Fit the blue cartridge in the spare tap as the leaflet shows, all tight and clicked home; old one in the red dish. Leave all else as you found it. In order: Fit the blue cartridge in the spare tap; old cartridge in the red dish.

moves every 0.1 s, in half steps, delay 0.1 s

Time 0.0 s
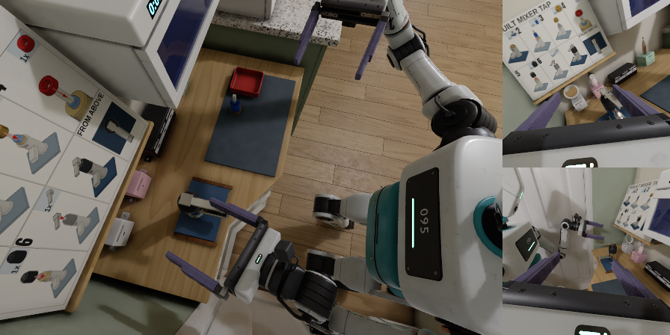C572 R543605341460530413414521547128e619640387 L469627259414526544551531580128e547678206

hold
R500496500 L500496500
R500488500e500488500 L500488500e500488500
R500476500e500476500 L500476500e501476498
R500464500e500464500 L500464500e501464498
R500456500e499456502 L500456500e499456502
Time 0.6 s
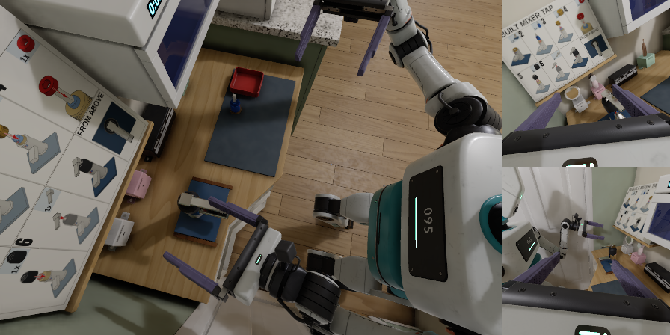C572 R543602341460530413414521547128e619637387 L469624259414526544551531580128e547675206

R500448500e499448502 L500448500e494450505
R500448500e499450502 L500448500e494452505
R500456500e500456500 L500456500e499456502
R500460500e500460500 L500460500e501460498
R500460500e500460500 L502460501e501460498
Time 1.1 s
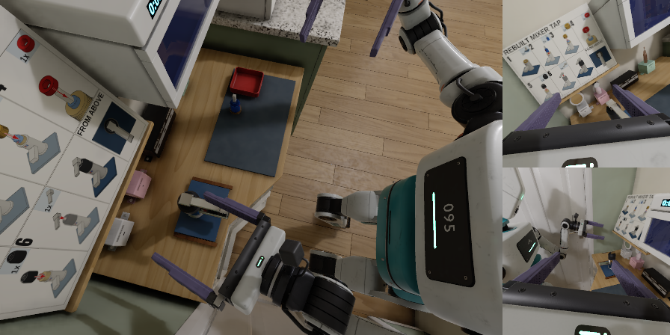C572 R543588341460530413414521547128e619624387 L469609259414527544551531580128e546662207

R500458500e500460500 L502460501e500460500
R500462500e500462500 L500462500e503462499
R500460500e500460500 L500460500e500460500
R500460500e500460500 L500458500e500460500
R500458500e500458500 L500458500e500458500
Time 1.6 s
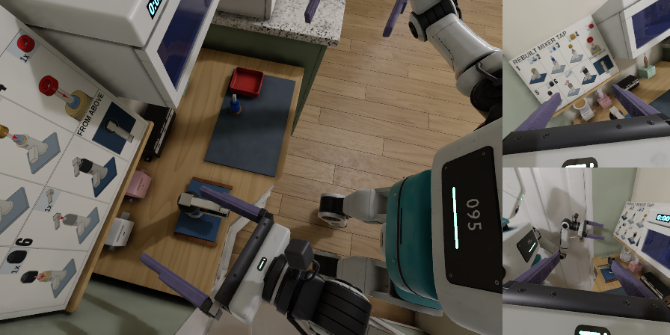C572 R543576341460530413414521547128e619613387 L469598259414526544551531580128e546651207

R500460500e500460500 L500460500e501460498
R500460500e500460500 L500462500e501460498
R500462500e500462500 L500462500e503462499
R500464500e501464498 L500464500e504464498
R500474500e502472497 L500472500e509468494
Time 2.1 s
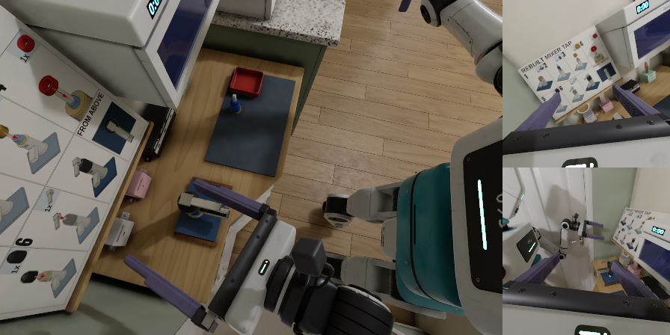C572 R543565341460530413414521547128e619601387 L469587259414526544551531580128e546639207

R500486500 L500484500e508482496
hold
hold
hold
hold
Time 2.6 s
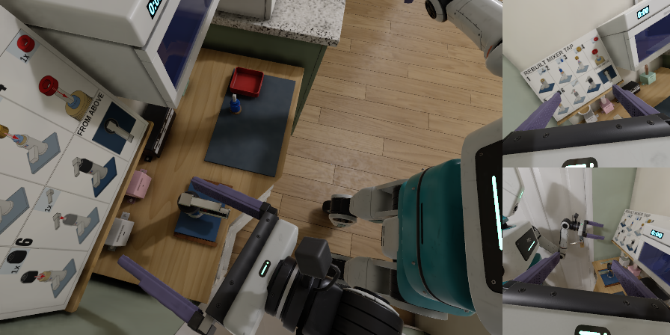C572 R543563341460530413414521547128e619598387 L469584259414526544551531580128e547635206

R500498500
L500502500
L500510500
L502522501499502497500
L502538501500502493500
L504558501500502490500
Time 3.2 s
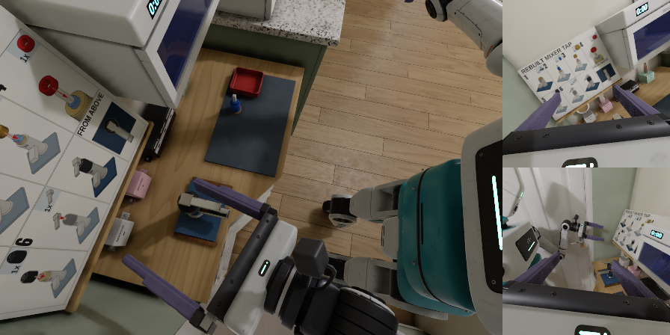C572 R543563341460530413414521547128e619597387 L470588259415528545552531580128e549636206

L509574501498504489500
L514588500497504486500
L520602499497504483500
L527614499498506482500
L535622495499506480500e585534485
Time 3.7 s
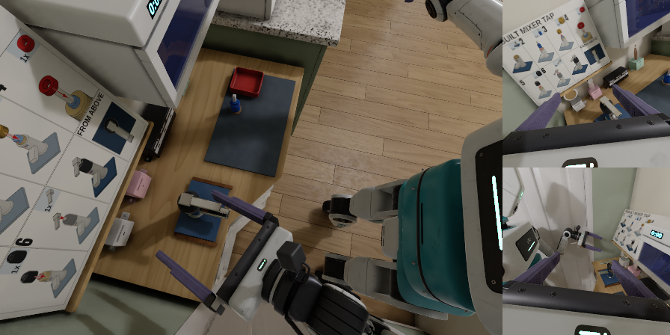C572 R543563341460530413414521547128e619597387 L473612259421540547559525577128e561644202

L544628491500504478500
L557632490499504477500
L567632487499504477500
L574630483500502476500
L581626480500502476500e606500480
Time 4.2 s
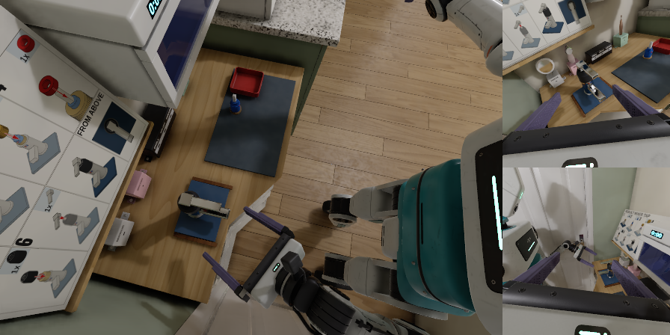C572 R543562341460530413414521547128e619597387 L488648257433555550566512574128e587651196

L589618479499502477500e604492481
L592608475499500477500e601486479
L595598475500500478500e594478479
L593588474499500480500
L590576474498498482500
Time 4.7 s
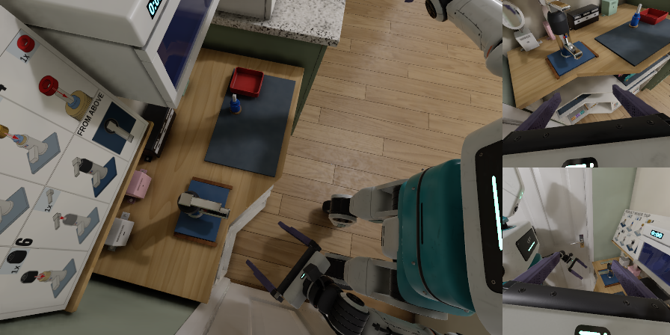C572 R543562341460530413414521547128e619597387 L514678250447568550567498574128e616649190

L582564476497498483500
L575552478498498484500
L564542481499498487500
L552532484500500490500
L539522488498500492500
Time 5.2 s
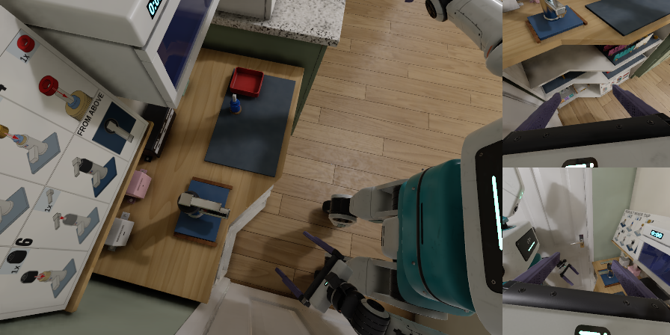C572 R543562341460530413414521547128e619597387 L533692244455575548565491575128e634640185

L524514492
L509506497
L503502499
hold
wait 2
B505500505
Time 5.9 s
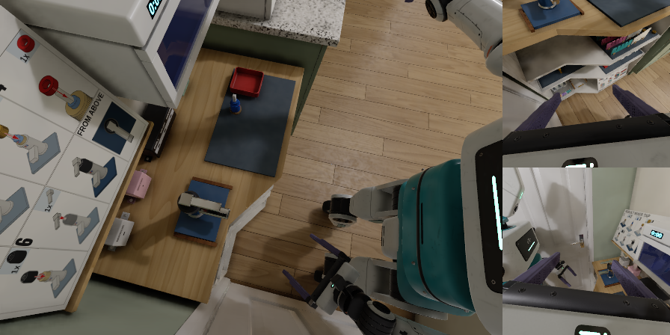C572 R543562341460530413414521547128e619597387 L539696242458577548565489575128e637637183

B518500518
B531501531
R488504499 L497502498 B536501536
B530501529
B515500514
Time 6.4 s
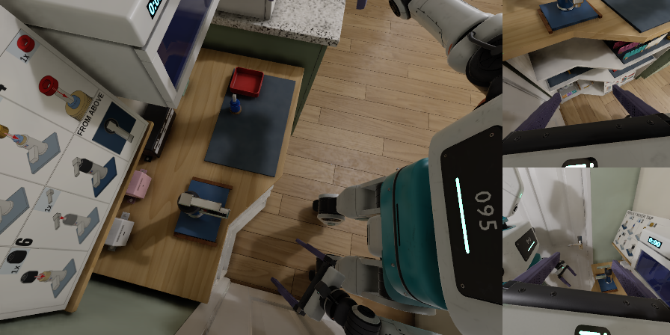C572 R521563336468530410410521539128e598597389 L527696237454577544558489581128e632637187

R509496501 L502498501500500500500
hold
L502500501
hold
hold
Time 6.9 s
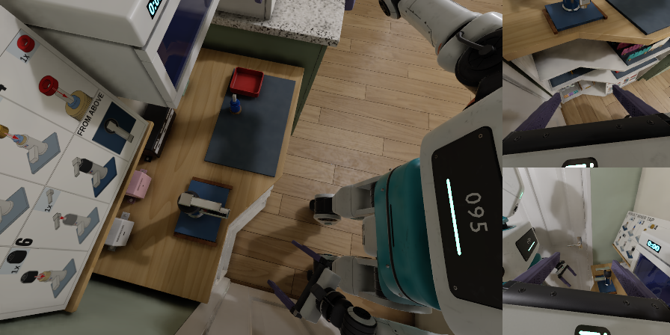C572 R519562335469530410410521538128e591597389 L525696236453577543557489582128e630637188

hold
hold
R495500497499500502500
R490498490496500502500
R484494482492500504500e494502498
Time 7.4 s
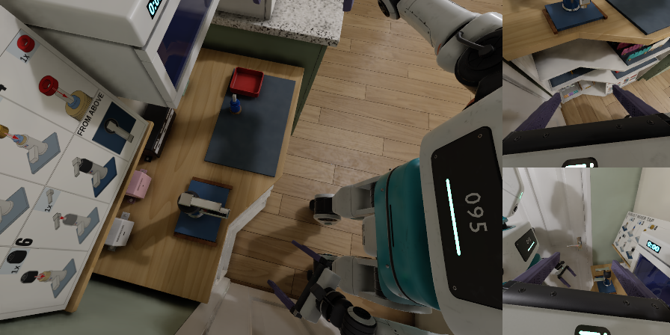C572 R519562335469530410410520538128e590597389 L525696236453577543557489582128e630637188

R476492474490500508500e497504498
R469492467489500509500e492506497
R462490460486500510500e489510495
R455488455482502512500e487512494
R453488451479504513500e488514492
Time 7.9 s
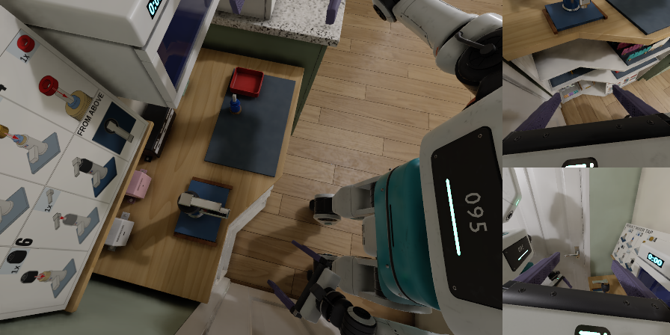C572 R510560325467517407408517535128e588599388 L525696236453577543557489582128e630637188

R449490446478504511500e487518491
R444490443477506513500e484516492
R443490442475510512500e484514492
R441494441475512512500e483516489
R442500439474514509500e482518488
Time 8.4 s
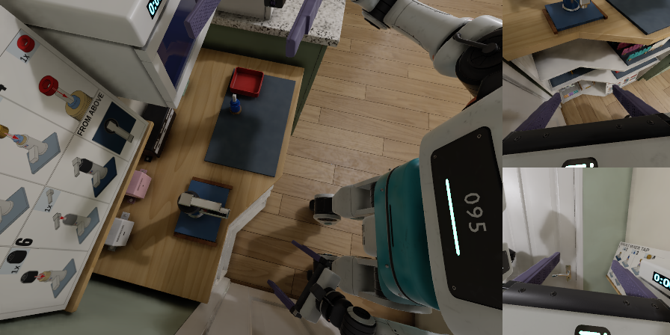C572 R495557310462493408408514537128e583603386 L525696236453577543557489582128e630638188

R442508439476518508500e482518488
R443514442478522504500e480518487
R446522444480524501500e478514485
R449534446482524498500e478512485
R453546449487526494500e478514483
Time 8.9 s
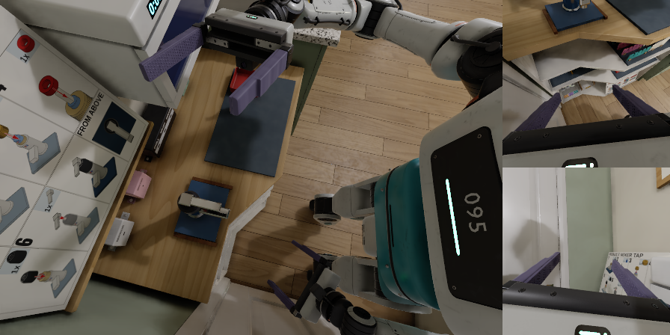C572 R481560295449474418414518548128e577607382 L525696236453577543557489582128e630638188

R459558450493528493500e478516483
R469566453497528491500
R476576457500526486500
R484582460506526485500e478506485
R492588466510524482500
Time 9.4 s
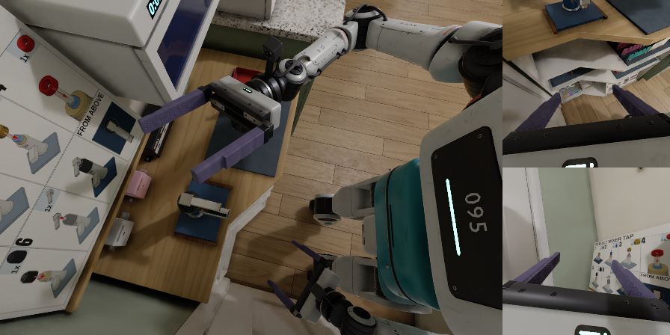C572 R470579281426475437433528568128e571611377 L525696236453577543557489582128e630637188

R501590470512522482500
R510590475516522484500
R515586481518520484500e482504488
R519582486520516482500e481498492
R523576491518514484500e484500492
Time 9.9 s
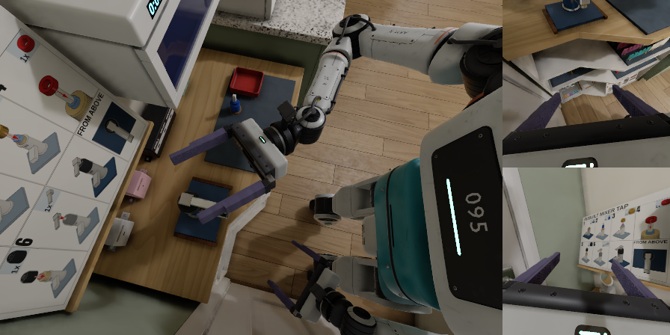C572 R472603274412496452453527584128e566614373 L525696236453577543557489582128e630637188

R523570494517512485500e486500493
R524560497518510488500e488500492
R523550499517508490500e490500493
R520540499513506492500e492500494
R514530500510504492500
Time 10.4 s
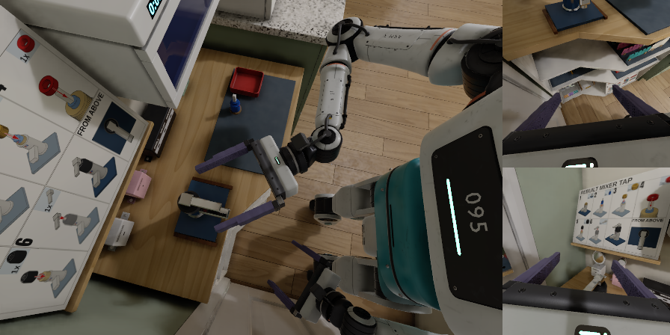C572 R478619273408512462464518592128e562614370 L525696236453577543557489582128e630637188

R510518500506502495500
R504508501
R502504501
hold
hold
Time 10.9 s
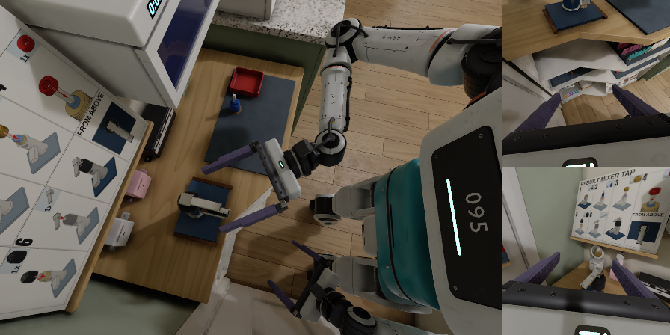C572 R480624273408517464467515593128e561614369 L525696236453577543557489582128e630637188

R493508500507508490496
R486518503512516482492
R483522503514520476500
R482524505515520474488
R481524507516522472500
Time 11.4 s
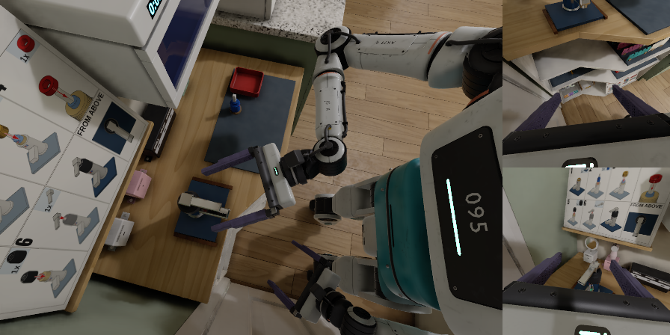C572 R477627273408533477479510597116e554614363 L525696236453577543557489582128e630637188

R483524508516522472496
R485524504515522474500
R487522505514520476500
R491516503512516482500
R493510503509510487500
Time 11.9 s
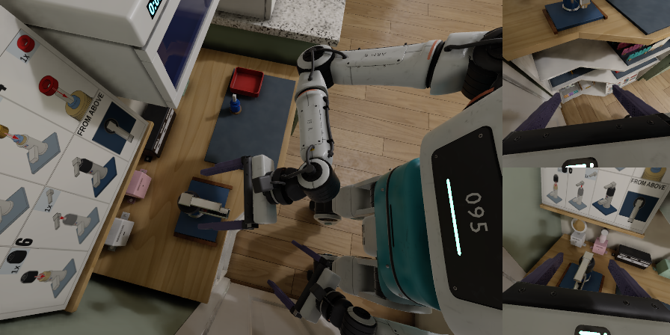C572 R473634275417556501500499600112e541613348 L525696236453577543557489582128e630637188

hold
R499502502501502498497
R500500500500500500497
hold
hold
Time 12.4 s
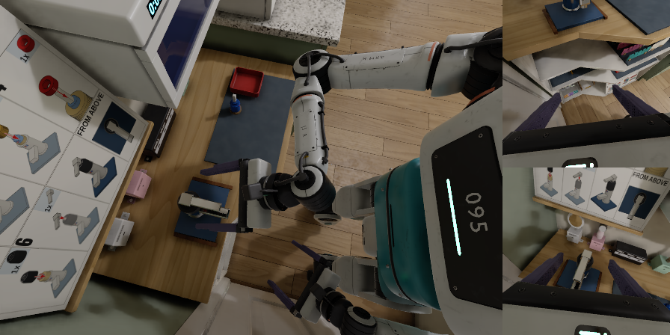C572 R472635275420559505503495600109e538612344 L525696236453577543557489582128e630637188

hold
hold
R486512500496512502475
R470526501495524504460
R463532504496526502468
R462530506497524505500
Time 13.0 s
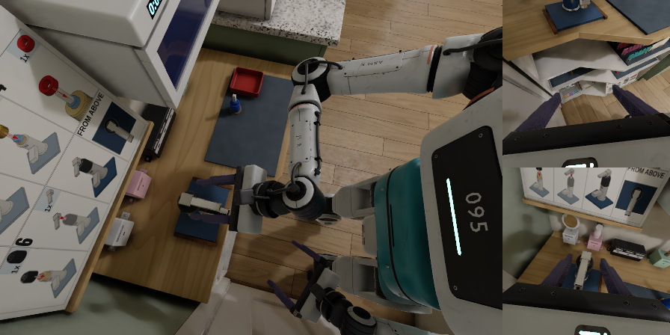C572 R468639275420558513515498599058e538614340 L525696236453577543557489582128e630637188

R465528505498516503500
R468526505499506502500
R472520505
R479514505
R489508505500500500500
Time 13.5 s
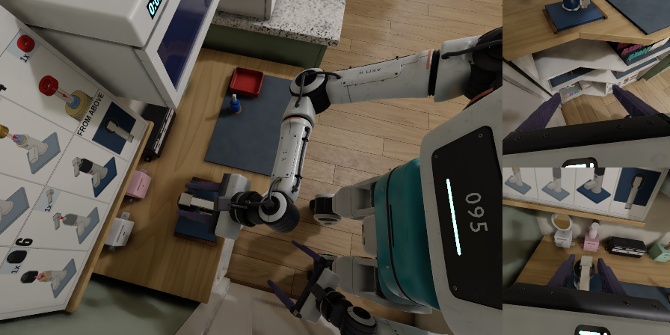C572 R460645277420557520524500597056e537616334 L525696236453577543557489582128e630637188

hold
hold
R500500500500500500460
R500500500500500500460
R501500498500500500460
hold
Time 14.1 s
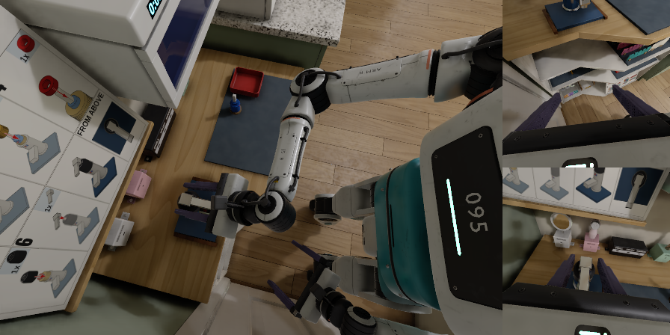C572 R458646278420557520525500597056e537616334 L525696236453577543557489582128e630637188

R500500500500500500461
hold
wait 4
R500488500
R503476499
R504458501
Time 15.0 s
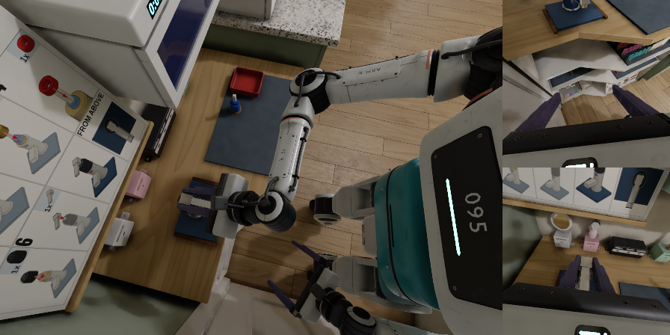C572 R458645277420557520525500597030e537616334 L525696236453577543557489582128e630637188

R507458507
R515472539501500503500
R525490570501500506500
R530502591500500507500
R533510597502500508500
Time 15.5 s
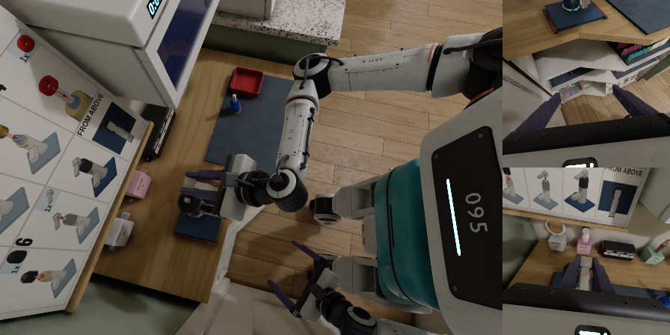C572 R463638288419555520524500597030e539614343 L525696236453577543557489582128e630637188

R534518600503502507500
R532524599503502507500
R530534595503500507500
R530544591503500507500
R527550588503500507500
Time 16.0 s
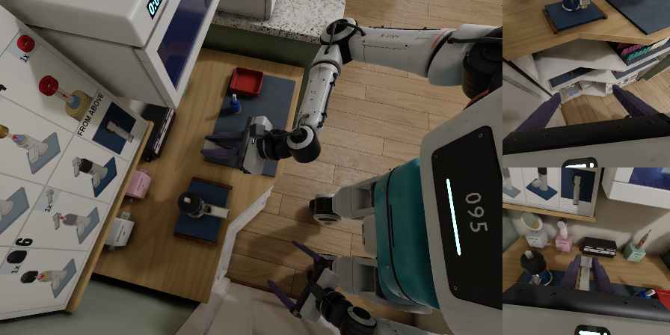C572 R472645315415548521524500597030e557612368 L525696236453577543557489582128e629637188

R526556586503500507500
R526562583501502506500
R525566580501502506500
R523568573501500506500
R518572566502500504500
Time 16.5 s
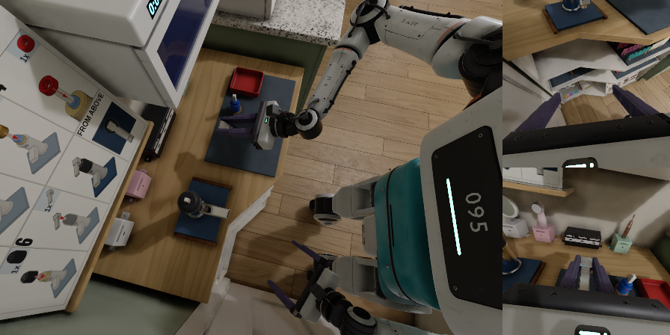C572 R479662338412543522525500597030e577609381 L525696236453577543557489582128e630637188

R513572548
R510568528502500501500
R505552513
R502532504
R500514500
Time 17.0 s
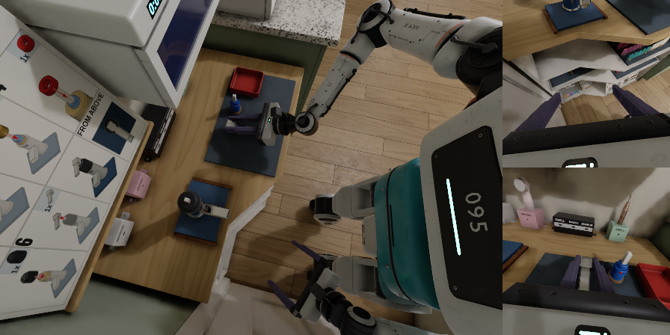C572 R482679347411541522524499597030e583612381 L525696236453577543557489582128e630637188

R500504500
hold
hold
R500514500
R498526499499500502500
R501528498
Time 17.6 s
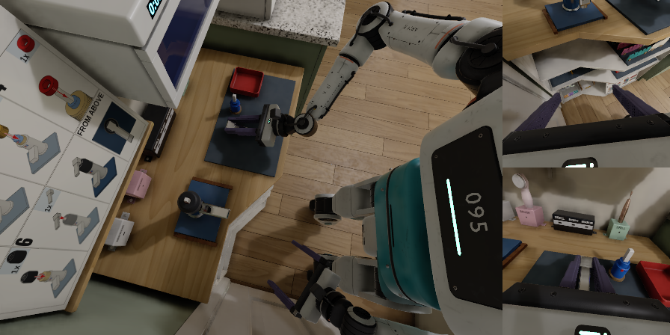C572 R482681347412541522524499597030e583613380 L525696236453577543557489582128e630637188

R503520499
Re493500500
R500506500
hold
hold
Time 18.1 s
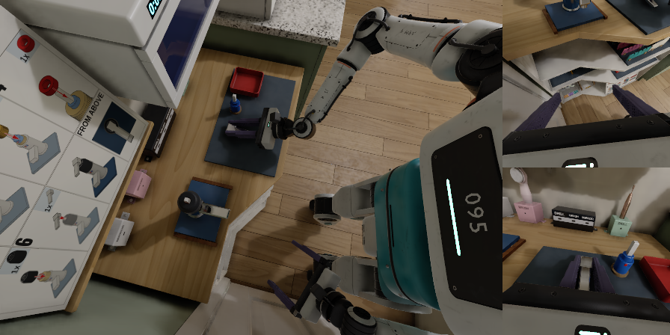C572 R482685347411540522524500597030e582615379 L525696236453577543557489582128e630638188

R500504500
R500502500498500499526
R500500500
hold
hold
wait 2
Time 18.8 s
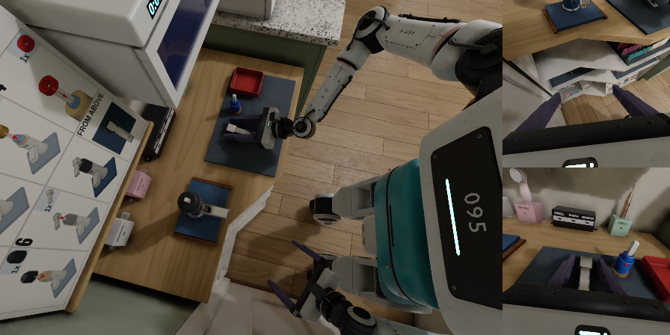C572 R482685347411541522524500597056e582615379 L525696236453577543557489582128e630638188

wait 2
R521484495
R538468487
R536454469501496498500
R519446447501492498500
R497444430501488498500
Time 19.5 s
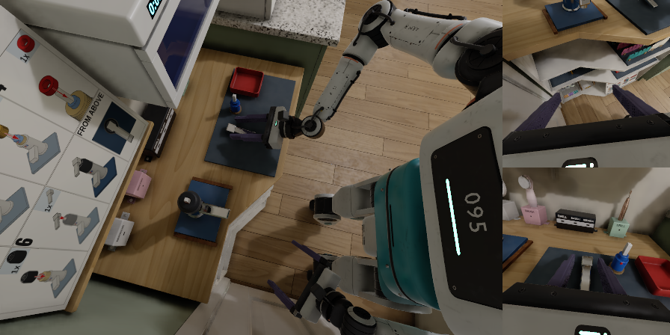C572 R488679343411541521523500597056e585612382 L525696236453577543557489582128e630638188

R480446419502484497500
R472446413502484497500
R470448412501484496500
R471452410501484496500
R472458409501482496510e444506472
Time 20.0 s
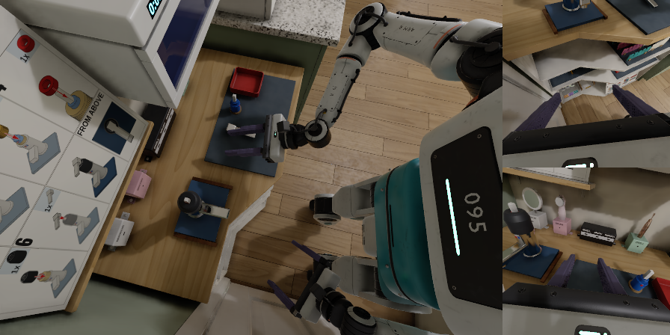C572 R483664322411544510510498600056e577613379 L525696236453577543557489582128e630638188

R472462406501482496500e440504467
R470464405501482496520e439506461
R470468405501482496500e440506457
R474472407501482496518e442502453
R477476417499484497500
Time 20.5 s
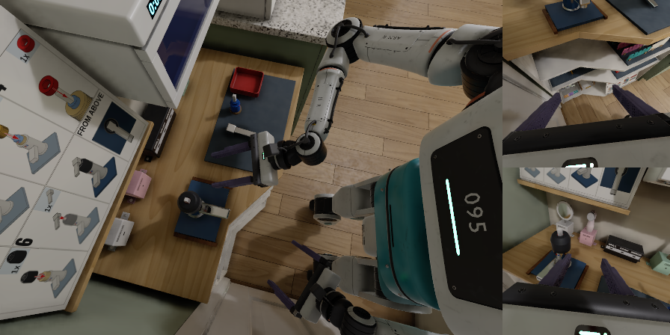C572 R475653296412548495493497600076e561615369 L525696236453577543557489582128e630638188

R479482430499488497500
R485488451499492497500
R491492470501494498500
R497496486
R499500497500498500503
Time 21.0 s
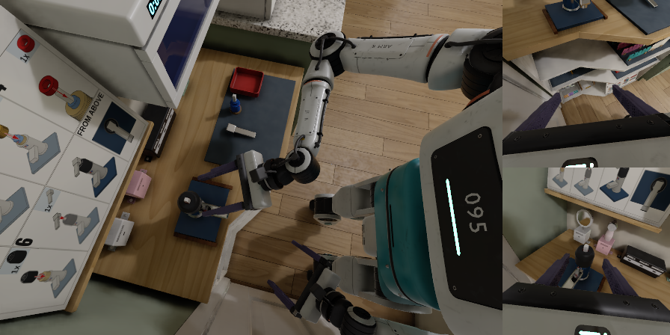C572 R470649279415550487483497598082e550615360 L525696236453577543557489582128e630637188

R500500500
hold
hold
hold
hold
R485514497
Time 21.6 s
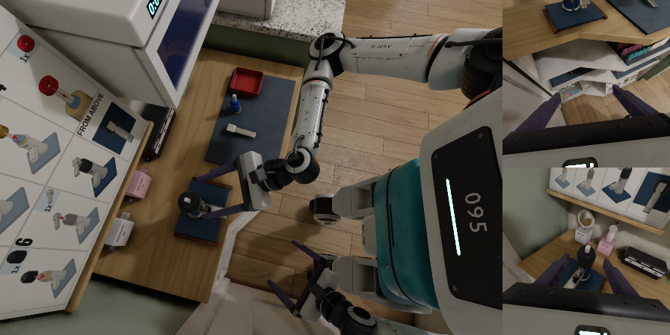C572 R470648278415550486482497598085e550614360 L525696236453577543557489582128e630637188

R471528497
R466532494
R466528494
R467524495
R472520495
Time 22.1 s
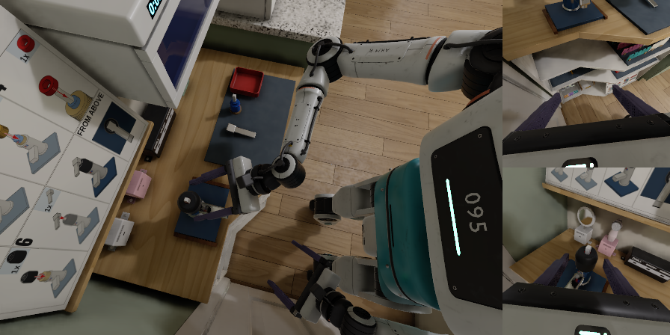C572 R463655278415550486482497598085e549616356 L525696236453577543557489582128e630637188

R476516496
R481512497
hold
hold
R500500500500500500460
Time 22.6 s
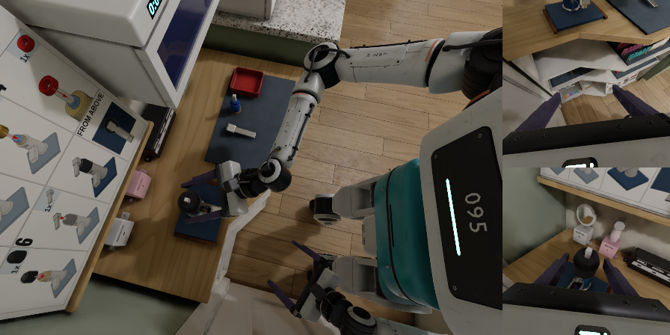C572 R457659277415550486482497598085e547617353 L525696236453577543557489582128e630637188

R500500500500500500460
R500500500500500500460
R500500500500500500460
R500500500500500500460
R500500500500500500490
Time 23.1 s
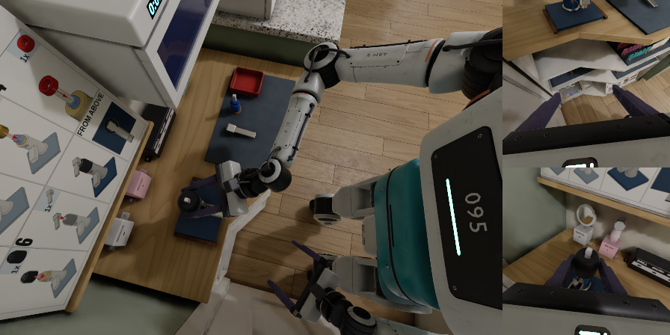C572 R457659276415550486482497598058e547617353 L525696236453577543557489582128e630637188

R500500500500500500490
R500500500500500500490
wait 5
R500490500
R502478501
R503466499
R503460499
R503452499
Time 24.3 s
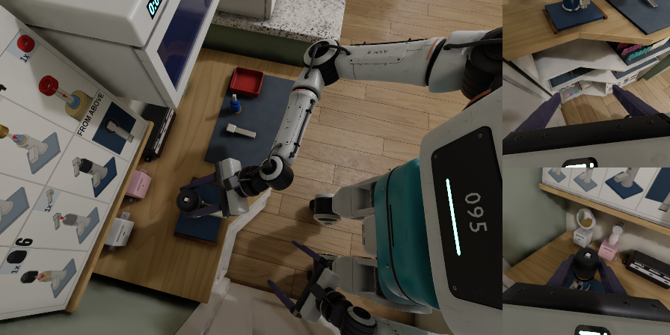C572 R457653276415550486482497598058e546615354 L525696236453577543557489582128e630637188

R503444499
R504442498
R506446502500502500500
R513460523500506500500
R521478551498512499500
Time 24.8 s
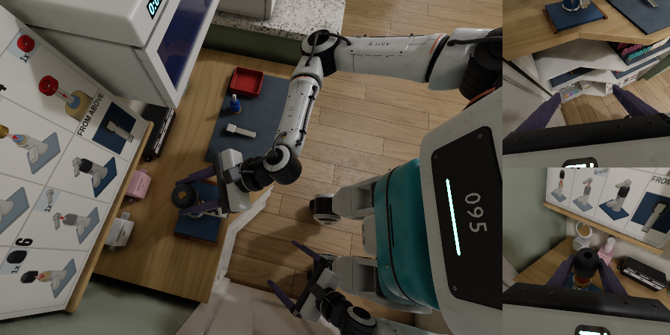C572 R459639277415550487483497598058e543609356 L525696236453577543557489582128e630637188

R529500575498518496500
R534516588498524496500
R534532593499524497500
R530546591499522497500
R525560585499522497500
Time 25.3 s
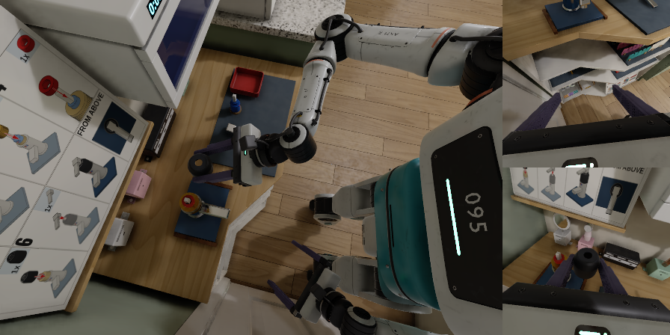C572 R467642299415553502501499600058e552609366 L525696236453577543557489582128e630637188

R519568578499520497500
R515572573499518497500
R514576568498516496500
R512580561499514497500
R511580551499512497500
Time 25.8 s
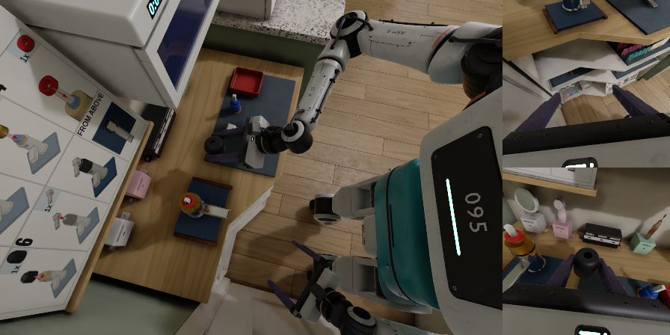C572 R472662320418555515519500598058e564612373 L525696236453577543557489582128e630637188

R508576534499508497500
R505566521500506500500
R502548508
R502530501
R503514499
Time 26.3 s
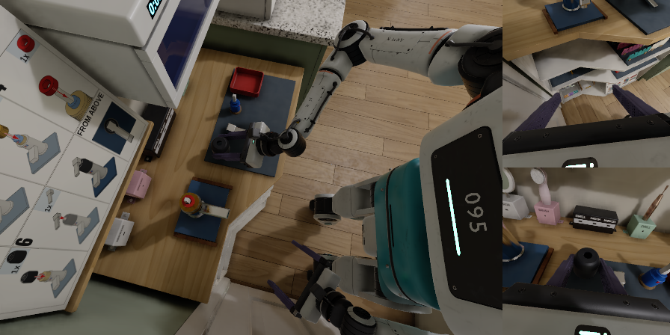C572 R474679327420556520525500597058e569618372 L525696236453577543557489582128e630637188

hold
R500500500
hold
R497502501
R497514501
R500526500
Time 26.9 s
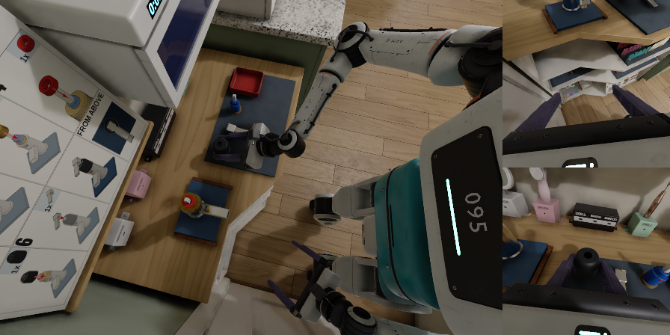C572 R474681327420556520524500597058e569618371 L525696236453577543557489582128e630637188

R501526498
R501518498
R500510500
hold
hold
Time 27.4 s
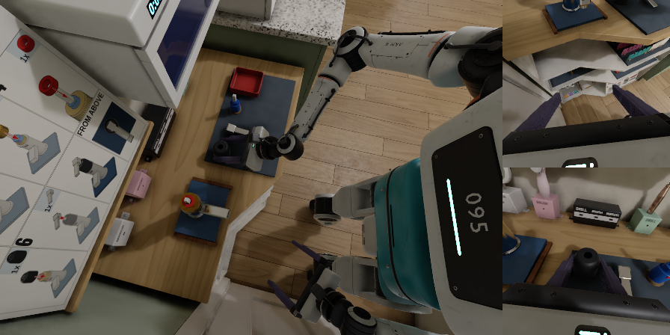C572 R474685326419556520524500597058e569620370 L526696236453577543557489582128e630637188

R502504501
R502500501500500500526
hold
hold
hold
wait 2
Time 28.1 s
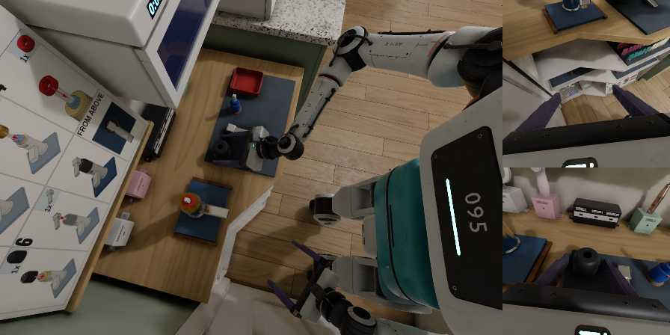C572 R474685326420556520524500597084e569620370 L525696236453577543557489582128e630637188

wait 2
R517482497
R536464490
R547452484500498500500
R547444477500496500495
R525438456502492501500e491486506
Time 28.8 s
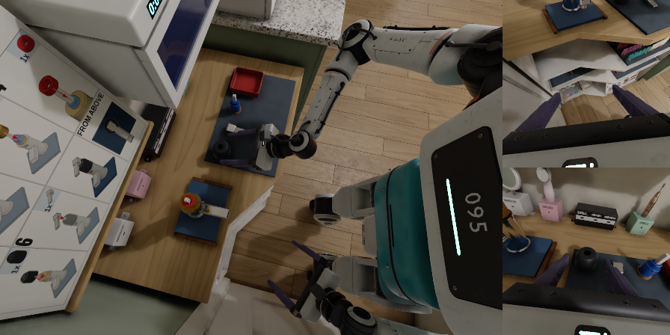C572 R482677324419556519523500597084e572618373 L525696236453577543557489582128e630637188

R496434435502484504489
R479436421501480503500
R474438417501478503494
R471438415502476504500
R471438415502476504494
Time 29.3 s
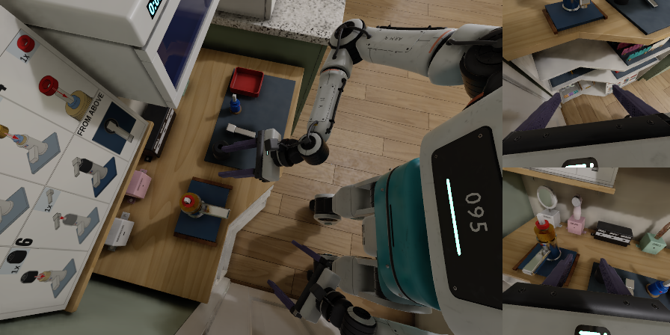C572 R480659305416554506507499600067e565616371 L525696236453577543557489582128e630637188

R471438418502478504500
R473440422501478503497
R477448431501480503500
R480456440501484503500
R486468457501488503500
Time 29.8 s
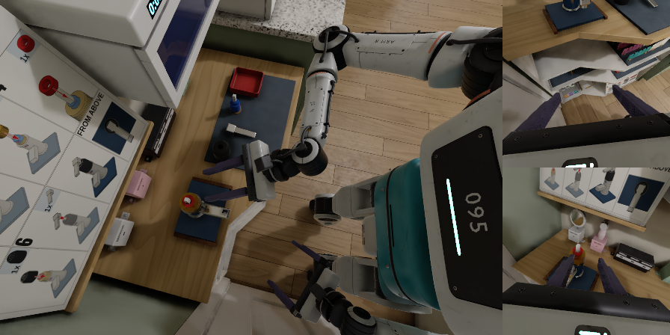C572 R472644284415551490487497599058e552613363 L525696236453577543557489582128e630637188

R491480474501492503500
R496490488
hold
hold
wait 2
R486516500
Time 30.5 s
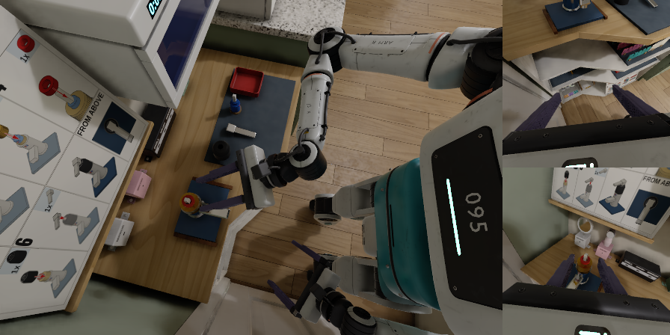C572 R471640278415550486482497598058e548612360 L525696236453577543557489582128e630637188

R471528497
R466532494
R467528492
R470524494
R472520495
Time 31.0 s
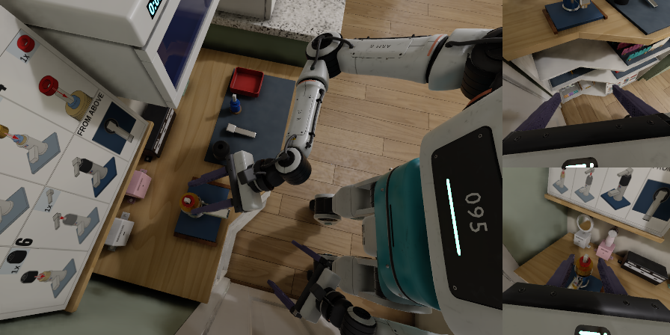C572 R464646277415550486482497598058e547613357 L525696236453577543557489582128e630637188

R476516496
R481512497
R489506498
hold
hold
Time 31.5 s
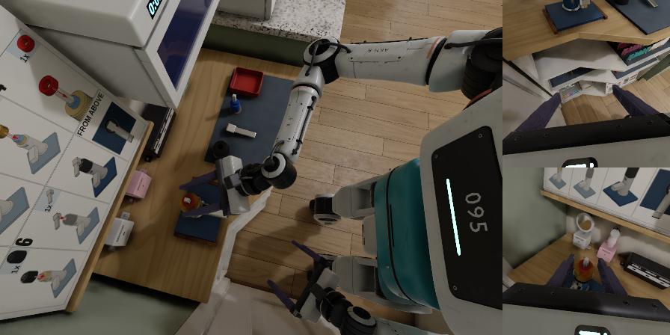C572 R458650276415550486482497598058e546614354 L525696236453577543557489582128e630637188

R500500500500500500460
R499500502500500500460
R500500500500500500460
R500500500500500500460
R500500500500500500468
hold
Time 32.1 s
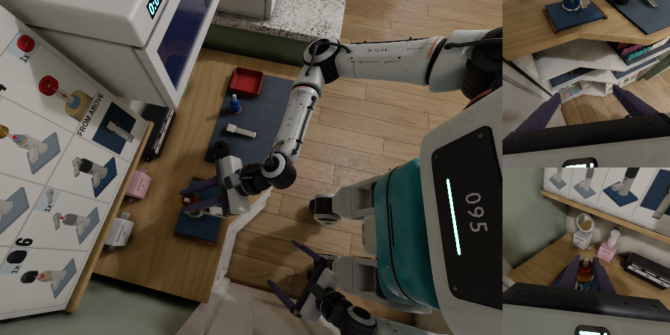C572 R458650276415550486482497598031e546614354 L525696236453577543557489582128e630637188

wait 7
R503478499
R504456498
R504444501
R508448506498502499500
R524466528499508497500
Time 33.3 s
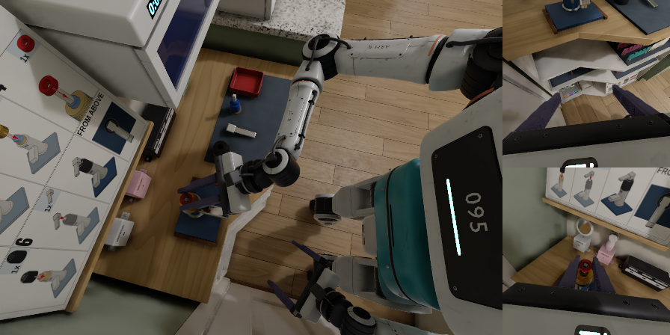C572 R458642276415550486482497598031e544611355 L525696236453577543557489582128e630637188

R542490555499514497500
R553508575499520497500
R558520583499522497500
R557534580498522496500
R555548576498522496500
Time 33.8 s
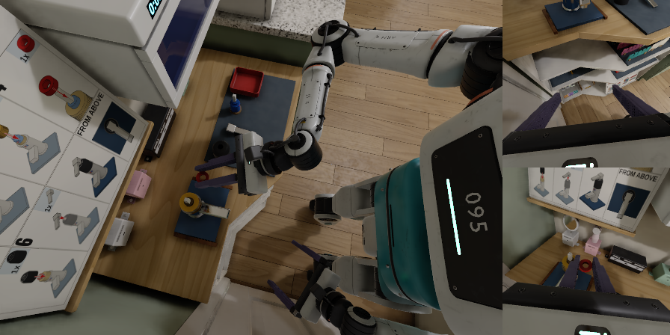C572 R470640292415552497495498600031e552610365 L525696236453577543557489582128e630637188

R552558574499522497500
R549566567499520497500
R545572562499518497500
R543576558499516497500
R539580553499514497500
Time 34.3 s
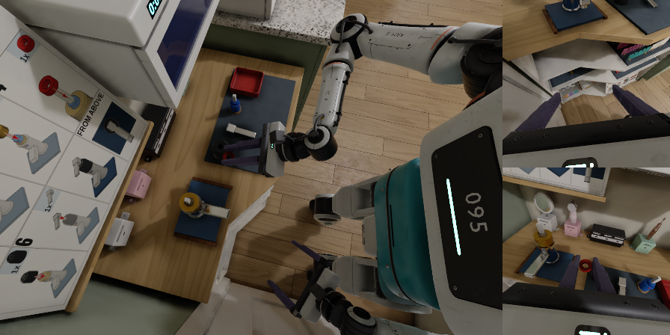C572 R484656311417555512515500599031e566614373 L525696236453577543557489582128e630637188

R533580544499512497500
R523574530499508497500
R515566517
R507550507500502500500
R503532502e497508493
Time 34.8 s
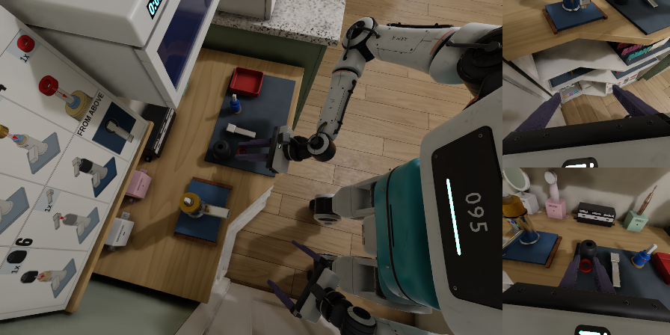C572 R492676321420556519523500597031e576618374 L525696236453577543557489582128e630637188

R500516500
hold
hold
hold
R500512500
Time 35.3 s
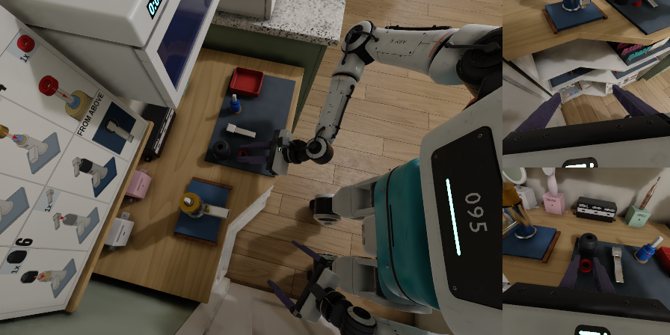C572 R492681321420556520524500597031e575619373 L525696236453577543557489582128e630637188

R500524500
R501524498
R502516501500500500526
R502508501
R500504500
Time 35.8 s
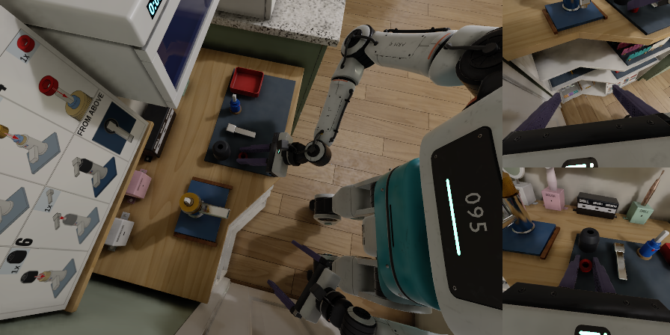C572 R493685321419556520524500597031e575621372 L525696236453577543557489582128e630637188

hold
hold
hold
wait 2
R519480496
R536458490498502499500
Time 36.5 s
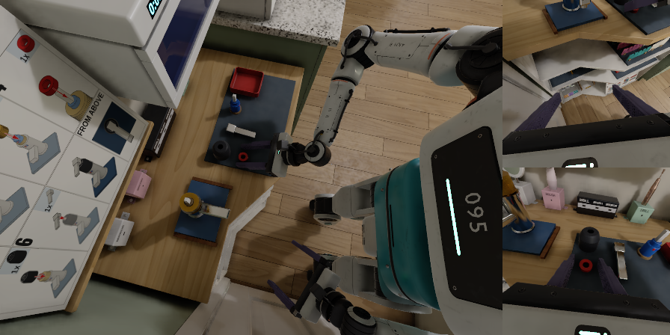C572 R493686321420556520524500597057e575621372 L525696236453577543557489582128e630637188

R533444484495510497500
R518438476489518495500
R496444473483526493500
R478454475481530492500
R472456474481532492500
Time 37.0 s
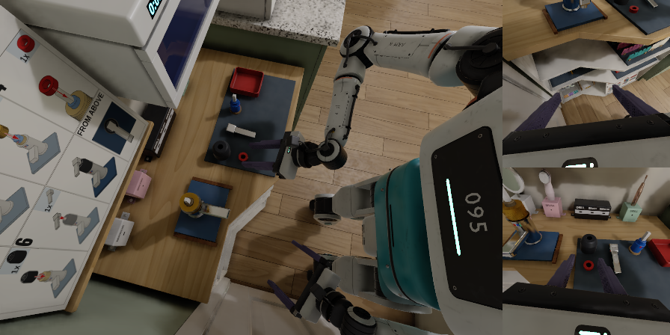C572 R499673317423560523533505594057e573622370 L525696236453577543557489582128e630637188

R472458474480532491500
R472458474480530491500
R472460474480530491500
R473462472480532494500
R473464472480532494500
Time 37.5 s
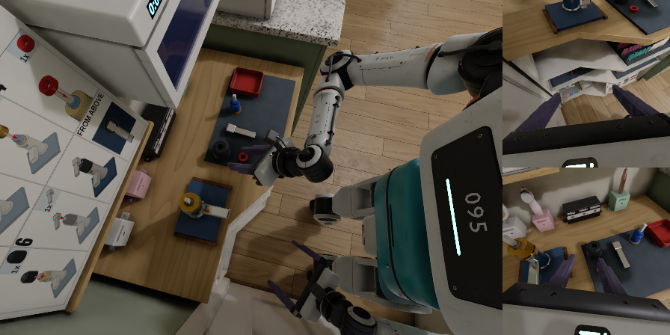C572 R490660309439572532562519576057e559627356 L525696236453577543557489582128e630637188

R471468471480530491500
R471472471480530491500e438462463
R473474472481530492500e429432483
R473474472481532492500e437434482
R473478469478530493500e453452473
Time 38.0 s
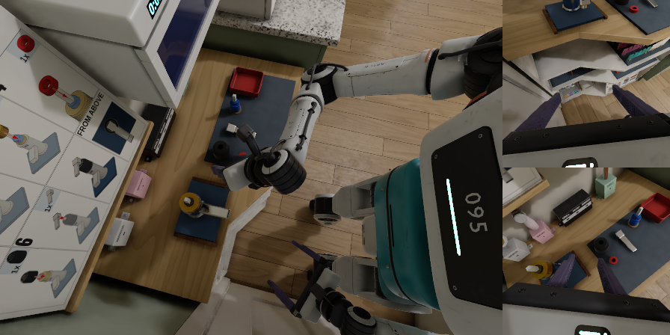C572 R483651301455583533583526549057e544620343 L525696236453577543557489582128e630637188

R473482469478530493504e464464471
R473484469478530493500e470472465
R473486469480530491507e473472465
R473486469480530491500e473462472
R473488469478530493510e475456480
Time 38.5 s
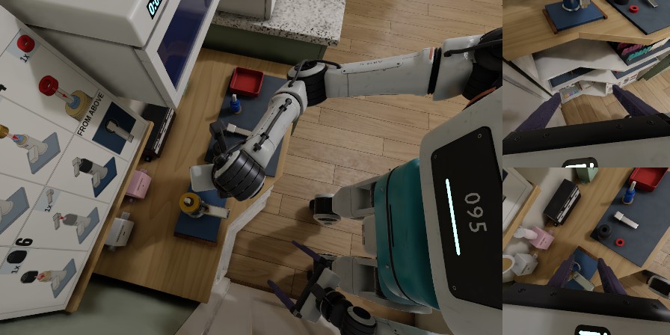C572 R475647293471592527595525517057e533609334 L525696236453577543557489582128e630637188

R474490468478530493500e476454482
R472490466478530493500e477454477
R471490468480530494500e481458478
R471492468480530494505e485464475
R471494468478530493500
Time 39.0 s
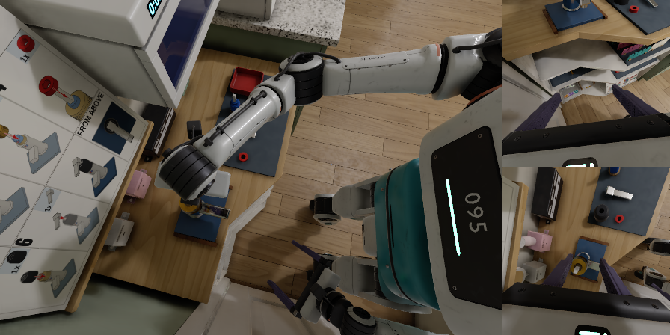C572 R467644284485598515597518484067e526597328 L525696236453577543557489582128e630637188

R473494469480528494500
R480496477486520495500
R487496484491514496500
hold
hold
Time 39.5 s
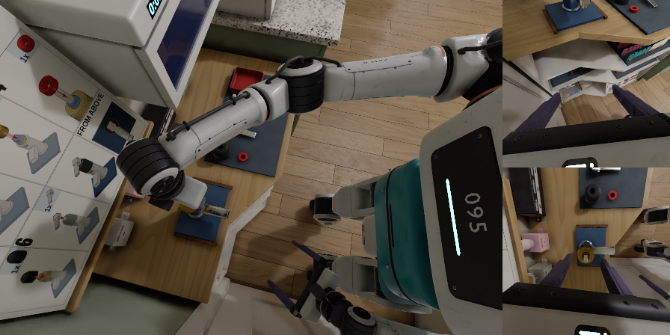C572 R461642278493600503592508461072e524591319 L525696236453577543557489582128e630637188

hold
R500502500
hold
hold
hold
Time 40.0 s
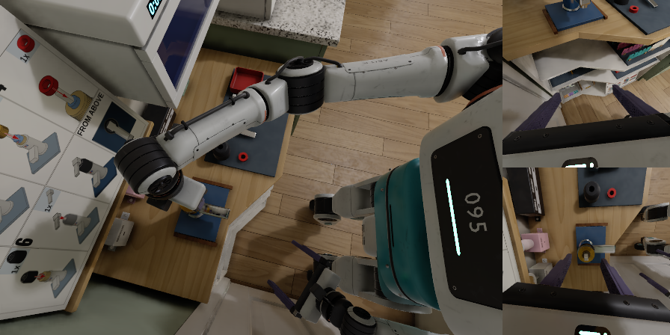C572 R461642277493600502591507459072e524592319 L525696236453577543557489582128e630637188

R497520501
R496542499499500502500
R496554502
R496554502
R497548501
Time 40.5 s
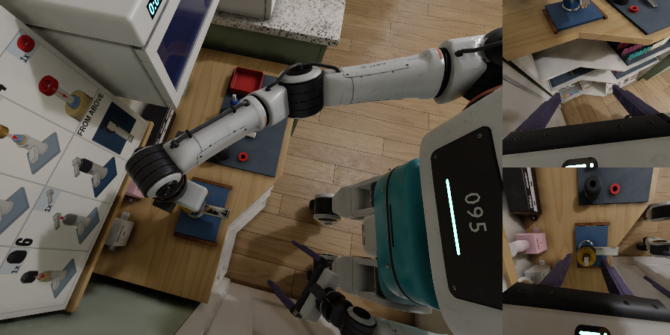C572 R460651277493600502591507459072e525595319 L525696236453577543557489582128e630637188

R497540501
R497532501
R497526501
hold
R500504500
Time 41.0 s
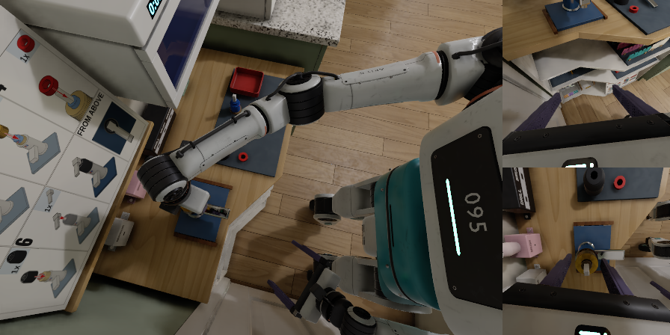C572 R459660277493600502591507459072e526599318 L525696236453577543557489582128e630637188

R500500500500500500460
R500500500500500500460
R500500500500500500460
R500500500500500500460
R499500502500500500490
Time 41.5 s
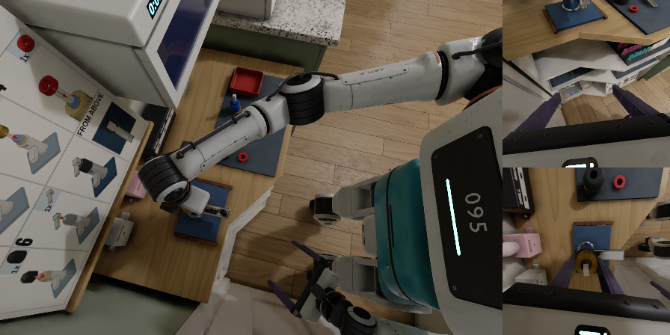C572 R460661277493600502591507459050e526600318 L525696236453577543557489582128e630637188

R499500502500500500490
R499500502500500500490
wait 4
R499498502504456501500
R499498502507412500500
R499496502508398498500
R499496502508396498500
R499496502508396498500
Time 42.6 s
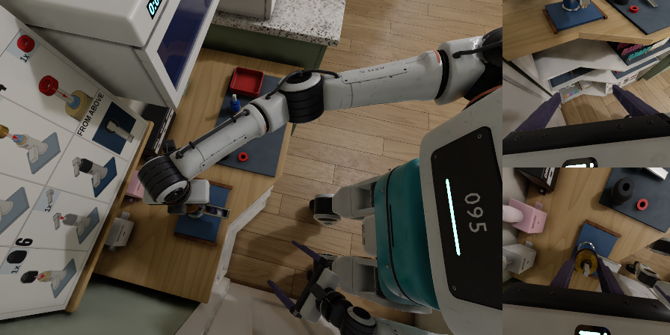C572 R460661277493600502599507511050e526598319 L525696236453577543557489582128e630637188

R499494502508396498500
R499494502508396498500
R499492502508396498500e496482507
R499492502508394498500e496478509
R499492502508394498500
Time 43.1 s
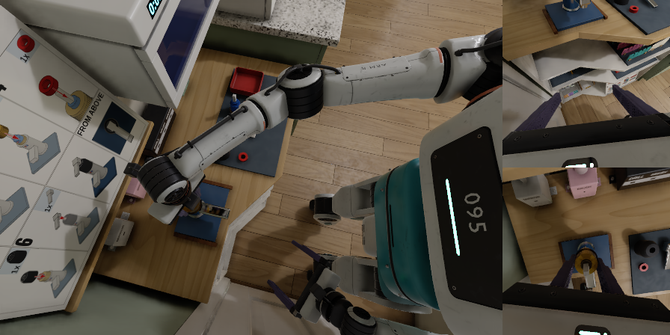C572 R460661277493600502545501589050e525595320 L525696236453577543557489582128e630637188

R499492502507396500500
R499492502506404499500
R500492500503440499500
hold
R500492500500496500500
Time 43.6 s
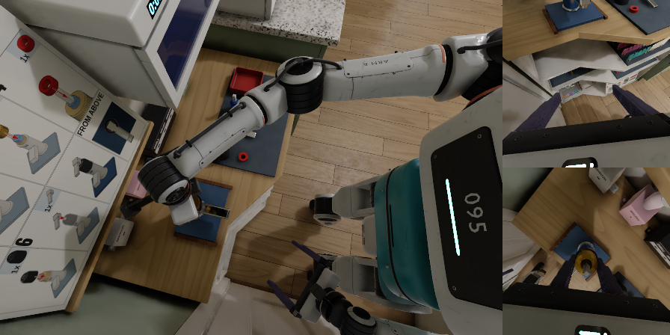C572 R460661277493600502461495592050e525593321 L525696236453577543557489582128e630637188

hold
hold
R499492502500502500513
hold
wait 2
R501500498
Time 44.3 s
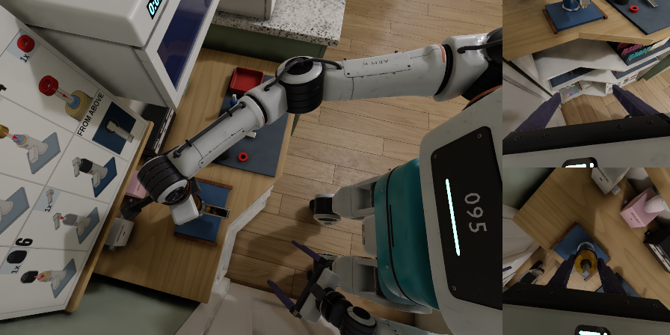C572 R459660277492600502460495592063e524593321 L525696236453577543557489582128e630637188

hold
R501502498500506500500
R503502499497542501500
R500502500494582501500
R500502500492598502500
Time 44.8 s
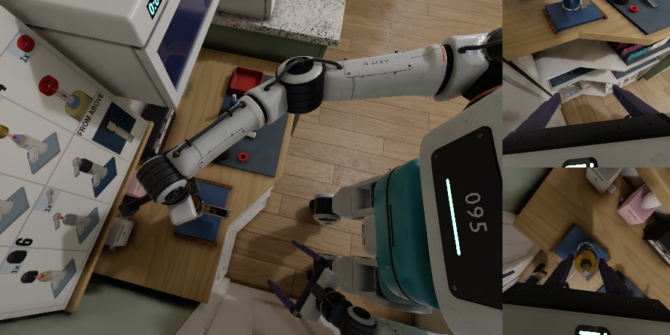C572 R459660277492600502473496596063e525593321 L525696236453577543557489582128e630637188

R500502500492602502500
R500504500492602502500
R500504500493602503500
R500502500493602503500e501504498
R501500498492602502500
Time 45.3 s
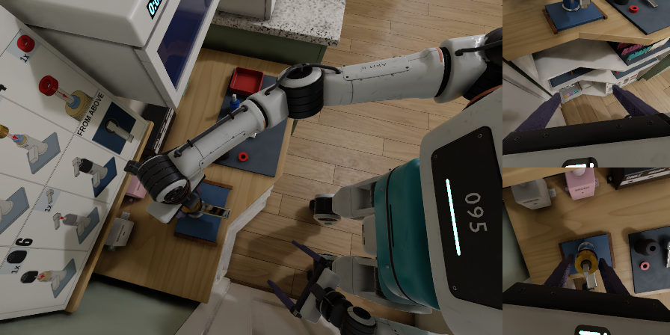C572 R459660277493600501556503583063e525596320 L525696236453577543557489582128e630637188

R500500500492602502500
R500502500493600500500
R500500500494600501500
R500500500493602503500
R500500500492602502500
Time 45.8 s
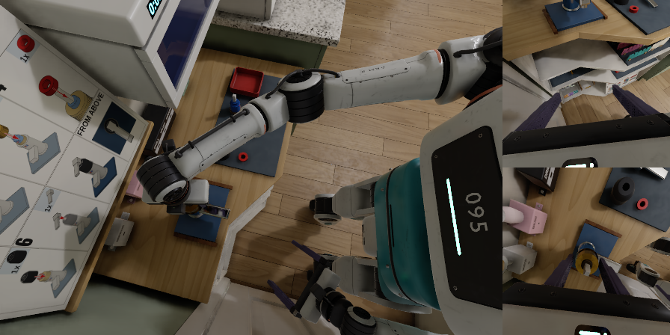C572 R459660277493600502600507500063e526598318 L525696236453577543557489582128e630637188

R500500500492602502500
R502500501494602501500
R500500500494602501500e502504494
R500500500492602502500
R500500500492600502500
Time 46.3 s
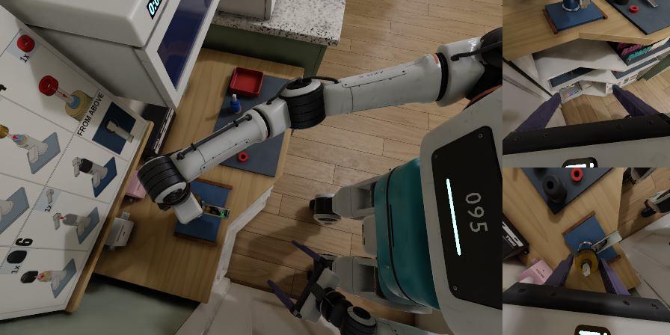C572 R459661277493600502547505412063e527601316 L525696236453577543557489582128e630637188

R500500500492600502500
R500500500493602503500
R500500500493602503500
R501500498492602502500
R500500500492602502500
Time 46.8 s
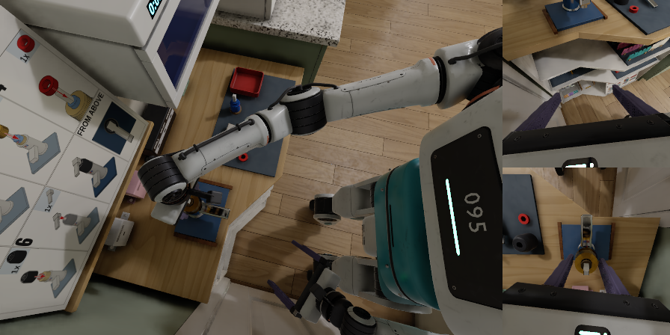C572 R459660277492600502453498411063e528605314 L525696236453577543557489582128e630638188

R500500500493600503500
R500502500493600503500e503506492
R500500500492602502500
R500500500492602502500
R500500500492602502500
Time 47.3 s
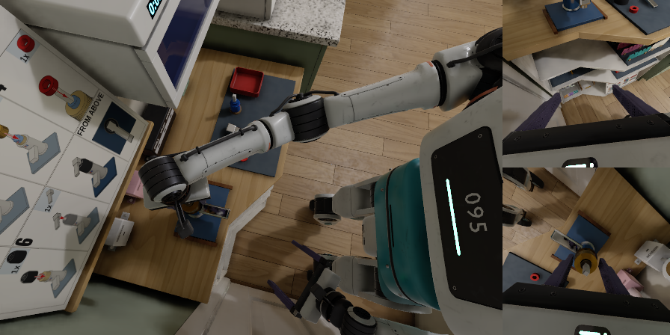C572 R459660277492600502401493489063e529607311 L525696236453577543557489582128e630637188

R500500500493602503500
R500500500494594501500
R501500498497558501500
R500500500
hold
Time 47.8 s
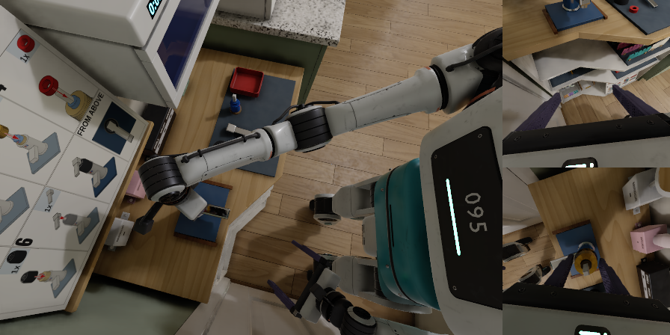C572 R459660277493600502426494567063e531609306 L525696236453577543557489582128e630637188

R500500500500500500477
hold
hold
hold
hold
hold
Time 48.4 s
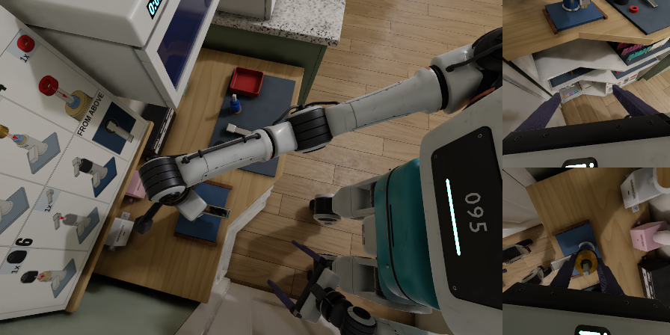C572 R460661277493600502427493567050e531609306 L525696236453577543557489582128e630637188

R497500501500492500500
R497498501503452499500
R497498501506412499500
R499498502508394498500e491488523
R499496502508390498500
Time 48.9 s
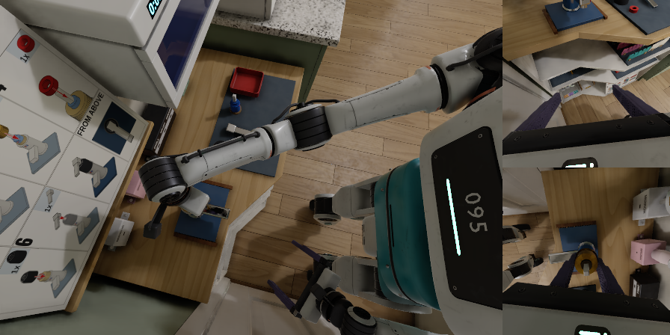C572 R460661277493600502408493538050e530609308 L525696236453577543557489582128e630637188

R499496502507390497500
R498494499507390497500
R500494500508390498500
R500494500508390498500
R499492502508390498500
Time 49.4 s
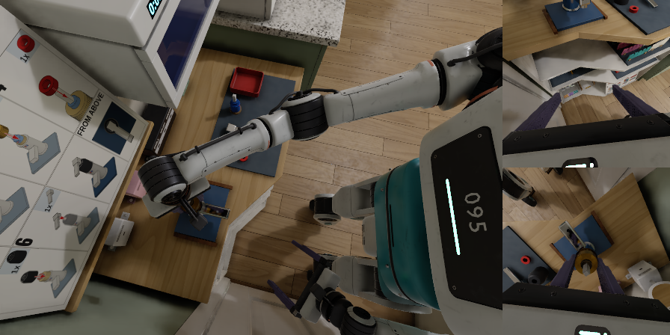C572 R460660277493600502421495439050e529606312 L525696236453577543557489582128e630637188

R500492500508392498500
R500492500508392498500
R500492500508390498500e493482514
R500492500508390498500e493480514
R500492500508392498500e493482510
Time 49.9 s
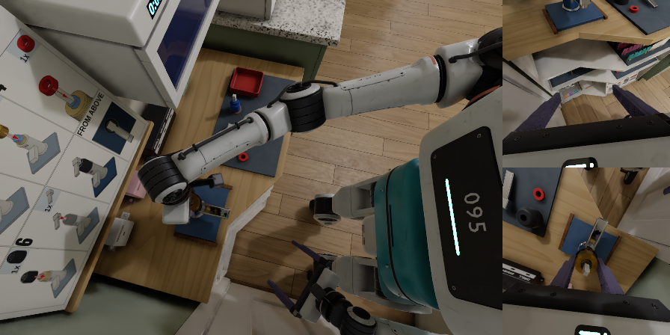C572 R460660277493600502513503401050e527603316 L525696236453577543557489582128e630637188

R499492502508392498500
R500492500508392498500
R500492500508392498500
R500492500508390498500
R499492502508390498500
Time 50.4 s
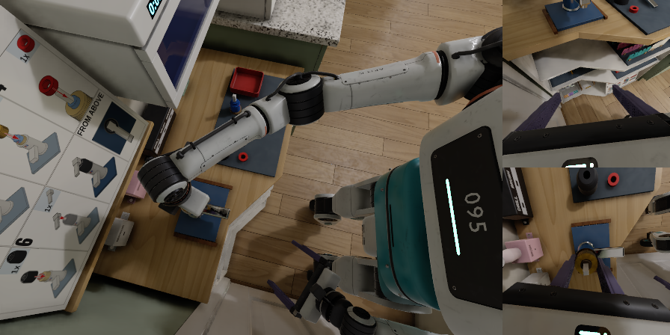C572 R460660277493600502592508461050e526599318 L525696236453577543557489582128e630637188

R499492502508392498500
R499492502508392498500
R500492500508390498500
R500492500508390498500
R499492502508392498500
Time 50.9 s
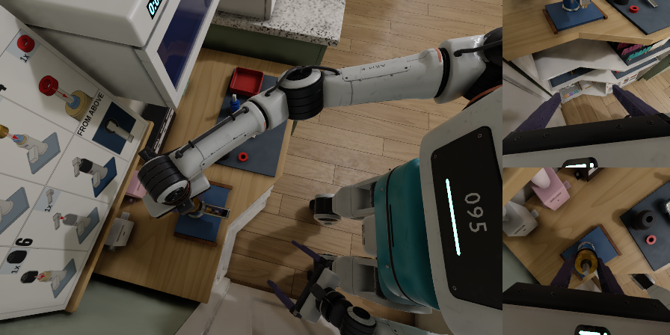C572 R460660277493600502579505561050e526597320 L525696236453577543557489582128e630637188

R499492502508392498500e494480505
R499492502508392498500
R499492502508392498500
R499492502508398498500
R499492502506436499500
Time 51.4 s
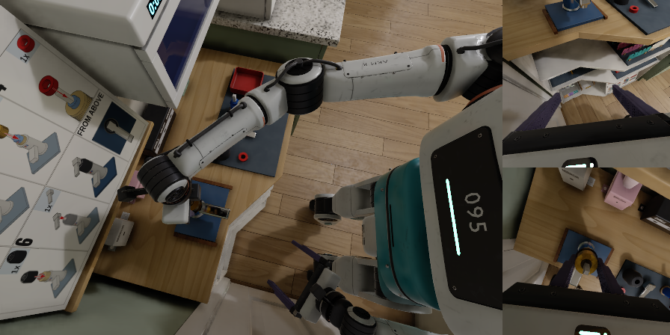C572 R460660277493600502488497599050e525593321 L525696236453577543557489582128e630637188

hold
hold
hold
R499492502500500500513
hold
hold
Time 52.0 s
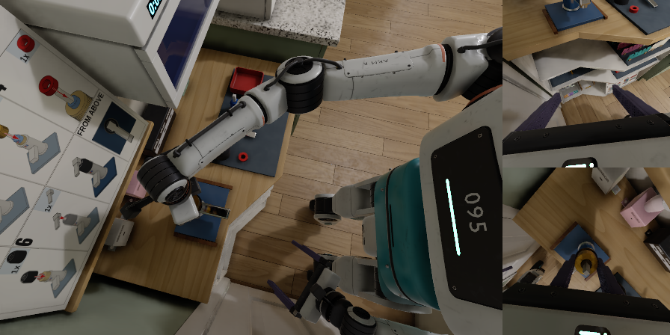C572 R460660277493600502460496592050e525593321 L525696236453577543557489582128e630637188

hold
hold
hold
R501506498498526499500
R501504498494570501500
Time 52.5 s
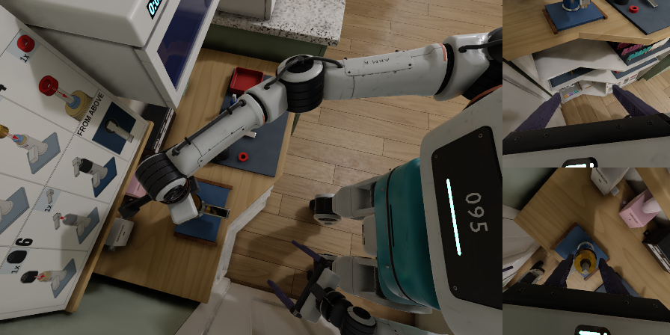C572 R459659277493600502460495592063e524592321 L525696236453577543557489582128e630637188

R502502501493600503500
R502502501492608502500
R500504500492608502500e501506496
R500504500492608502500
R500502500492610502500
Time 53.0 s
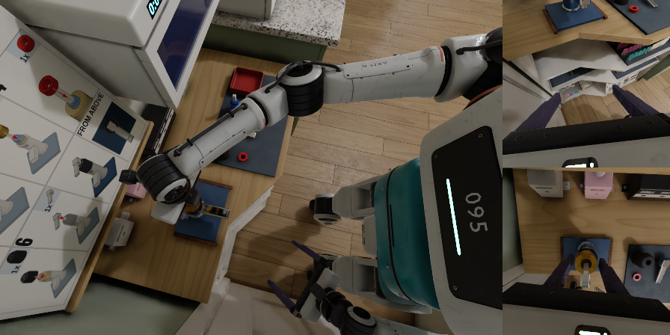C572 R459660277493600502545502589063e525595320 L525696236453577543557489582128e630637188

R500502500492610502500
R500502500493608500500
R501500498493608503500
R500500500493608503500
R500500500492608502500e501506496
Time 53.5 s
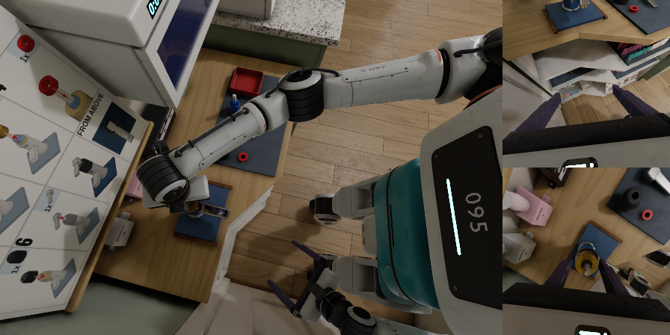C572 R459660277492600502600507506063e526598319 L525696236453577543557489582128e630637188

R500500500492610502500
R500498500492610502500
R500500500492608502500
R500500500492608502500
R500500500492608502500
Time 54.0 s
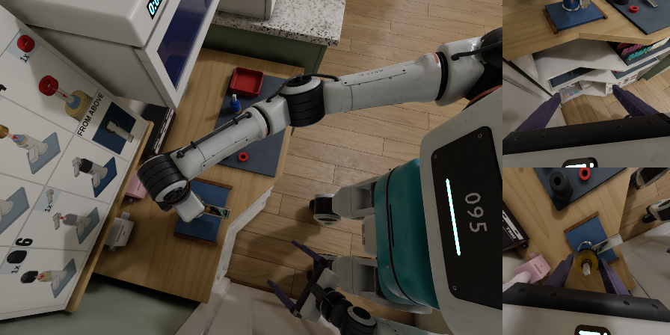C572 R459660277492600502555506417063e527601317 L525696236453577543557489582128e630637188

R500500500492608502500
R500502500492610502500e503508492
R500500500492610502500
R500500500492608502500
R501500498492608502500
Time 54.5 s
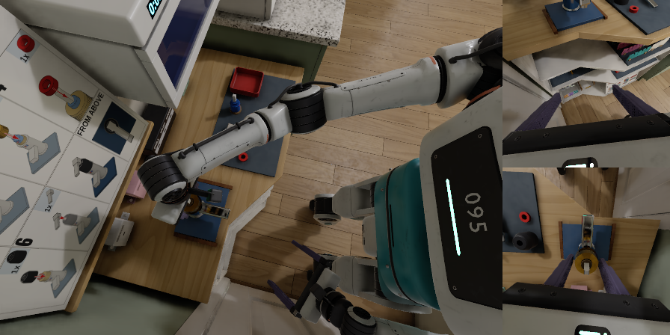C572 R459660277492600502455498411063e528604315 L525696236453577543557489582128e630637188

R500500500493608503500
R500500500493608503500
R500500500492608502500e503506488
R500500500492608502500
R500500500492608502500
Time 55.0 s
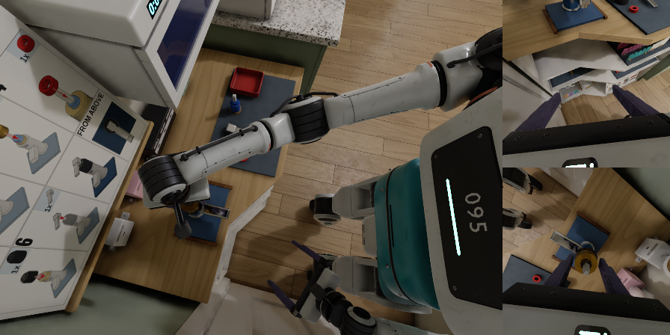C572 R459660277493600502402493483063e529607311 L525696236453577543557489582128e630637188

R500500500492610502500
R500500500494584501500
R500500500499540502500
hold
hold
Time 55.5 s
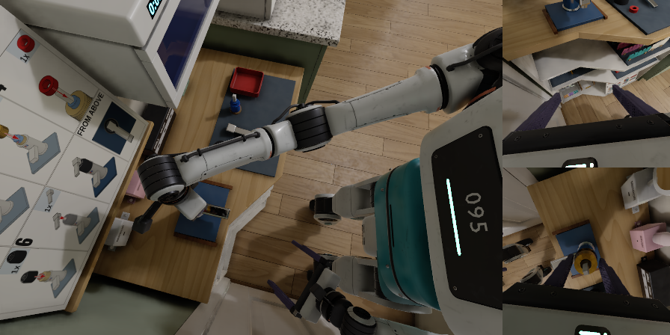C572 R459660277493600502425494566063e531609307 L525696236453577543557489582128e630637188

R500500500500498500477
hold
hold
hold
hold
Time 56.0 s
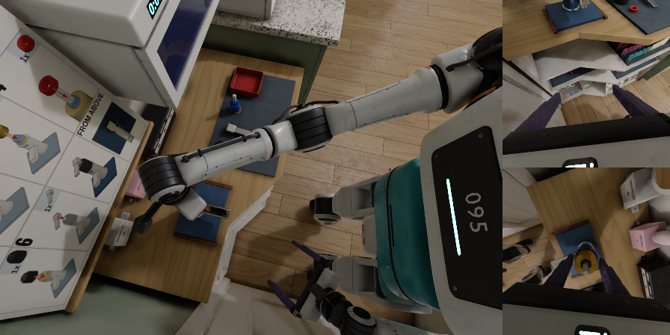C572 R459660277493600502426493567063e531609307 L525696236453577543557489582128e630637188

hold
R499500502502476501500
R499498502506432499500
R499498502508400498500e491488520
R499498502508392498500
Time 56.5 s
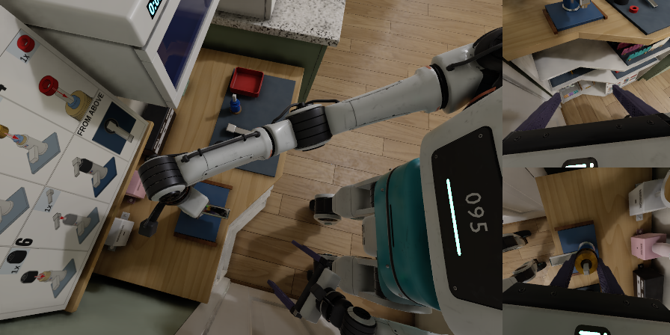C572 R460660277493600502412493547050e531609308 L525696236453577543557489582128e630637188

R499496502508392498500
R499496502508390498500
R499494502508390498500
R499494502508392498500
R499494502508392498500
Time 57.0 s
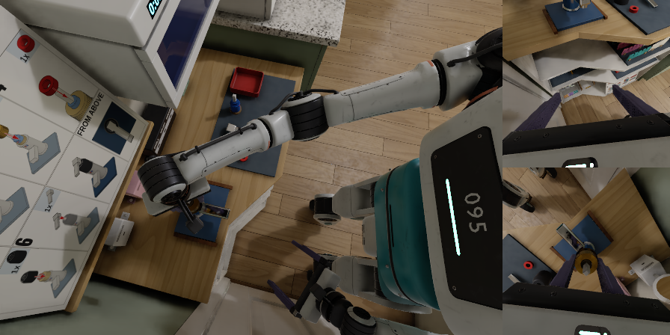C572 R460660277493600502415495448050e529606312 L525696236453577543557489582128e630637188

R499494502508390498500e492482516
R499492502508390498500
R499492502508392498500
R499492502508392498500
R497494501508390498500
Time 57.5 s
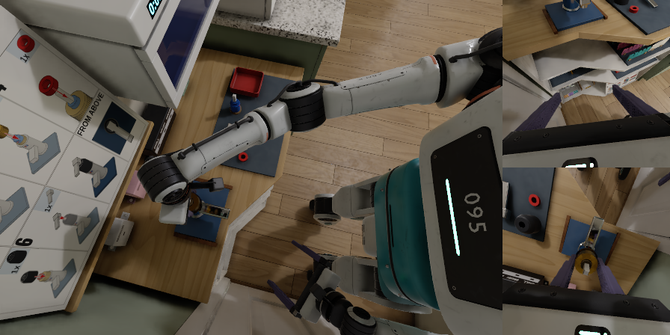C572 R460660277493600502502502400050e527603316 L525696236453577543557489582128e630637188

R499494502508390498500
R499492502508392498500
R500492500508392498500
R500492500508390498500
R500492500508390498500e493480510
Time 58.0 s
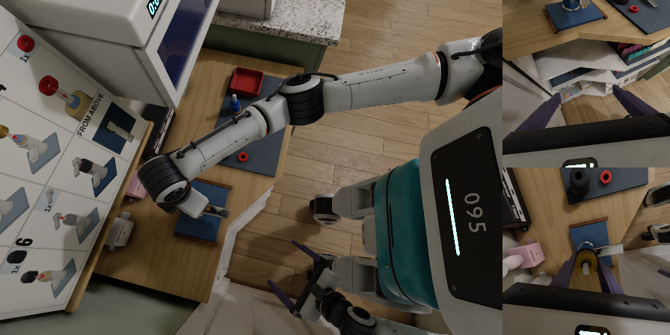C572 R460660277493600502587507452050e526600318 L525696236453577543557489582128e630637188

R499494502508392498500e492478509
R500494500508392498500
R500492500508392498500
R500492500508390498500
R500492500508390498500
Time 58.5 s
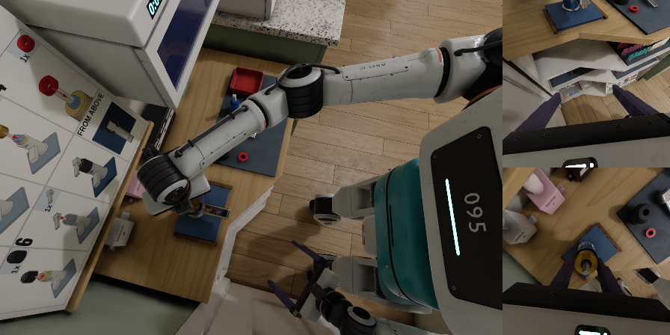C572 R460660277493600502585505552050e525596320 L525696236453577543557489582128e630637188

R500492500508392498500
R499494502508392498500
R499492502508390498500
R499492502508390498500
R500492500506416499500
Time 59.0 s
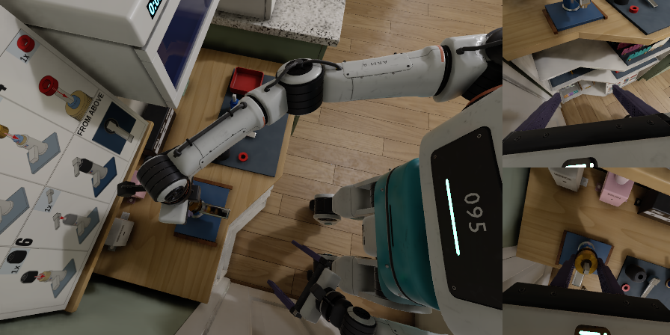C572 R460660277493600502498498600050e525594321 L525696236453577543557489582128e630637188

R500494500503462499500
hold
R499494502500498500500
hold
hold
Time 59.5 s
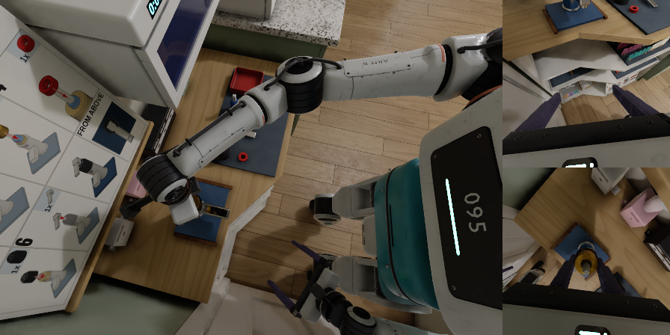C572 R460660277493600502460496592050e525593321 L525696236453577543557489582128e630637188

R499494502500502500513
hold
hold
hold
R503498499
hold
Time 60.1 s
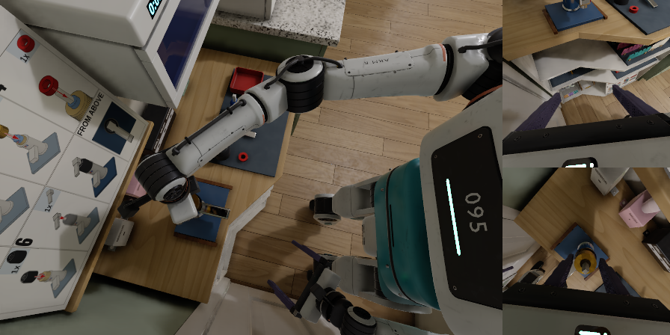C572 R459658277492600502461495592063e524592321 L525696236453577543557489582128e630637188

R501504498498524499500
R500504500494568501500e500500500
R500502500493600503500
R502502501493608503500
R503504499492608502500
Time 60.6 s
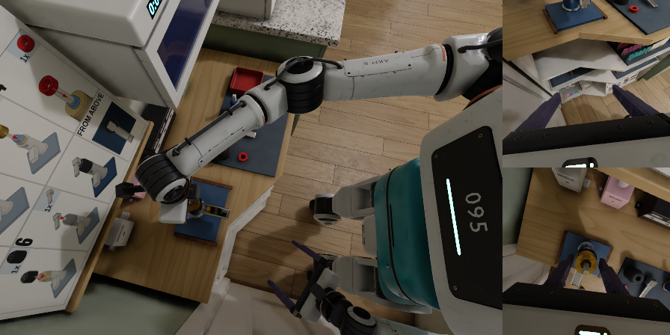C572 R459659277492600502515499599063e524593321 L525696236453577543557489582128e630637188

R500502500492610502500
R500502500492610502500
R500502500492608502500
R500502500492608502500
R500500500492608502500e501506496
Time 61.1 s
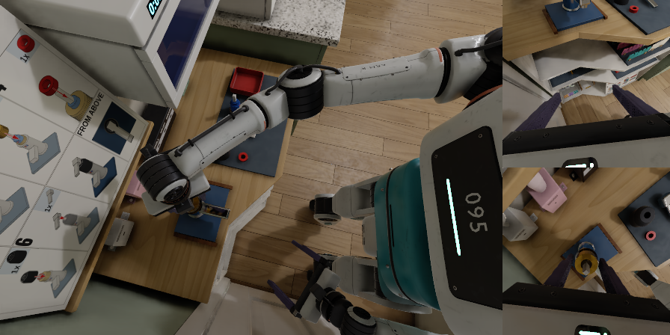C572 R459660277493600501593506537063e525597320 L525696236453577543557489582128e630637188

R500500500493608503500
R500500500493610503500
R501500498492610502500
R500500500492608502500
R499500502492608502500
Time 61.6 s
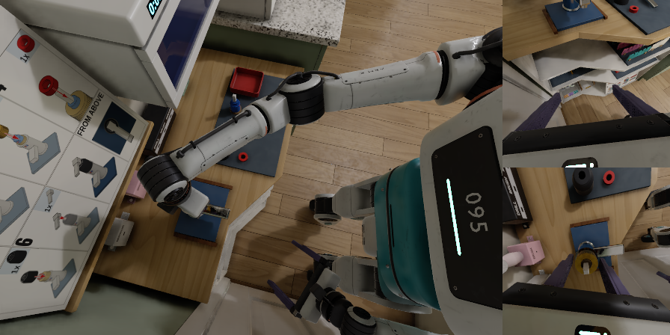C572 R459659277492600502578507438063e526599318 L525696236453577543557489582128e630637188

R500500500492608502500e502506494
R501500498492608502500
R500500500492610502500
R500500500492610502500
R500500500492608502500
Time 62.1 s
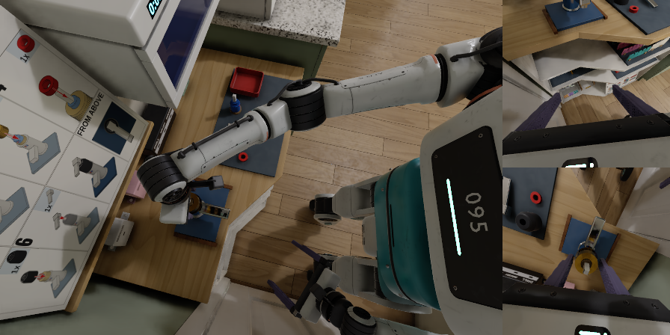C572 R459660277493600502485501401063e527602316 L525696236453577543557489582128e630637188

R500500500492608502500
R500502500492608502500
R500500500493608503500e504510491
R500500500493608503500
R500500500492610502500
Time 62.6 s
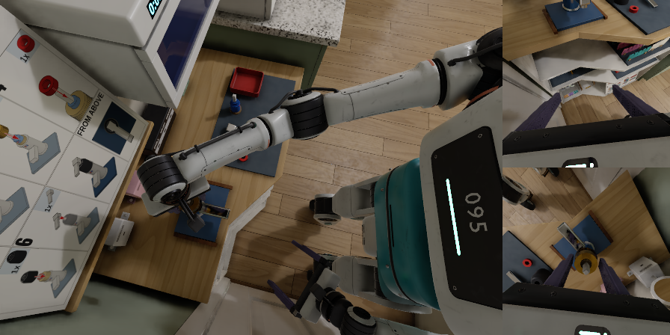C572 R459659277493600502407494463063e529605312 L525696236453577543557489582128e630637188

R500500500492610502500
R500500500493608503500
R500500500493608503500
R500500500493584503500e504508493
R500500500497540501500
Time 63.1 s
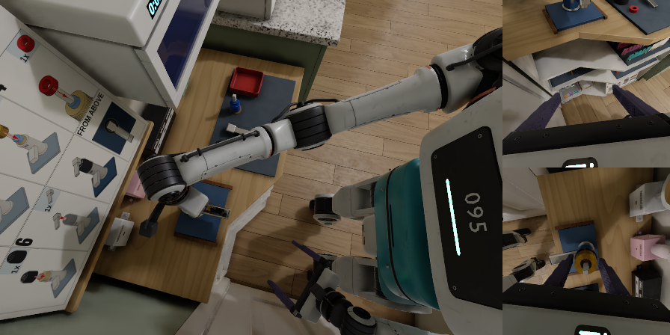C572 R459659277493600502420493560063e530608308 L525696236453577543557489582128e630637188

hold
hold
R500500500499498502477
hold
R500500500500500500500
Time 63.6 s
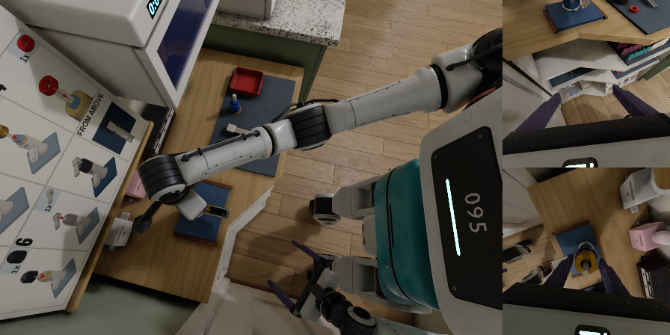C572 R459660277492600502426493567061e531609308 L525696236453577543557489582128e630637188

hold
hold
hold
R497500501503476499500
R497498501506430499500
R497498501508400498500
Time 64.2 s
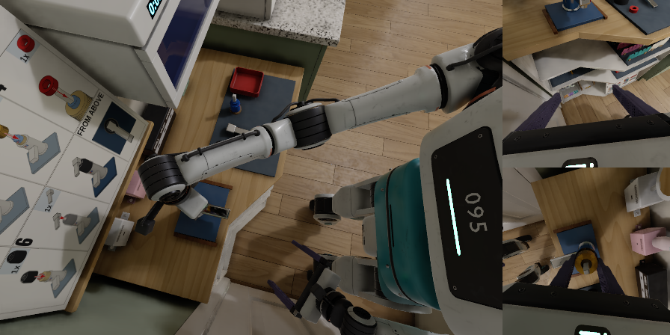C572 R460660277493600502417493556050e530609308 L525696236453577543557489582128e630637188

R497496501508392498500
R498496499508390498500
R498496499508390498500e491482520
R498494499508390498500
R500494500508390498500
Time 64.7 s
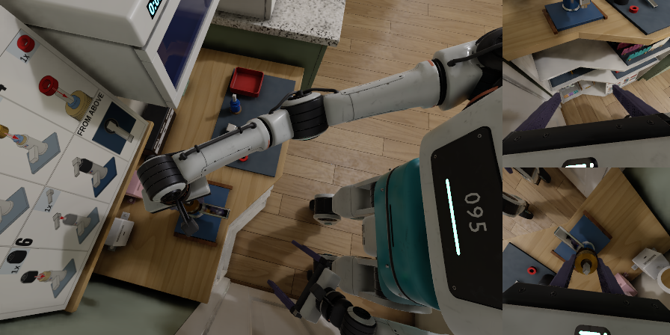C572 R460659277493600502406494467050e529606312 L525696236453577543557489582128e630637188

R500494500508390498500
R500492500508390498500
R500492500508392498500
R500492500508392498500
R500492500508390498500
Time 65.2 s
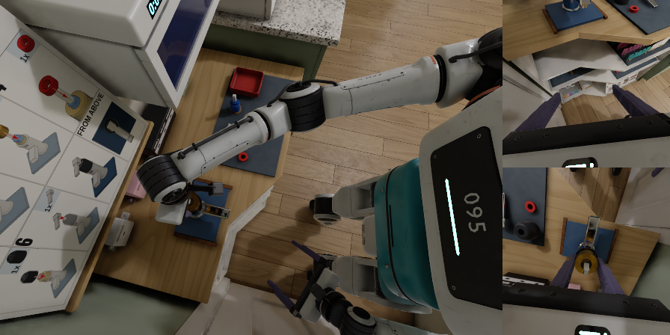C572 R460659277493600502481501402050e527603315 L525696236453577543557489582128e630637188

R500492500508390498500
R500492500508392498500
R500492500508392498500
R500492500508390498500e493480510
R499492502508390498500e493480510
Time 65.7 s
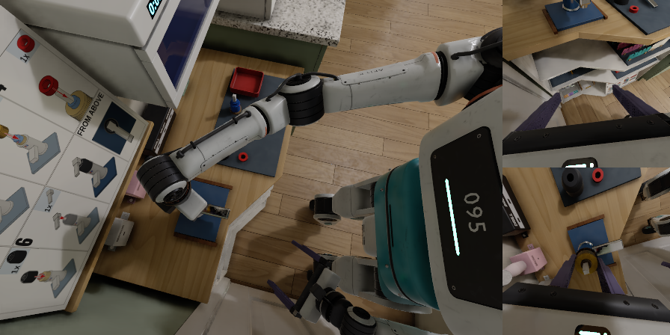C572 R460659277493600502582507443050e526600318 L525696236453577543557489582128e630637188

R499492502508392498500e494482508
R499492502508392498500
R499492502508392498500
R499492502508392498500
R499492502508392498500
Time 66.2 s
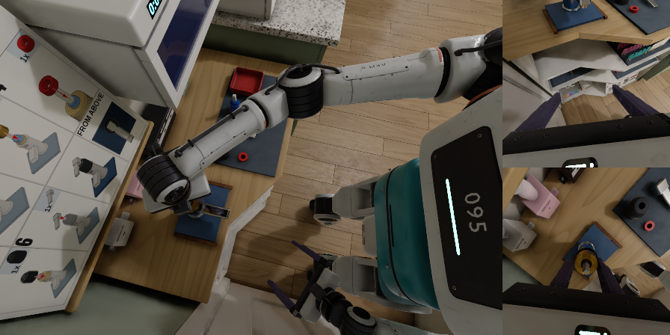C572 R460659277493600502590506542050e525596320 L525696236453577543557489582128e630637188

R499492502508390498500
R499492502508390498500
R499492502508392498500
R499492502508392498500
R497492501508392498500
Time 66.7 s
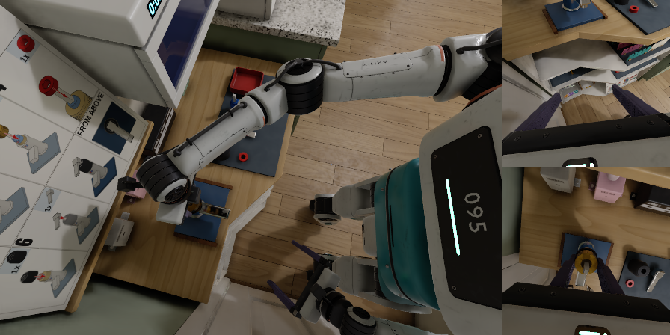C572 R460659277493600502509499600050e525594321 L525696236453577543557489582128e630637188

R497492501506416499500
R497492501503460499500
hold
hold
R497492501500500500513
hold
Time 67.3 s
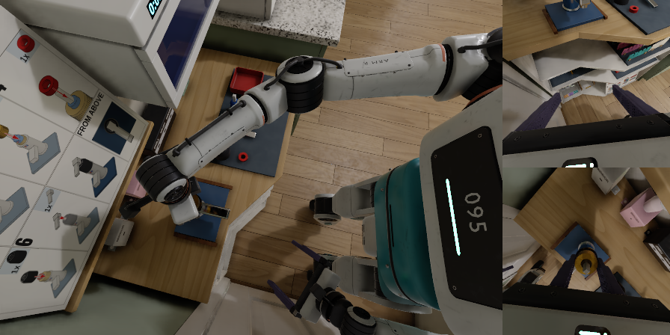C572 R460659277493600502460496592050e524593321 L525696236453577543557489582128e630637188

hold
hold
hold
R504502501500502500500
R503506499500510500500
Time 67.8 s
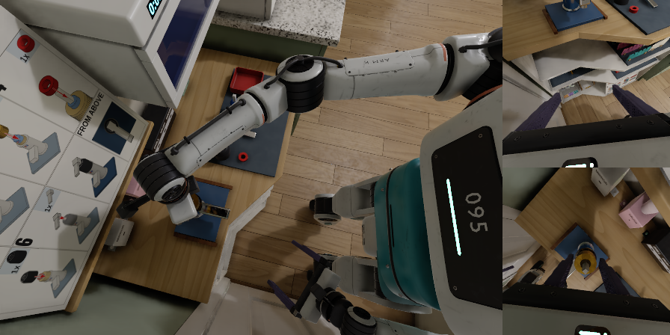C572 R459658277492600502460496592063e524592321 L525696236453577543557489582128e630637188

R502504501497548501500e499496502
R500502500493588500500
R500502500492604502500
R503504499492608502500
R500502500492610502500
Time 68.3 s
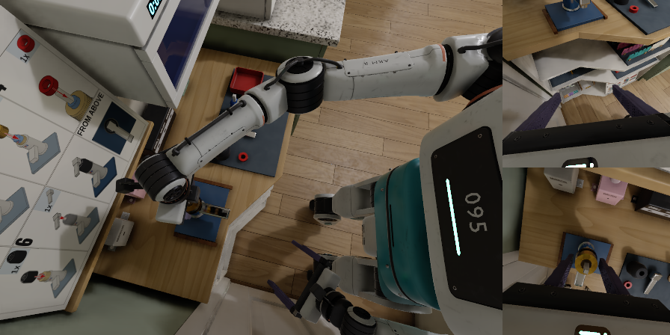C572 R459659277493600502525500597063e524593321 L525696236453577543557489582128e630637188

R499502502492610502500
R500504500492608502500
R501502498493608503500
R500500500493608503500
R500500500492608502500
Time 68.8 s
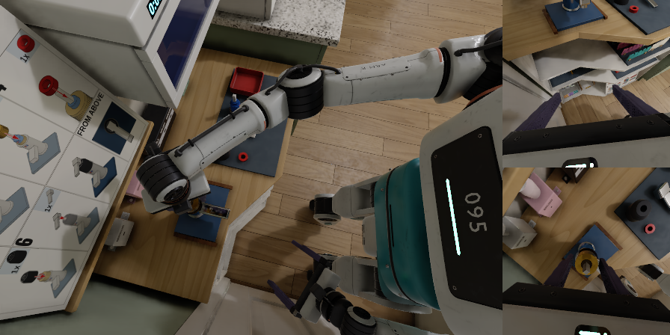C572 R459659277492600502596507527063e525596320 L525696236453577543557489582128e630637188

R500500500492610502500e501504496
R500500500492610502500
R500500500492608502500
R501500498492608502500
R500500500492608502500
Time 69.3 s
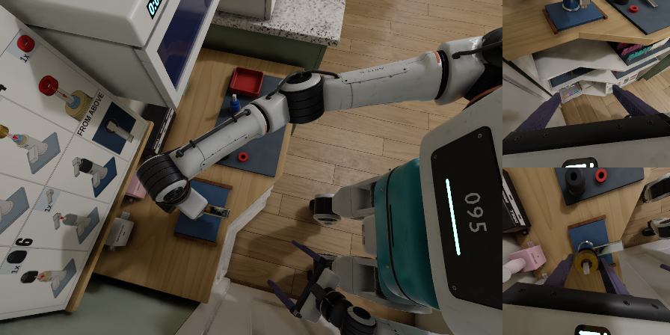C572 R459659277492600502571507430063e526599318 L525696236453577543557489582128e630637188

R500500500492608502500
R500500500492610502500
R500500500492610502500
R500500500492608502500e503508492
R500500500492608502500
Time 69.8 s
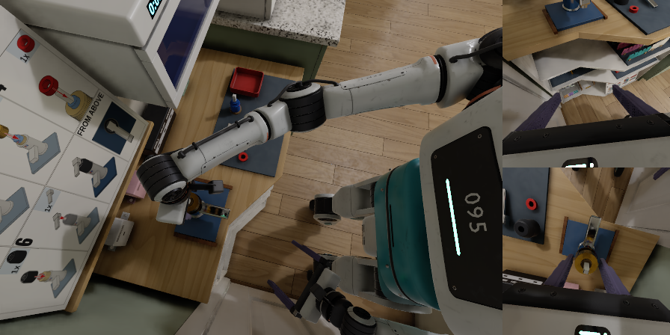C572 R459659277492600502485500401063e527603315 L525696236453577543557489582128e630637188

R500500500492608502500
R500500500492608502500
R499500502493608503500
R500500500493608503500
R501500498492610502500e505508489
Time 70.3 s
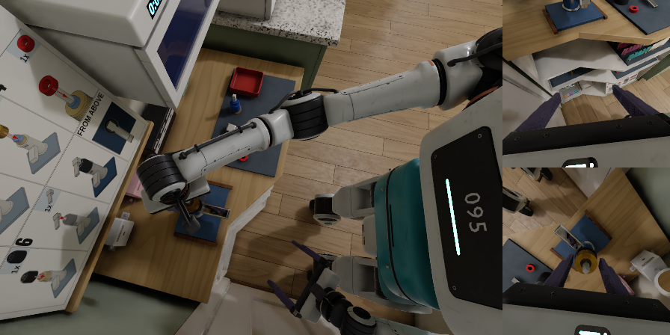C572 R459659277492600502404493473063e529606312 L525696236453577543557489582128e630637188

R500500500492610502500
R500500500492608502500
R500500500493600503500
R500500500496562502500
R500500500499522502500
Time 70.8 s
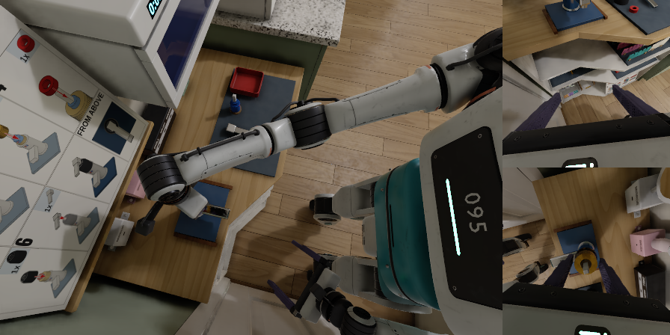C572 R459659277493600502424493564063e530608308 L525696236453577543557489582128e630637188

hold
R500500500500498500477
hold
hold
hold
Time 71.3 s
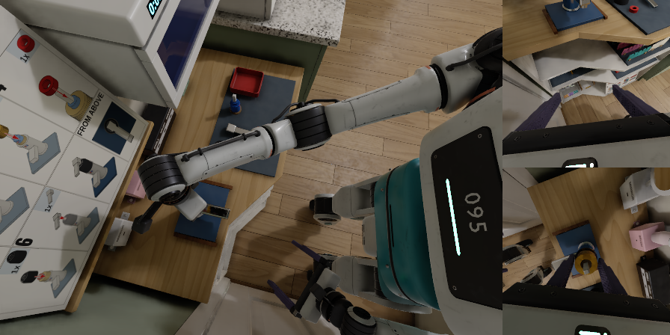C572 R460659277492600502426493567051e531609308 L525696236453577543557489582128e630637188

R499500502
hold
R499500502500492500500
R499500502504454498500
R499498502507414497500
R499498502508394498500e491486520
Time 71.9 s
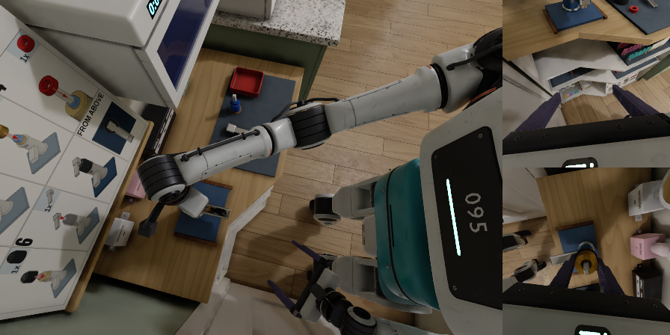C572 R460659277493600502412493547050e530608308 L525696236453577543557489582128e630637188

R499496502508390498500
R499496502508390498500
R499496502508390498500
R499494502508390498500
R499494502508390498500
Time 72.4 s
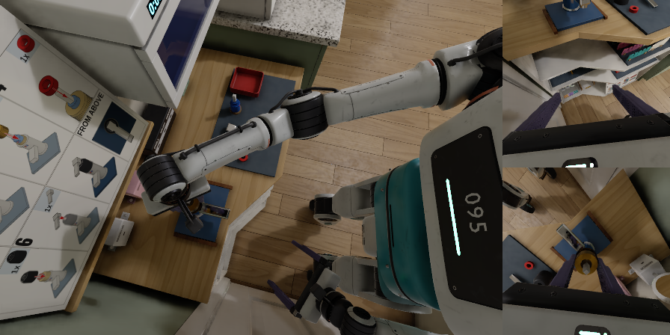C572 R460659277493600502415495448050e529605313 L525696236453577543557489582128e630637188

R499494502508390498500
R497492501508390498500
R497492501508390498500e493478517
R497492501508390498500
R497492501508390498500
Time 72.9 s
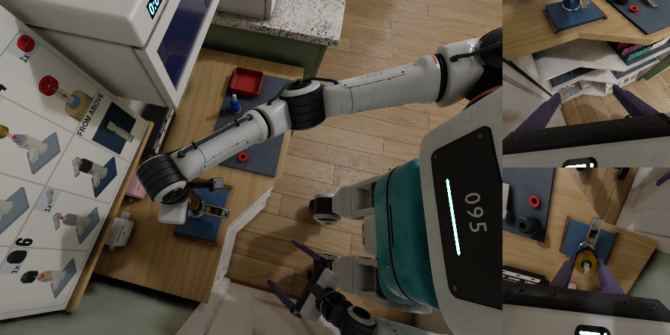C572 R460659277493600502502502400050e527602316 L525696236453577543557489582128e630637188

R497492501508390498500
R497492501508390498500
R497492501508390498500
R498492499508388498500
R498492499508388498500
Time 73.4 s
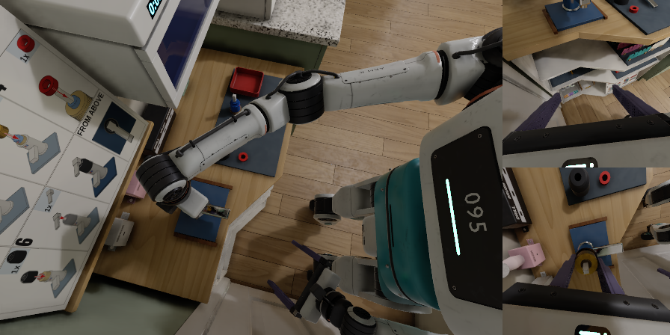C572 R460659277493600502581507442050e526599318 L525696236453577543557489582128e630637188

R498494499508390498500
R498494499508392498500
R498494499508392498500e494480505
R498492499508390498500
R500494500508390498500
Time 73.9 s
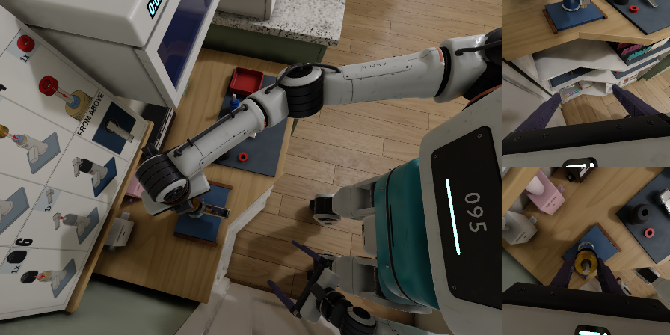C572 R460659277493600502585505552050e525596320 L525696236453577543557489582128e630637188

R500494500508392498500
R500494500508392498500
R500494500508390498500
R500494500508390498500
R500498500507400497500
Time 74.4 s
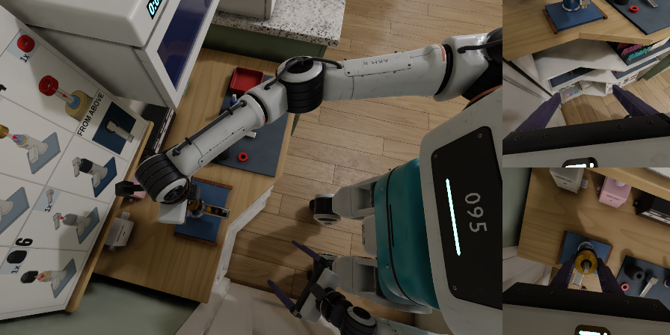C572 R459658277492600502498498600050e524593321 L525696236453577543557489582128e630637188

R500500500504438498500
hold
R503500499500496500500
hold
hold
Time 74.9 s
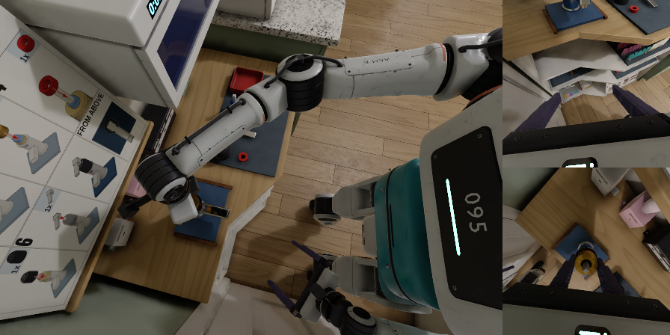C572 R460658277492600502460496592050e524592322 L525696236453577543557489582128e630637188

R503476499
R503454499
R503442499
R506440499e492464504
R506438499
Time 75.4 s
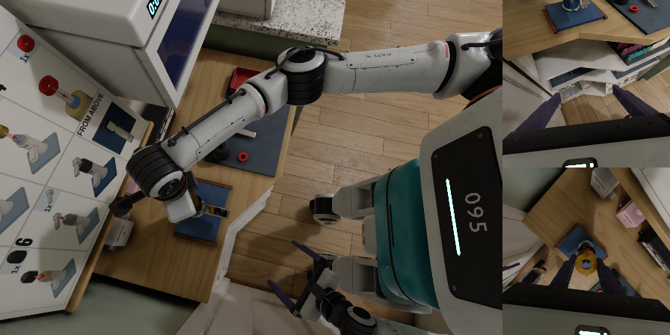C572 R460648277492600501460496592050e524589323 L525696236453577543557489582128e630637188

R509442504500502500500
R531464526499506497500
R551486549499512497500
R564502565499514497500
R572512573499516494500
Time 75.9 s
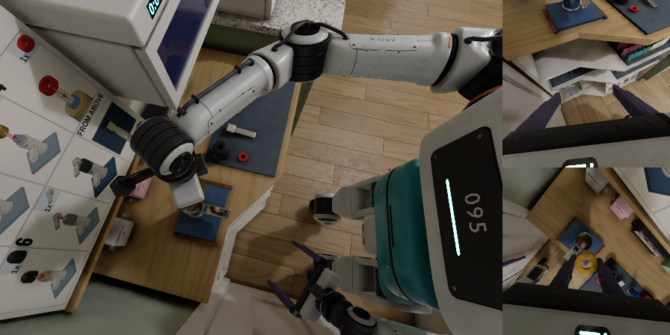C572 R467638282493600502465496594050e525585333 L525696236453577543557489582128e630637188

R574522572499516494500
R574530572499516494500
R573540571499516494500
R568548568499516494500
R566556564499514494500
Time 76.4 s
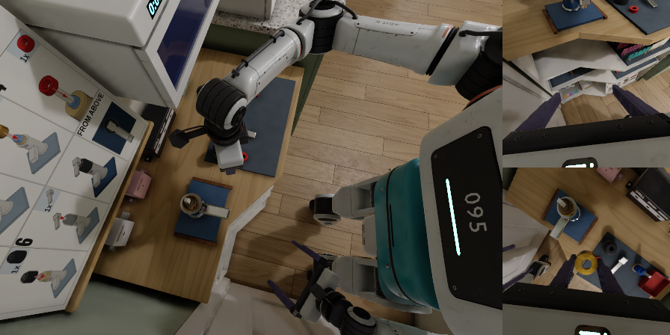C572 R488646303496600501481498598050e537593357 L525696236453577543557489582128e630637188

R563560560498514496500
R560564558499514497500
R557568555499512497500
R552572552499512497500
R545574545499510497500
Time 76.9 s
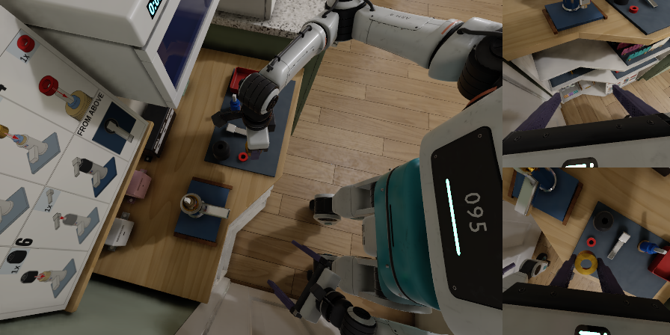C572 R505664319499600500493500600050e555600373 L525696236453577543557489582128e630637188

R532572531499506497500
R521566519499504497500
R509550508
R503532502
R502514501
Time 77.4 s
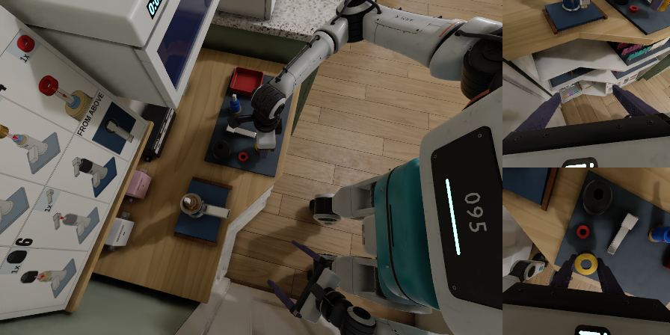C572 R511681326501600500498500600050e565605378 L525696236453577543557489582128e630637188

hold
hold
hold
R498512499
R498524499
R501524498e498502499
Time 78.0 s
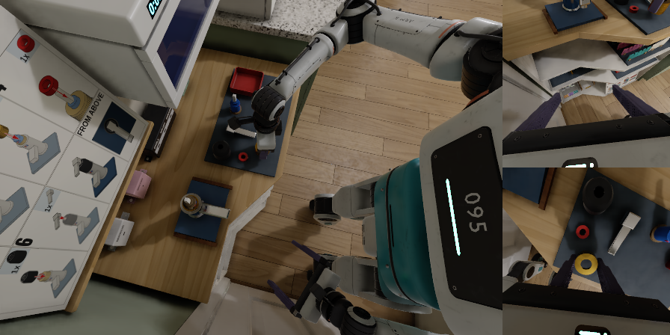C572 R511683326500600500498500600050e565606377 L525696236453577543557489582128e630637188

R501516498501500503521
R500508500
R500502500500500500500
hold
hold
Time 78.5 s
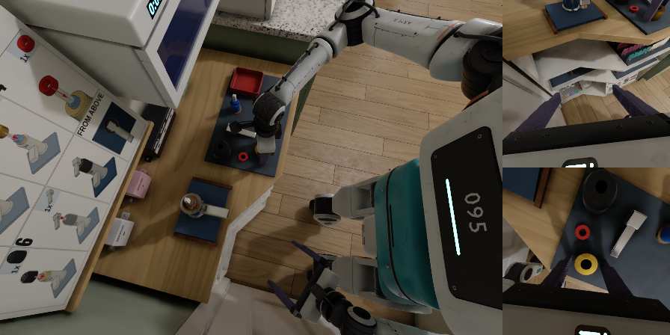C572 R512687326500600500498500600069e565606377 L525696236453577543557489582128e630638188

hold
R500474500
R497446498
R489428488500502507500
R481426475502504516500
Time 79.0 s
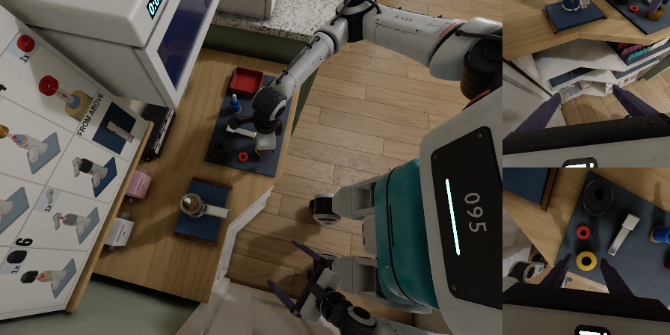C572 R511680325499600500498500600071e564604378 L525696236453577543557489582128e630638188

R468428459503506524500
R455434445504506529500
R449438439504508534500
R449440439502508536500
R451444440502508536500
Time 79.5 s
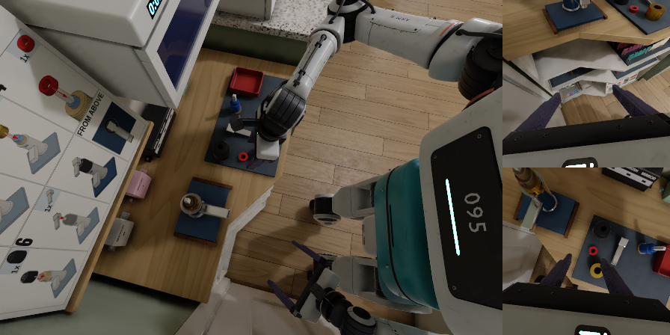C572 R500661312472596504505497600071e558602374 L525696236453577543557489582128e630638188

R451450440504508534497
R452456439504508534500
R452462439504508537500
R451466440504508537500
R451468440504508537479
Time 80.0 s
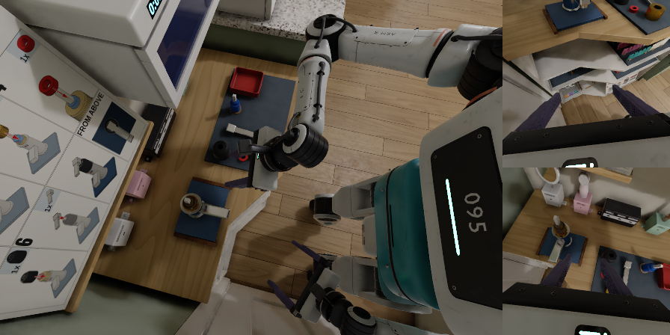C572 R486648295443581511514497599068e545605361 L525696236453577543557489582128e630638188

R453472441504508537500
R456476441504506534492
R457478442504506534500
R461480447502506533497
R469486460502504526500
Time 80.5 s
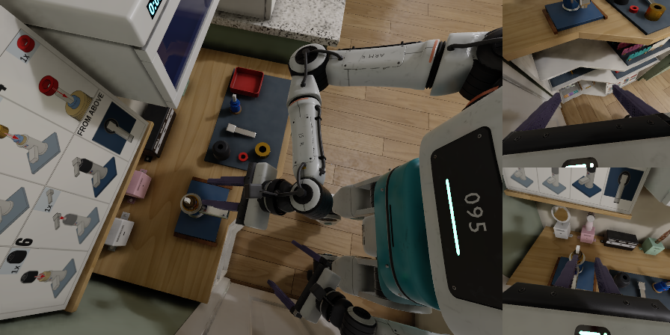C572 R474641279421558519522499597038e535607343 L525696236453577543557489582128e630638188

R481492475502504516500
R492494487500502507500
R498498496
hold
hold
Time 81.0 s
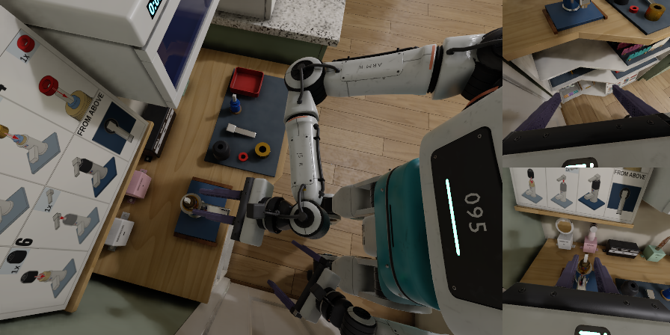C572 R470639274416550521525500597038e533608335 L525696236453577543557489582128e630638188

hold
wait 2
R486514503
R471528507
R467532509
R467530509
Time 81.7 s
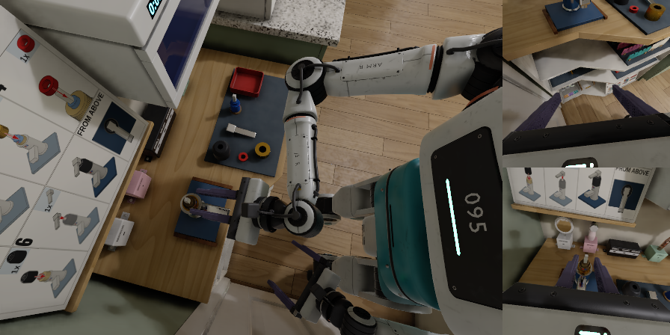C572 R468641275416550521525500597038e533609335 L525696236453577543557489582128e630638188

R468524508
R469520506
R475514505
R482510505
R491506503
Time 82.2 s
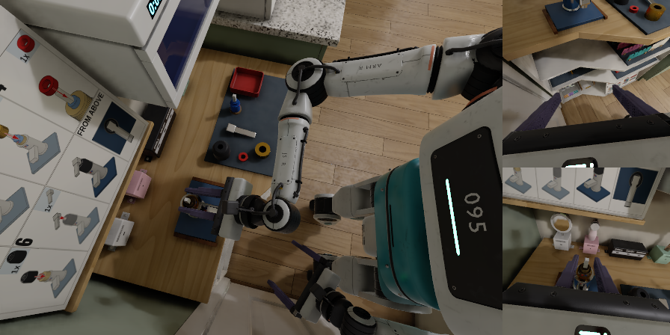C572 R459648277416550522525500597038e534610335 L525696236453577543557489582128e630638188

hold
R500500500
R500500500502500501462
hold
R500500500500500500500
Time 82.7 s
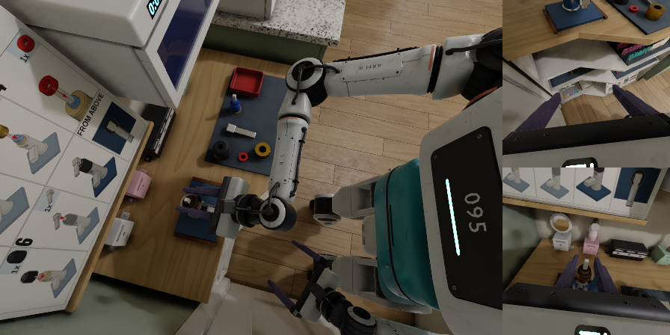C572 R457649278416549522525500597038e534610335 L525696236453577543557489582128e630638188

hold
hold
hold
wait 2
R501476498
R504454498
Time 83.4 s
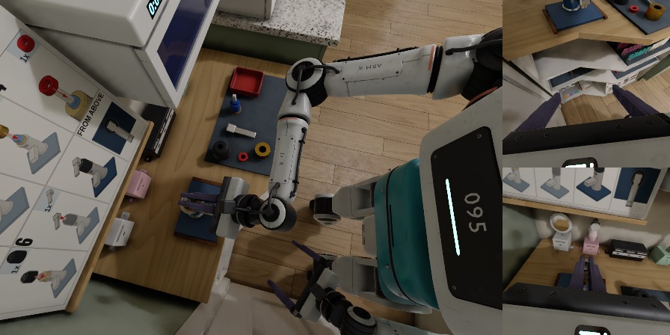C572 R457649278416549522525500597009e534610335 L525696236453577543557489582128e630638188

R506442502
R509446511
R521464541502504501500
R533484573501506503500
R539496592501506503500
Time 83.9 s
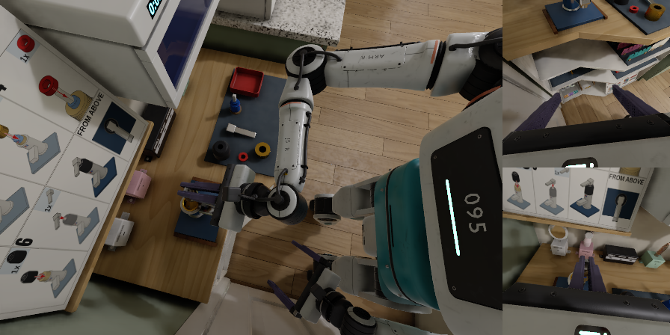C572 R461637283416549523526500597009e533605340 L525696236453577543557489582128e630638188

R543500597501508503500
R545500598501508503500
R544500600503508502500
R542502601503508502500
R541502600501510503500
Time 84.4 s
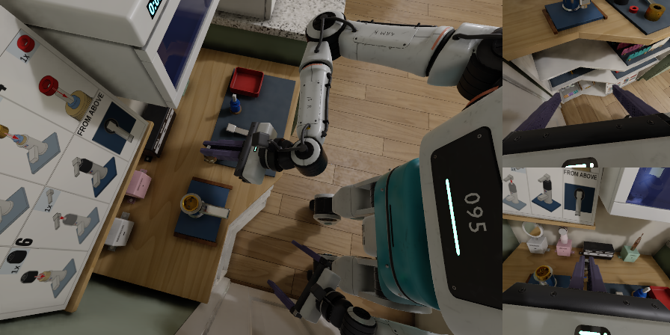C572 R473636310416547528532500595009e545604362 L525696236453577543557489582128e630638188

R539500599501510503500
R538500601503508502500
R534502603502508501500
R531502603501508503500e586456558
R527500603502508504500
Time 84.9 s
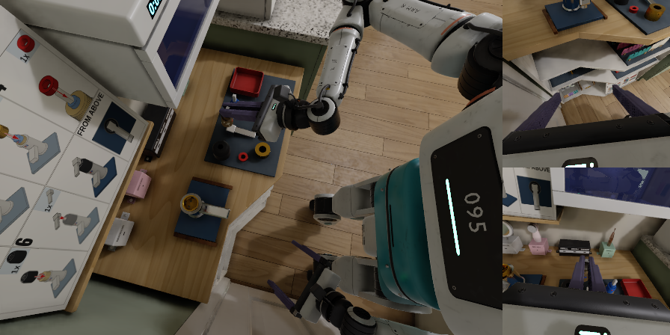C572 R484636338418544535539500592009e567598382 L525696236453577543557489582128e630638188

R526502604503508502500
R523504605502508501500
R520504606501508503500
R519502607501508503500
R519502607501506503500
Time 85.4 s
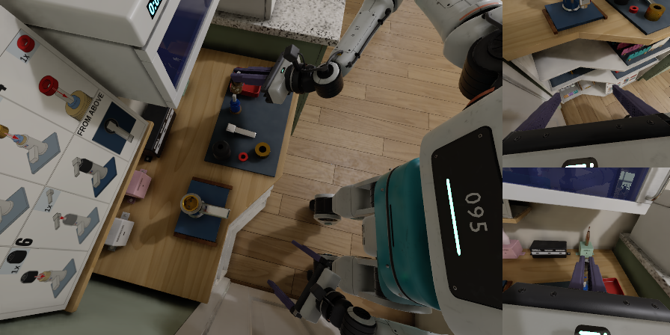C572 R491637368419542542546500589009e590585392 L525696236453577543557489582128e630637188

R519506607501506503500
R518512602502508504500
R515532585502508501500
R512554564
R507568536502502501500
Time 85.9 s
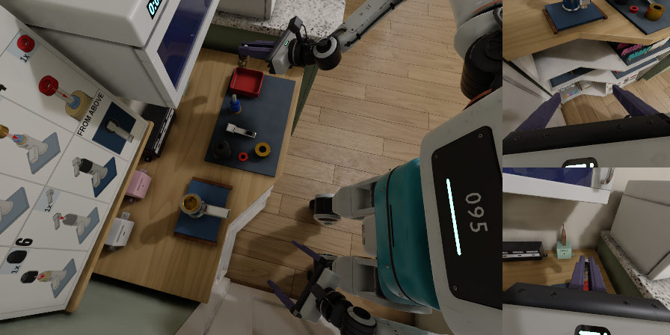C572 R495643394421540547551500586009e605577393 L525696236453577543557489582128e630637188

R503568514
R501552503500502500500
R502534501
R503516499
R501504498
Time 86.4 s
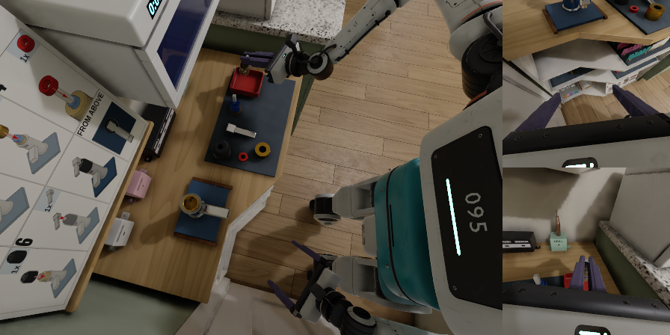C572 R496657397421539548552500586009e600582393 L525696236453577543557489582128e630637188

hold
hold
R498516499
R498532499
R500540500
R502540501
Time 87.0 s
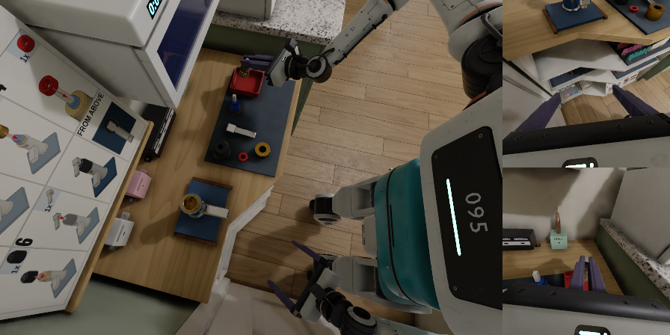C572 R496659397421539548552500586009e598584392 L525696236453577543557489582128e630637188

R502536501
R500532500
R499524502e487508498
R500516500500500500529e487504498
R500506500
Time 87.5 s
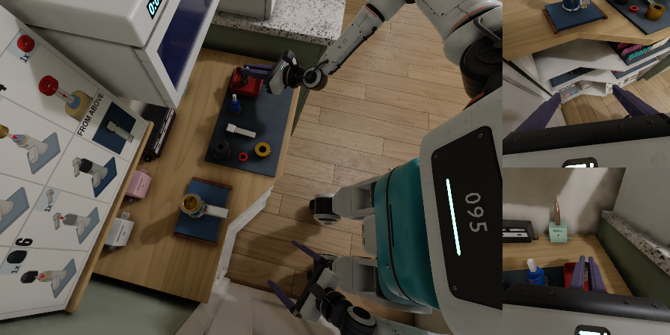C572 R496670397421539548552500586009e594589391 L525696236453577543557489582128e630637188

hold
hold
hold
hold
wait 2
R517486490
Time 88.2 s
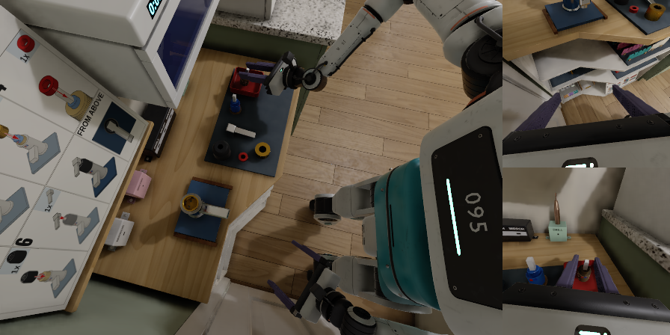C572 R496671397421539548552500586038e593589391 L525696236453577543557489582128e630637188

R533472476498498499500
R532464456498492496500
R518464437497486491500
R494474426495480487500
R475484420492474483503
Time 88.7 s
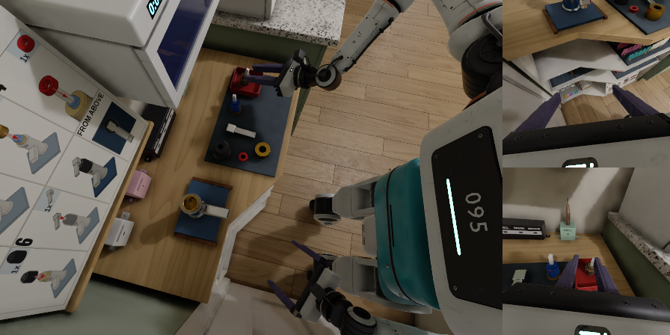C572 R502663386420544541545499589038e600584392 L525696236453577543557489582128e630637188

R468490423492474483500
R471492432494476484500
R477494448495482489500
R485496468497488493503
R493498486498494496500
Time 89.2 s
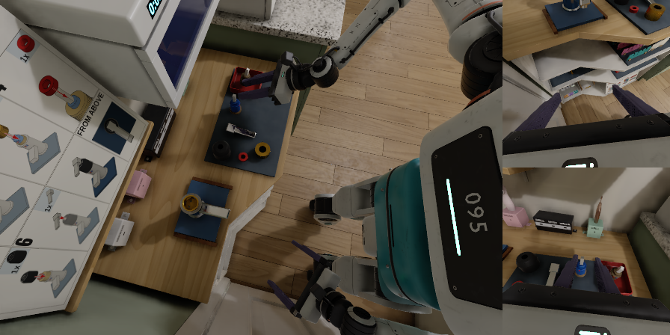C572 R494661368421557521526500597041e599582393 L525696236453577543557489582128e630637188

hold
hold
hold
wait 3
R493516500
R484532502
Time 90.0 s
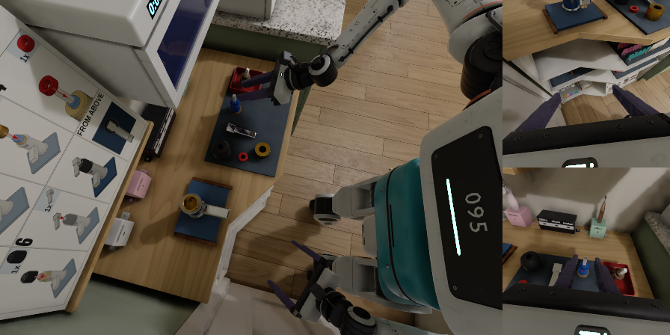C572 R494660367421558520524500597041e598582393 L525696236453577543557489582128e630637188

R478536504500498500500
R477532506
R478526504
R477520506
R479516505
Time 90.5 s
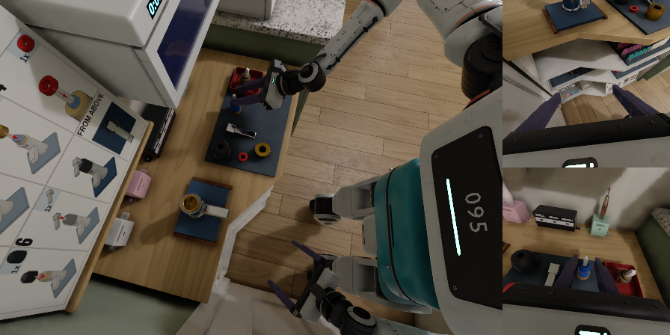C572 R488669368421558519523500597041e592587391 L525696236453577543557489582128e630637188

R483512503
hold
hold
hold
R500500500500500500460
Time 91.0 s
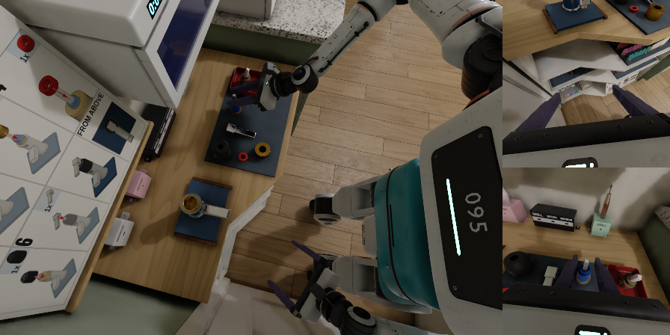C572 R485671369421558519523500597041e590589391 L525696236453577543557489582128e630637188

hold
hold
hold
hold
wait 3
R500482500
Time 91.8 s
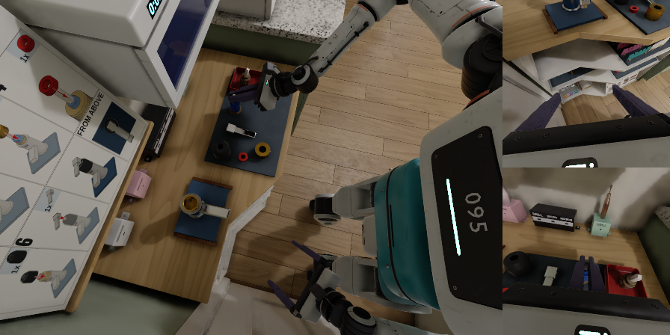C572 R485671369421558519523500597009e590589391 L525696236453577543557489582128e630637188

R500460500
R497434493
R495418482
R491424456
R485440429501500503500e466504494
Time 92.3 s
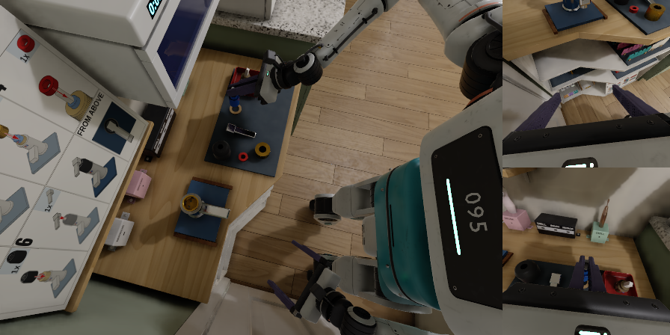C572 R484658367421558519523500597009e593584392 L525696236453577543557489582128e630637188

R477454412e440514488
R477464405501502503500
R479470403501500503500
R477470402501500503500
R477472402501500503500
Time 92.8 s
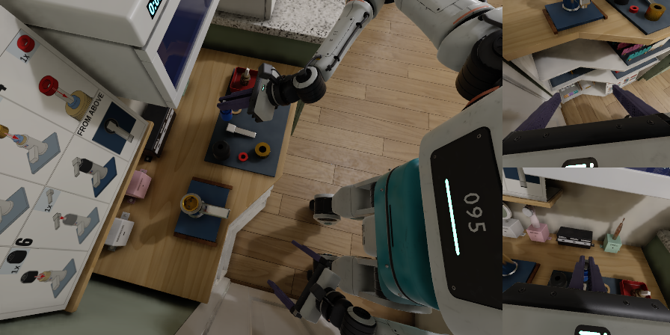C572 R479646344420556520524500597009e577589388 L525696236453577543557489582128e630638188

R474476403501500503500
R472480402501500503500
R472482402501500503500
R471484403499500504500e419516423
R470486402
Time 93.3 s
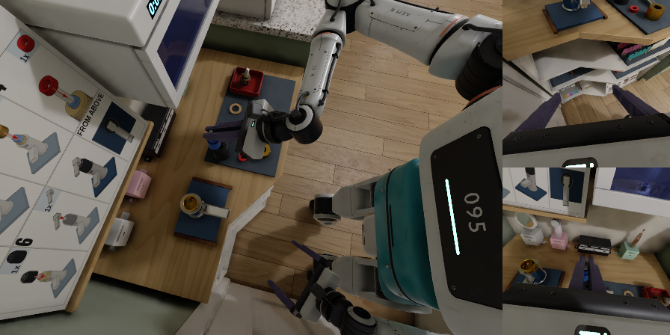C572 R472640320419555520524500597009e553596373 L525696236453577543557489582128e630638188

R468490401501500503500
R467492403
R466492404501498503500
R470494409
R474502424
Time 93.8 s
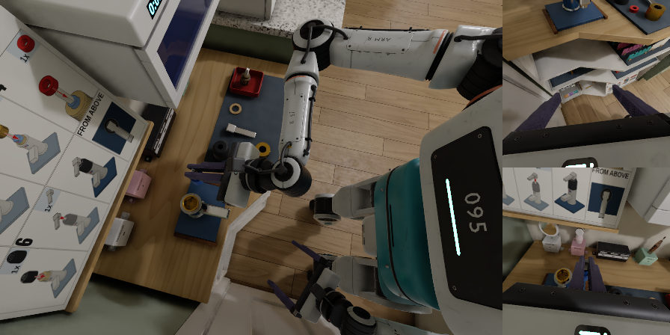C572 R462637290418552521525500597009e535600349 L525696236453577543557489582128e630637188

R480512443499500502500
R489520471
R496522492
R500516500
hold
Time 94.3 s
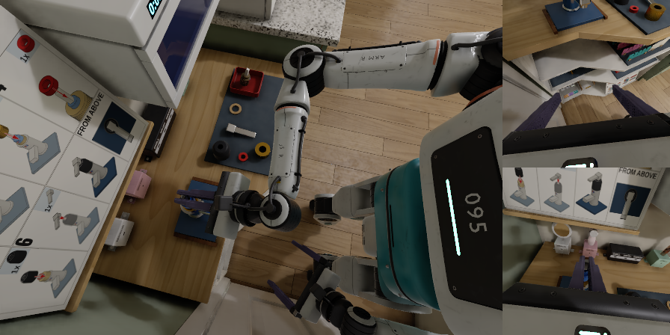C572 R458640277417552521525500597009e530602336 L525696236453577543557489582128e630637188

hold
hold
R499506502
R499514502
R499520502
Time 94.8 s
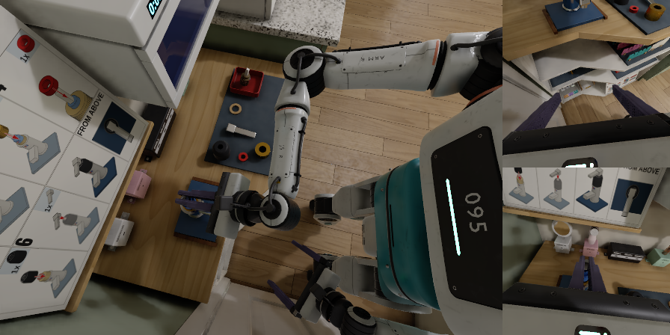C572 R458642278417552521524500597009e531603337 L525696236453577543557489582128e630637188

R497520501
R498522499
R498526499
R499524502
R500516500
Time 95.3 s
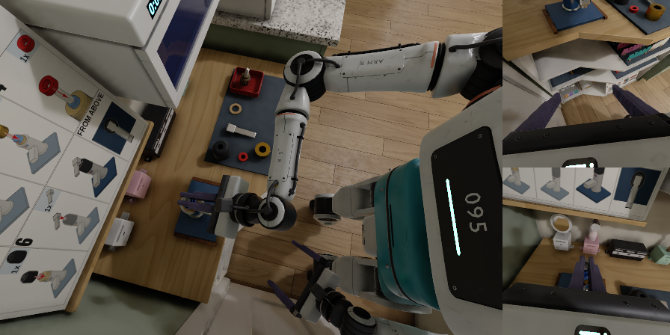C572 R457648278417552521525500597009e532606336 L525696236453577543557489582128e630637188

R500508500
hold
R500506500500500500500
hold
hold
R500502500
R500500500500500500531
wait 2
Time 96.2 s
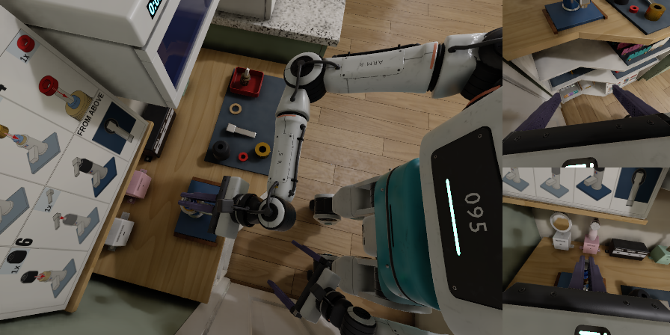C572 R457649278417551521525500597009e532606336 L525696236453577543557489582128e630637188

hold
hold
hold
hold
hold
R518482495
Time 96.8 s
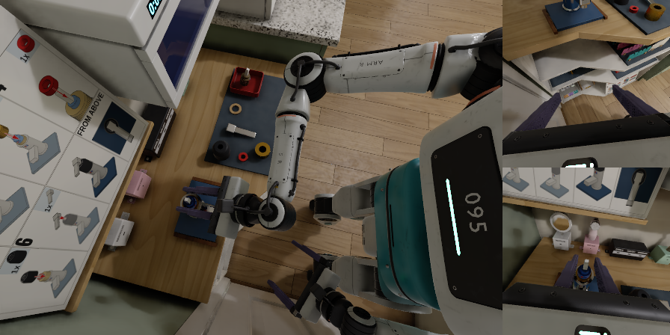C572 R457649278417551521525500597040e532606336 L525696236453577543557489582128e630637188

R539466493499500497500
R556464507500498490500
R564476524498496482500
R560494540498494474500
R553512553498494467500
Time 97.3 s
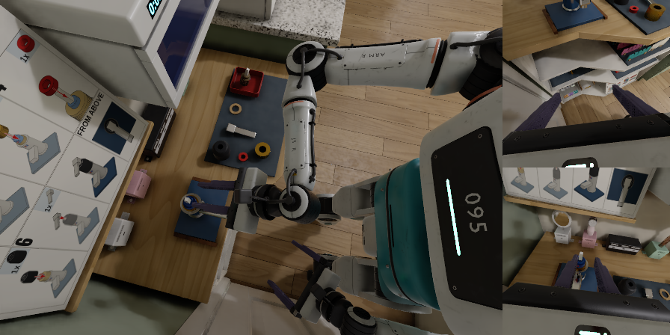C572 R470643280421559518522499598040e533604341 L525696236453577543557489582128e630637188

R551522561498494464500
R552524562496492463500
R553528560496492463500
R553534560496492463506
R552540559498492464500
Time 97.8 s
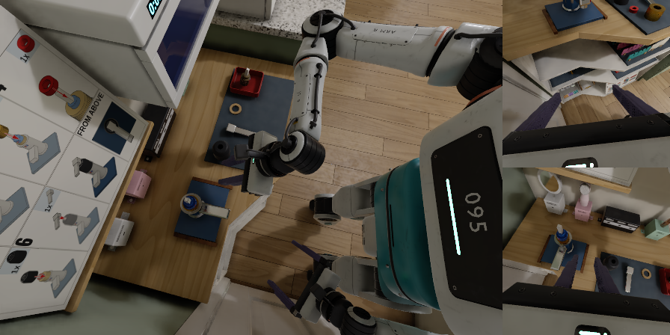C572 R485649296444582510513497599040e542601360 L525696236453577543557489582128e630637188

R552544559498492464515
R553550560496492463500
R553554560496492463523
R555556561498492464500
R553558560496494466507
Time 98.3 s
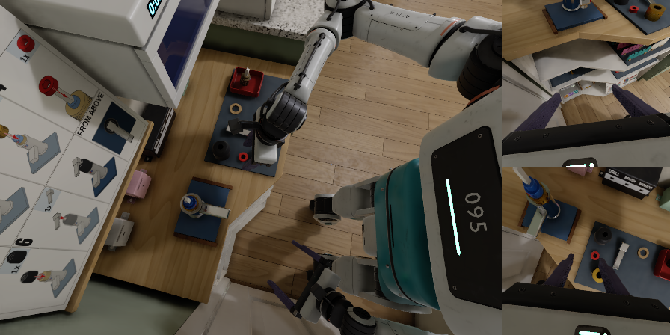C572 R498661311471596504505497600063e555598374 L525696236453577543557489582128e630637188

R548554554497494469500
R541546547499494473500
R531534533499496480500
R520520521499496487500
R509510511
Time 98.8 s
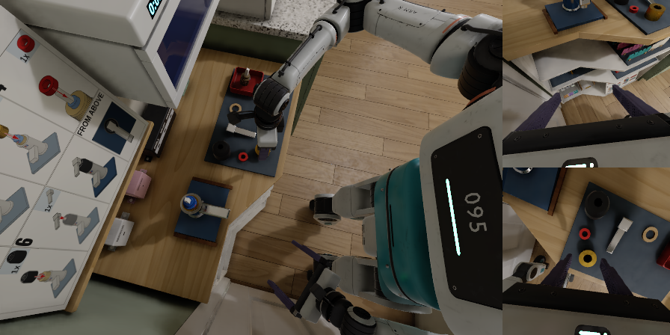C572 R511674325498600500499500600070e563598379 L525696236453577543557489582128e630637188

R502504504501500498503
hold
hold
hold
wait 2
R500520500
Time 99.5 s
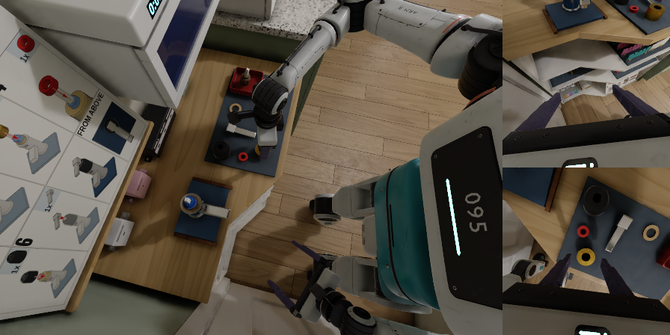C572 R512675326500600500498500600073e563598379 L525696236453577543557489582128e630637188

R500540500
R501546498
R500540500
R500534500
R500524500
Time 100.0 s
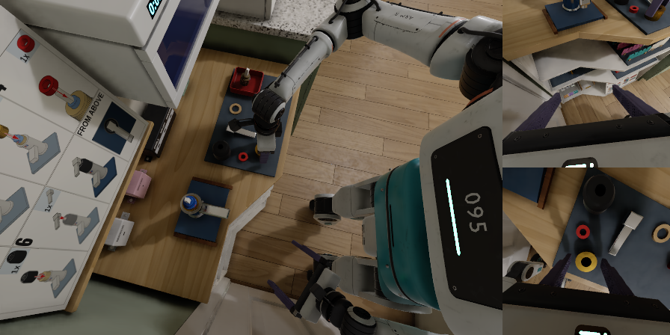C572 R512684326500600500498500600073e563602378 L525696236453577543557489582128e630637188

R501514498
R500504500
hold
R499500502500500500460
R500500500500500500460
R500500500500500500460
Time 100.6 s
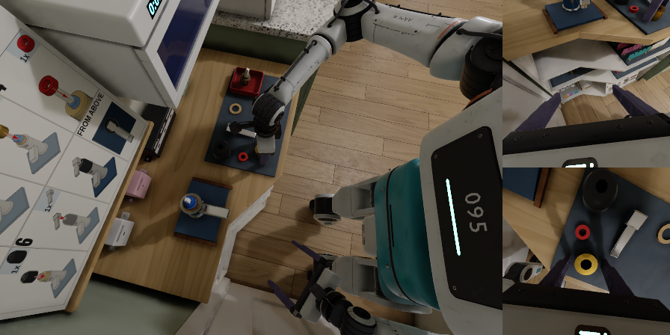C572 R512688326500600500498500600073e563603377 L525696236453577543557489582128e630637188

hold
R500500500500500500460
R500500500500500500490
R500500500500500500490
R500500500500500500490
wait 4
R500480500
R498456499
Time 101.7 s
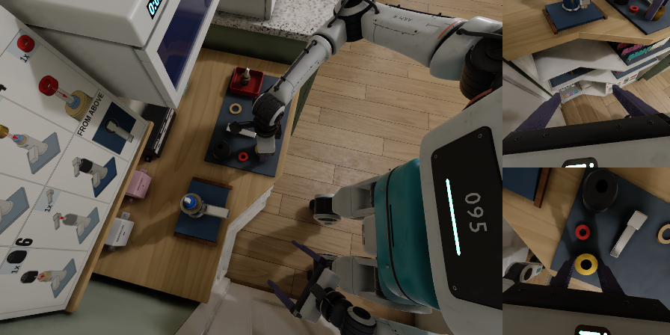C572 R512687326500600500498500600050e563603377 L525696236453577543557489582128e630637188

R491430492499500502500
R484414484499498504500e487466505
R467410470499494512500e475466498
R451416455499492516500
R442422446500492517500
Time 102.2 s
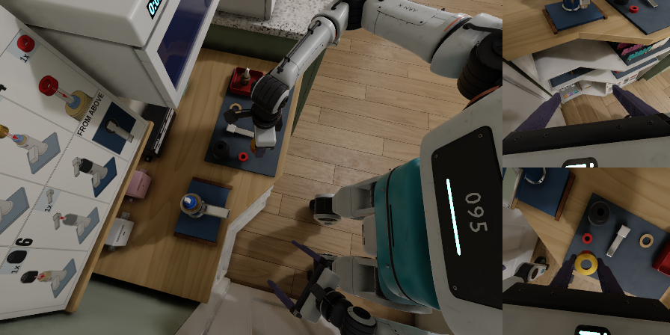C572 R506667321493600500495500600050e560596379 L525696236453577543557489582128e630637188

R439426444501492520500
R437430443499492519500
R437434440500490514500
R433440435502490511500
R432448432502490508500
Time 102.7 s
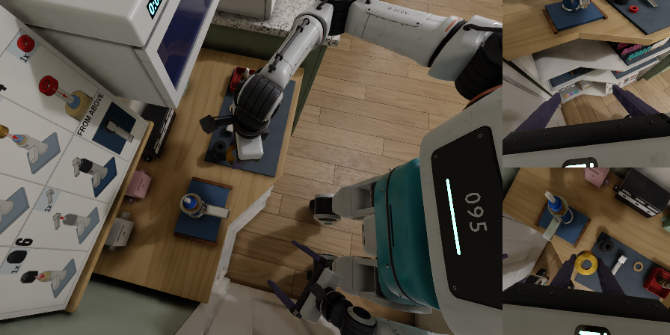C572 R489647305478598499487498599050e547592369 L525696236453577543557489582128e630637188

R432460430502490501500
R430470428503490492500
R430480428505490486500
R433490428504490483500
R441498438505492486500
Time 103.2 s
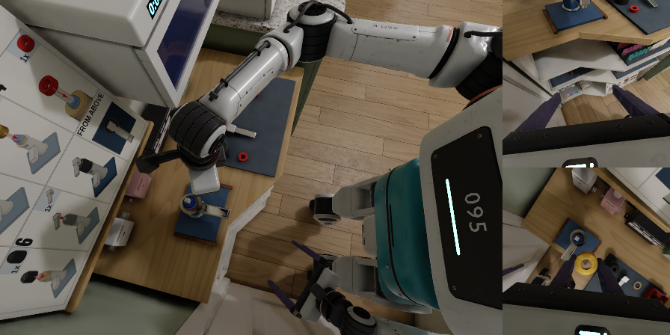C572 R469639285485599500477496597050e529585345 L525696236453577543557489582128e630637188

R453506451504494491500
R472524474501496496500
R486544493500498500500
R493554503
R496552502
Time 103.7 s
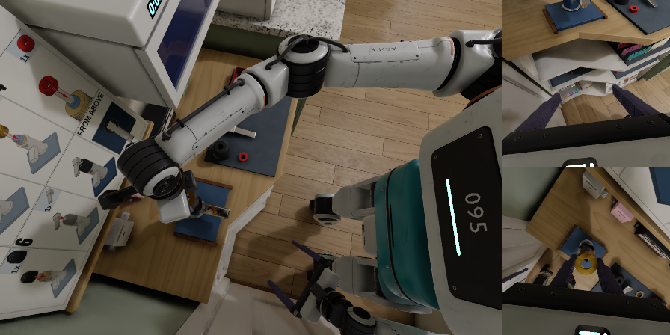C572 R461645277493600502473496596050e523583323 L525696236453577543557489582128e630637188

R497542501
R497530501500500500500
R499516502
hold
hold
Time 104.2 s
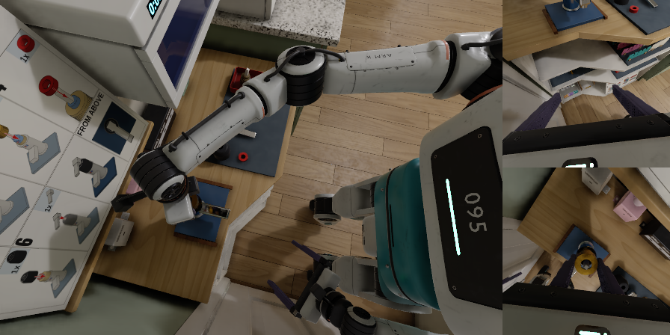C572 R460654277493600502473496596050e524588323 L525696236453577543557489582128e630637188

R500506500
R500514500
R500516500
R499514502
R499514502
R500512500
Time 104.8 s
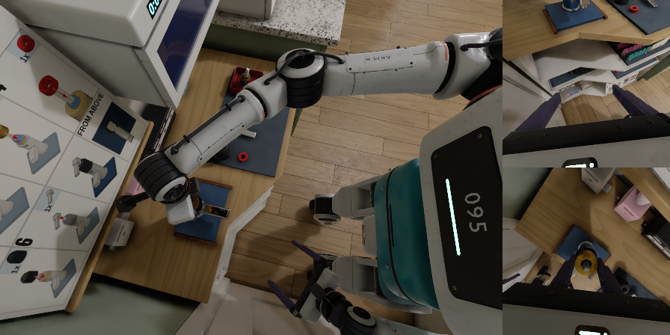C572 R460657277493600502473496596050e524590322 L525696236453577543557489582128e630637188

hold
R500500500
hold
hold
R500500500497546501500
R500502500493590503500e500502500
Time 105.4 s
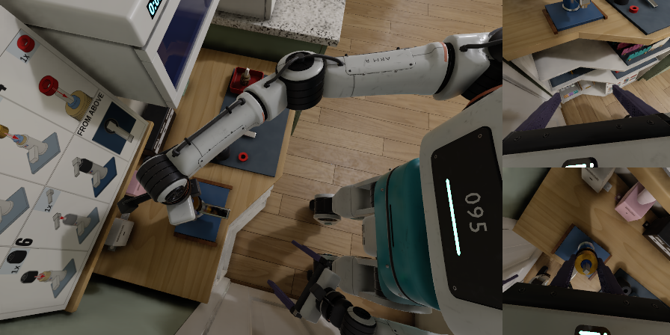C572 R460659277492600502477496597050e524591322 L525696236453577543557489582128e630637188

R500502500492604502500
R500502500492606502500
R500502500492606502500
R500502500492606502500
R500502500492606502500
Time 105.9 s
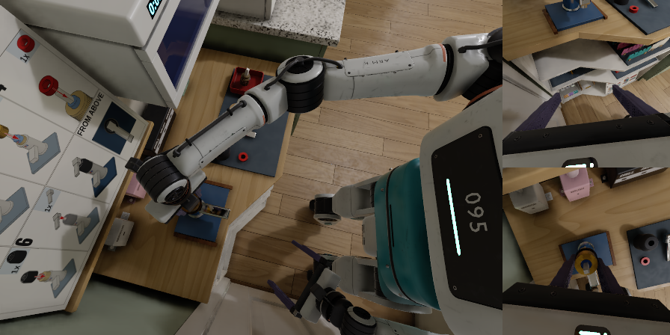C572 R460659277492600502570504572050e524592321 L525696236453577543557489582128e630637188

R500502500492606502500e501506498
R500502500491606503500
R500502500491606503500
R500502500492606502500
R498502499492606502500
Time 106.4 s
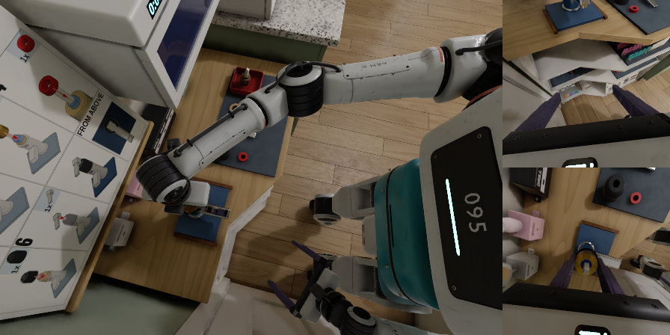C572 R460659277493600502597507478050e525595320 L525696236453577543557489582128e630638188

R498502499491606503500
R498502499491606503500e503510499
R500502500492606502500
R500502500492606502500
R500502500492606502500
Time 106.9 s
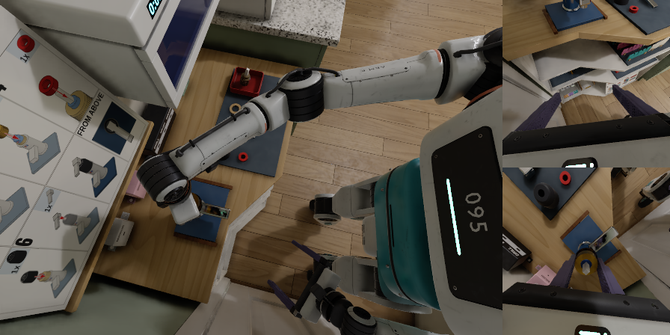C572 R460659277493600502542505409050e526598319 L525696236453577543557489582128e630637188

R499502502492608502500
R499502502492608502500e502508494
R499502502492606502500
R499502502492606502500
R499502502492606502500
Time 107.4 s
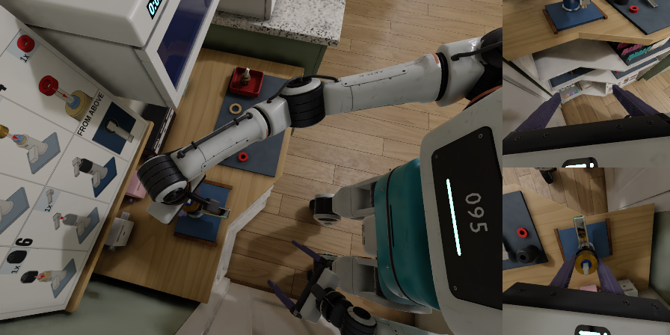C572 R460659277493600502437497423050e527601317 L525696236453577543557489582128e630637188

R499502502492606502500
R499502502492606502500e503508492
R499502502492606502500
R499502502492606502500
R499502502492606502500
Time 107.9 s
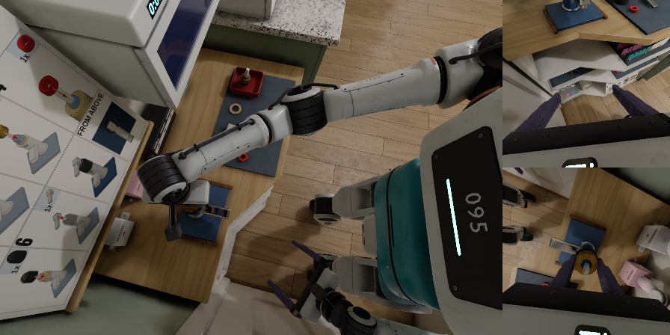C572 R460659277493600502401492513050e528604314 L525696236453577543557489582128e630637188

R499502502493598503500
R499502502496562502500
hold
hold
R499502502500500500500
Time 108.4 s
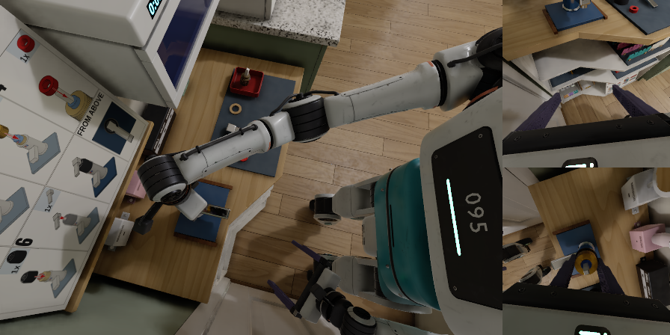C572 R460659277493600502425493566050e529607311 L525696236453577543557489582128e630637188

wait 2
R500504500500500500513
hold
R499504502500498500500
hold
R501498498500492500500
R501496498503454499500e494490513
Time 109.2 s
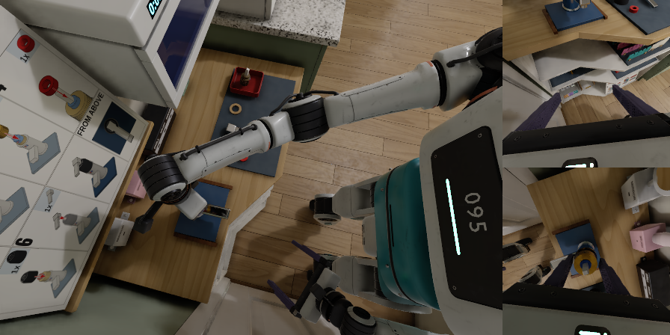C572 R459660277493600502424493565063e529607311 L525696236453577543557489582128e630637188

R498498499507412500500
R500498500508394498500
R501498498508392496500
R500498500507392497500
R500500500508392498500
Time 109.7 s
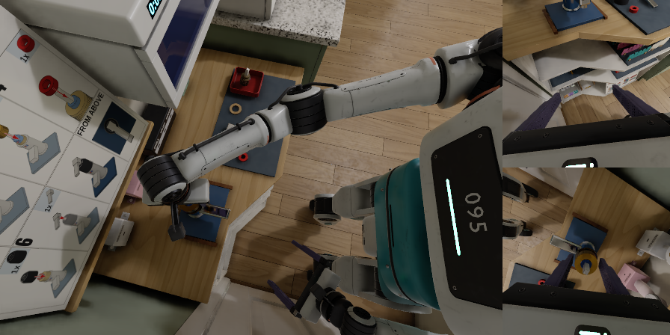C572 R459659277493600502401493485063e528604314 L525696236453577543557489582128e630637188

R500500500508392498500
R500498500508392498500e491482513
R500500500508392498500
R500500500508392496500
R500500500508390496500
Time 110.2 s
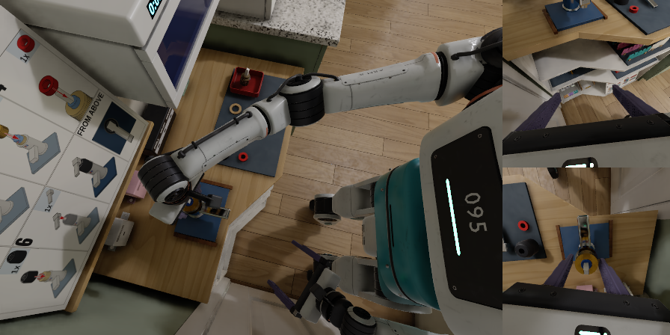C572 R460659277492600502463499407063e527601318 L525696236453577543557489582128e630637188

R500500500508390498500
R500500500508392498500
R500498500508392498500
R500500500508392498500
R500500500508392498500e496486507
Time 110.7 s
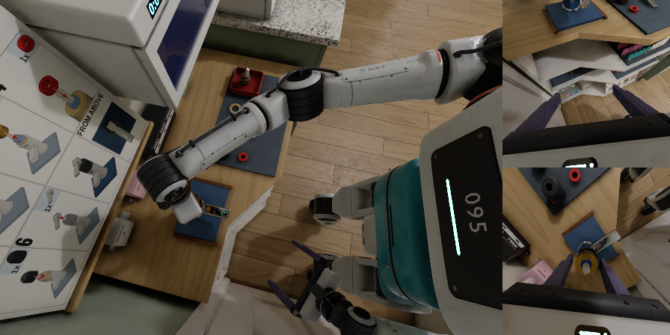C572 R460659277492600502561506421063e526598319 L525696236453577543557489582128e630637188

R500500500509392497500
R500500500508392498500
R501500498507392497500
R500498500508392498500
R500500500508392498500
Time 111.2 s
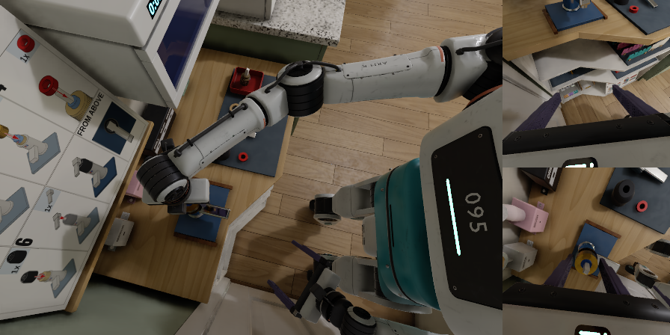C572 R460659277493600502600507503063e525595320 L525696236453577543557489582128e630637188

R499500502508392498500e497488505
R499500502508392498500
R500500500508392498500
R500500500508392498500
R500500500507392497500
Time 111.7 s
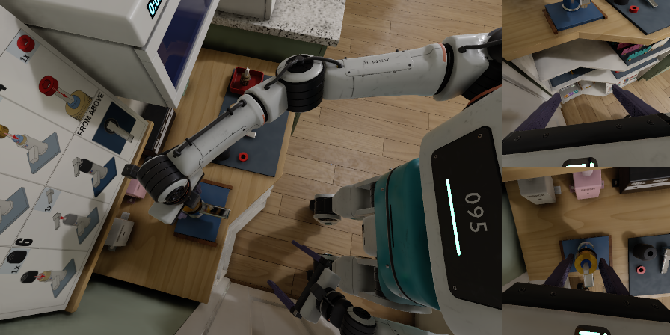C572 R460659277492600502539501592063e524592321 L525696236453577543557489582128e630637188

R500500500508392496500e499486502
R500500500508398498500
R499500497504436501500
hold
hold
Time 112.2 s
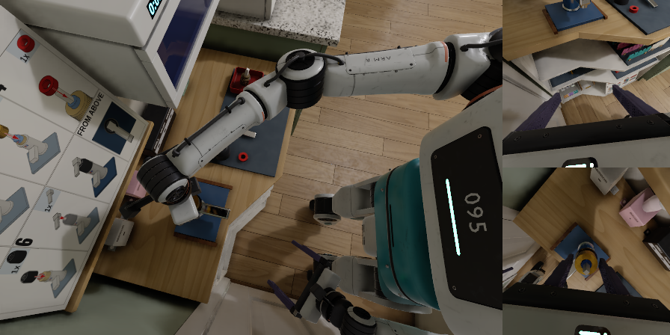C572 R460659277492600502461495592063e524590322 L525696236453577543557489582128e630638188

R500500500500500500476
hold
hold
hold
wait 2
R500500500500508500500
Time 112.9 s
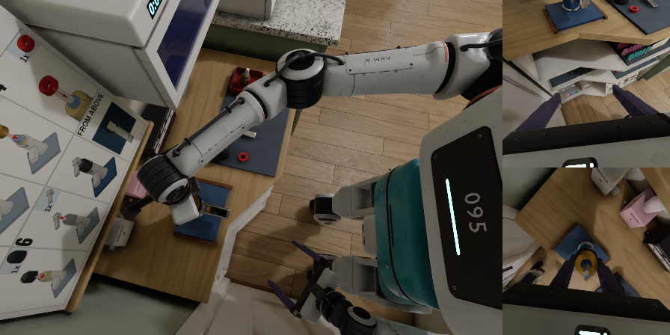C572 R460659277492600502461495592050e524590322 L525696236453577543557489582128e630638188

R500500500497548501500
R500500500493588500500
R500500500492604502500
R500500500492608502500
R500500500492610502500e501502498
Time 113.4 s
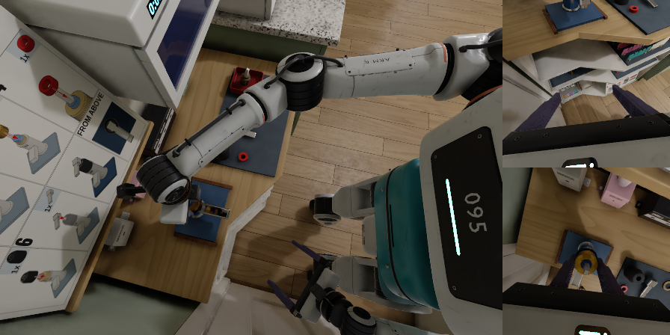C572 R460659277492600502505498600050e524592322 L525696236453577543557489582128e630638188

R500500500492610502500
R500500500492608502500
R500500500492608502500
R500500500491610503500
R500500500491610503500
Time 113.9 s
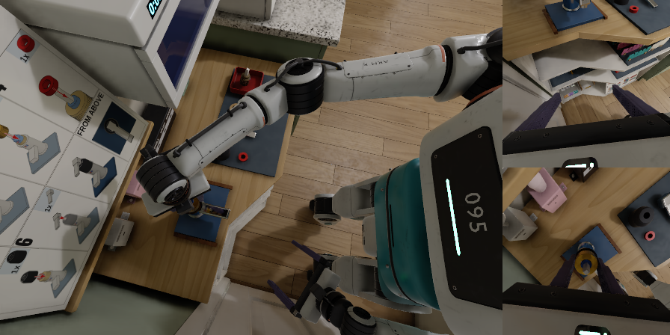C572 R460659277493600502593506537050e525594321 L525696236453577543557489582128e630637188

R500500500492608502500
R500500500492608502500e501504498
R500500500492610502500
R500500500492610502500
R498500499493608503500
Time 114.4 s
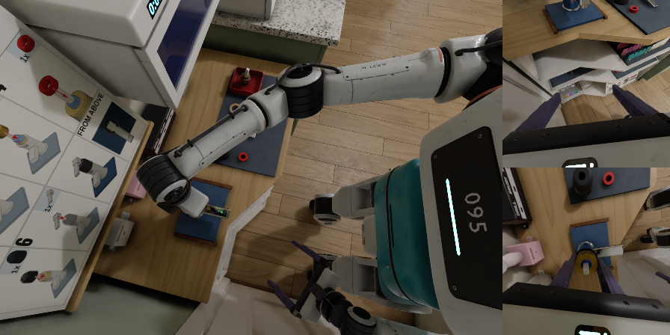C572 R460659277493600502578507438050e525596320 L525696236453577543557489582128e630637188

R498500499493608503500
R498500499492610504500
R499500502492610504500
R499500502493608503500e502506497
R499500502492608502500
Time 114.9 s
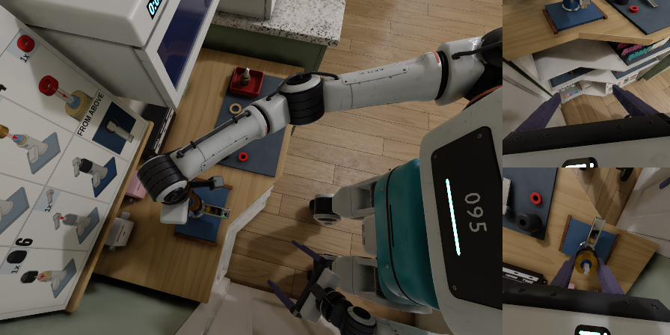C572 R460660277493600502485501401050e526600318 L525696236453577543557489582128e630637188

R499500502492610502500
R499500502492610502500
R499500502492608502500
R499500502492608502500
R499500502492610502500e504508491
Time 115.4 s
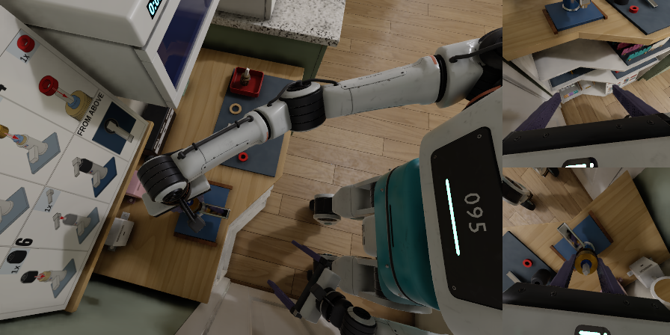C572 R460660277493600502412494453050e527603315 L525696236453577543557489582128e630638188

R499500502493610503500
R499500502493610503500
R499500502493602503500
R499500502494562501500
hold
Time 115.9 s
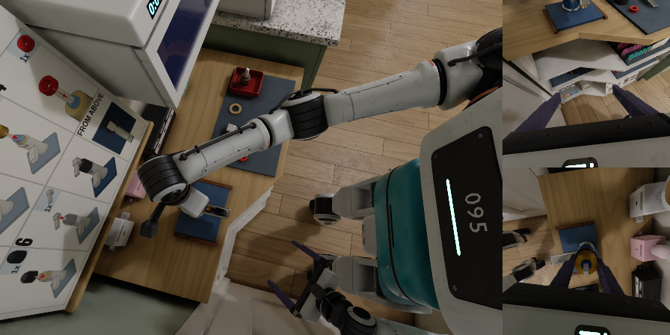C572 R460660277493600502420493560050e529606312 L525696236453577543557489582128e630637188

R500500500500502500500
hold
R500500500500500500513
hold
hold
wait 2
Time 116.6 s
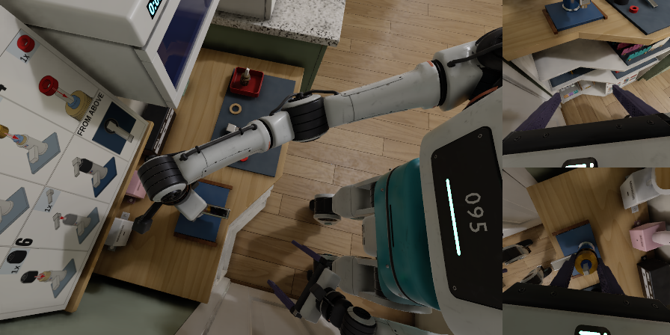C572 R460660277493600502426493567050e529606311 L525696236453577543557489582128e630637188

R500500500
R500500500500492500500
R500500500503454499500
R500500500508412498500e494486515
R500500500508394498500
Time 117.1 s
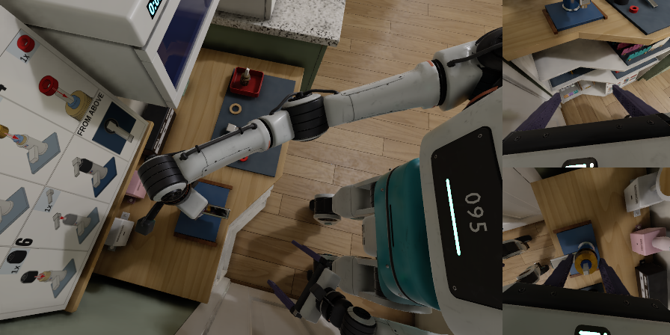C572 R460660277493600502417493555063e529606312 L525696236453577543557489582128e630637188

R500500500507392497500
R500500500507392497500
R502500501508392498500
R500500500508390498500
R500500500509390497500
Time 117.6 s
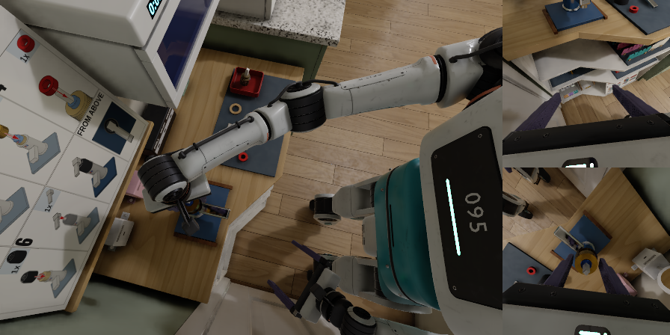C572 R460660277492600502410494457063e528603316 L525696236453577543557489582128e630637188

R500500500509392497500e493480510
R500500500508392498500
R500498500507392497500
R500500500508392496500
R500500500508392498500
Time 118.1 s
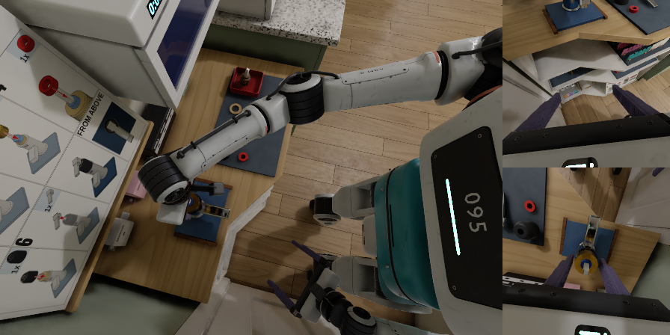C572 R460660277492600502492501400063e526599318 L525696236453577543557489582128e630637188

R500500500508390498500
R500500500508390498500
R500500500508392498500
R500500500508392498500e496484507
R500500500508390498500
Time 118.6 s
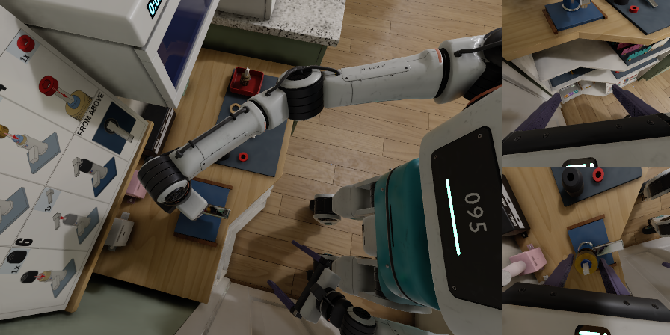C572 R460660277492600502582508443063e526597320 L525696236453577543557489582128e630637188

R500500500508392498500
R500500500509392497500
R499498502508392498500
R500500500507390497500
R500500500508390498500
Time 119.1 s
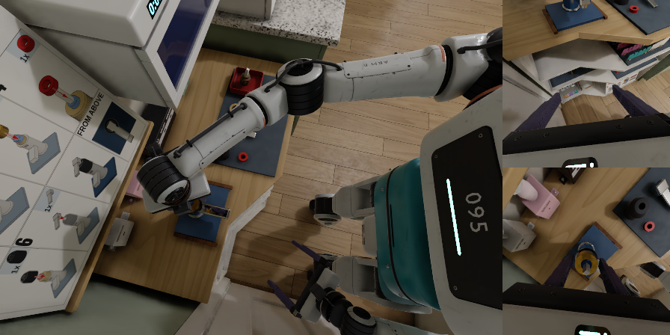C572 R460660277492600502590506542063e525594321 L525696236453577543557489582128e630637188

R501500498508392498500
R500500500508392498500
R499500502508392498500e495484504
R500500500508392498500
R500498500507398497500
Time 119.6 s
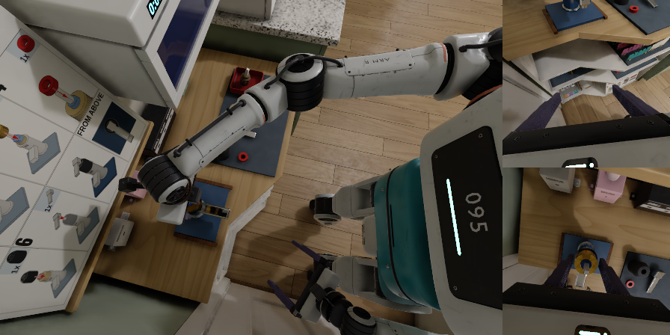C572 R460660277492600502519499598063e524591322 L525696236453577543557489582128e630637188

R500500500504436498500
hold
R501500498500498500500
R501500498500500500477
R500500500
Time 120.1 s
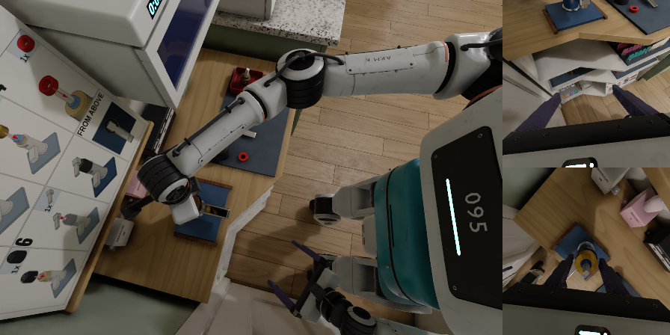C572 R460660277492600502461495592063e524590322 L525696236453577543557489582128e630637188

hold
hold
hold
hold
R500500500500508500500
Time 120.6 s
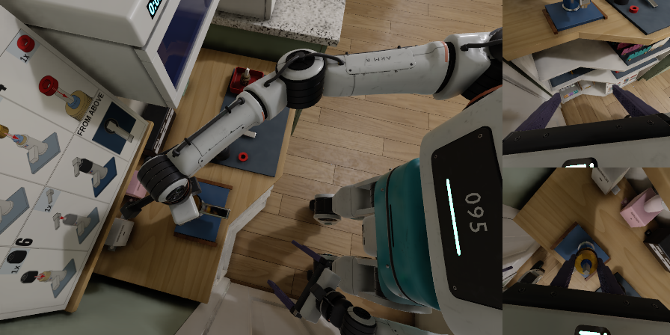C572 R460660277493600502461496592050e524590322 L525696236453577543557489582128e630637188

R500500500497546501500
R500500500494588501500
R499500502492606502500
R499500502492608502500
R499500502492610502500e499504497
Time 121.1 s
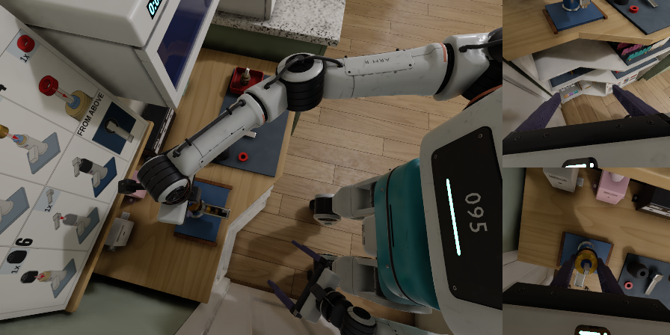C572 R460660277493600502525500597050e524592322 L525696236453577543557489582128e630637188

R499500502492610502500
R499500502492608502500
R499500502492608502500
R499500502493610503500
R499500502493610503500e501504498
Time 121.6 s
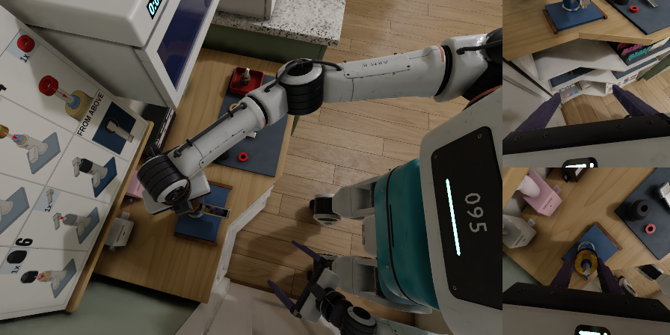C572 R460660277493600502593506537050e525594321 L525696236453577543557489582128e630637188

R499500502492608502500
R499500502492608502500
R499500502492610502500
R499500502492610502500
R500500500492610502500
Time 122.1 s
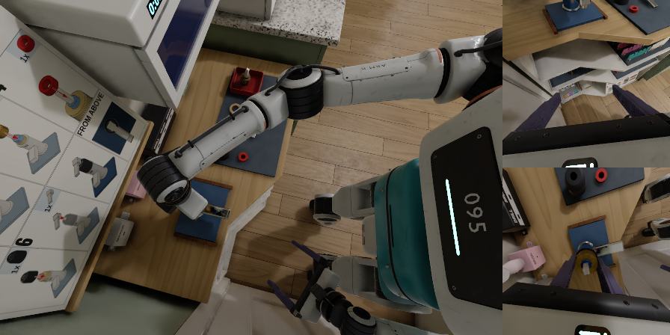C572 R460660277493600502571507430050e525596320 L525696236453577543557489582128e630638188

R500500500492610502500
R500500500492608502500e502506497
R500500500492608502500
R500500500492608502500
R500500500492610502500
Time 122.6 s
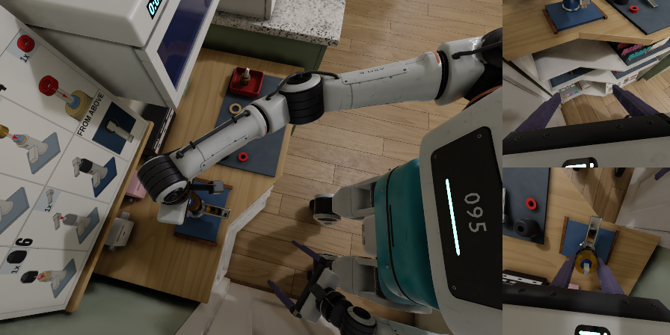C572 R460660277493600502475500403050e526599318 L525696236453577543557489582128e630638188

R500500500492610502500
R500500500492608502500
R500500500492608502500e504508493
R500500500492608502500
R500500500492610502500
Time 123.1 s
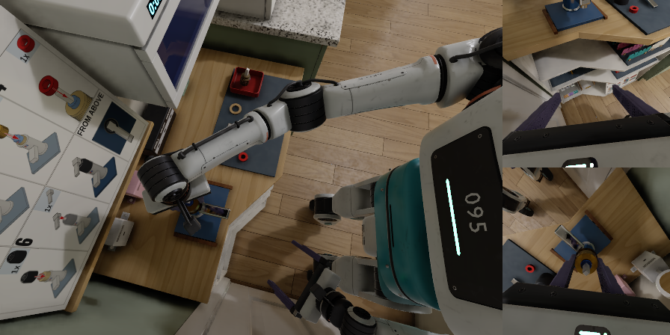C572 R460660277493600502404494472050e527603316 L525696236453577543557489582128e630637188

R500500500493610503500
R500500500493608503500
R500500500493600503500e503508492
R500500500494562501500
R500500500497522501500
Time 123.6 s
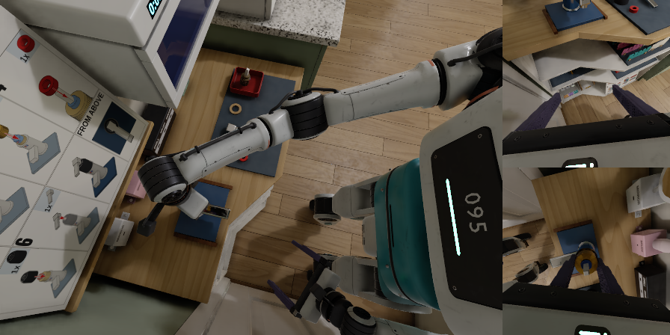C572 R460660277493600502423493564050e529606312 L525696236453577543557489582128e630637188

hold
hold
R500500500500500500513
hold
hold
hold
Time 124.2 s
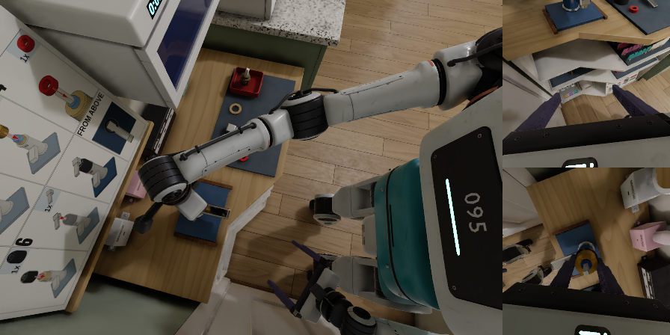C572 R460660277493600502426493567050e529606312 L525696236453577543557489582128e630638188

R500500500500492500500
R500500500503456499500
R500500500506418499500
R498500499508402498500
R500500500508398498500
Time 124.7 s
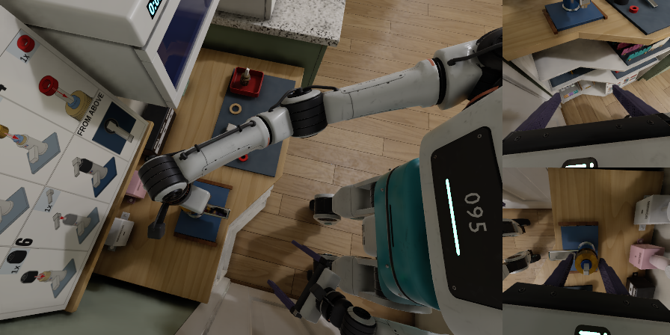C572 R460660277493600502405492531063e529605314 L525696236453577543557489582128e630638188

R500500500507398497500
R500500500507398497500e494484513
R500500500508398498500
R500498500508398498500
R500500500507400497500
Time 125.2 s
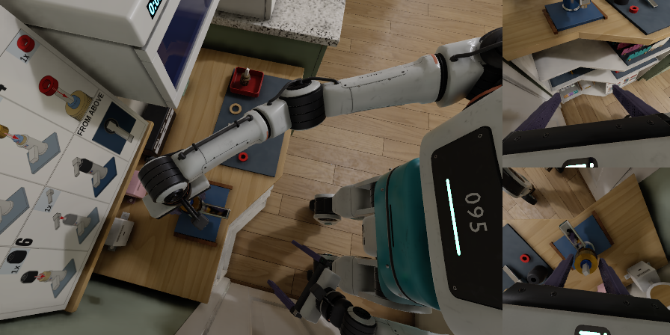C572 R459660277492600502416495446063e527602316 L525696236453577543557489582128e630637188

R500500500507400497500
R500500500508398498500
R500500500508398498500
R500500500507398497500e494484508
R499500502507398497500
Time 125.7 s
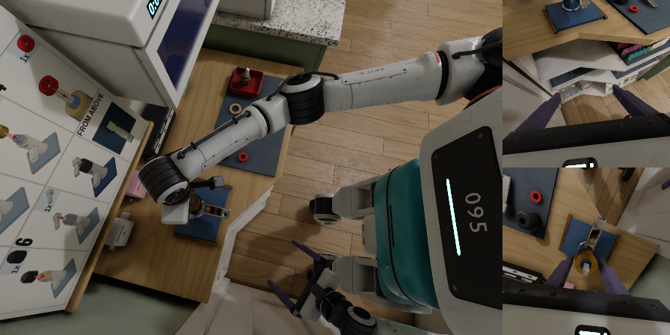C572 R460660277492600502497502400063e526600318 L525696236453577543557489582128e630637188

R499500502508398498500
R501500498508398498500
R501498498508398498500
R500500500508398498500
R500500500507398497500
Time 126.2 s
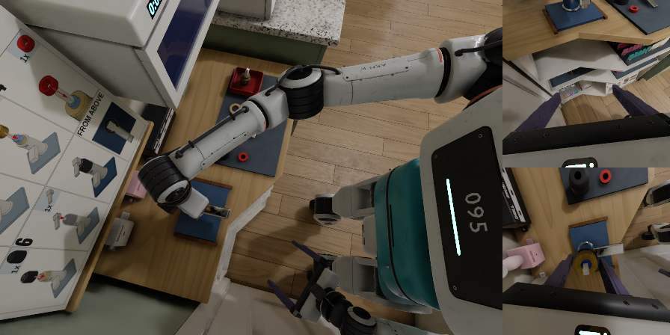C572 R460660277492600502581507442063e525597320 L525696236453577543557489582128e630637188

R500500500507400497500
R500500500508400498500e497486505
R500500500508398498500
R499498502508398498500
R499500502507398497500
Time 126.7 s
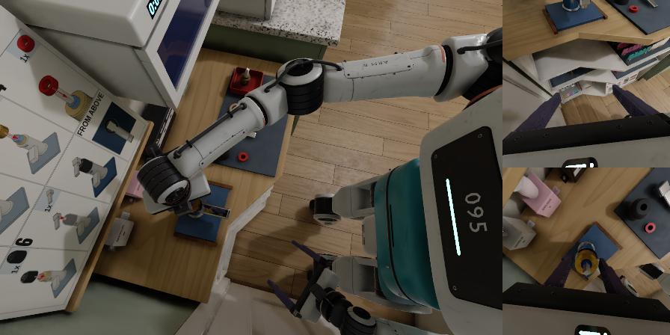C572 R460660277493600502593506535063e525594321 L525696236453577543557489582128e630637188

R500500500507398497500
R500500500507398500500
R500500500507398500500
R500500500507398497500e496486502
R498500499507398497500
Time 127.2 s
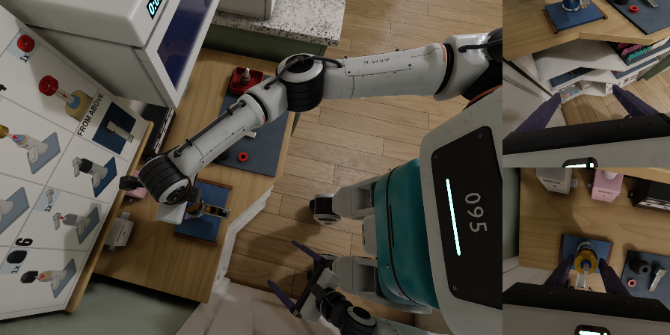C572 R460660277492600502513499599063e524592322 L525696236453577543557489582128e630637188

R500500500507406497500
R501500498506442499500
R501500498502480501500
hold
R499500502500500500477
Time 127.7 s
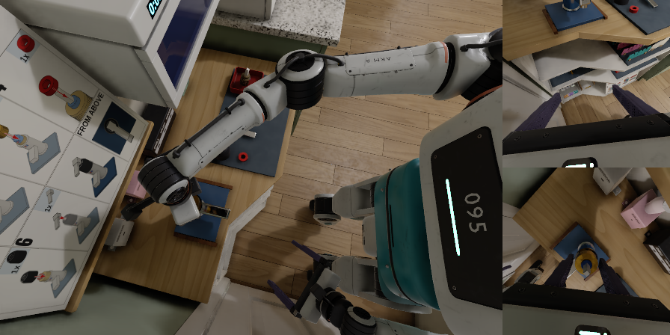C572 R460660277492600502459495591063e524590322 L525696236453577543557489582128e630638188

hold
hold
hold
hold
hold
R500500500500508500500
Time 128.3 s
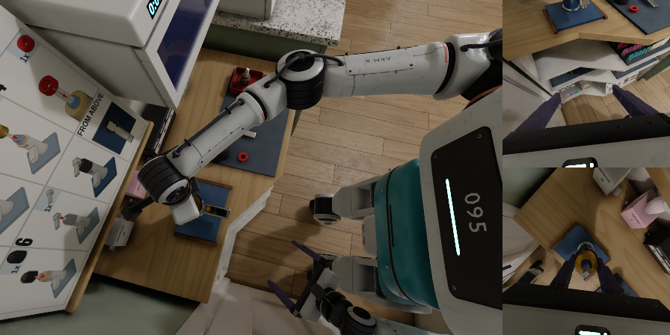C572 R460660277492600502459495591050e524590322 L525696236453577543557489582128e630638188

R500500500497548501500
R500500500494588501500
R500500500492606502500
R500500500492608502500e501504498
R500500500492608502500
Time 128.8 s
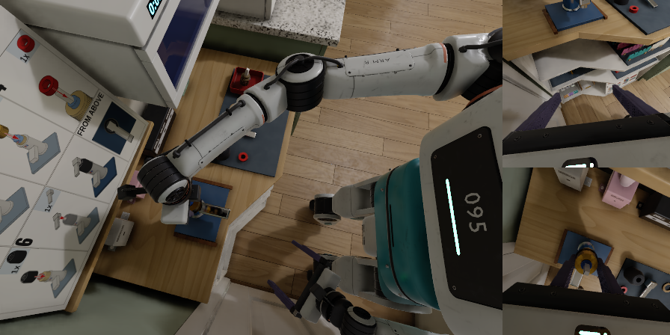C572 R459660277492600502503498600050e524592321 L525696236453577543557489582128e630638188

R500500500492610502500
R500500500492610502500
R500500500491608503500
R500500500491608503500e501506503
R500500500491610503500
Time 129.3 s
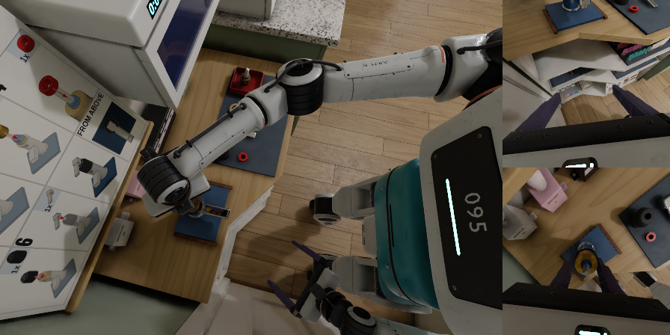C572 R460660277493600502592506539050e525594321 L525696236453577543557489582128e630637188

R500500500491610503500
R500500500491608503500
R498500499492608504500
R498500499493608503500
R498500499493608503500e503506495
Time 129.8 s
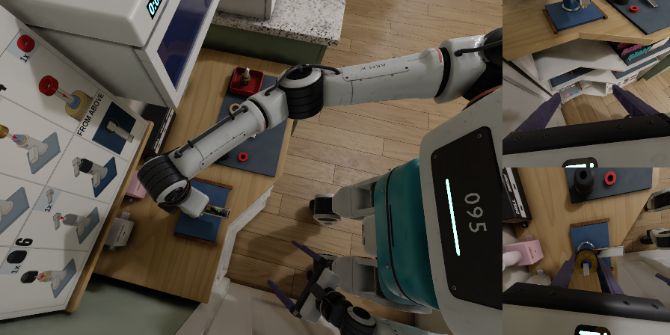C572 R460660277493600502579507439050e525597320 L525696236453577543557489582128e630637188

R500500500493610503500
R499500502493610503500
R499500502493608503500
R499500502493608503500
R499500502493610503500e503508495
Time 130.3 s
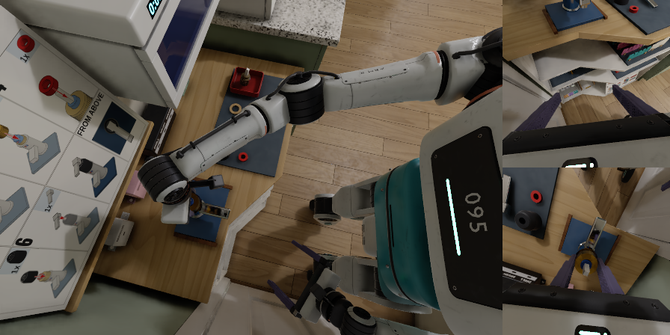C572 R460660277493600502498501400050e526600318 L525696236453577543557489582128e630637188

R499500502493610503500
R499500502493610503500
R499500502493610503500
R499500502493608503500
R499500502492608502500e502506494
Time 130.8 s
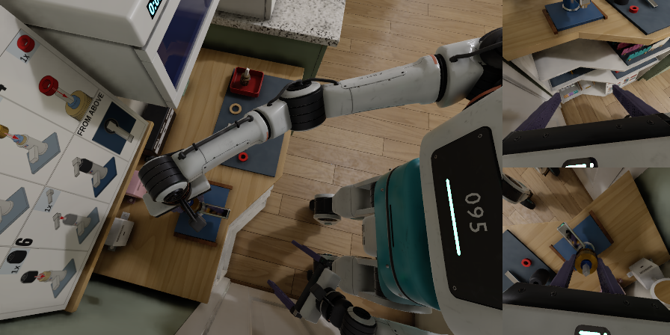C572 R460661277493600502408494461050e528603316 L525696236453577543557489582128e630637188

R499500502492610502500
R499500502492610502500
R499500502492600502500
R500500500494562501500
R500500500498522499500
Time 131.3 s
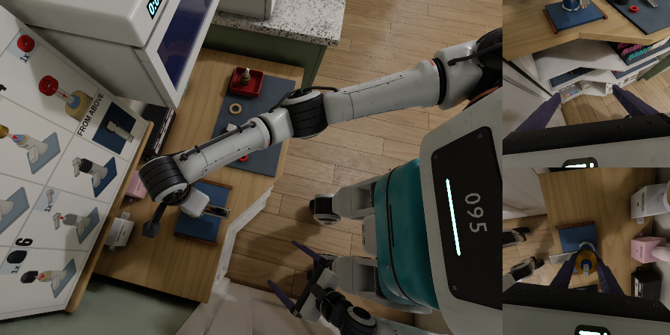C572 R459661277492600502419493558050e529606313 L525696236453577543557489582128e630637188

hold
R500500500500500500500
hold
hold
R500500500500500500513
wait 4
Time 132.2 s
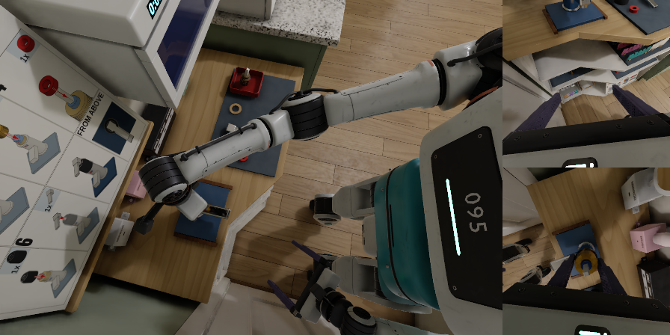C572 R459661277492600502425493566056e529606312 L525696236453577543557489582128e630637188

R500500500
R500500500500492500500
R500500500504452498500
R500500500508412498500
R500500500508396498500
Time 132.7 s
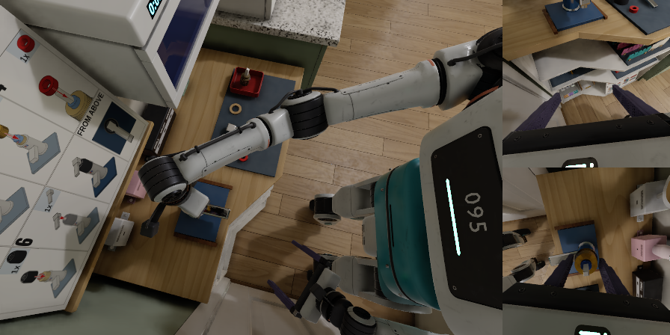C572 R459661277493600502411493545063e529606313 L525696236453577543557489582128e630637188

R500500500507392497500e493484517
R500500500507390497500
R500500500508392498500
R500500500508392498500
R500500500509390497500
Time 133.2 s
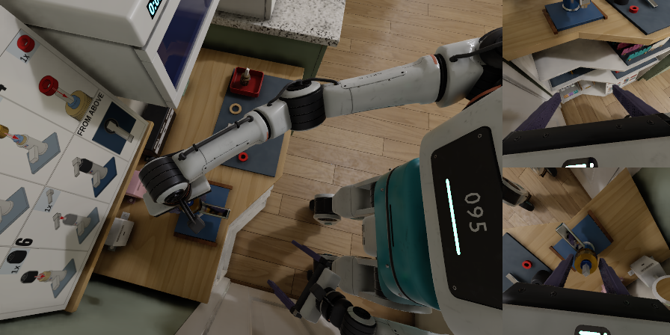C572 R459661277492600502411494455063e527603316 L525696236453577543557489582128e630637188

R500500500508390496500
R500500500507392497500
R499500502508392498500e497486512
R500500500508392498500
R500498500508392498500
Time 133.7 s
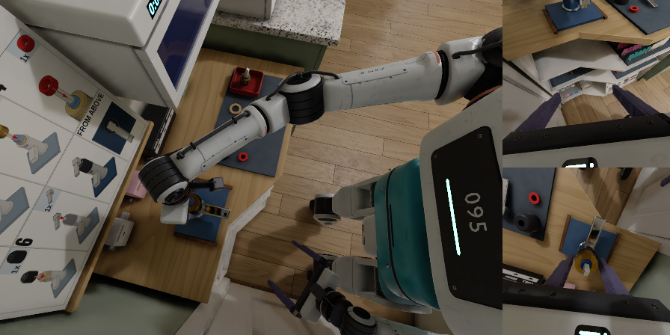C572 R459661277492600502494502400063e526599318 L525696236453577543557489582128e630637188

R500500500508392498500
R500500500509390497500
R500500500509390497500
R501500498507392497500e496486507
R500500500507392497500
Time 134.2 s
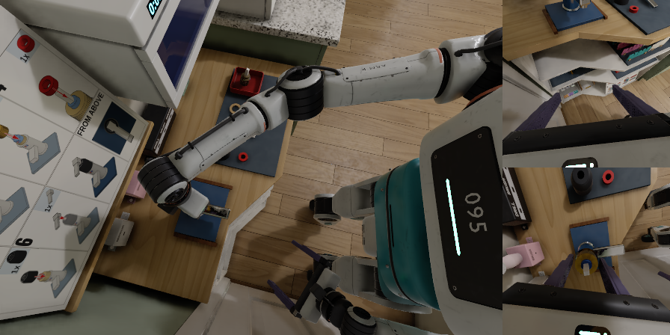C572 R459661277493600502583507445063e525597319 L525696236453577543557489582128e630637188

R500500500508392498500
R500498500508392498500
R500500500508390498500
R499500502508390498500
R499500502508392498500
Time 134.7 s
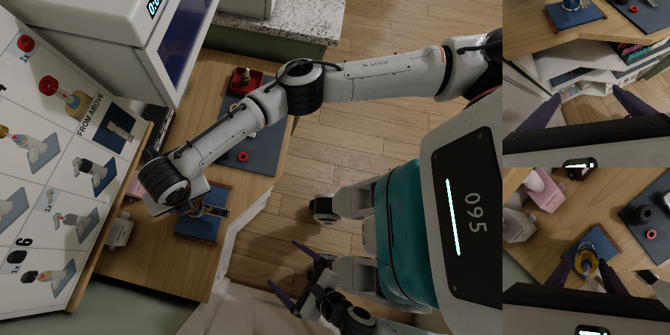C572 R459661277493600502584505554063e525594321 L525696236453577543557489582128e630637188

R500500500507392497500e497486505
R500500500507392497500
R500500500508392498500
R500500500508390498500
R500498500508398498500
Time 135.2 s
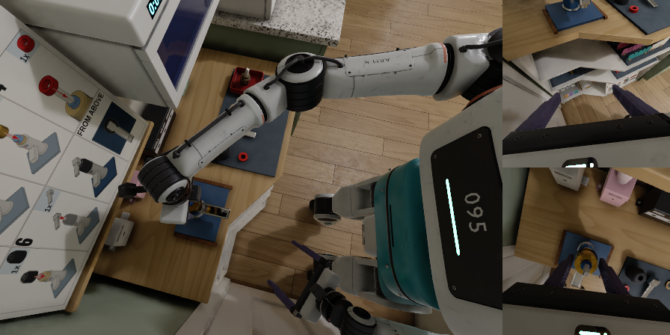C572 R460661277493600502496498600063e524591321 L525696236453577543557489582128e630638188

R500500500504438498500
R501500498500478500500
hold
R500500500500502500477
hold
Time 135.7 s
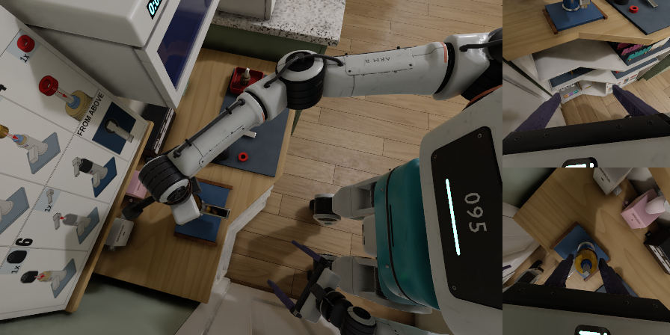C572 R460661277492600502459495591063e524591322 L525696236453577543557489582128e630638188

hold
hold
hold
hold
R500500500500506500500
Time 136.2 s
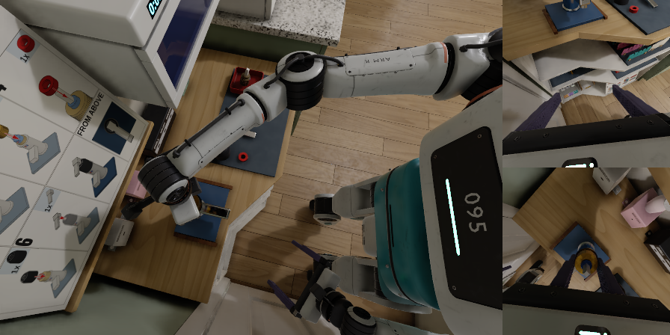C572 R460661277493600502459495591050e524591322 L525696236453577543557489582128e630638188

R500500500497540501500
R500500500494576501500e502500501
R500500500493594503500
R500500500493596503500
R500500500493596503500
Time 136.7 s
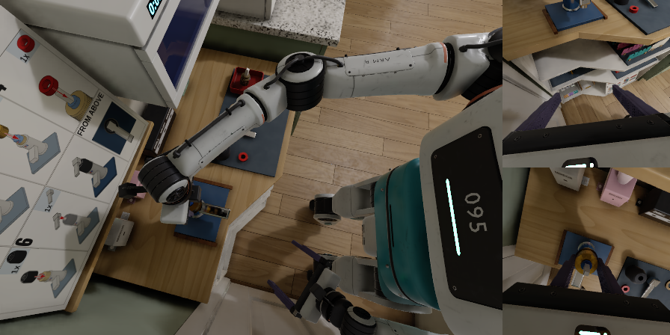C572 R460661277493600502516499599050e524591322 L525696236453577543557489582128e630637188

R500500500493596503500
R500500500492596502500
R500500500492596502500e500502500
R500500500492596502500
R500500500492596502500
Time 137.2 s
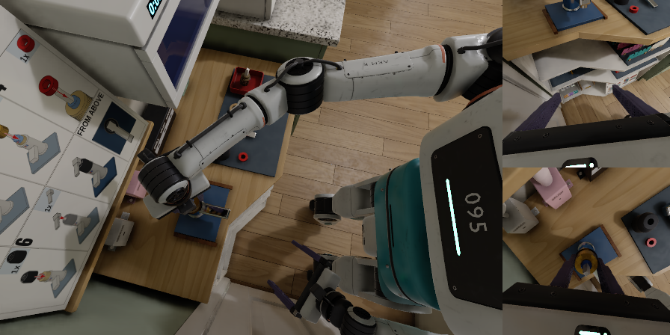C572 R460661277493600502588506547050e525593321 L525696236453577543557489582128e630637188

R500500500492596502500
R500500500493594503500
R500500500493584503500
R500500500494574501500
R500500500494574501500
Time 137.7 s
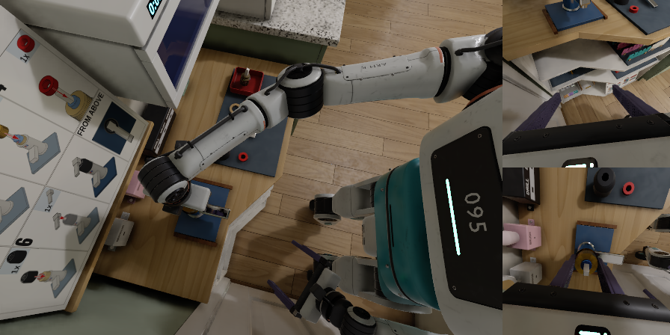C572 R460661277493600502596508473050e525596320 L525696236453577543557489582128e630637188

R499500502494570501500
R500500500497544501500e501496503
hold
hold
hold
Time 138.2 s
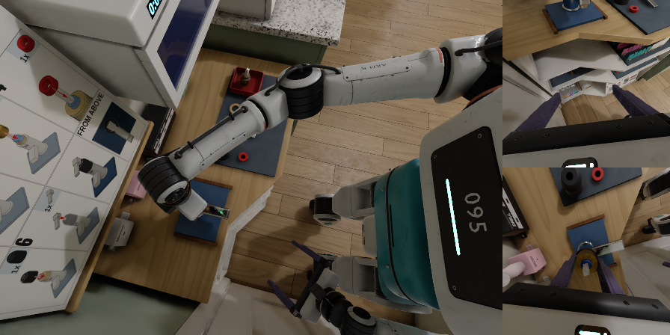C572 R459661277493600502575507434050e525596320 L525696236453577543557489582128e630637188

R499500502500506500522
hold
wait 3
R501500498
hold
hold
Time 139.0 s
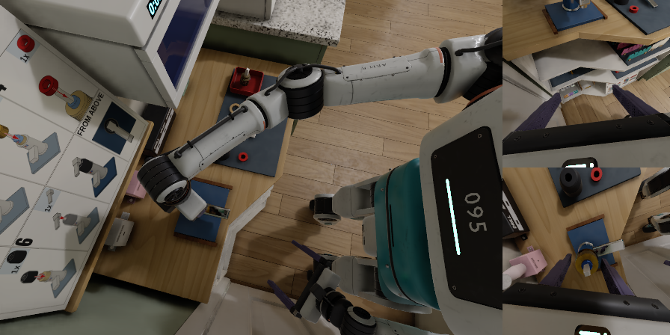C572 R459661277493600502574507433072e525596320 L525696236453577543557489582128e630637188

hold
R501484498500488500500
R503468499500474500500
R503458499503468499500
R503454499503466499500
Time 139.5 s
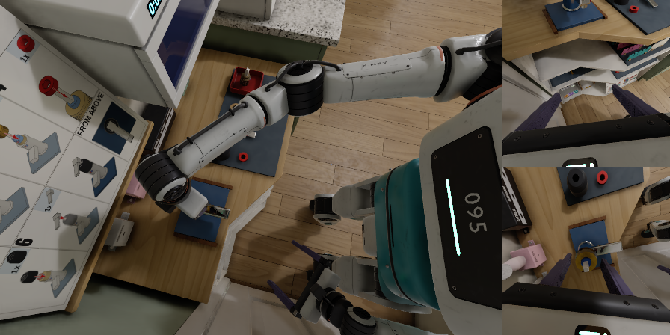C572 R460656277492600502581507442072e525595321 L525696236453577543557489582128e630637188

R504452498503464499500
R503454502503464499500
R508460503506464499500
R510468510509466501500
R518480517511466505500
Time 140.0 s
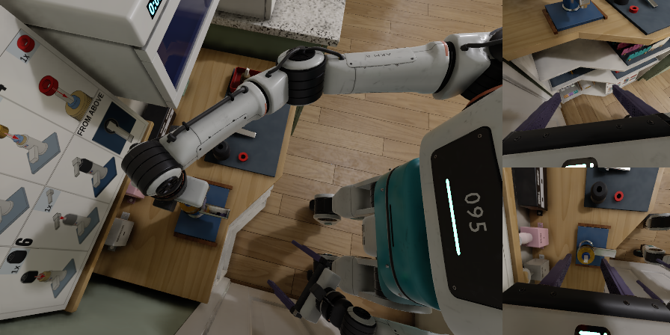C572 R461645277492600502595508470072e524589323 L525696236453577543557489582128e630637188

R524492526514468507500
R529502532519472508500
R531506533520472509500
R530506535520472509500
R530506535520472509500
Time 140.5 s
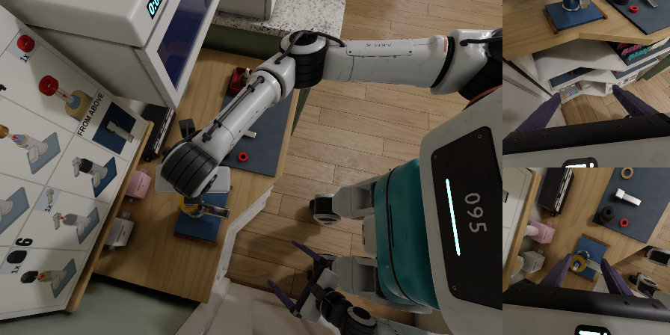C572 R469643285481597515598518505072e526589333 L525696236453577543557489582128e630637188

R531508533520472509500
R531510533519472508500
R529512532519472508500
R529514532519472511500
R529518532519472511500
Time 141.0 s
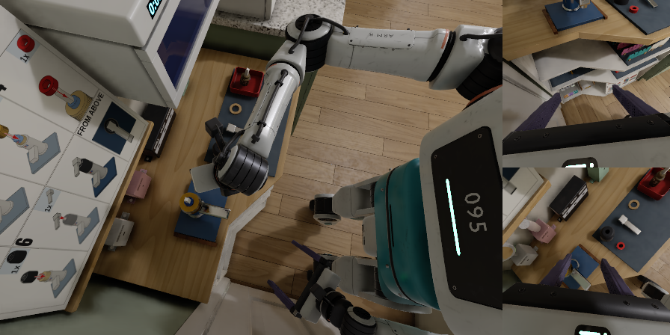C572 R477646294466590526591524535072e529591344 L525696236453577543557489582128e630637188

R529520532520472509497
R529524532520472509500
R529526529520472509495
R529530529520472509500e518498531
R529532529519472511496
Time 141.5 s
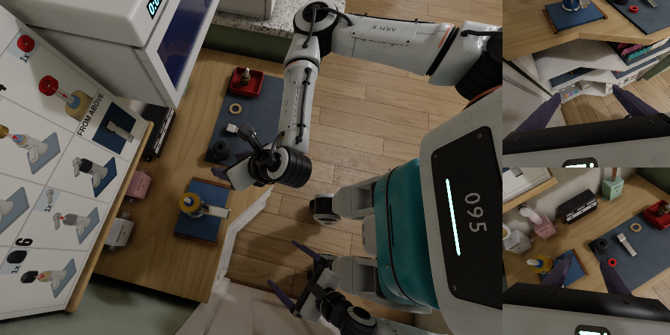C572 R485652303449581531574523563067e535592354 L525696236453577543557489582128e630637188

R530534530518472510500
R531538529519472508497
R529540529520472509500
R529542529519472511500
R530542530519472511500
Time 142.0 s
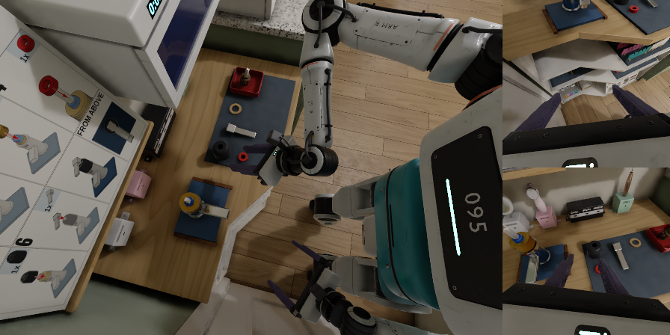C572 R493662311434569529552515584062e541594363 L525696236453577543557489582128e630637188

R530542527519472511495
R529540525519474511500
R529538522518476510500
R521530519514480507500e528518519
R514520512509486504500e528518519
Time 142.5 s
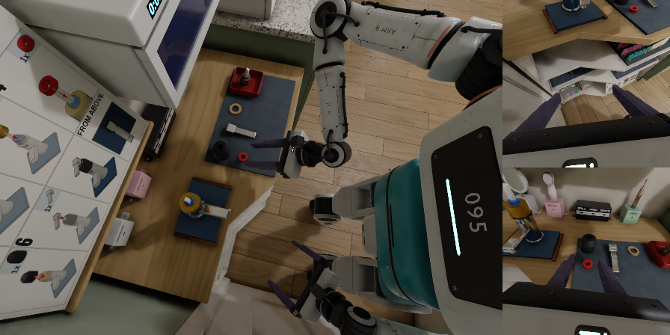C572 R501673318421558522528503596057e548598368 L525696236453577543557489582128e630637188

R507510507
hold
hold
hold
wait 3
R489516502e509512501
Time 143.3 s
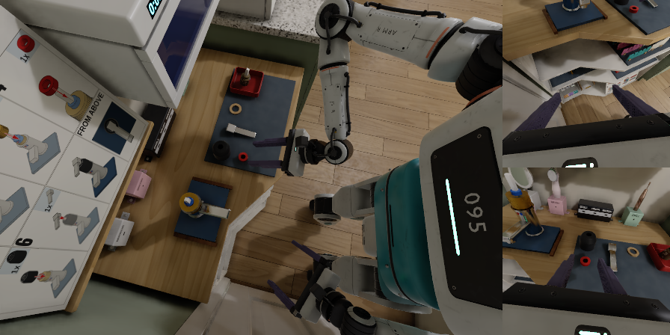C572 R503675319420556520524500597057e552600371 L525696236453577543557489582128e630638188

R481530504e516522501
R477534506e510518500
R476530508
R475526505
R475522505
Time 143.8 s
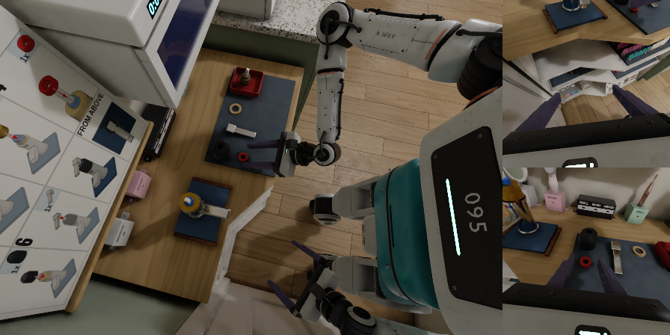C572 R497682321420556520525500597057e554604370 L525696236453577543557489582128e630637188

R478516504
R483510503
R492504502
R497502501
hold
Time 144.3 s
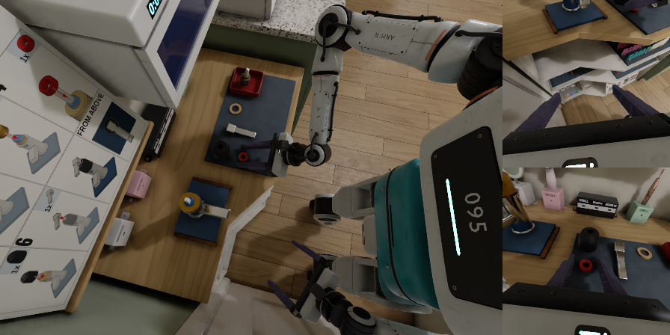C572 R493686321420556520524500597057e553605369 L525696236453577543557489582128e630637188

R500500500500500500460
R500500500500500500460
R500500500500500500460
R500500500500500500460
R500500500500500500469
hold
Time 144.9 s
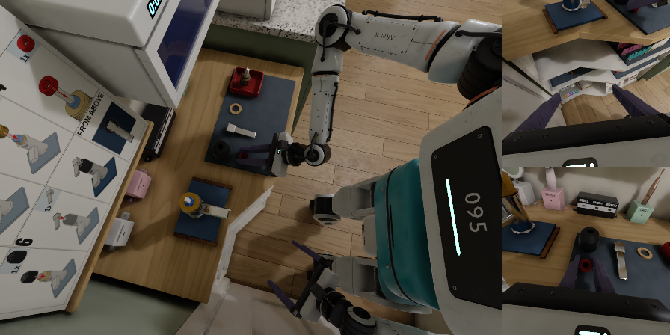C572 R492686321420556520524500597030e553605369 L525696236453577543557489582128e630637188

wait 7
R500480500
R500458500
R496434492500498500500
R488414485502494501500e493454514
R477408470502490501500
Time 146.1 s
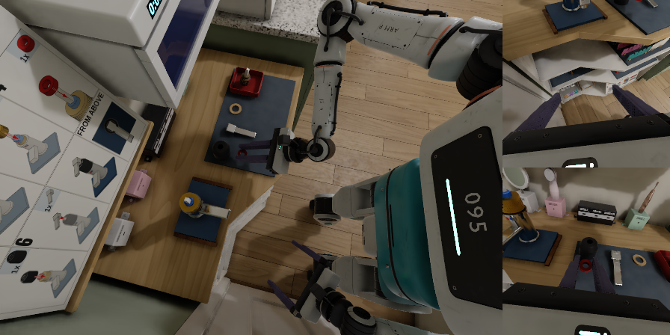C572 R492675320419556519523500597030e553601372 L525696236453577543557489582128e630637188

R467412456502488501500
R459416446501486503500
R456418441502484504500
R453424437502482504500
R451430433501480503500e470458477
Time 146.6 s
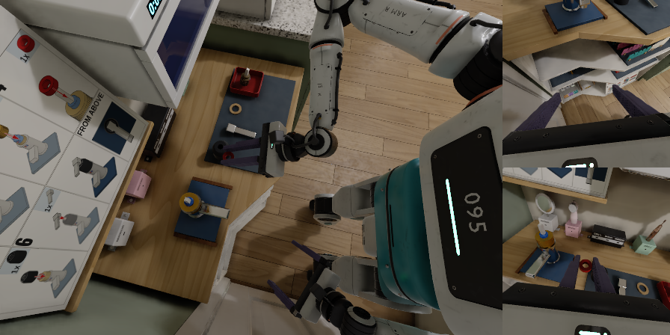C572 R482651307416554509510499600030e547588371 L525696236453577543557489582128e630638188

R447438428499480504500e467458473
R443450423501478506500
R440466418502478504500
R440480418501480503500
R449494429501482503500
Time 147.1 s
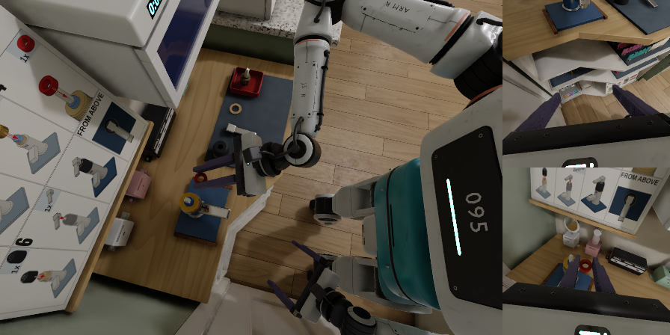C572 R466637286414551493491497600030e538579362 L525696236453577543557489582128e630637188

R461506447501486503500
R477516470499492502500
R492524490500496500500
R500518500
hold
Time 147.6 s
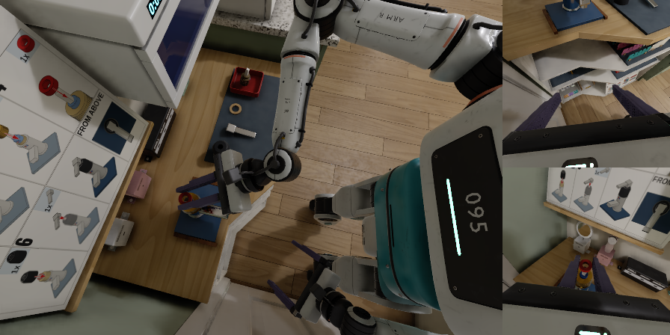C572 R459640276415551486482497598030e533581354 L525696236453577543557489582128e630637188

hold
hold
R499508502
R497516501
R498522499
R500526500
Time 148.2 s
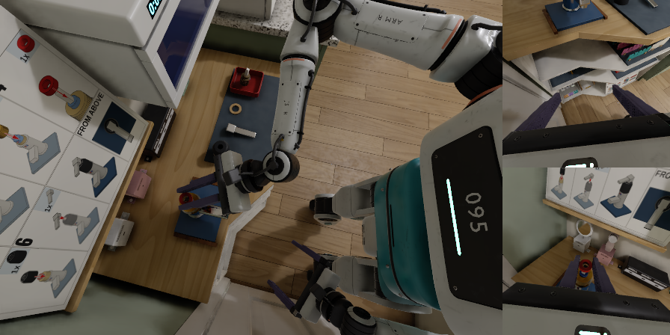C572 R458643276415550486482497598030e533582354 L525696236453577543557489582128e630637188

R499528502
R497528501
R497522501
R499516502
R500510500
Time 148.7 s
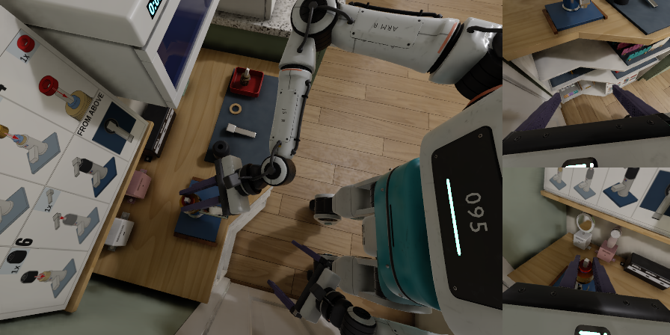C572 R458650276415550486482497598030e533587353 L525696236453577543557489582128e630637188

hold
hold
R500502500
R500502500500500500526
hold
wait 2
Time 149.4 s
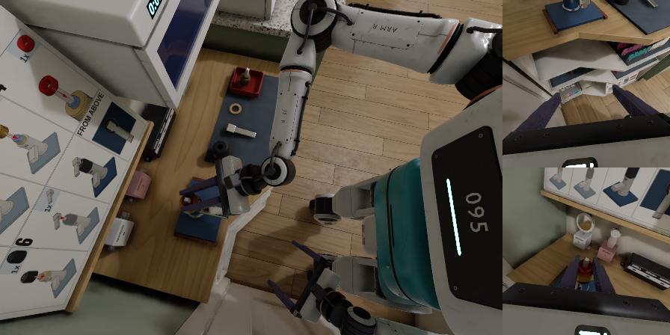C572 R458650276414550486482497598030e533587353 L525696236453577543557489582128e630637188

hold
R500498500
hold
hold
hold
R518484502
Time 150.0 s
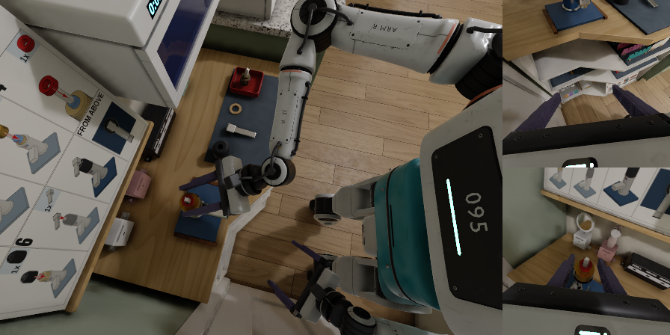C572 R458650276415550486482497598056e533587353 L525696236453577543557489582128e630637188

R536470507
R548468523498504499500
R552478540499510497500e516480533
R544502564499516497500
R534528581499522497500
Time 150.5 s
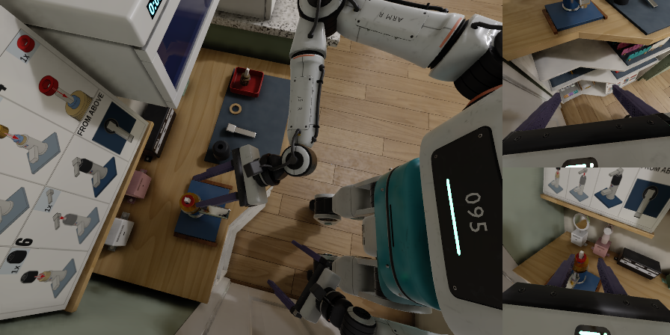C572 R469644283415551490487497599056e536584359 L525696236453577543557489582128e630637188

R531546586498524496500
R530554583498522496509
R528558580499522497500
R526560576499520497519
R525564573499520497500
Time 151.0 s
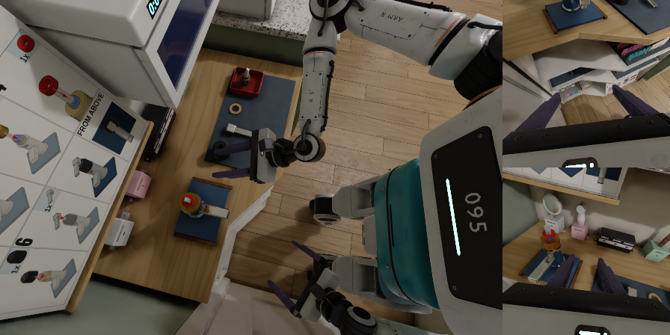C572 R477658306416554507508499600057e545590368 L525696236453577543557489582128e630637188

R525562570499520497515
R520556560499516497500e520516513
R517546546499512497500
R512532532499510497500
R510522521
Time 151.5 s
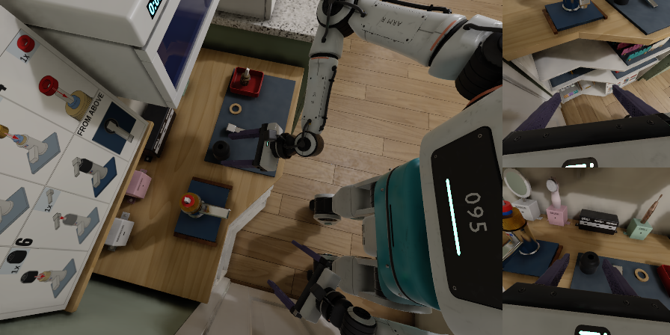C572 R483671321419555518521500598082e552596372 L525696236453577543557489582128e630637188

R504510512500502500500
R501502503500502500503
hold
hold
hold
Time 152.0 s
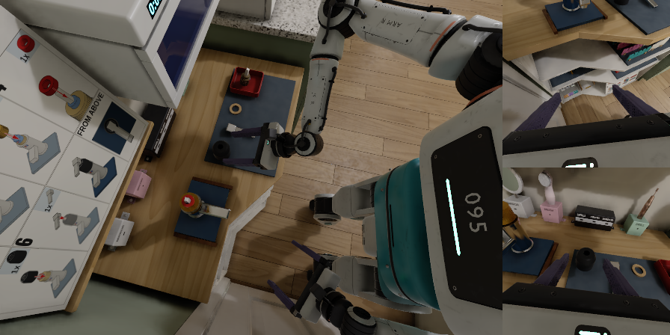C572 R484674324420556520524500597085e553597373 L525696236453577543557489582128e630637188

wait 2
R492516502
R481532504
R477534506
R474530506
R474526506
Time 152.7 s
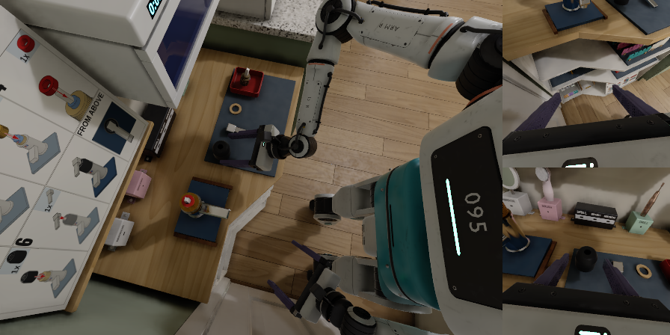C572 R481679324420556520525500597085e552600371 L525696236453577543557489582128e630637188

R476522508
R479516505
R483510503
R492506502
hold
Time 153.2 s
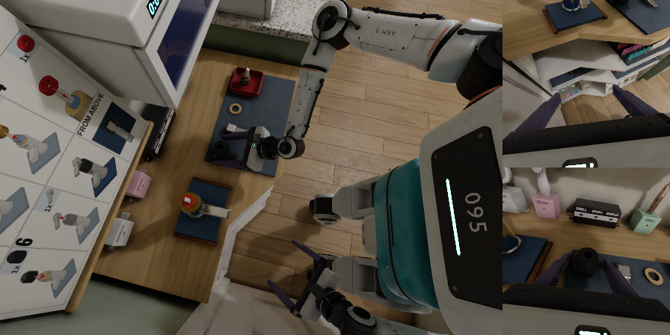C572 R475685326420556520524500597085e550602368 L525696236453577543557489582128e630637188

hold
R500498500500500500460
R500498500500500500460
R500500500500500500460
hold
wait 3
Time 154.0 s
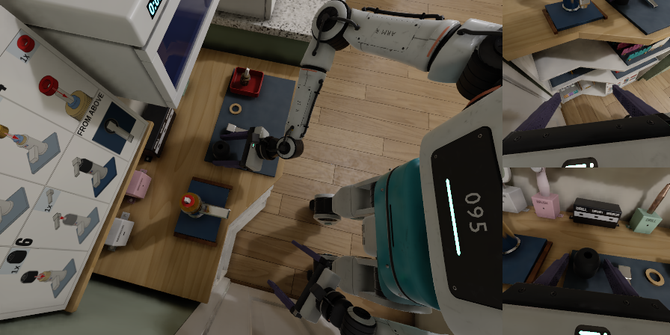C572 R474685326420556520524500597085e550602368 L525696236453577543557489582128e630637188

R500500500500500500460
R500500500500500500460
R500500500500498500490
R500500500500500500490
R500500500500500500490
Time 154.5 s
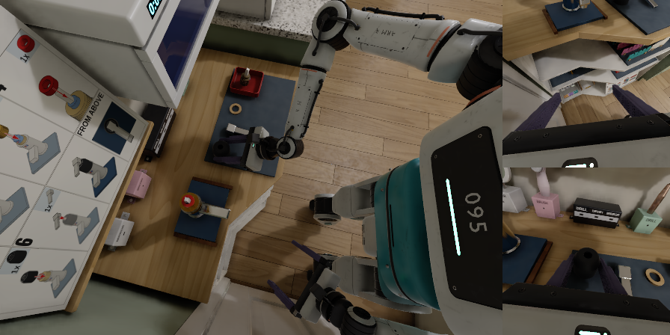C572 R474685326420556520524500597058e550602368 L525696236453577543557489582128e630637188

hold
hold
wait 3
R500482500
R500460500
R498436496e499462516
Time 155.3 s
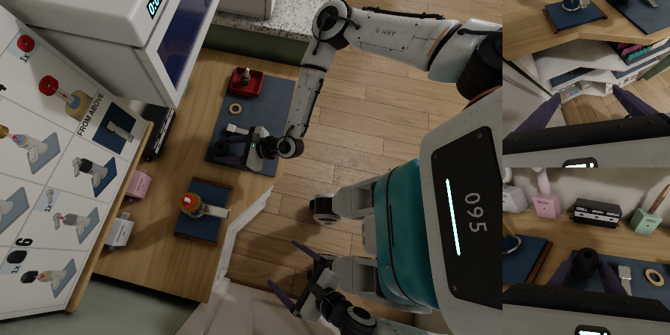C572 R474685326420556520524500597058e550601369 L525696236453577543557489582128e630637188

R497422486500496500500e497456515
R494414469502492501500e495458511
R490412454501488503500e489460502
R488416443501486503500
R485420437501484503500
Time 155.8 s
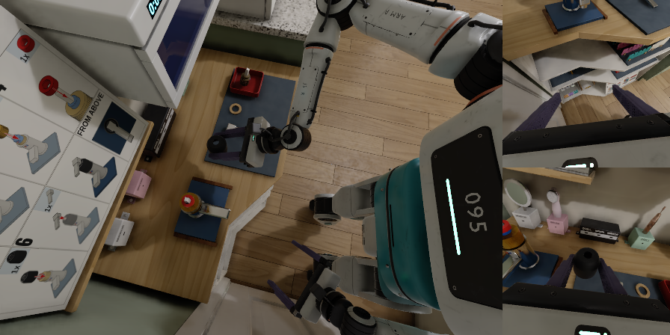C572 R473662320418555515518500598058e549590372 L525696236453577543557489582128e630637188

R483424433502482504500
R483428428502482504500
R481434422501482503500
R475444415501480503500
R469462411502478504500e463476458
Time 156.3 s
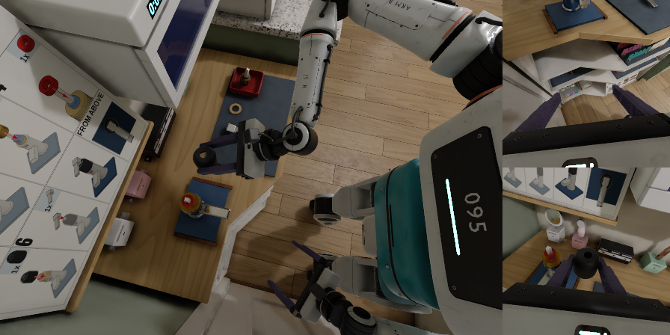C572 R469644303415553504504499600058e543581368 L525696236453577543557489582128e630638188

R464476408502478504500
R467490417501480503500
R474500434501484503500
R484520463499490502500
R491540484499496502500
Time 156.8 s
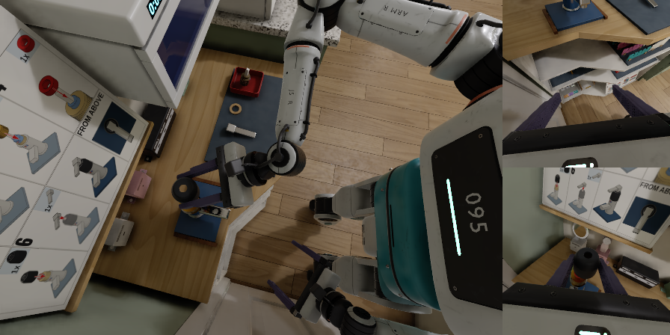C572 R459636278415551488484497599058e533578356 L525696236453577543557489582128e630637188

R495548497
R496548502
R498538503
R499528502
R500514500
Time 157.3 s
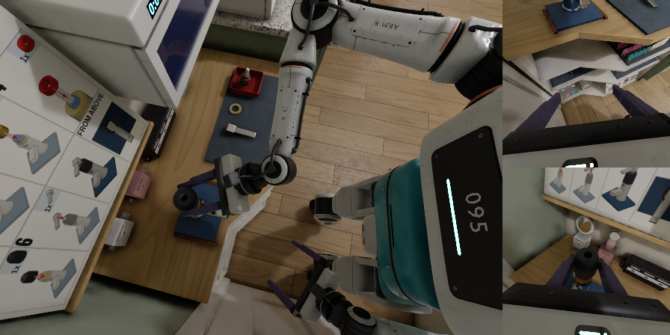C572 R457647276415550486482497598058e533586353 L525696236453577543557489582128e630637188

R500504500
hold
hold
R500508500
R500516500
R499522502
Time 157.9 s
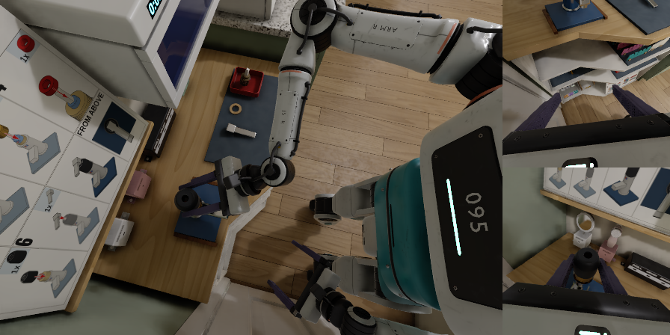C572 R457650276415550486482497598058e533587353 L525696236453577543557489582128e630637188

R497524501
R497526501
R500526500
R500522500
R500516500
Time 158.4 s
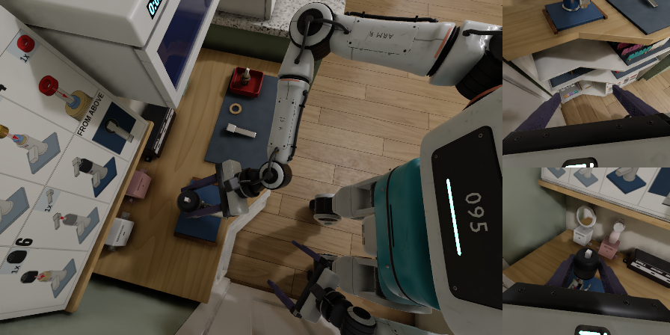C572 R457658277415550486482497598058e533591352 L525696236453577543557489582128e630637188

R500508500
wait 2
R499514502
R499520502
R499526502
R499530502
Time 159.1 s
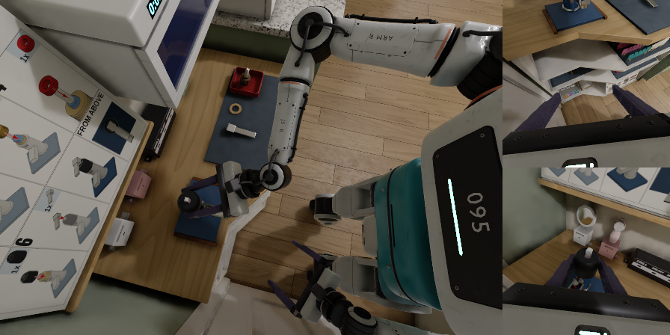C572 R457658276414549486482497598058e533593351 L526696236453577543557489582128e630637188

R499530502
hold
hold
R499518502e495492497
R500506500e496488499
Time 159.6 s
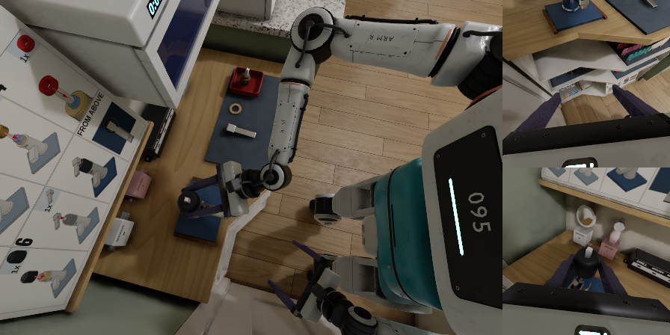C572 R457659277414548486482497598058e534594351 L526696236453577543557489582128e630637188

R502500501
R500496500
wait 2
R500498500
R500500500499500497526
hold
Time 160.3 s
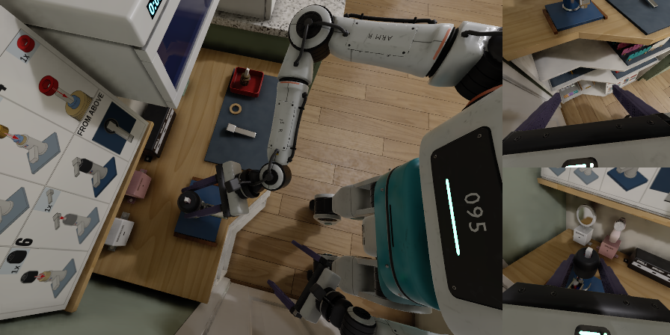C572 R457659277414549486482497598058e533592351 L525696236453577543557489582128e630637188

hold
hold
hold
R502504501
hold
hold
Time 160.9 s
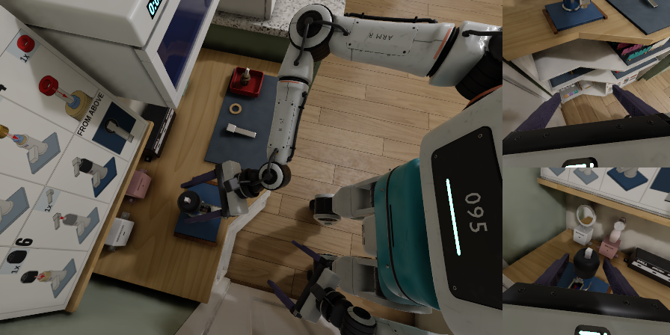C572 R457659277415550486482497598084e533592351 L525696236453577543557489582128e630637188

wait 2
R522484503
R543466508
R556456517
R562458530502504501500
R556482560501510503500
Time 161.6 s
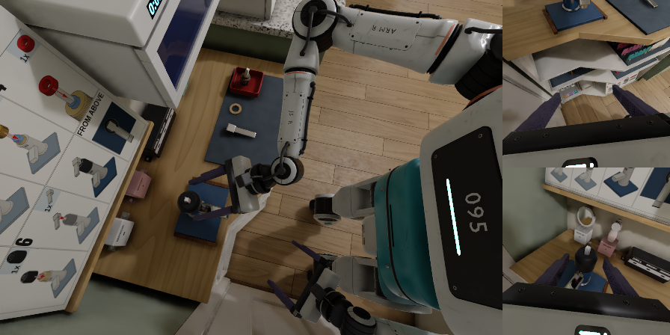C572 R465652278415550486482497598084e535589356 L525696236453577543557489582128e630637188

R544506588499516504500
R538522601498520506500e546512553
R534528603498520506500
R532534602499520504500
R534540600499518504489
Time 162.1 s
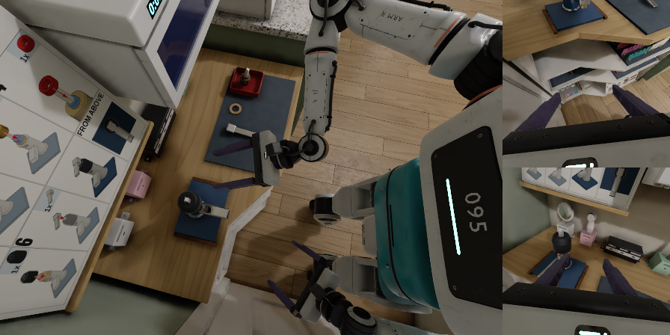C572 R478653301412547498496498600084e547590370 L525696236453577543557489582128e630637188

R533544597499518504500
R533548595499518504481
R533552595499518504500e545516523
R530552591499518504494
R528548580499516504500e544520518
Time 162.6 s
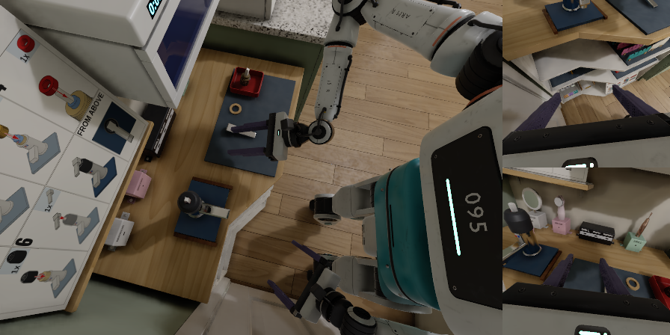C572 R486665325411544511512499599065e562595380 L525696236453577543557489582128e630637188

R524542567499512502497e541520514
R516530547499510502500
R509518530
R504508515
R502502504500502500500
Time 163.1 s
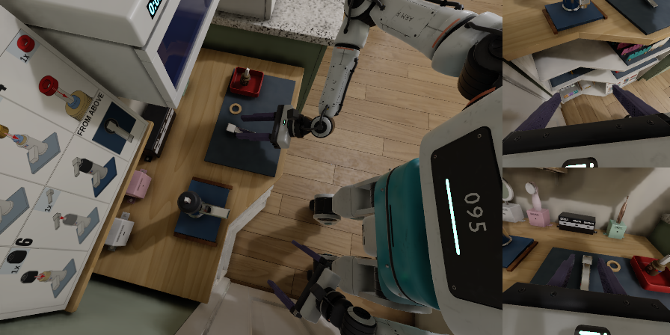C572 R493675343411541521523500597056e571599383 L525696236453577543557489582128e630638188

hold
hold
R500500500
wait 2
R488514504
R477528506
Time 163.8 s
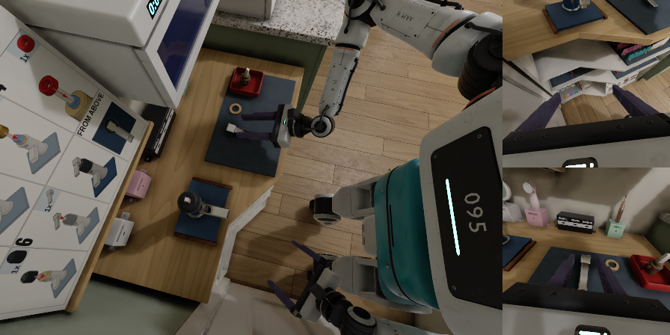C572 R493676344411541522524500597056e571599383 L525696236453577543557489582128e630638188

R472530505
R471524507
R471520507
R473516508
R477512506
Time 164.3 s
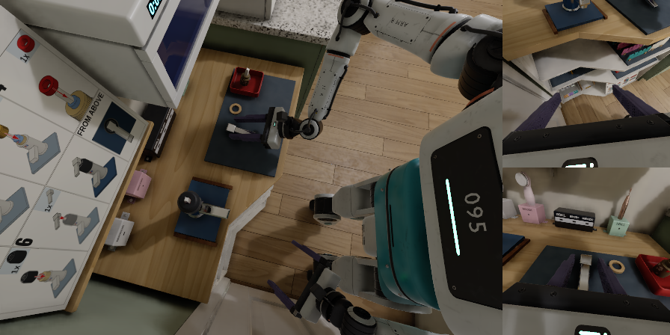C572 R486682346411541522524500597056e567602380 L525696236453577543557489582128e630638188

R483508503500502500500
R492504502
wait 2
R500500500500500500460
R500500500500500500460
R500500500500500500460
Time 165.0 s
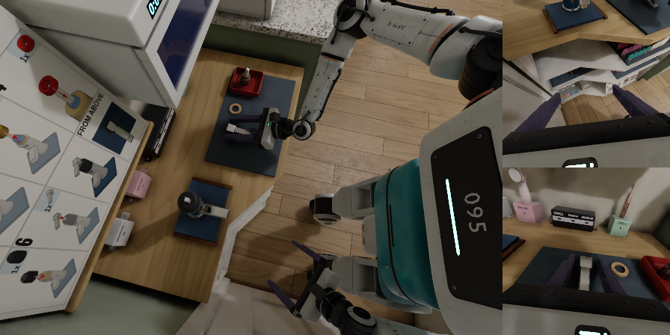C572 R482685347412541523525500597056e565603378 L525696236453577543557489582128e630638188

hold
R500500500500500500460
R500500500500500500470
hold
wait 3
R500482500
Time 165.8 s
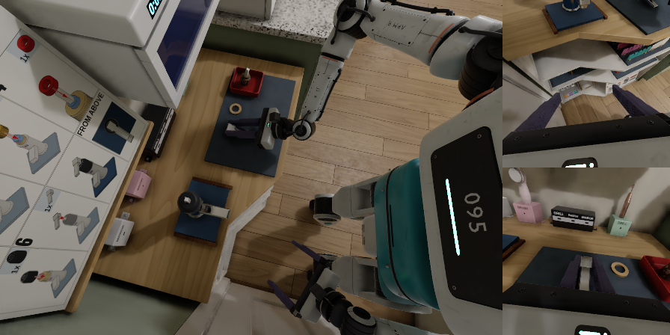C572 R482685347412541523525500597030e565603378 L525696236453577543557489582128e630638188

R498460499
R496436492e507462519
R497422483501500498500e505458518
R490418464499500497500e496466509
R483422447498500496500e478472497
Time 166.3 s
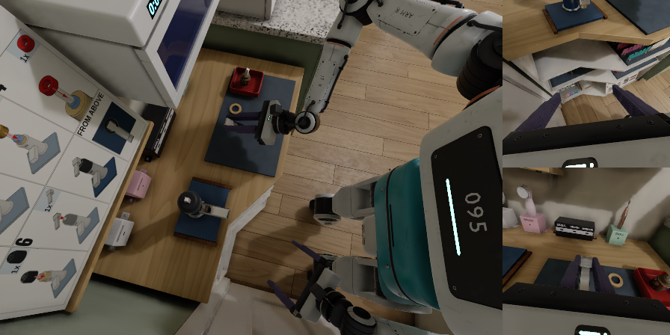C572 R481670344412542523525500597030e566596382 L525696236453577543557489582128e630637188

R479428435499500494500
R478432429499500494500
R478436425499500494500
R477438424499498494500
R476444421499500494500
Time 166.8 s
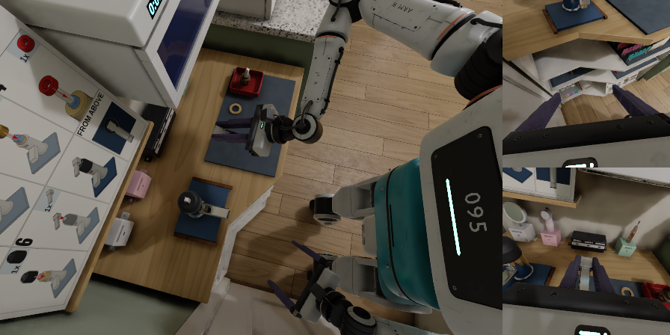C572 R475651326414547522525500597030e556591378 L525696236453577543557489582128e630637188

R476448418498500496500
R472456416498500496500
R470464412499500494500e436486430
R471474408497498493500
R469482407497498493500
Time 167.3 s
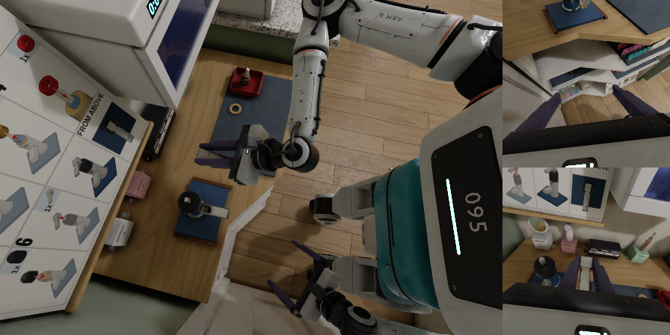C572 R469640305417551521525500597030e539588362 L525696236453577543557489582128e630637188

R470490409499500494500
R470494412499500494500
R476502425498498496500
R481510446498498496500
R489518471
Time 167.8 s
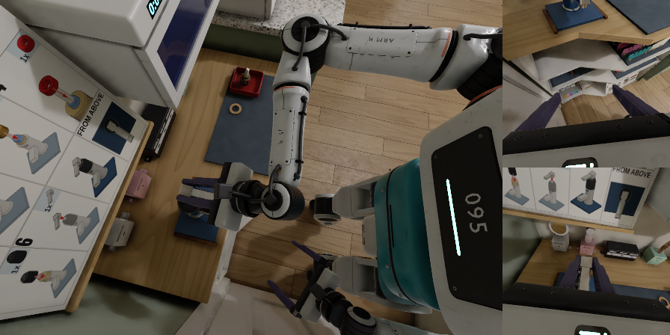C572 R460638280420557520525500597030e527588340 L525696236453577543557489582128e630637188

R495522489
R500516500
hold
hold
hold
R499504502
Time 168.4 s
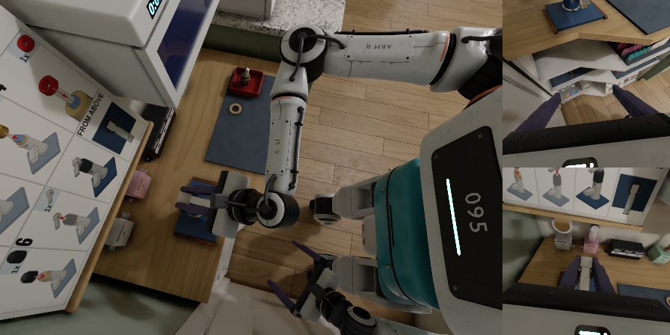C572 R459641277420557520524500597030e527590337 L525696236453577543557489582128e630637188

R497512501
R497518501
R500518500
R500516500
R500512500
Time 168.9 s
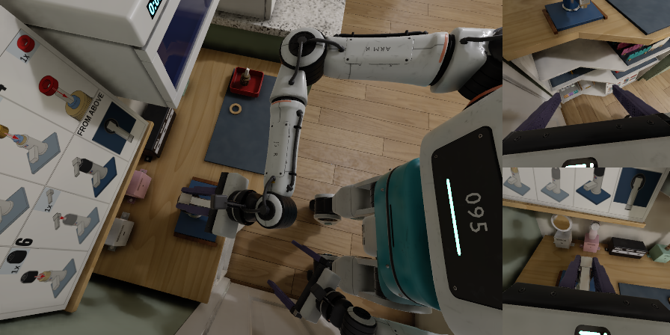C572 R458645277420557520524500597030e527592336 L525696236453577543557489582128e630637188

R500506500
hold
hold
R500512500
R499518502
R499524502
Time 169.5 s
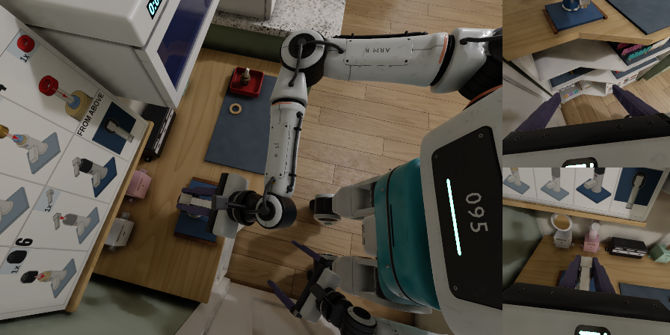C572 R458646277420556520524500597030e527593336 L526696236453577543557489582128e630637188

R497528501
hold
hold
R499516502
R500506500
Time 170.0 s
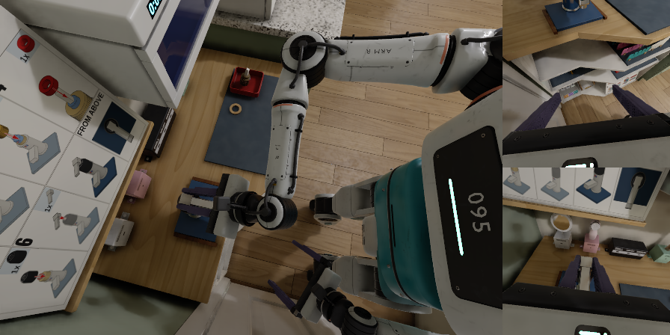C572 R458646277419555520524500597030e527593336 L526696236453577543557489582128e630637188

R500498500
R500494500
hold
hold
R500496500
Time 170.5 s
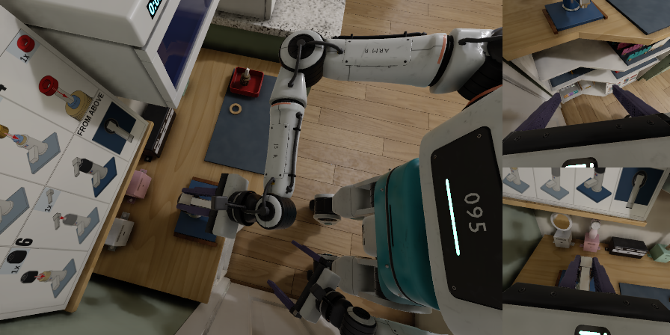C572 R458646277420557520524500597030e527593336 L525696236453577543557489582128e630637188

R500500500500500500526
hold
hold
hold
hold
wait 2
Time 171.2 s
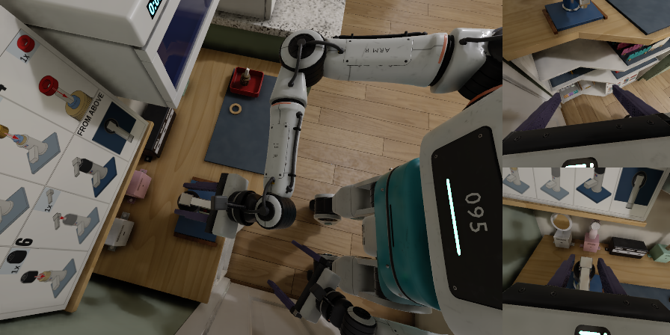C572 R458646277420557520524500597056e527593336 L525696236453577543557489582128e630637188

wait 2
R521486495
R543468490500498500517
R556452485501494503500e496474509
R560444483503488507537
R558442482503484509500
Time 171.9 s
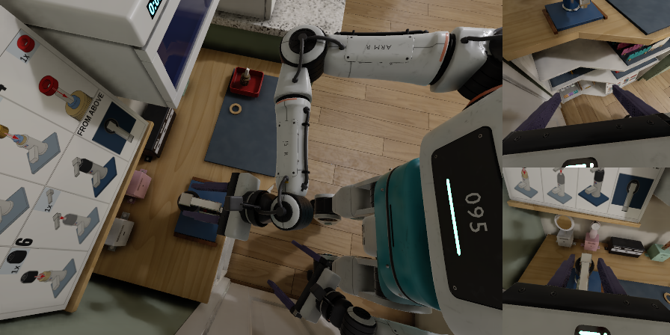C572 R466640275419556518522500598062e527590337 L525696236453577543557489582128e630637188

R552446484503484509517
R537458489503488507500
R523474491502492504500
R509488497501496503500
R503496499
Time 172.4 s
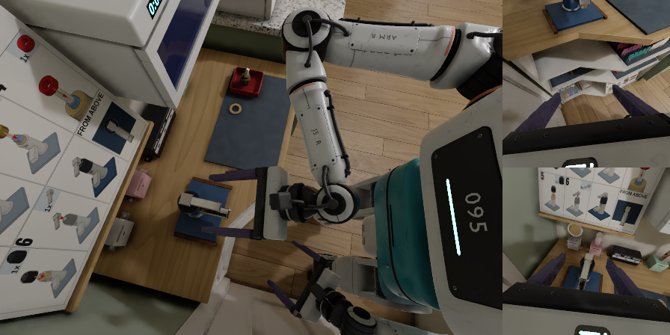C572 R478627271414550508509499600100e527584340 L525696236453577543557489582128e630637188

R500500500
hold
hold
hold
hold
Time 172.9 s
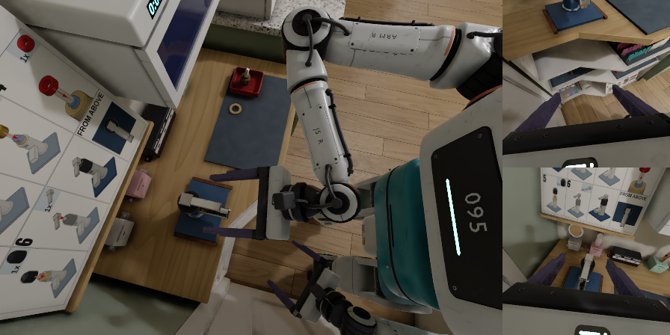C572 R478627271414550508509499600100e527584340 L525696236453577543557489582128e630637188

hold
hold
hold
hold
hold
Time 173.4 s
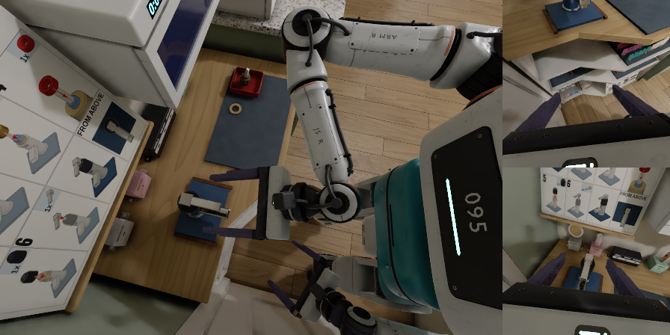C572 R478627271414550508509499600100e527584340 L525696236453577543557489582128e630637188

done
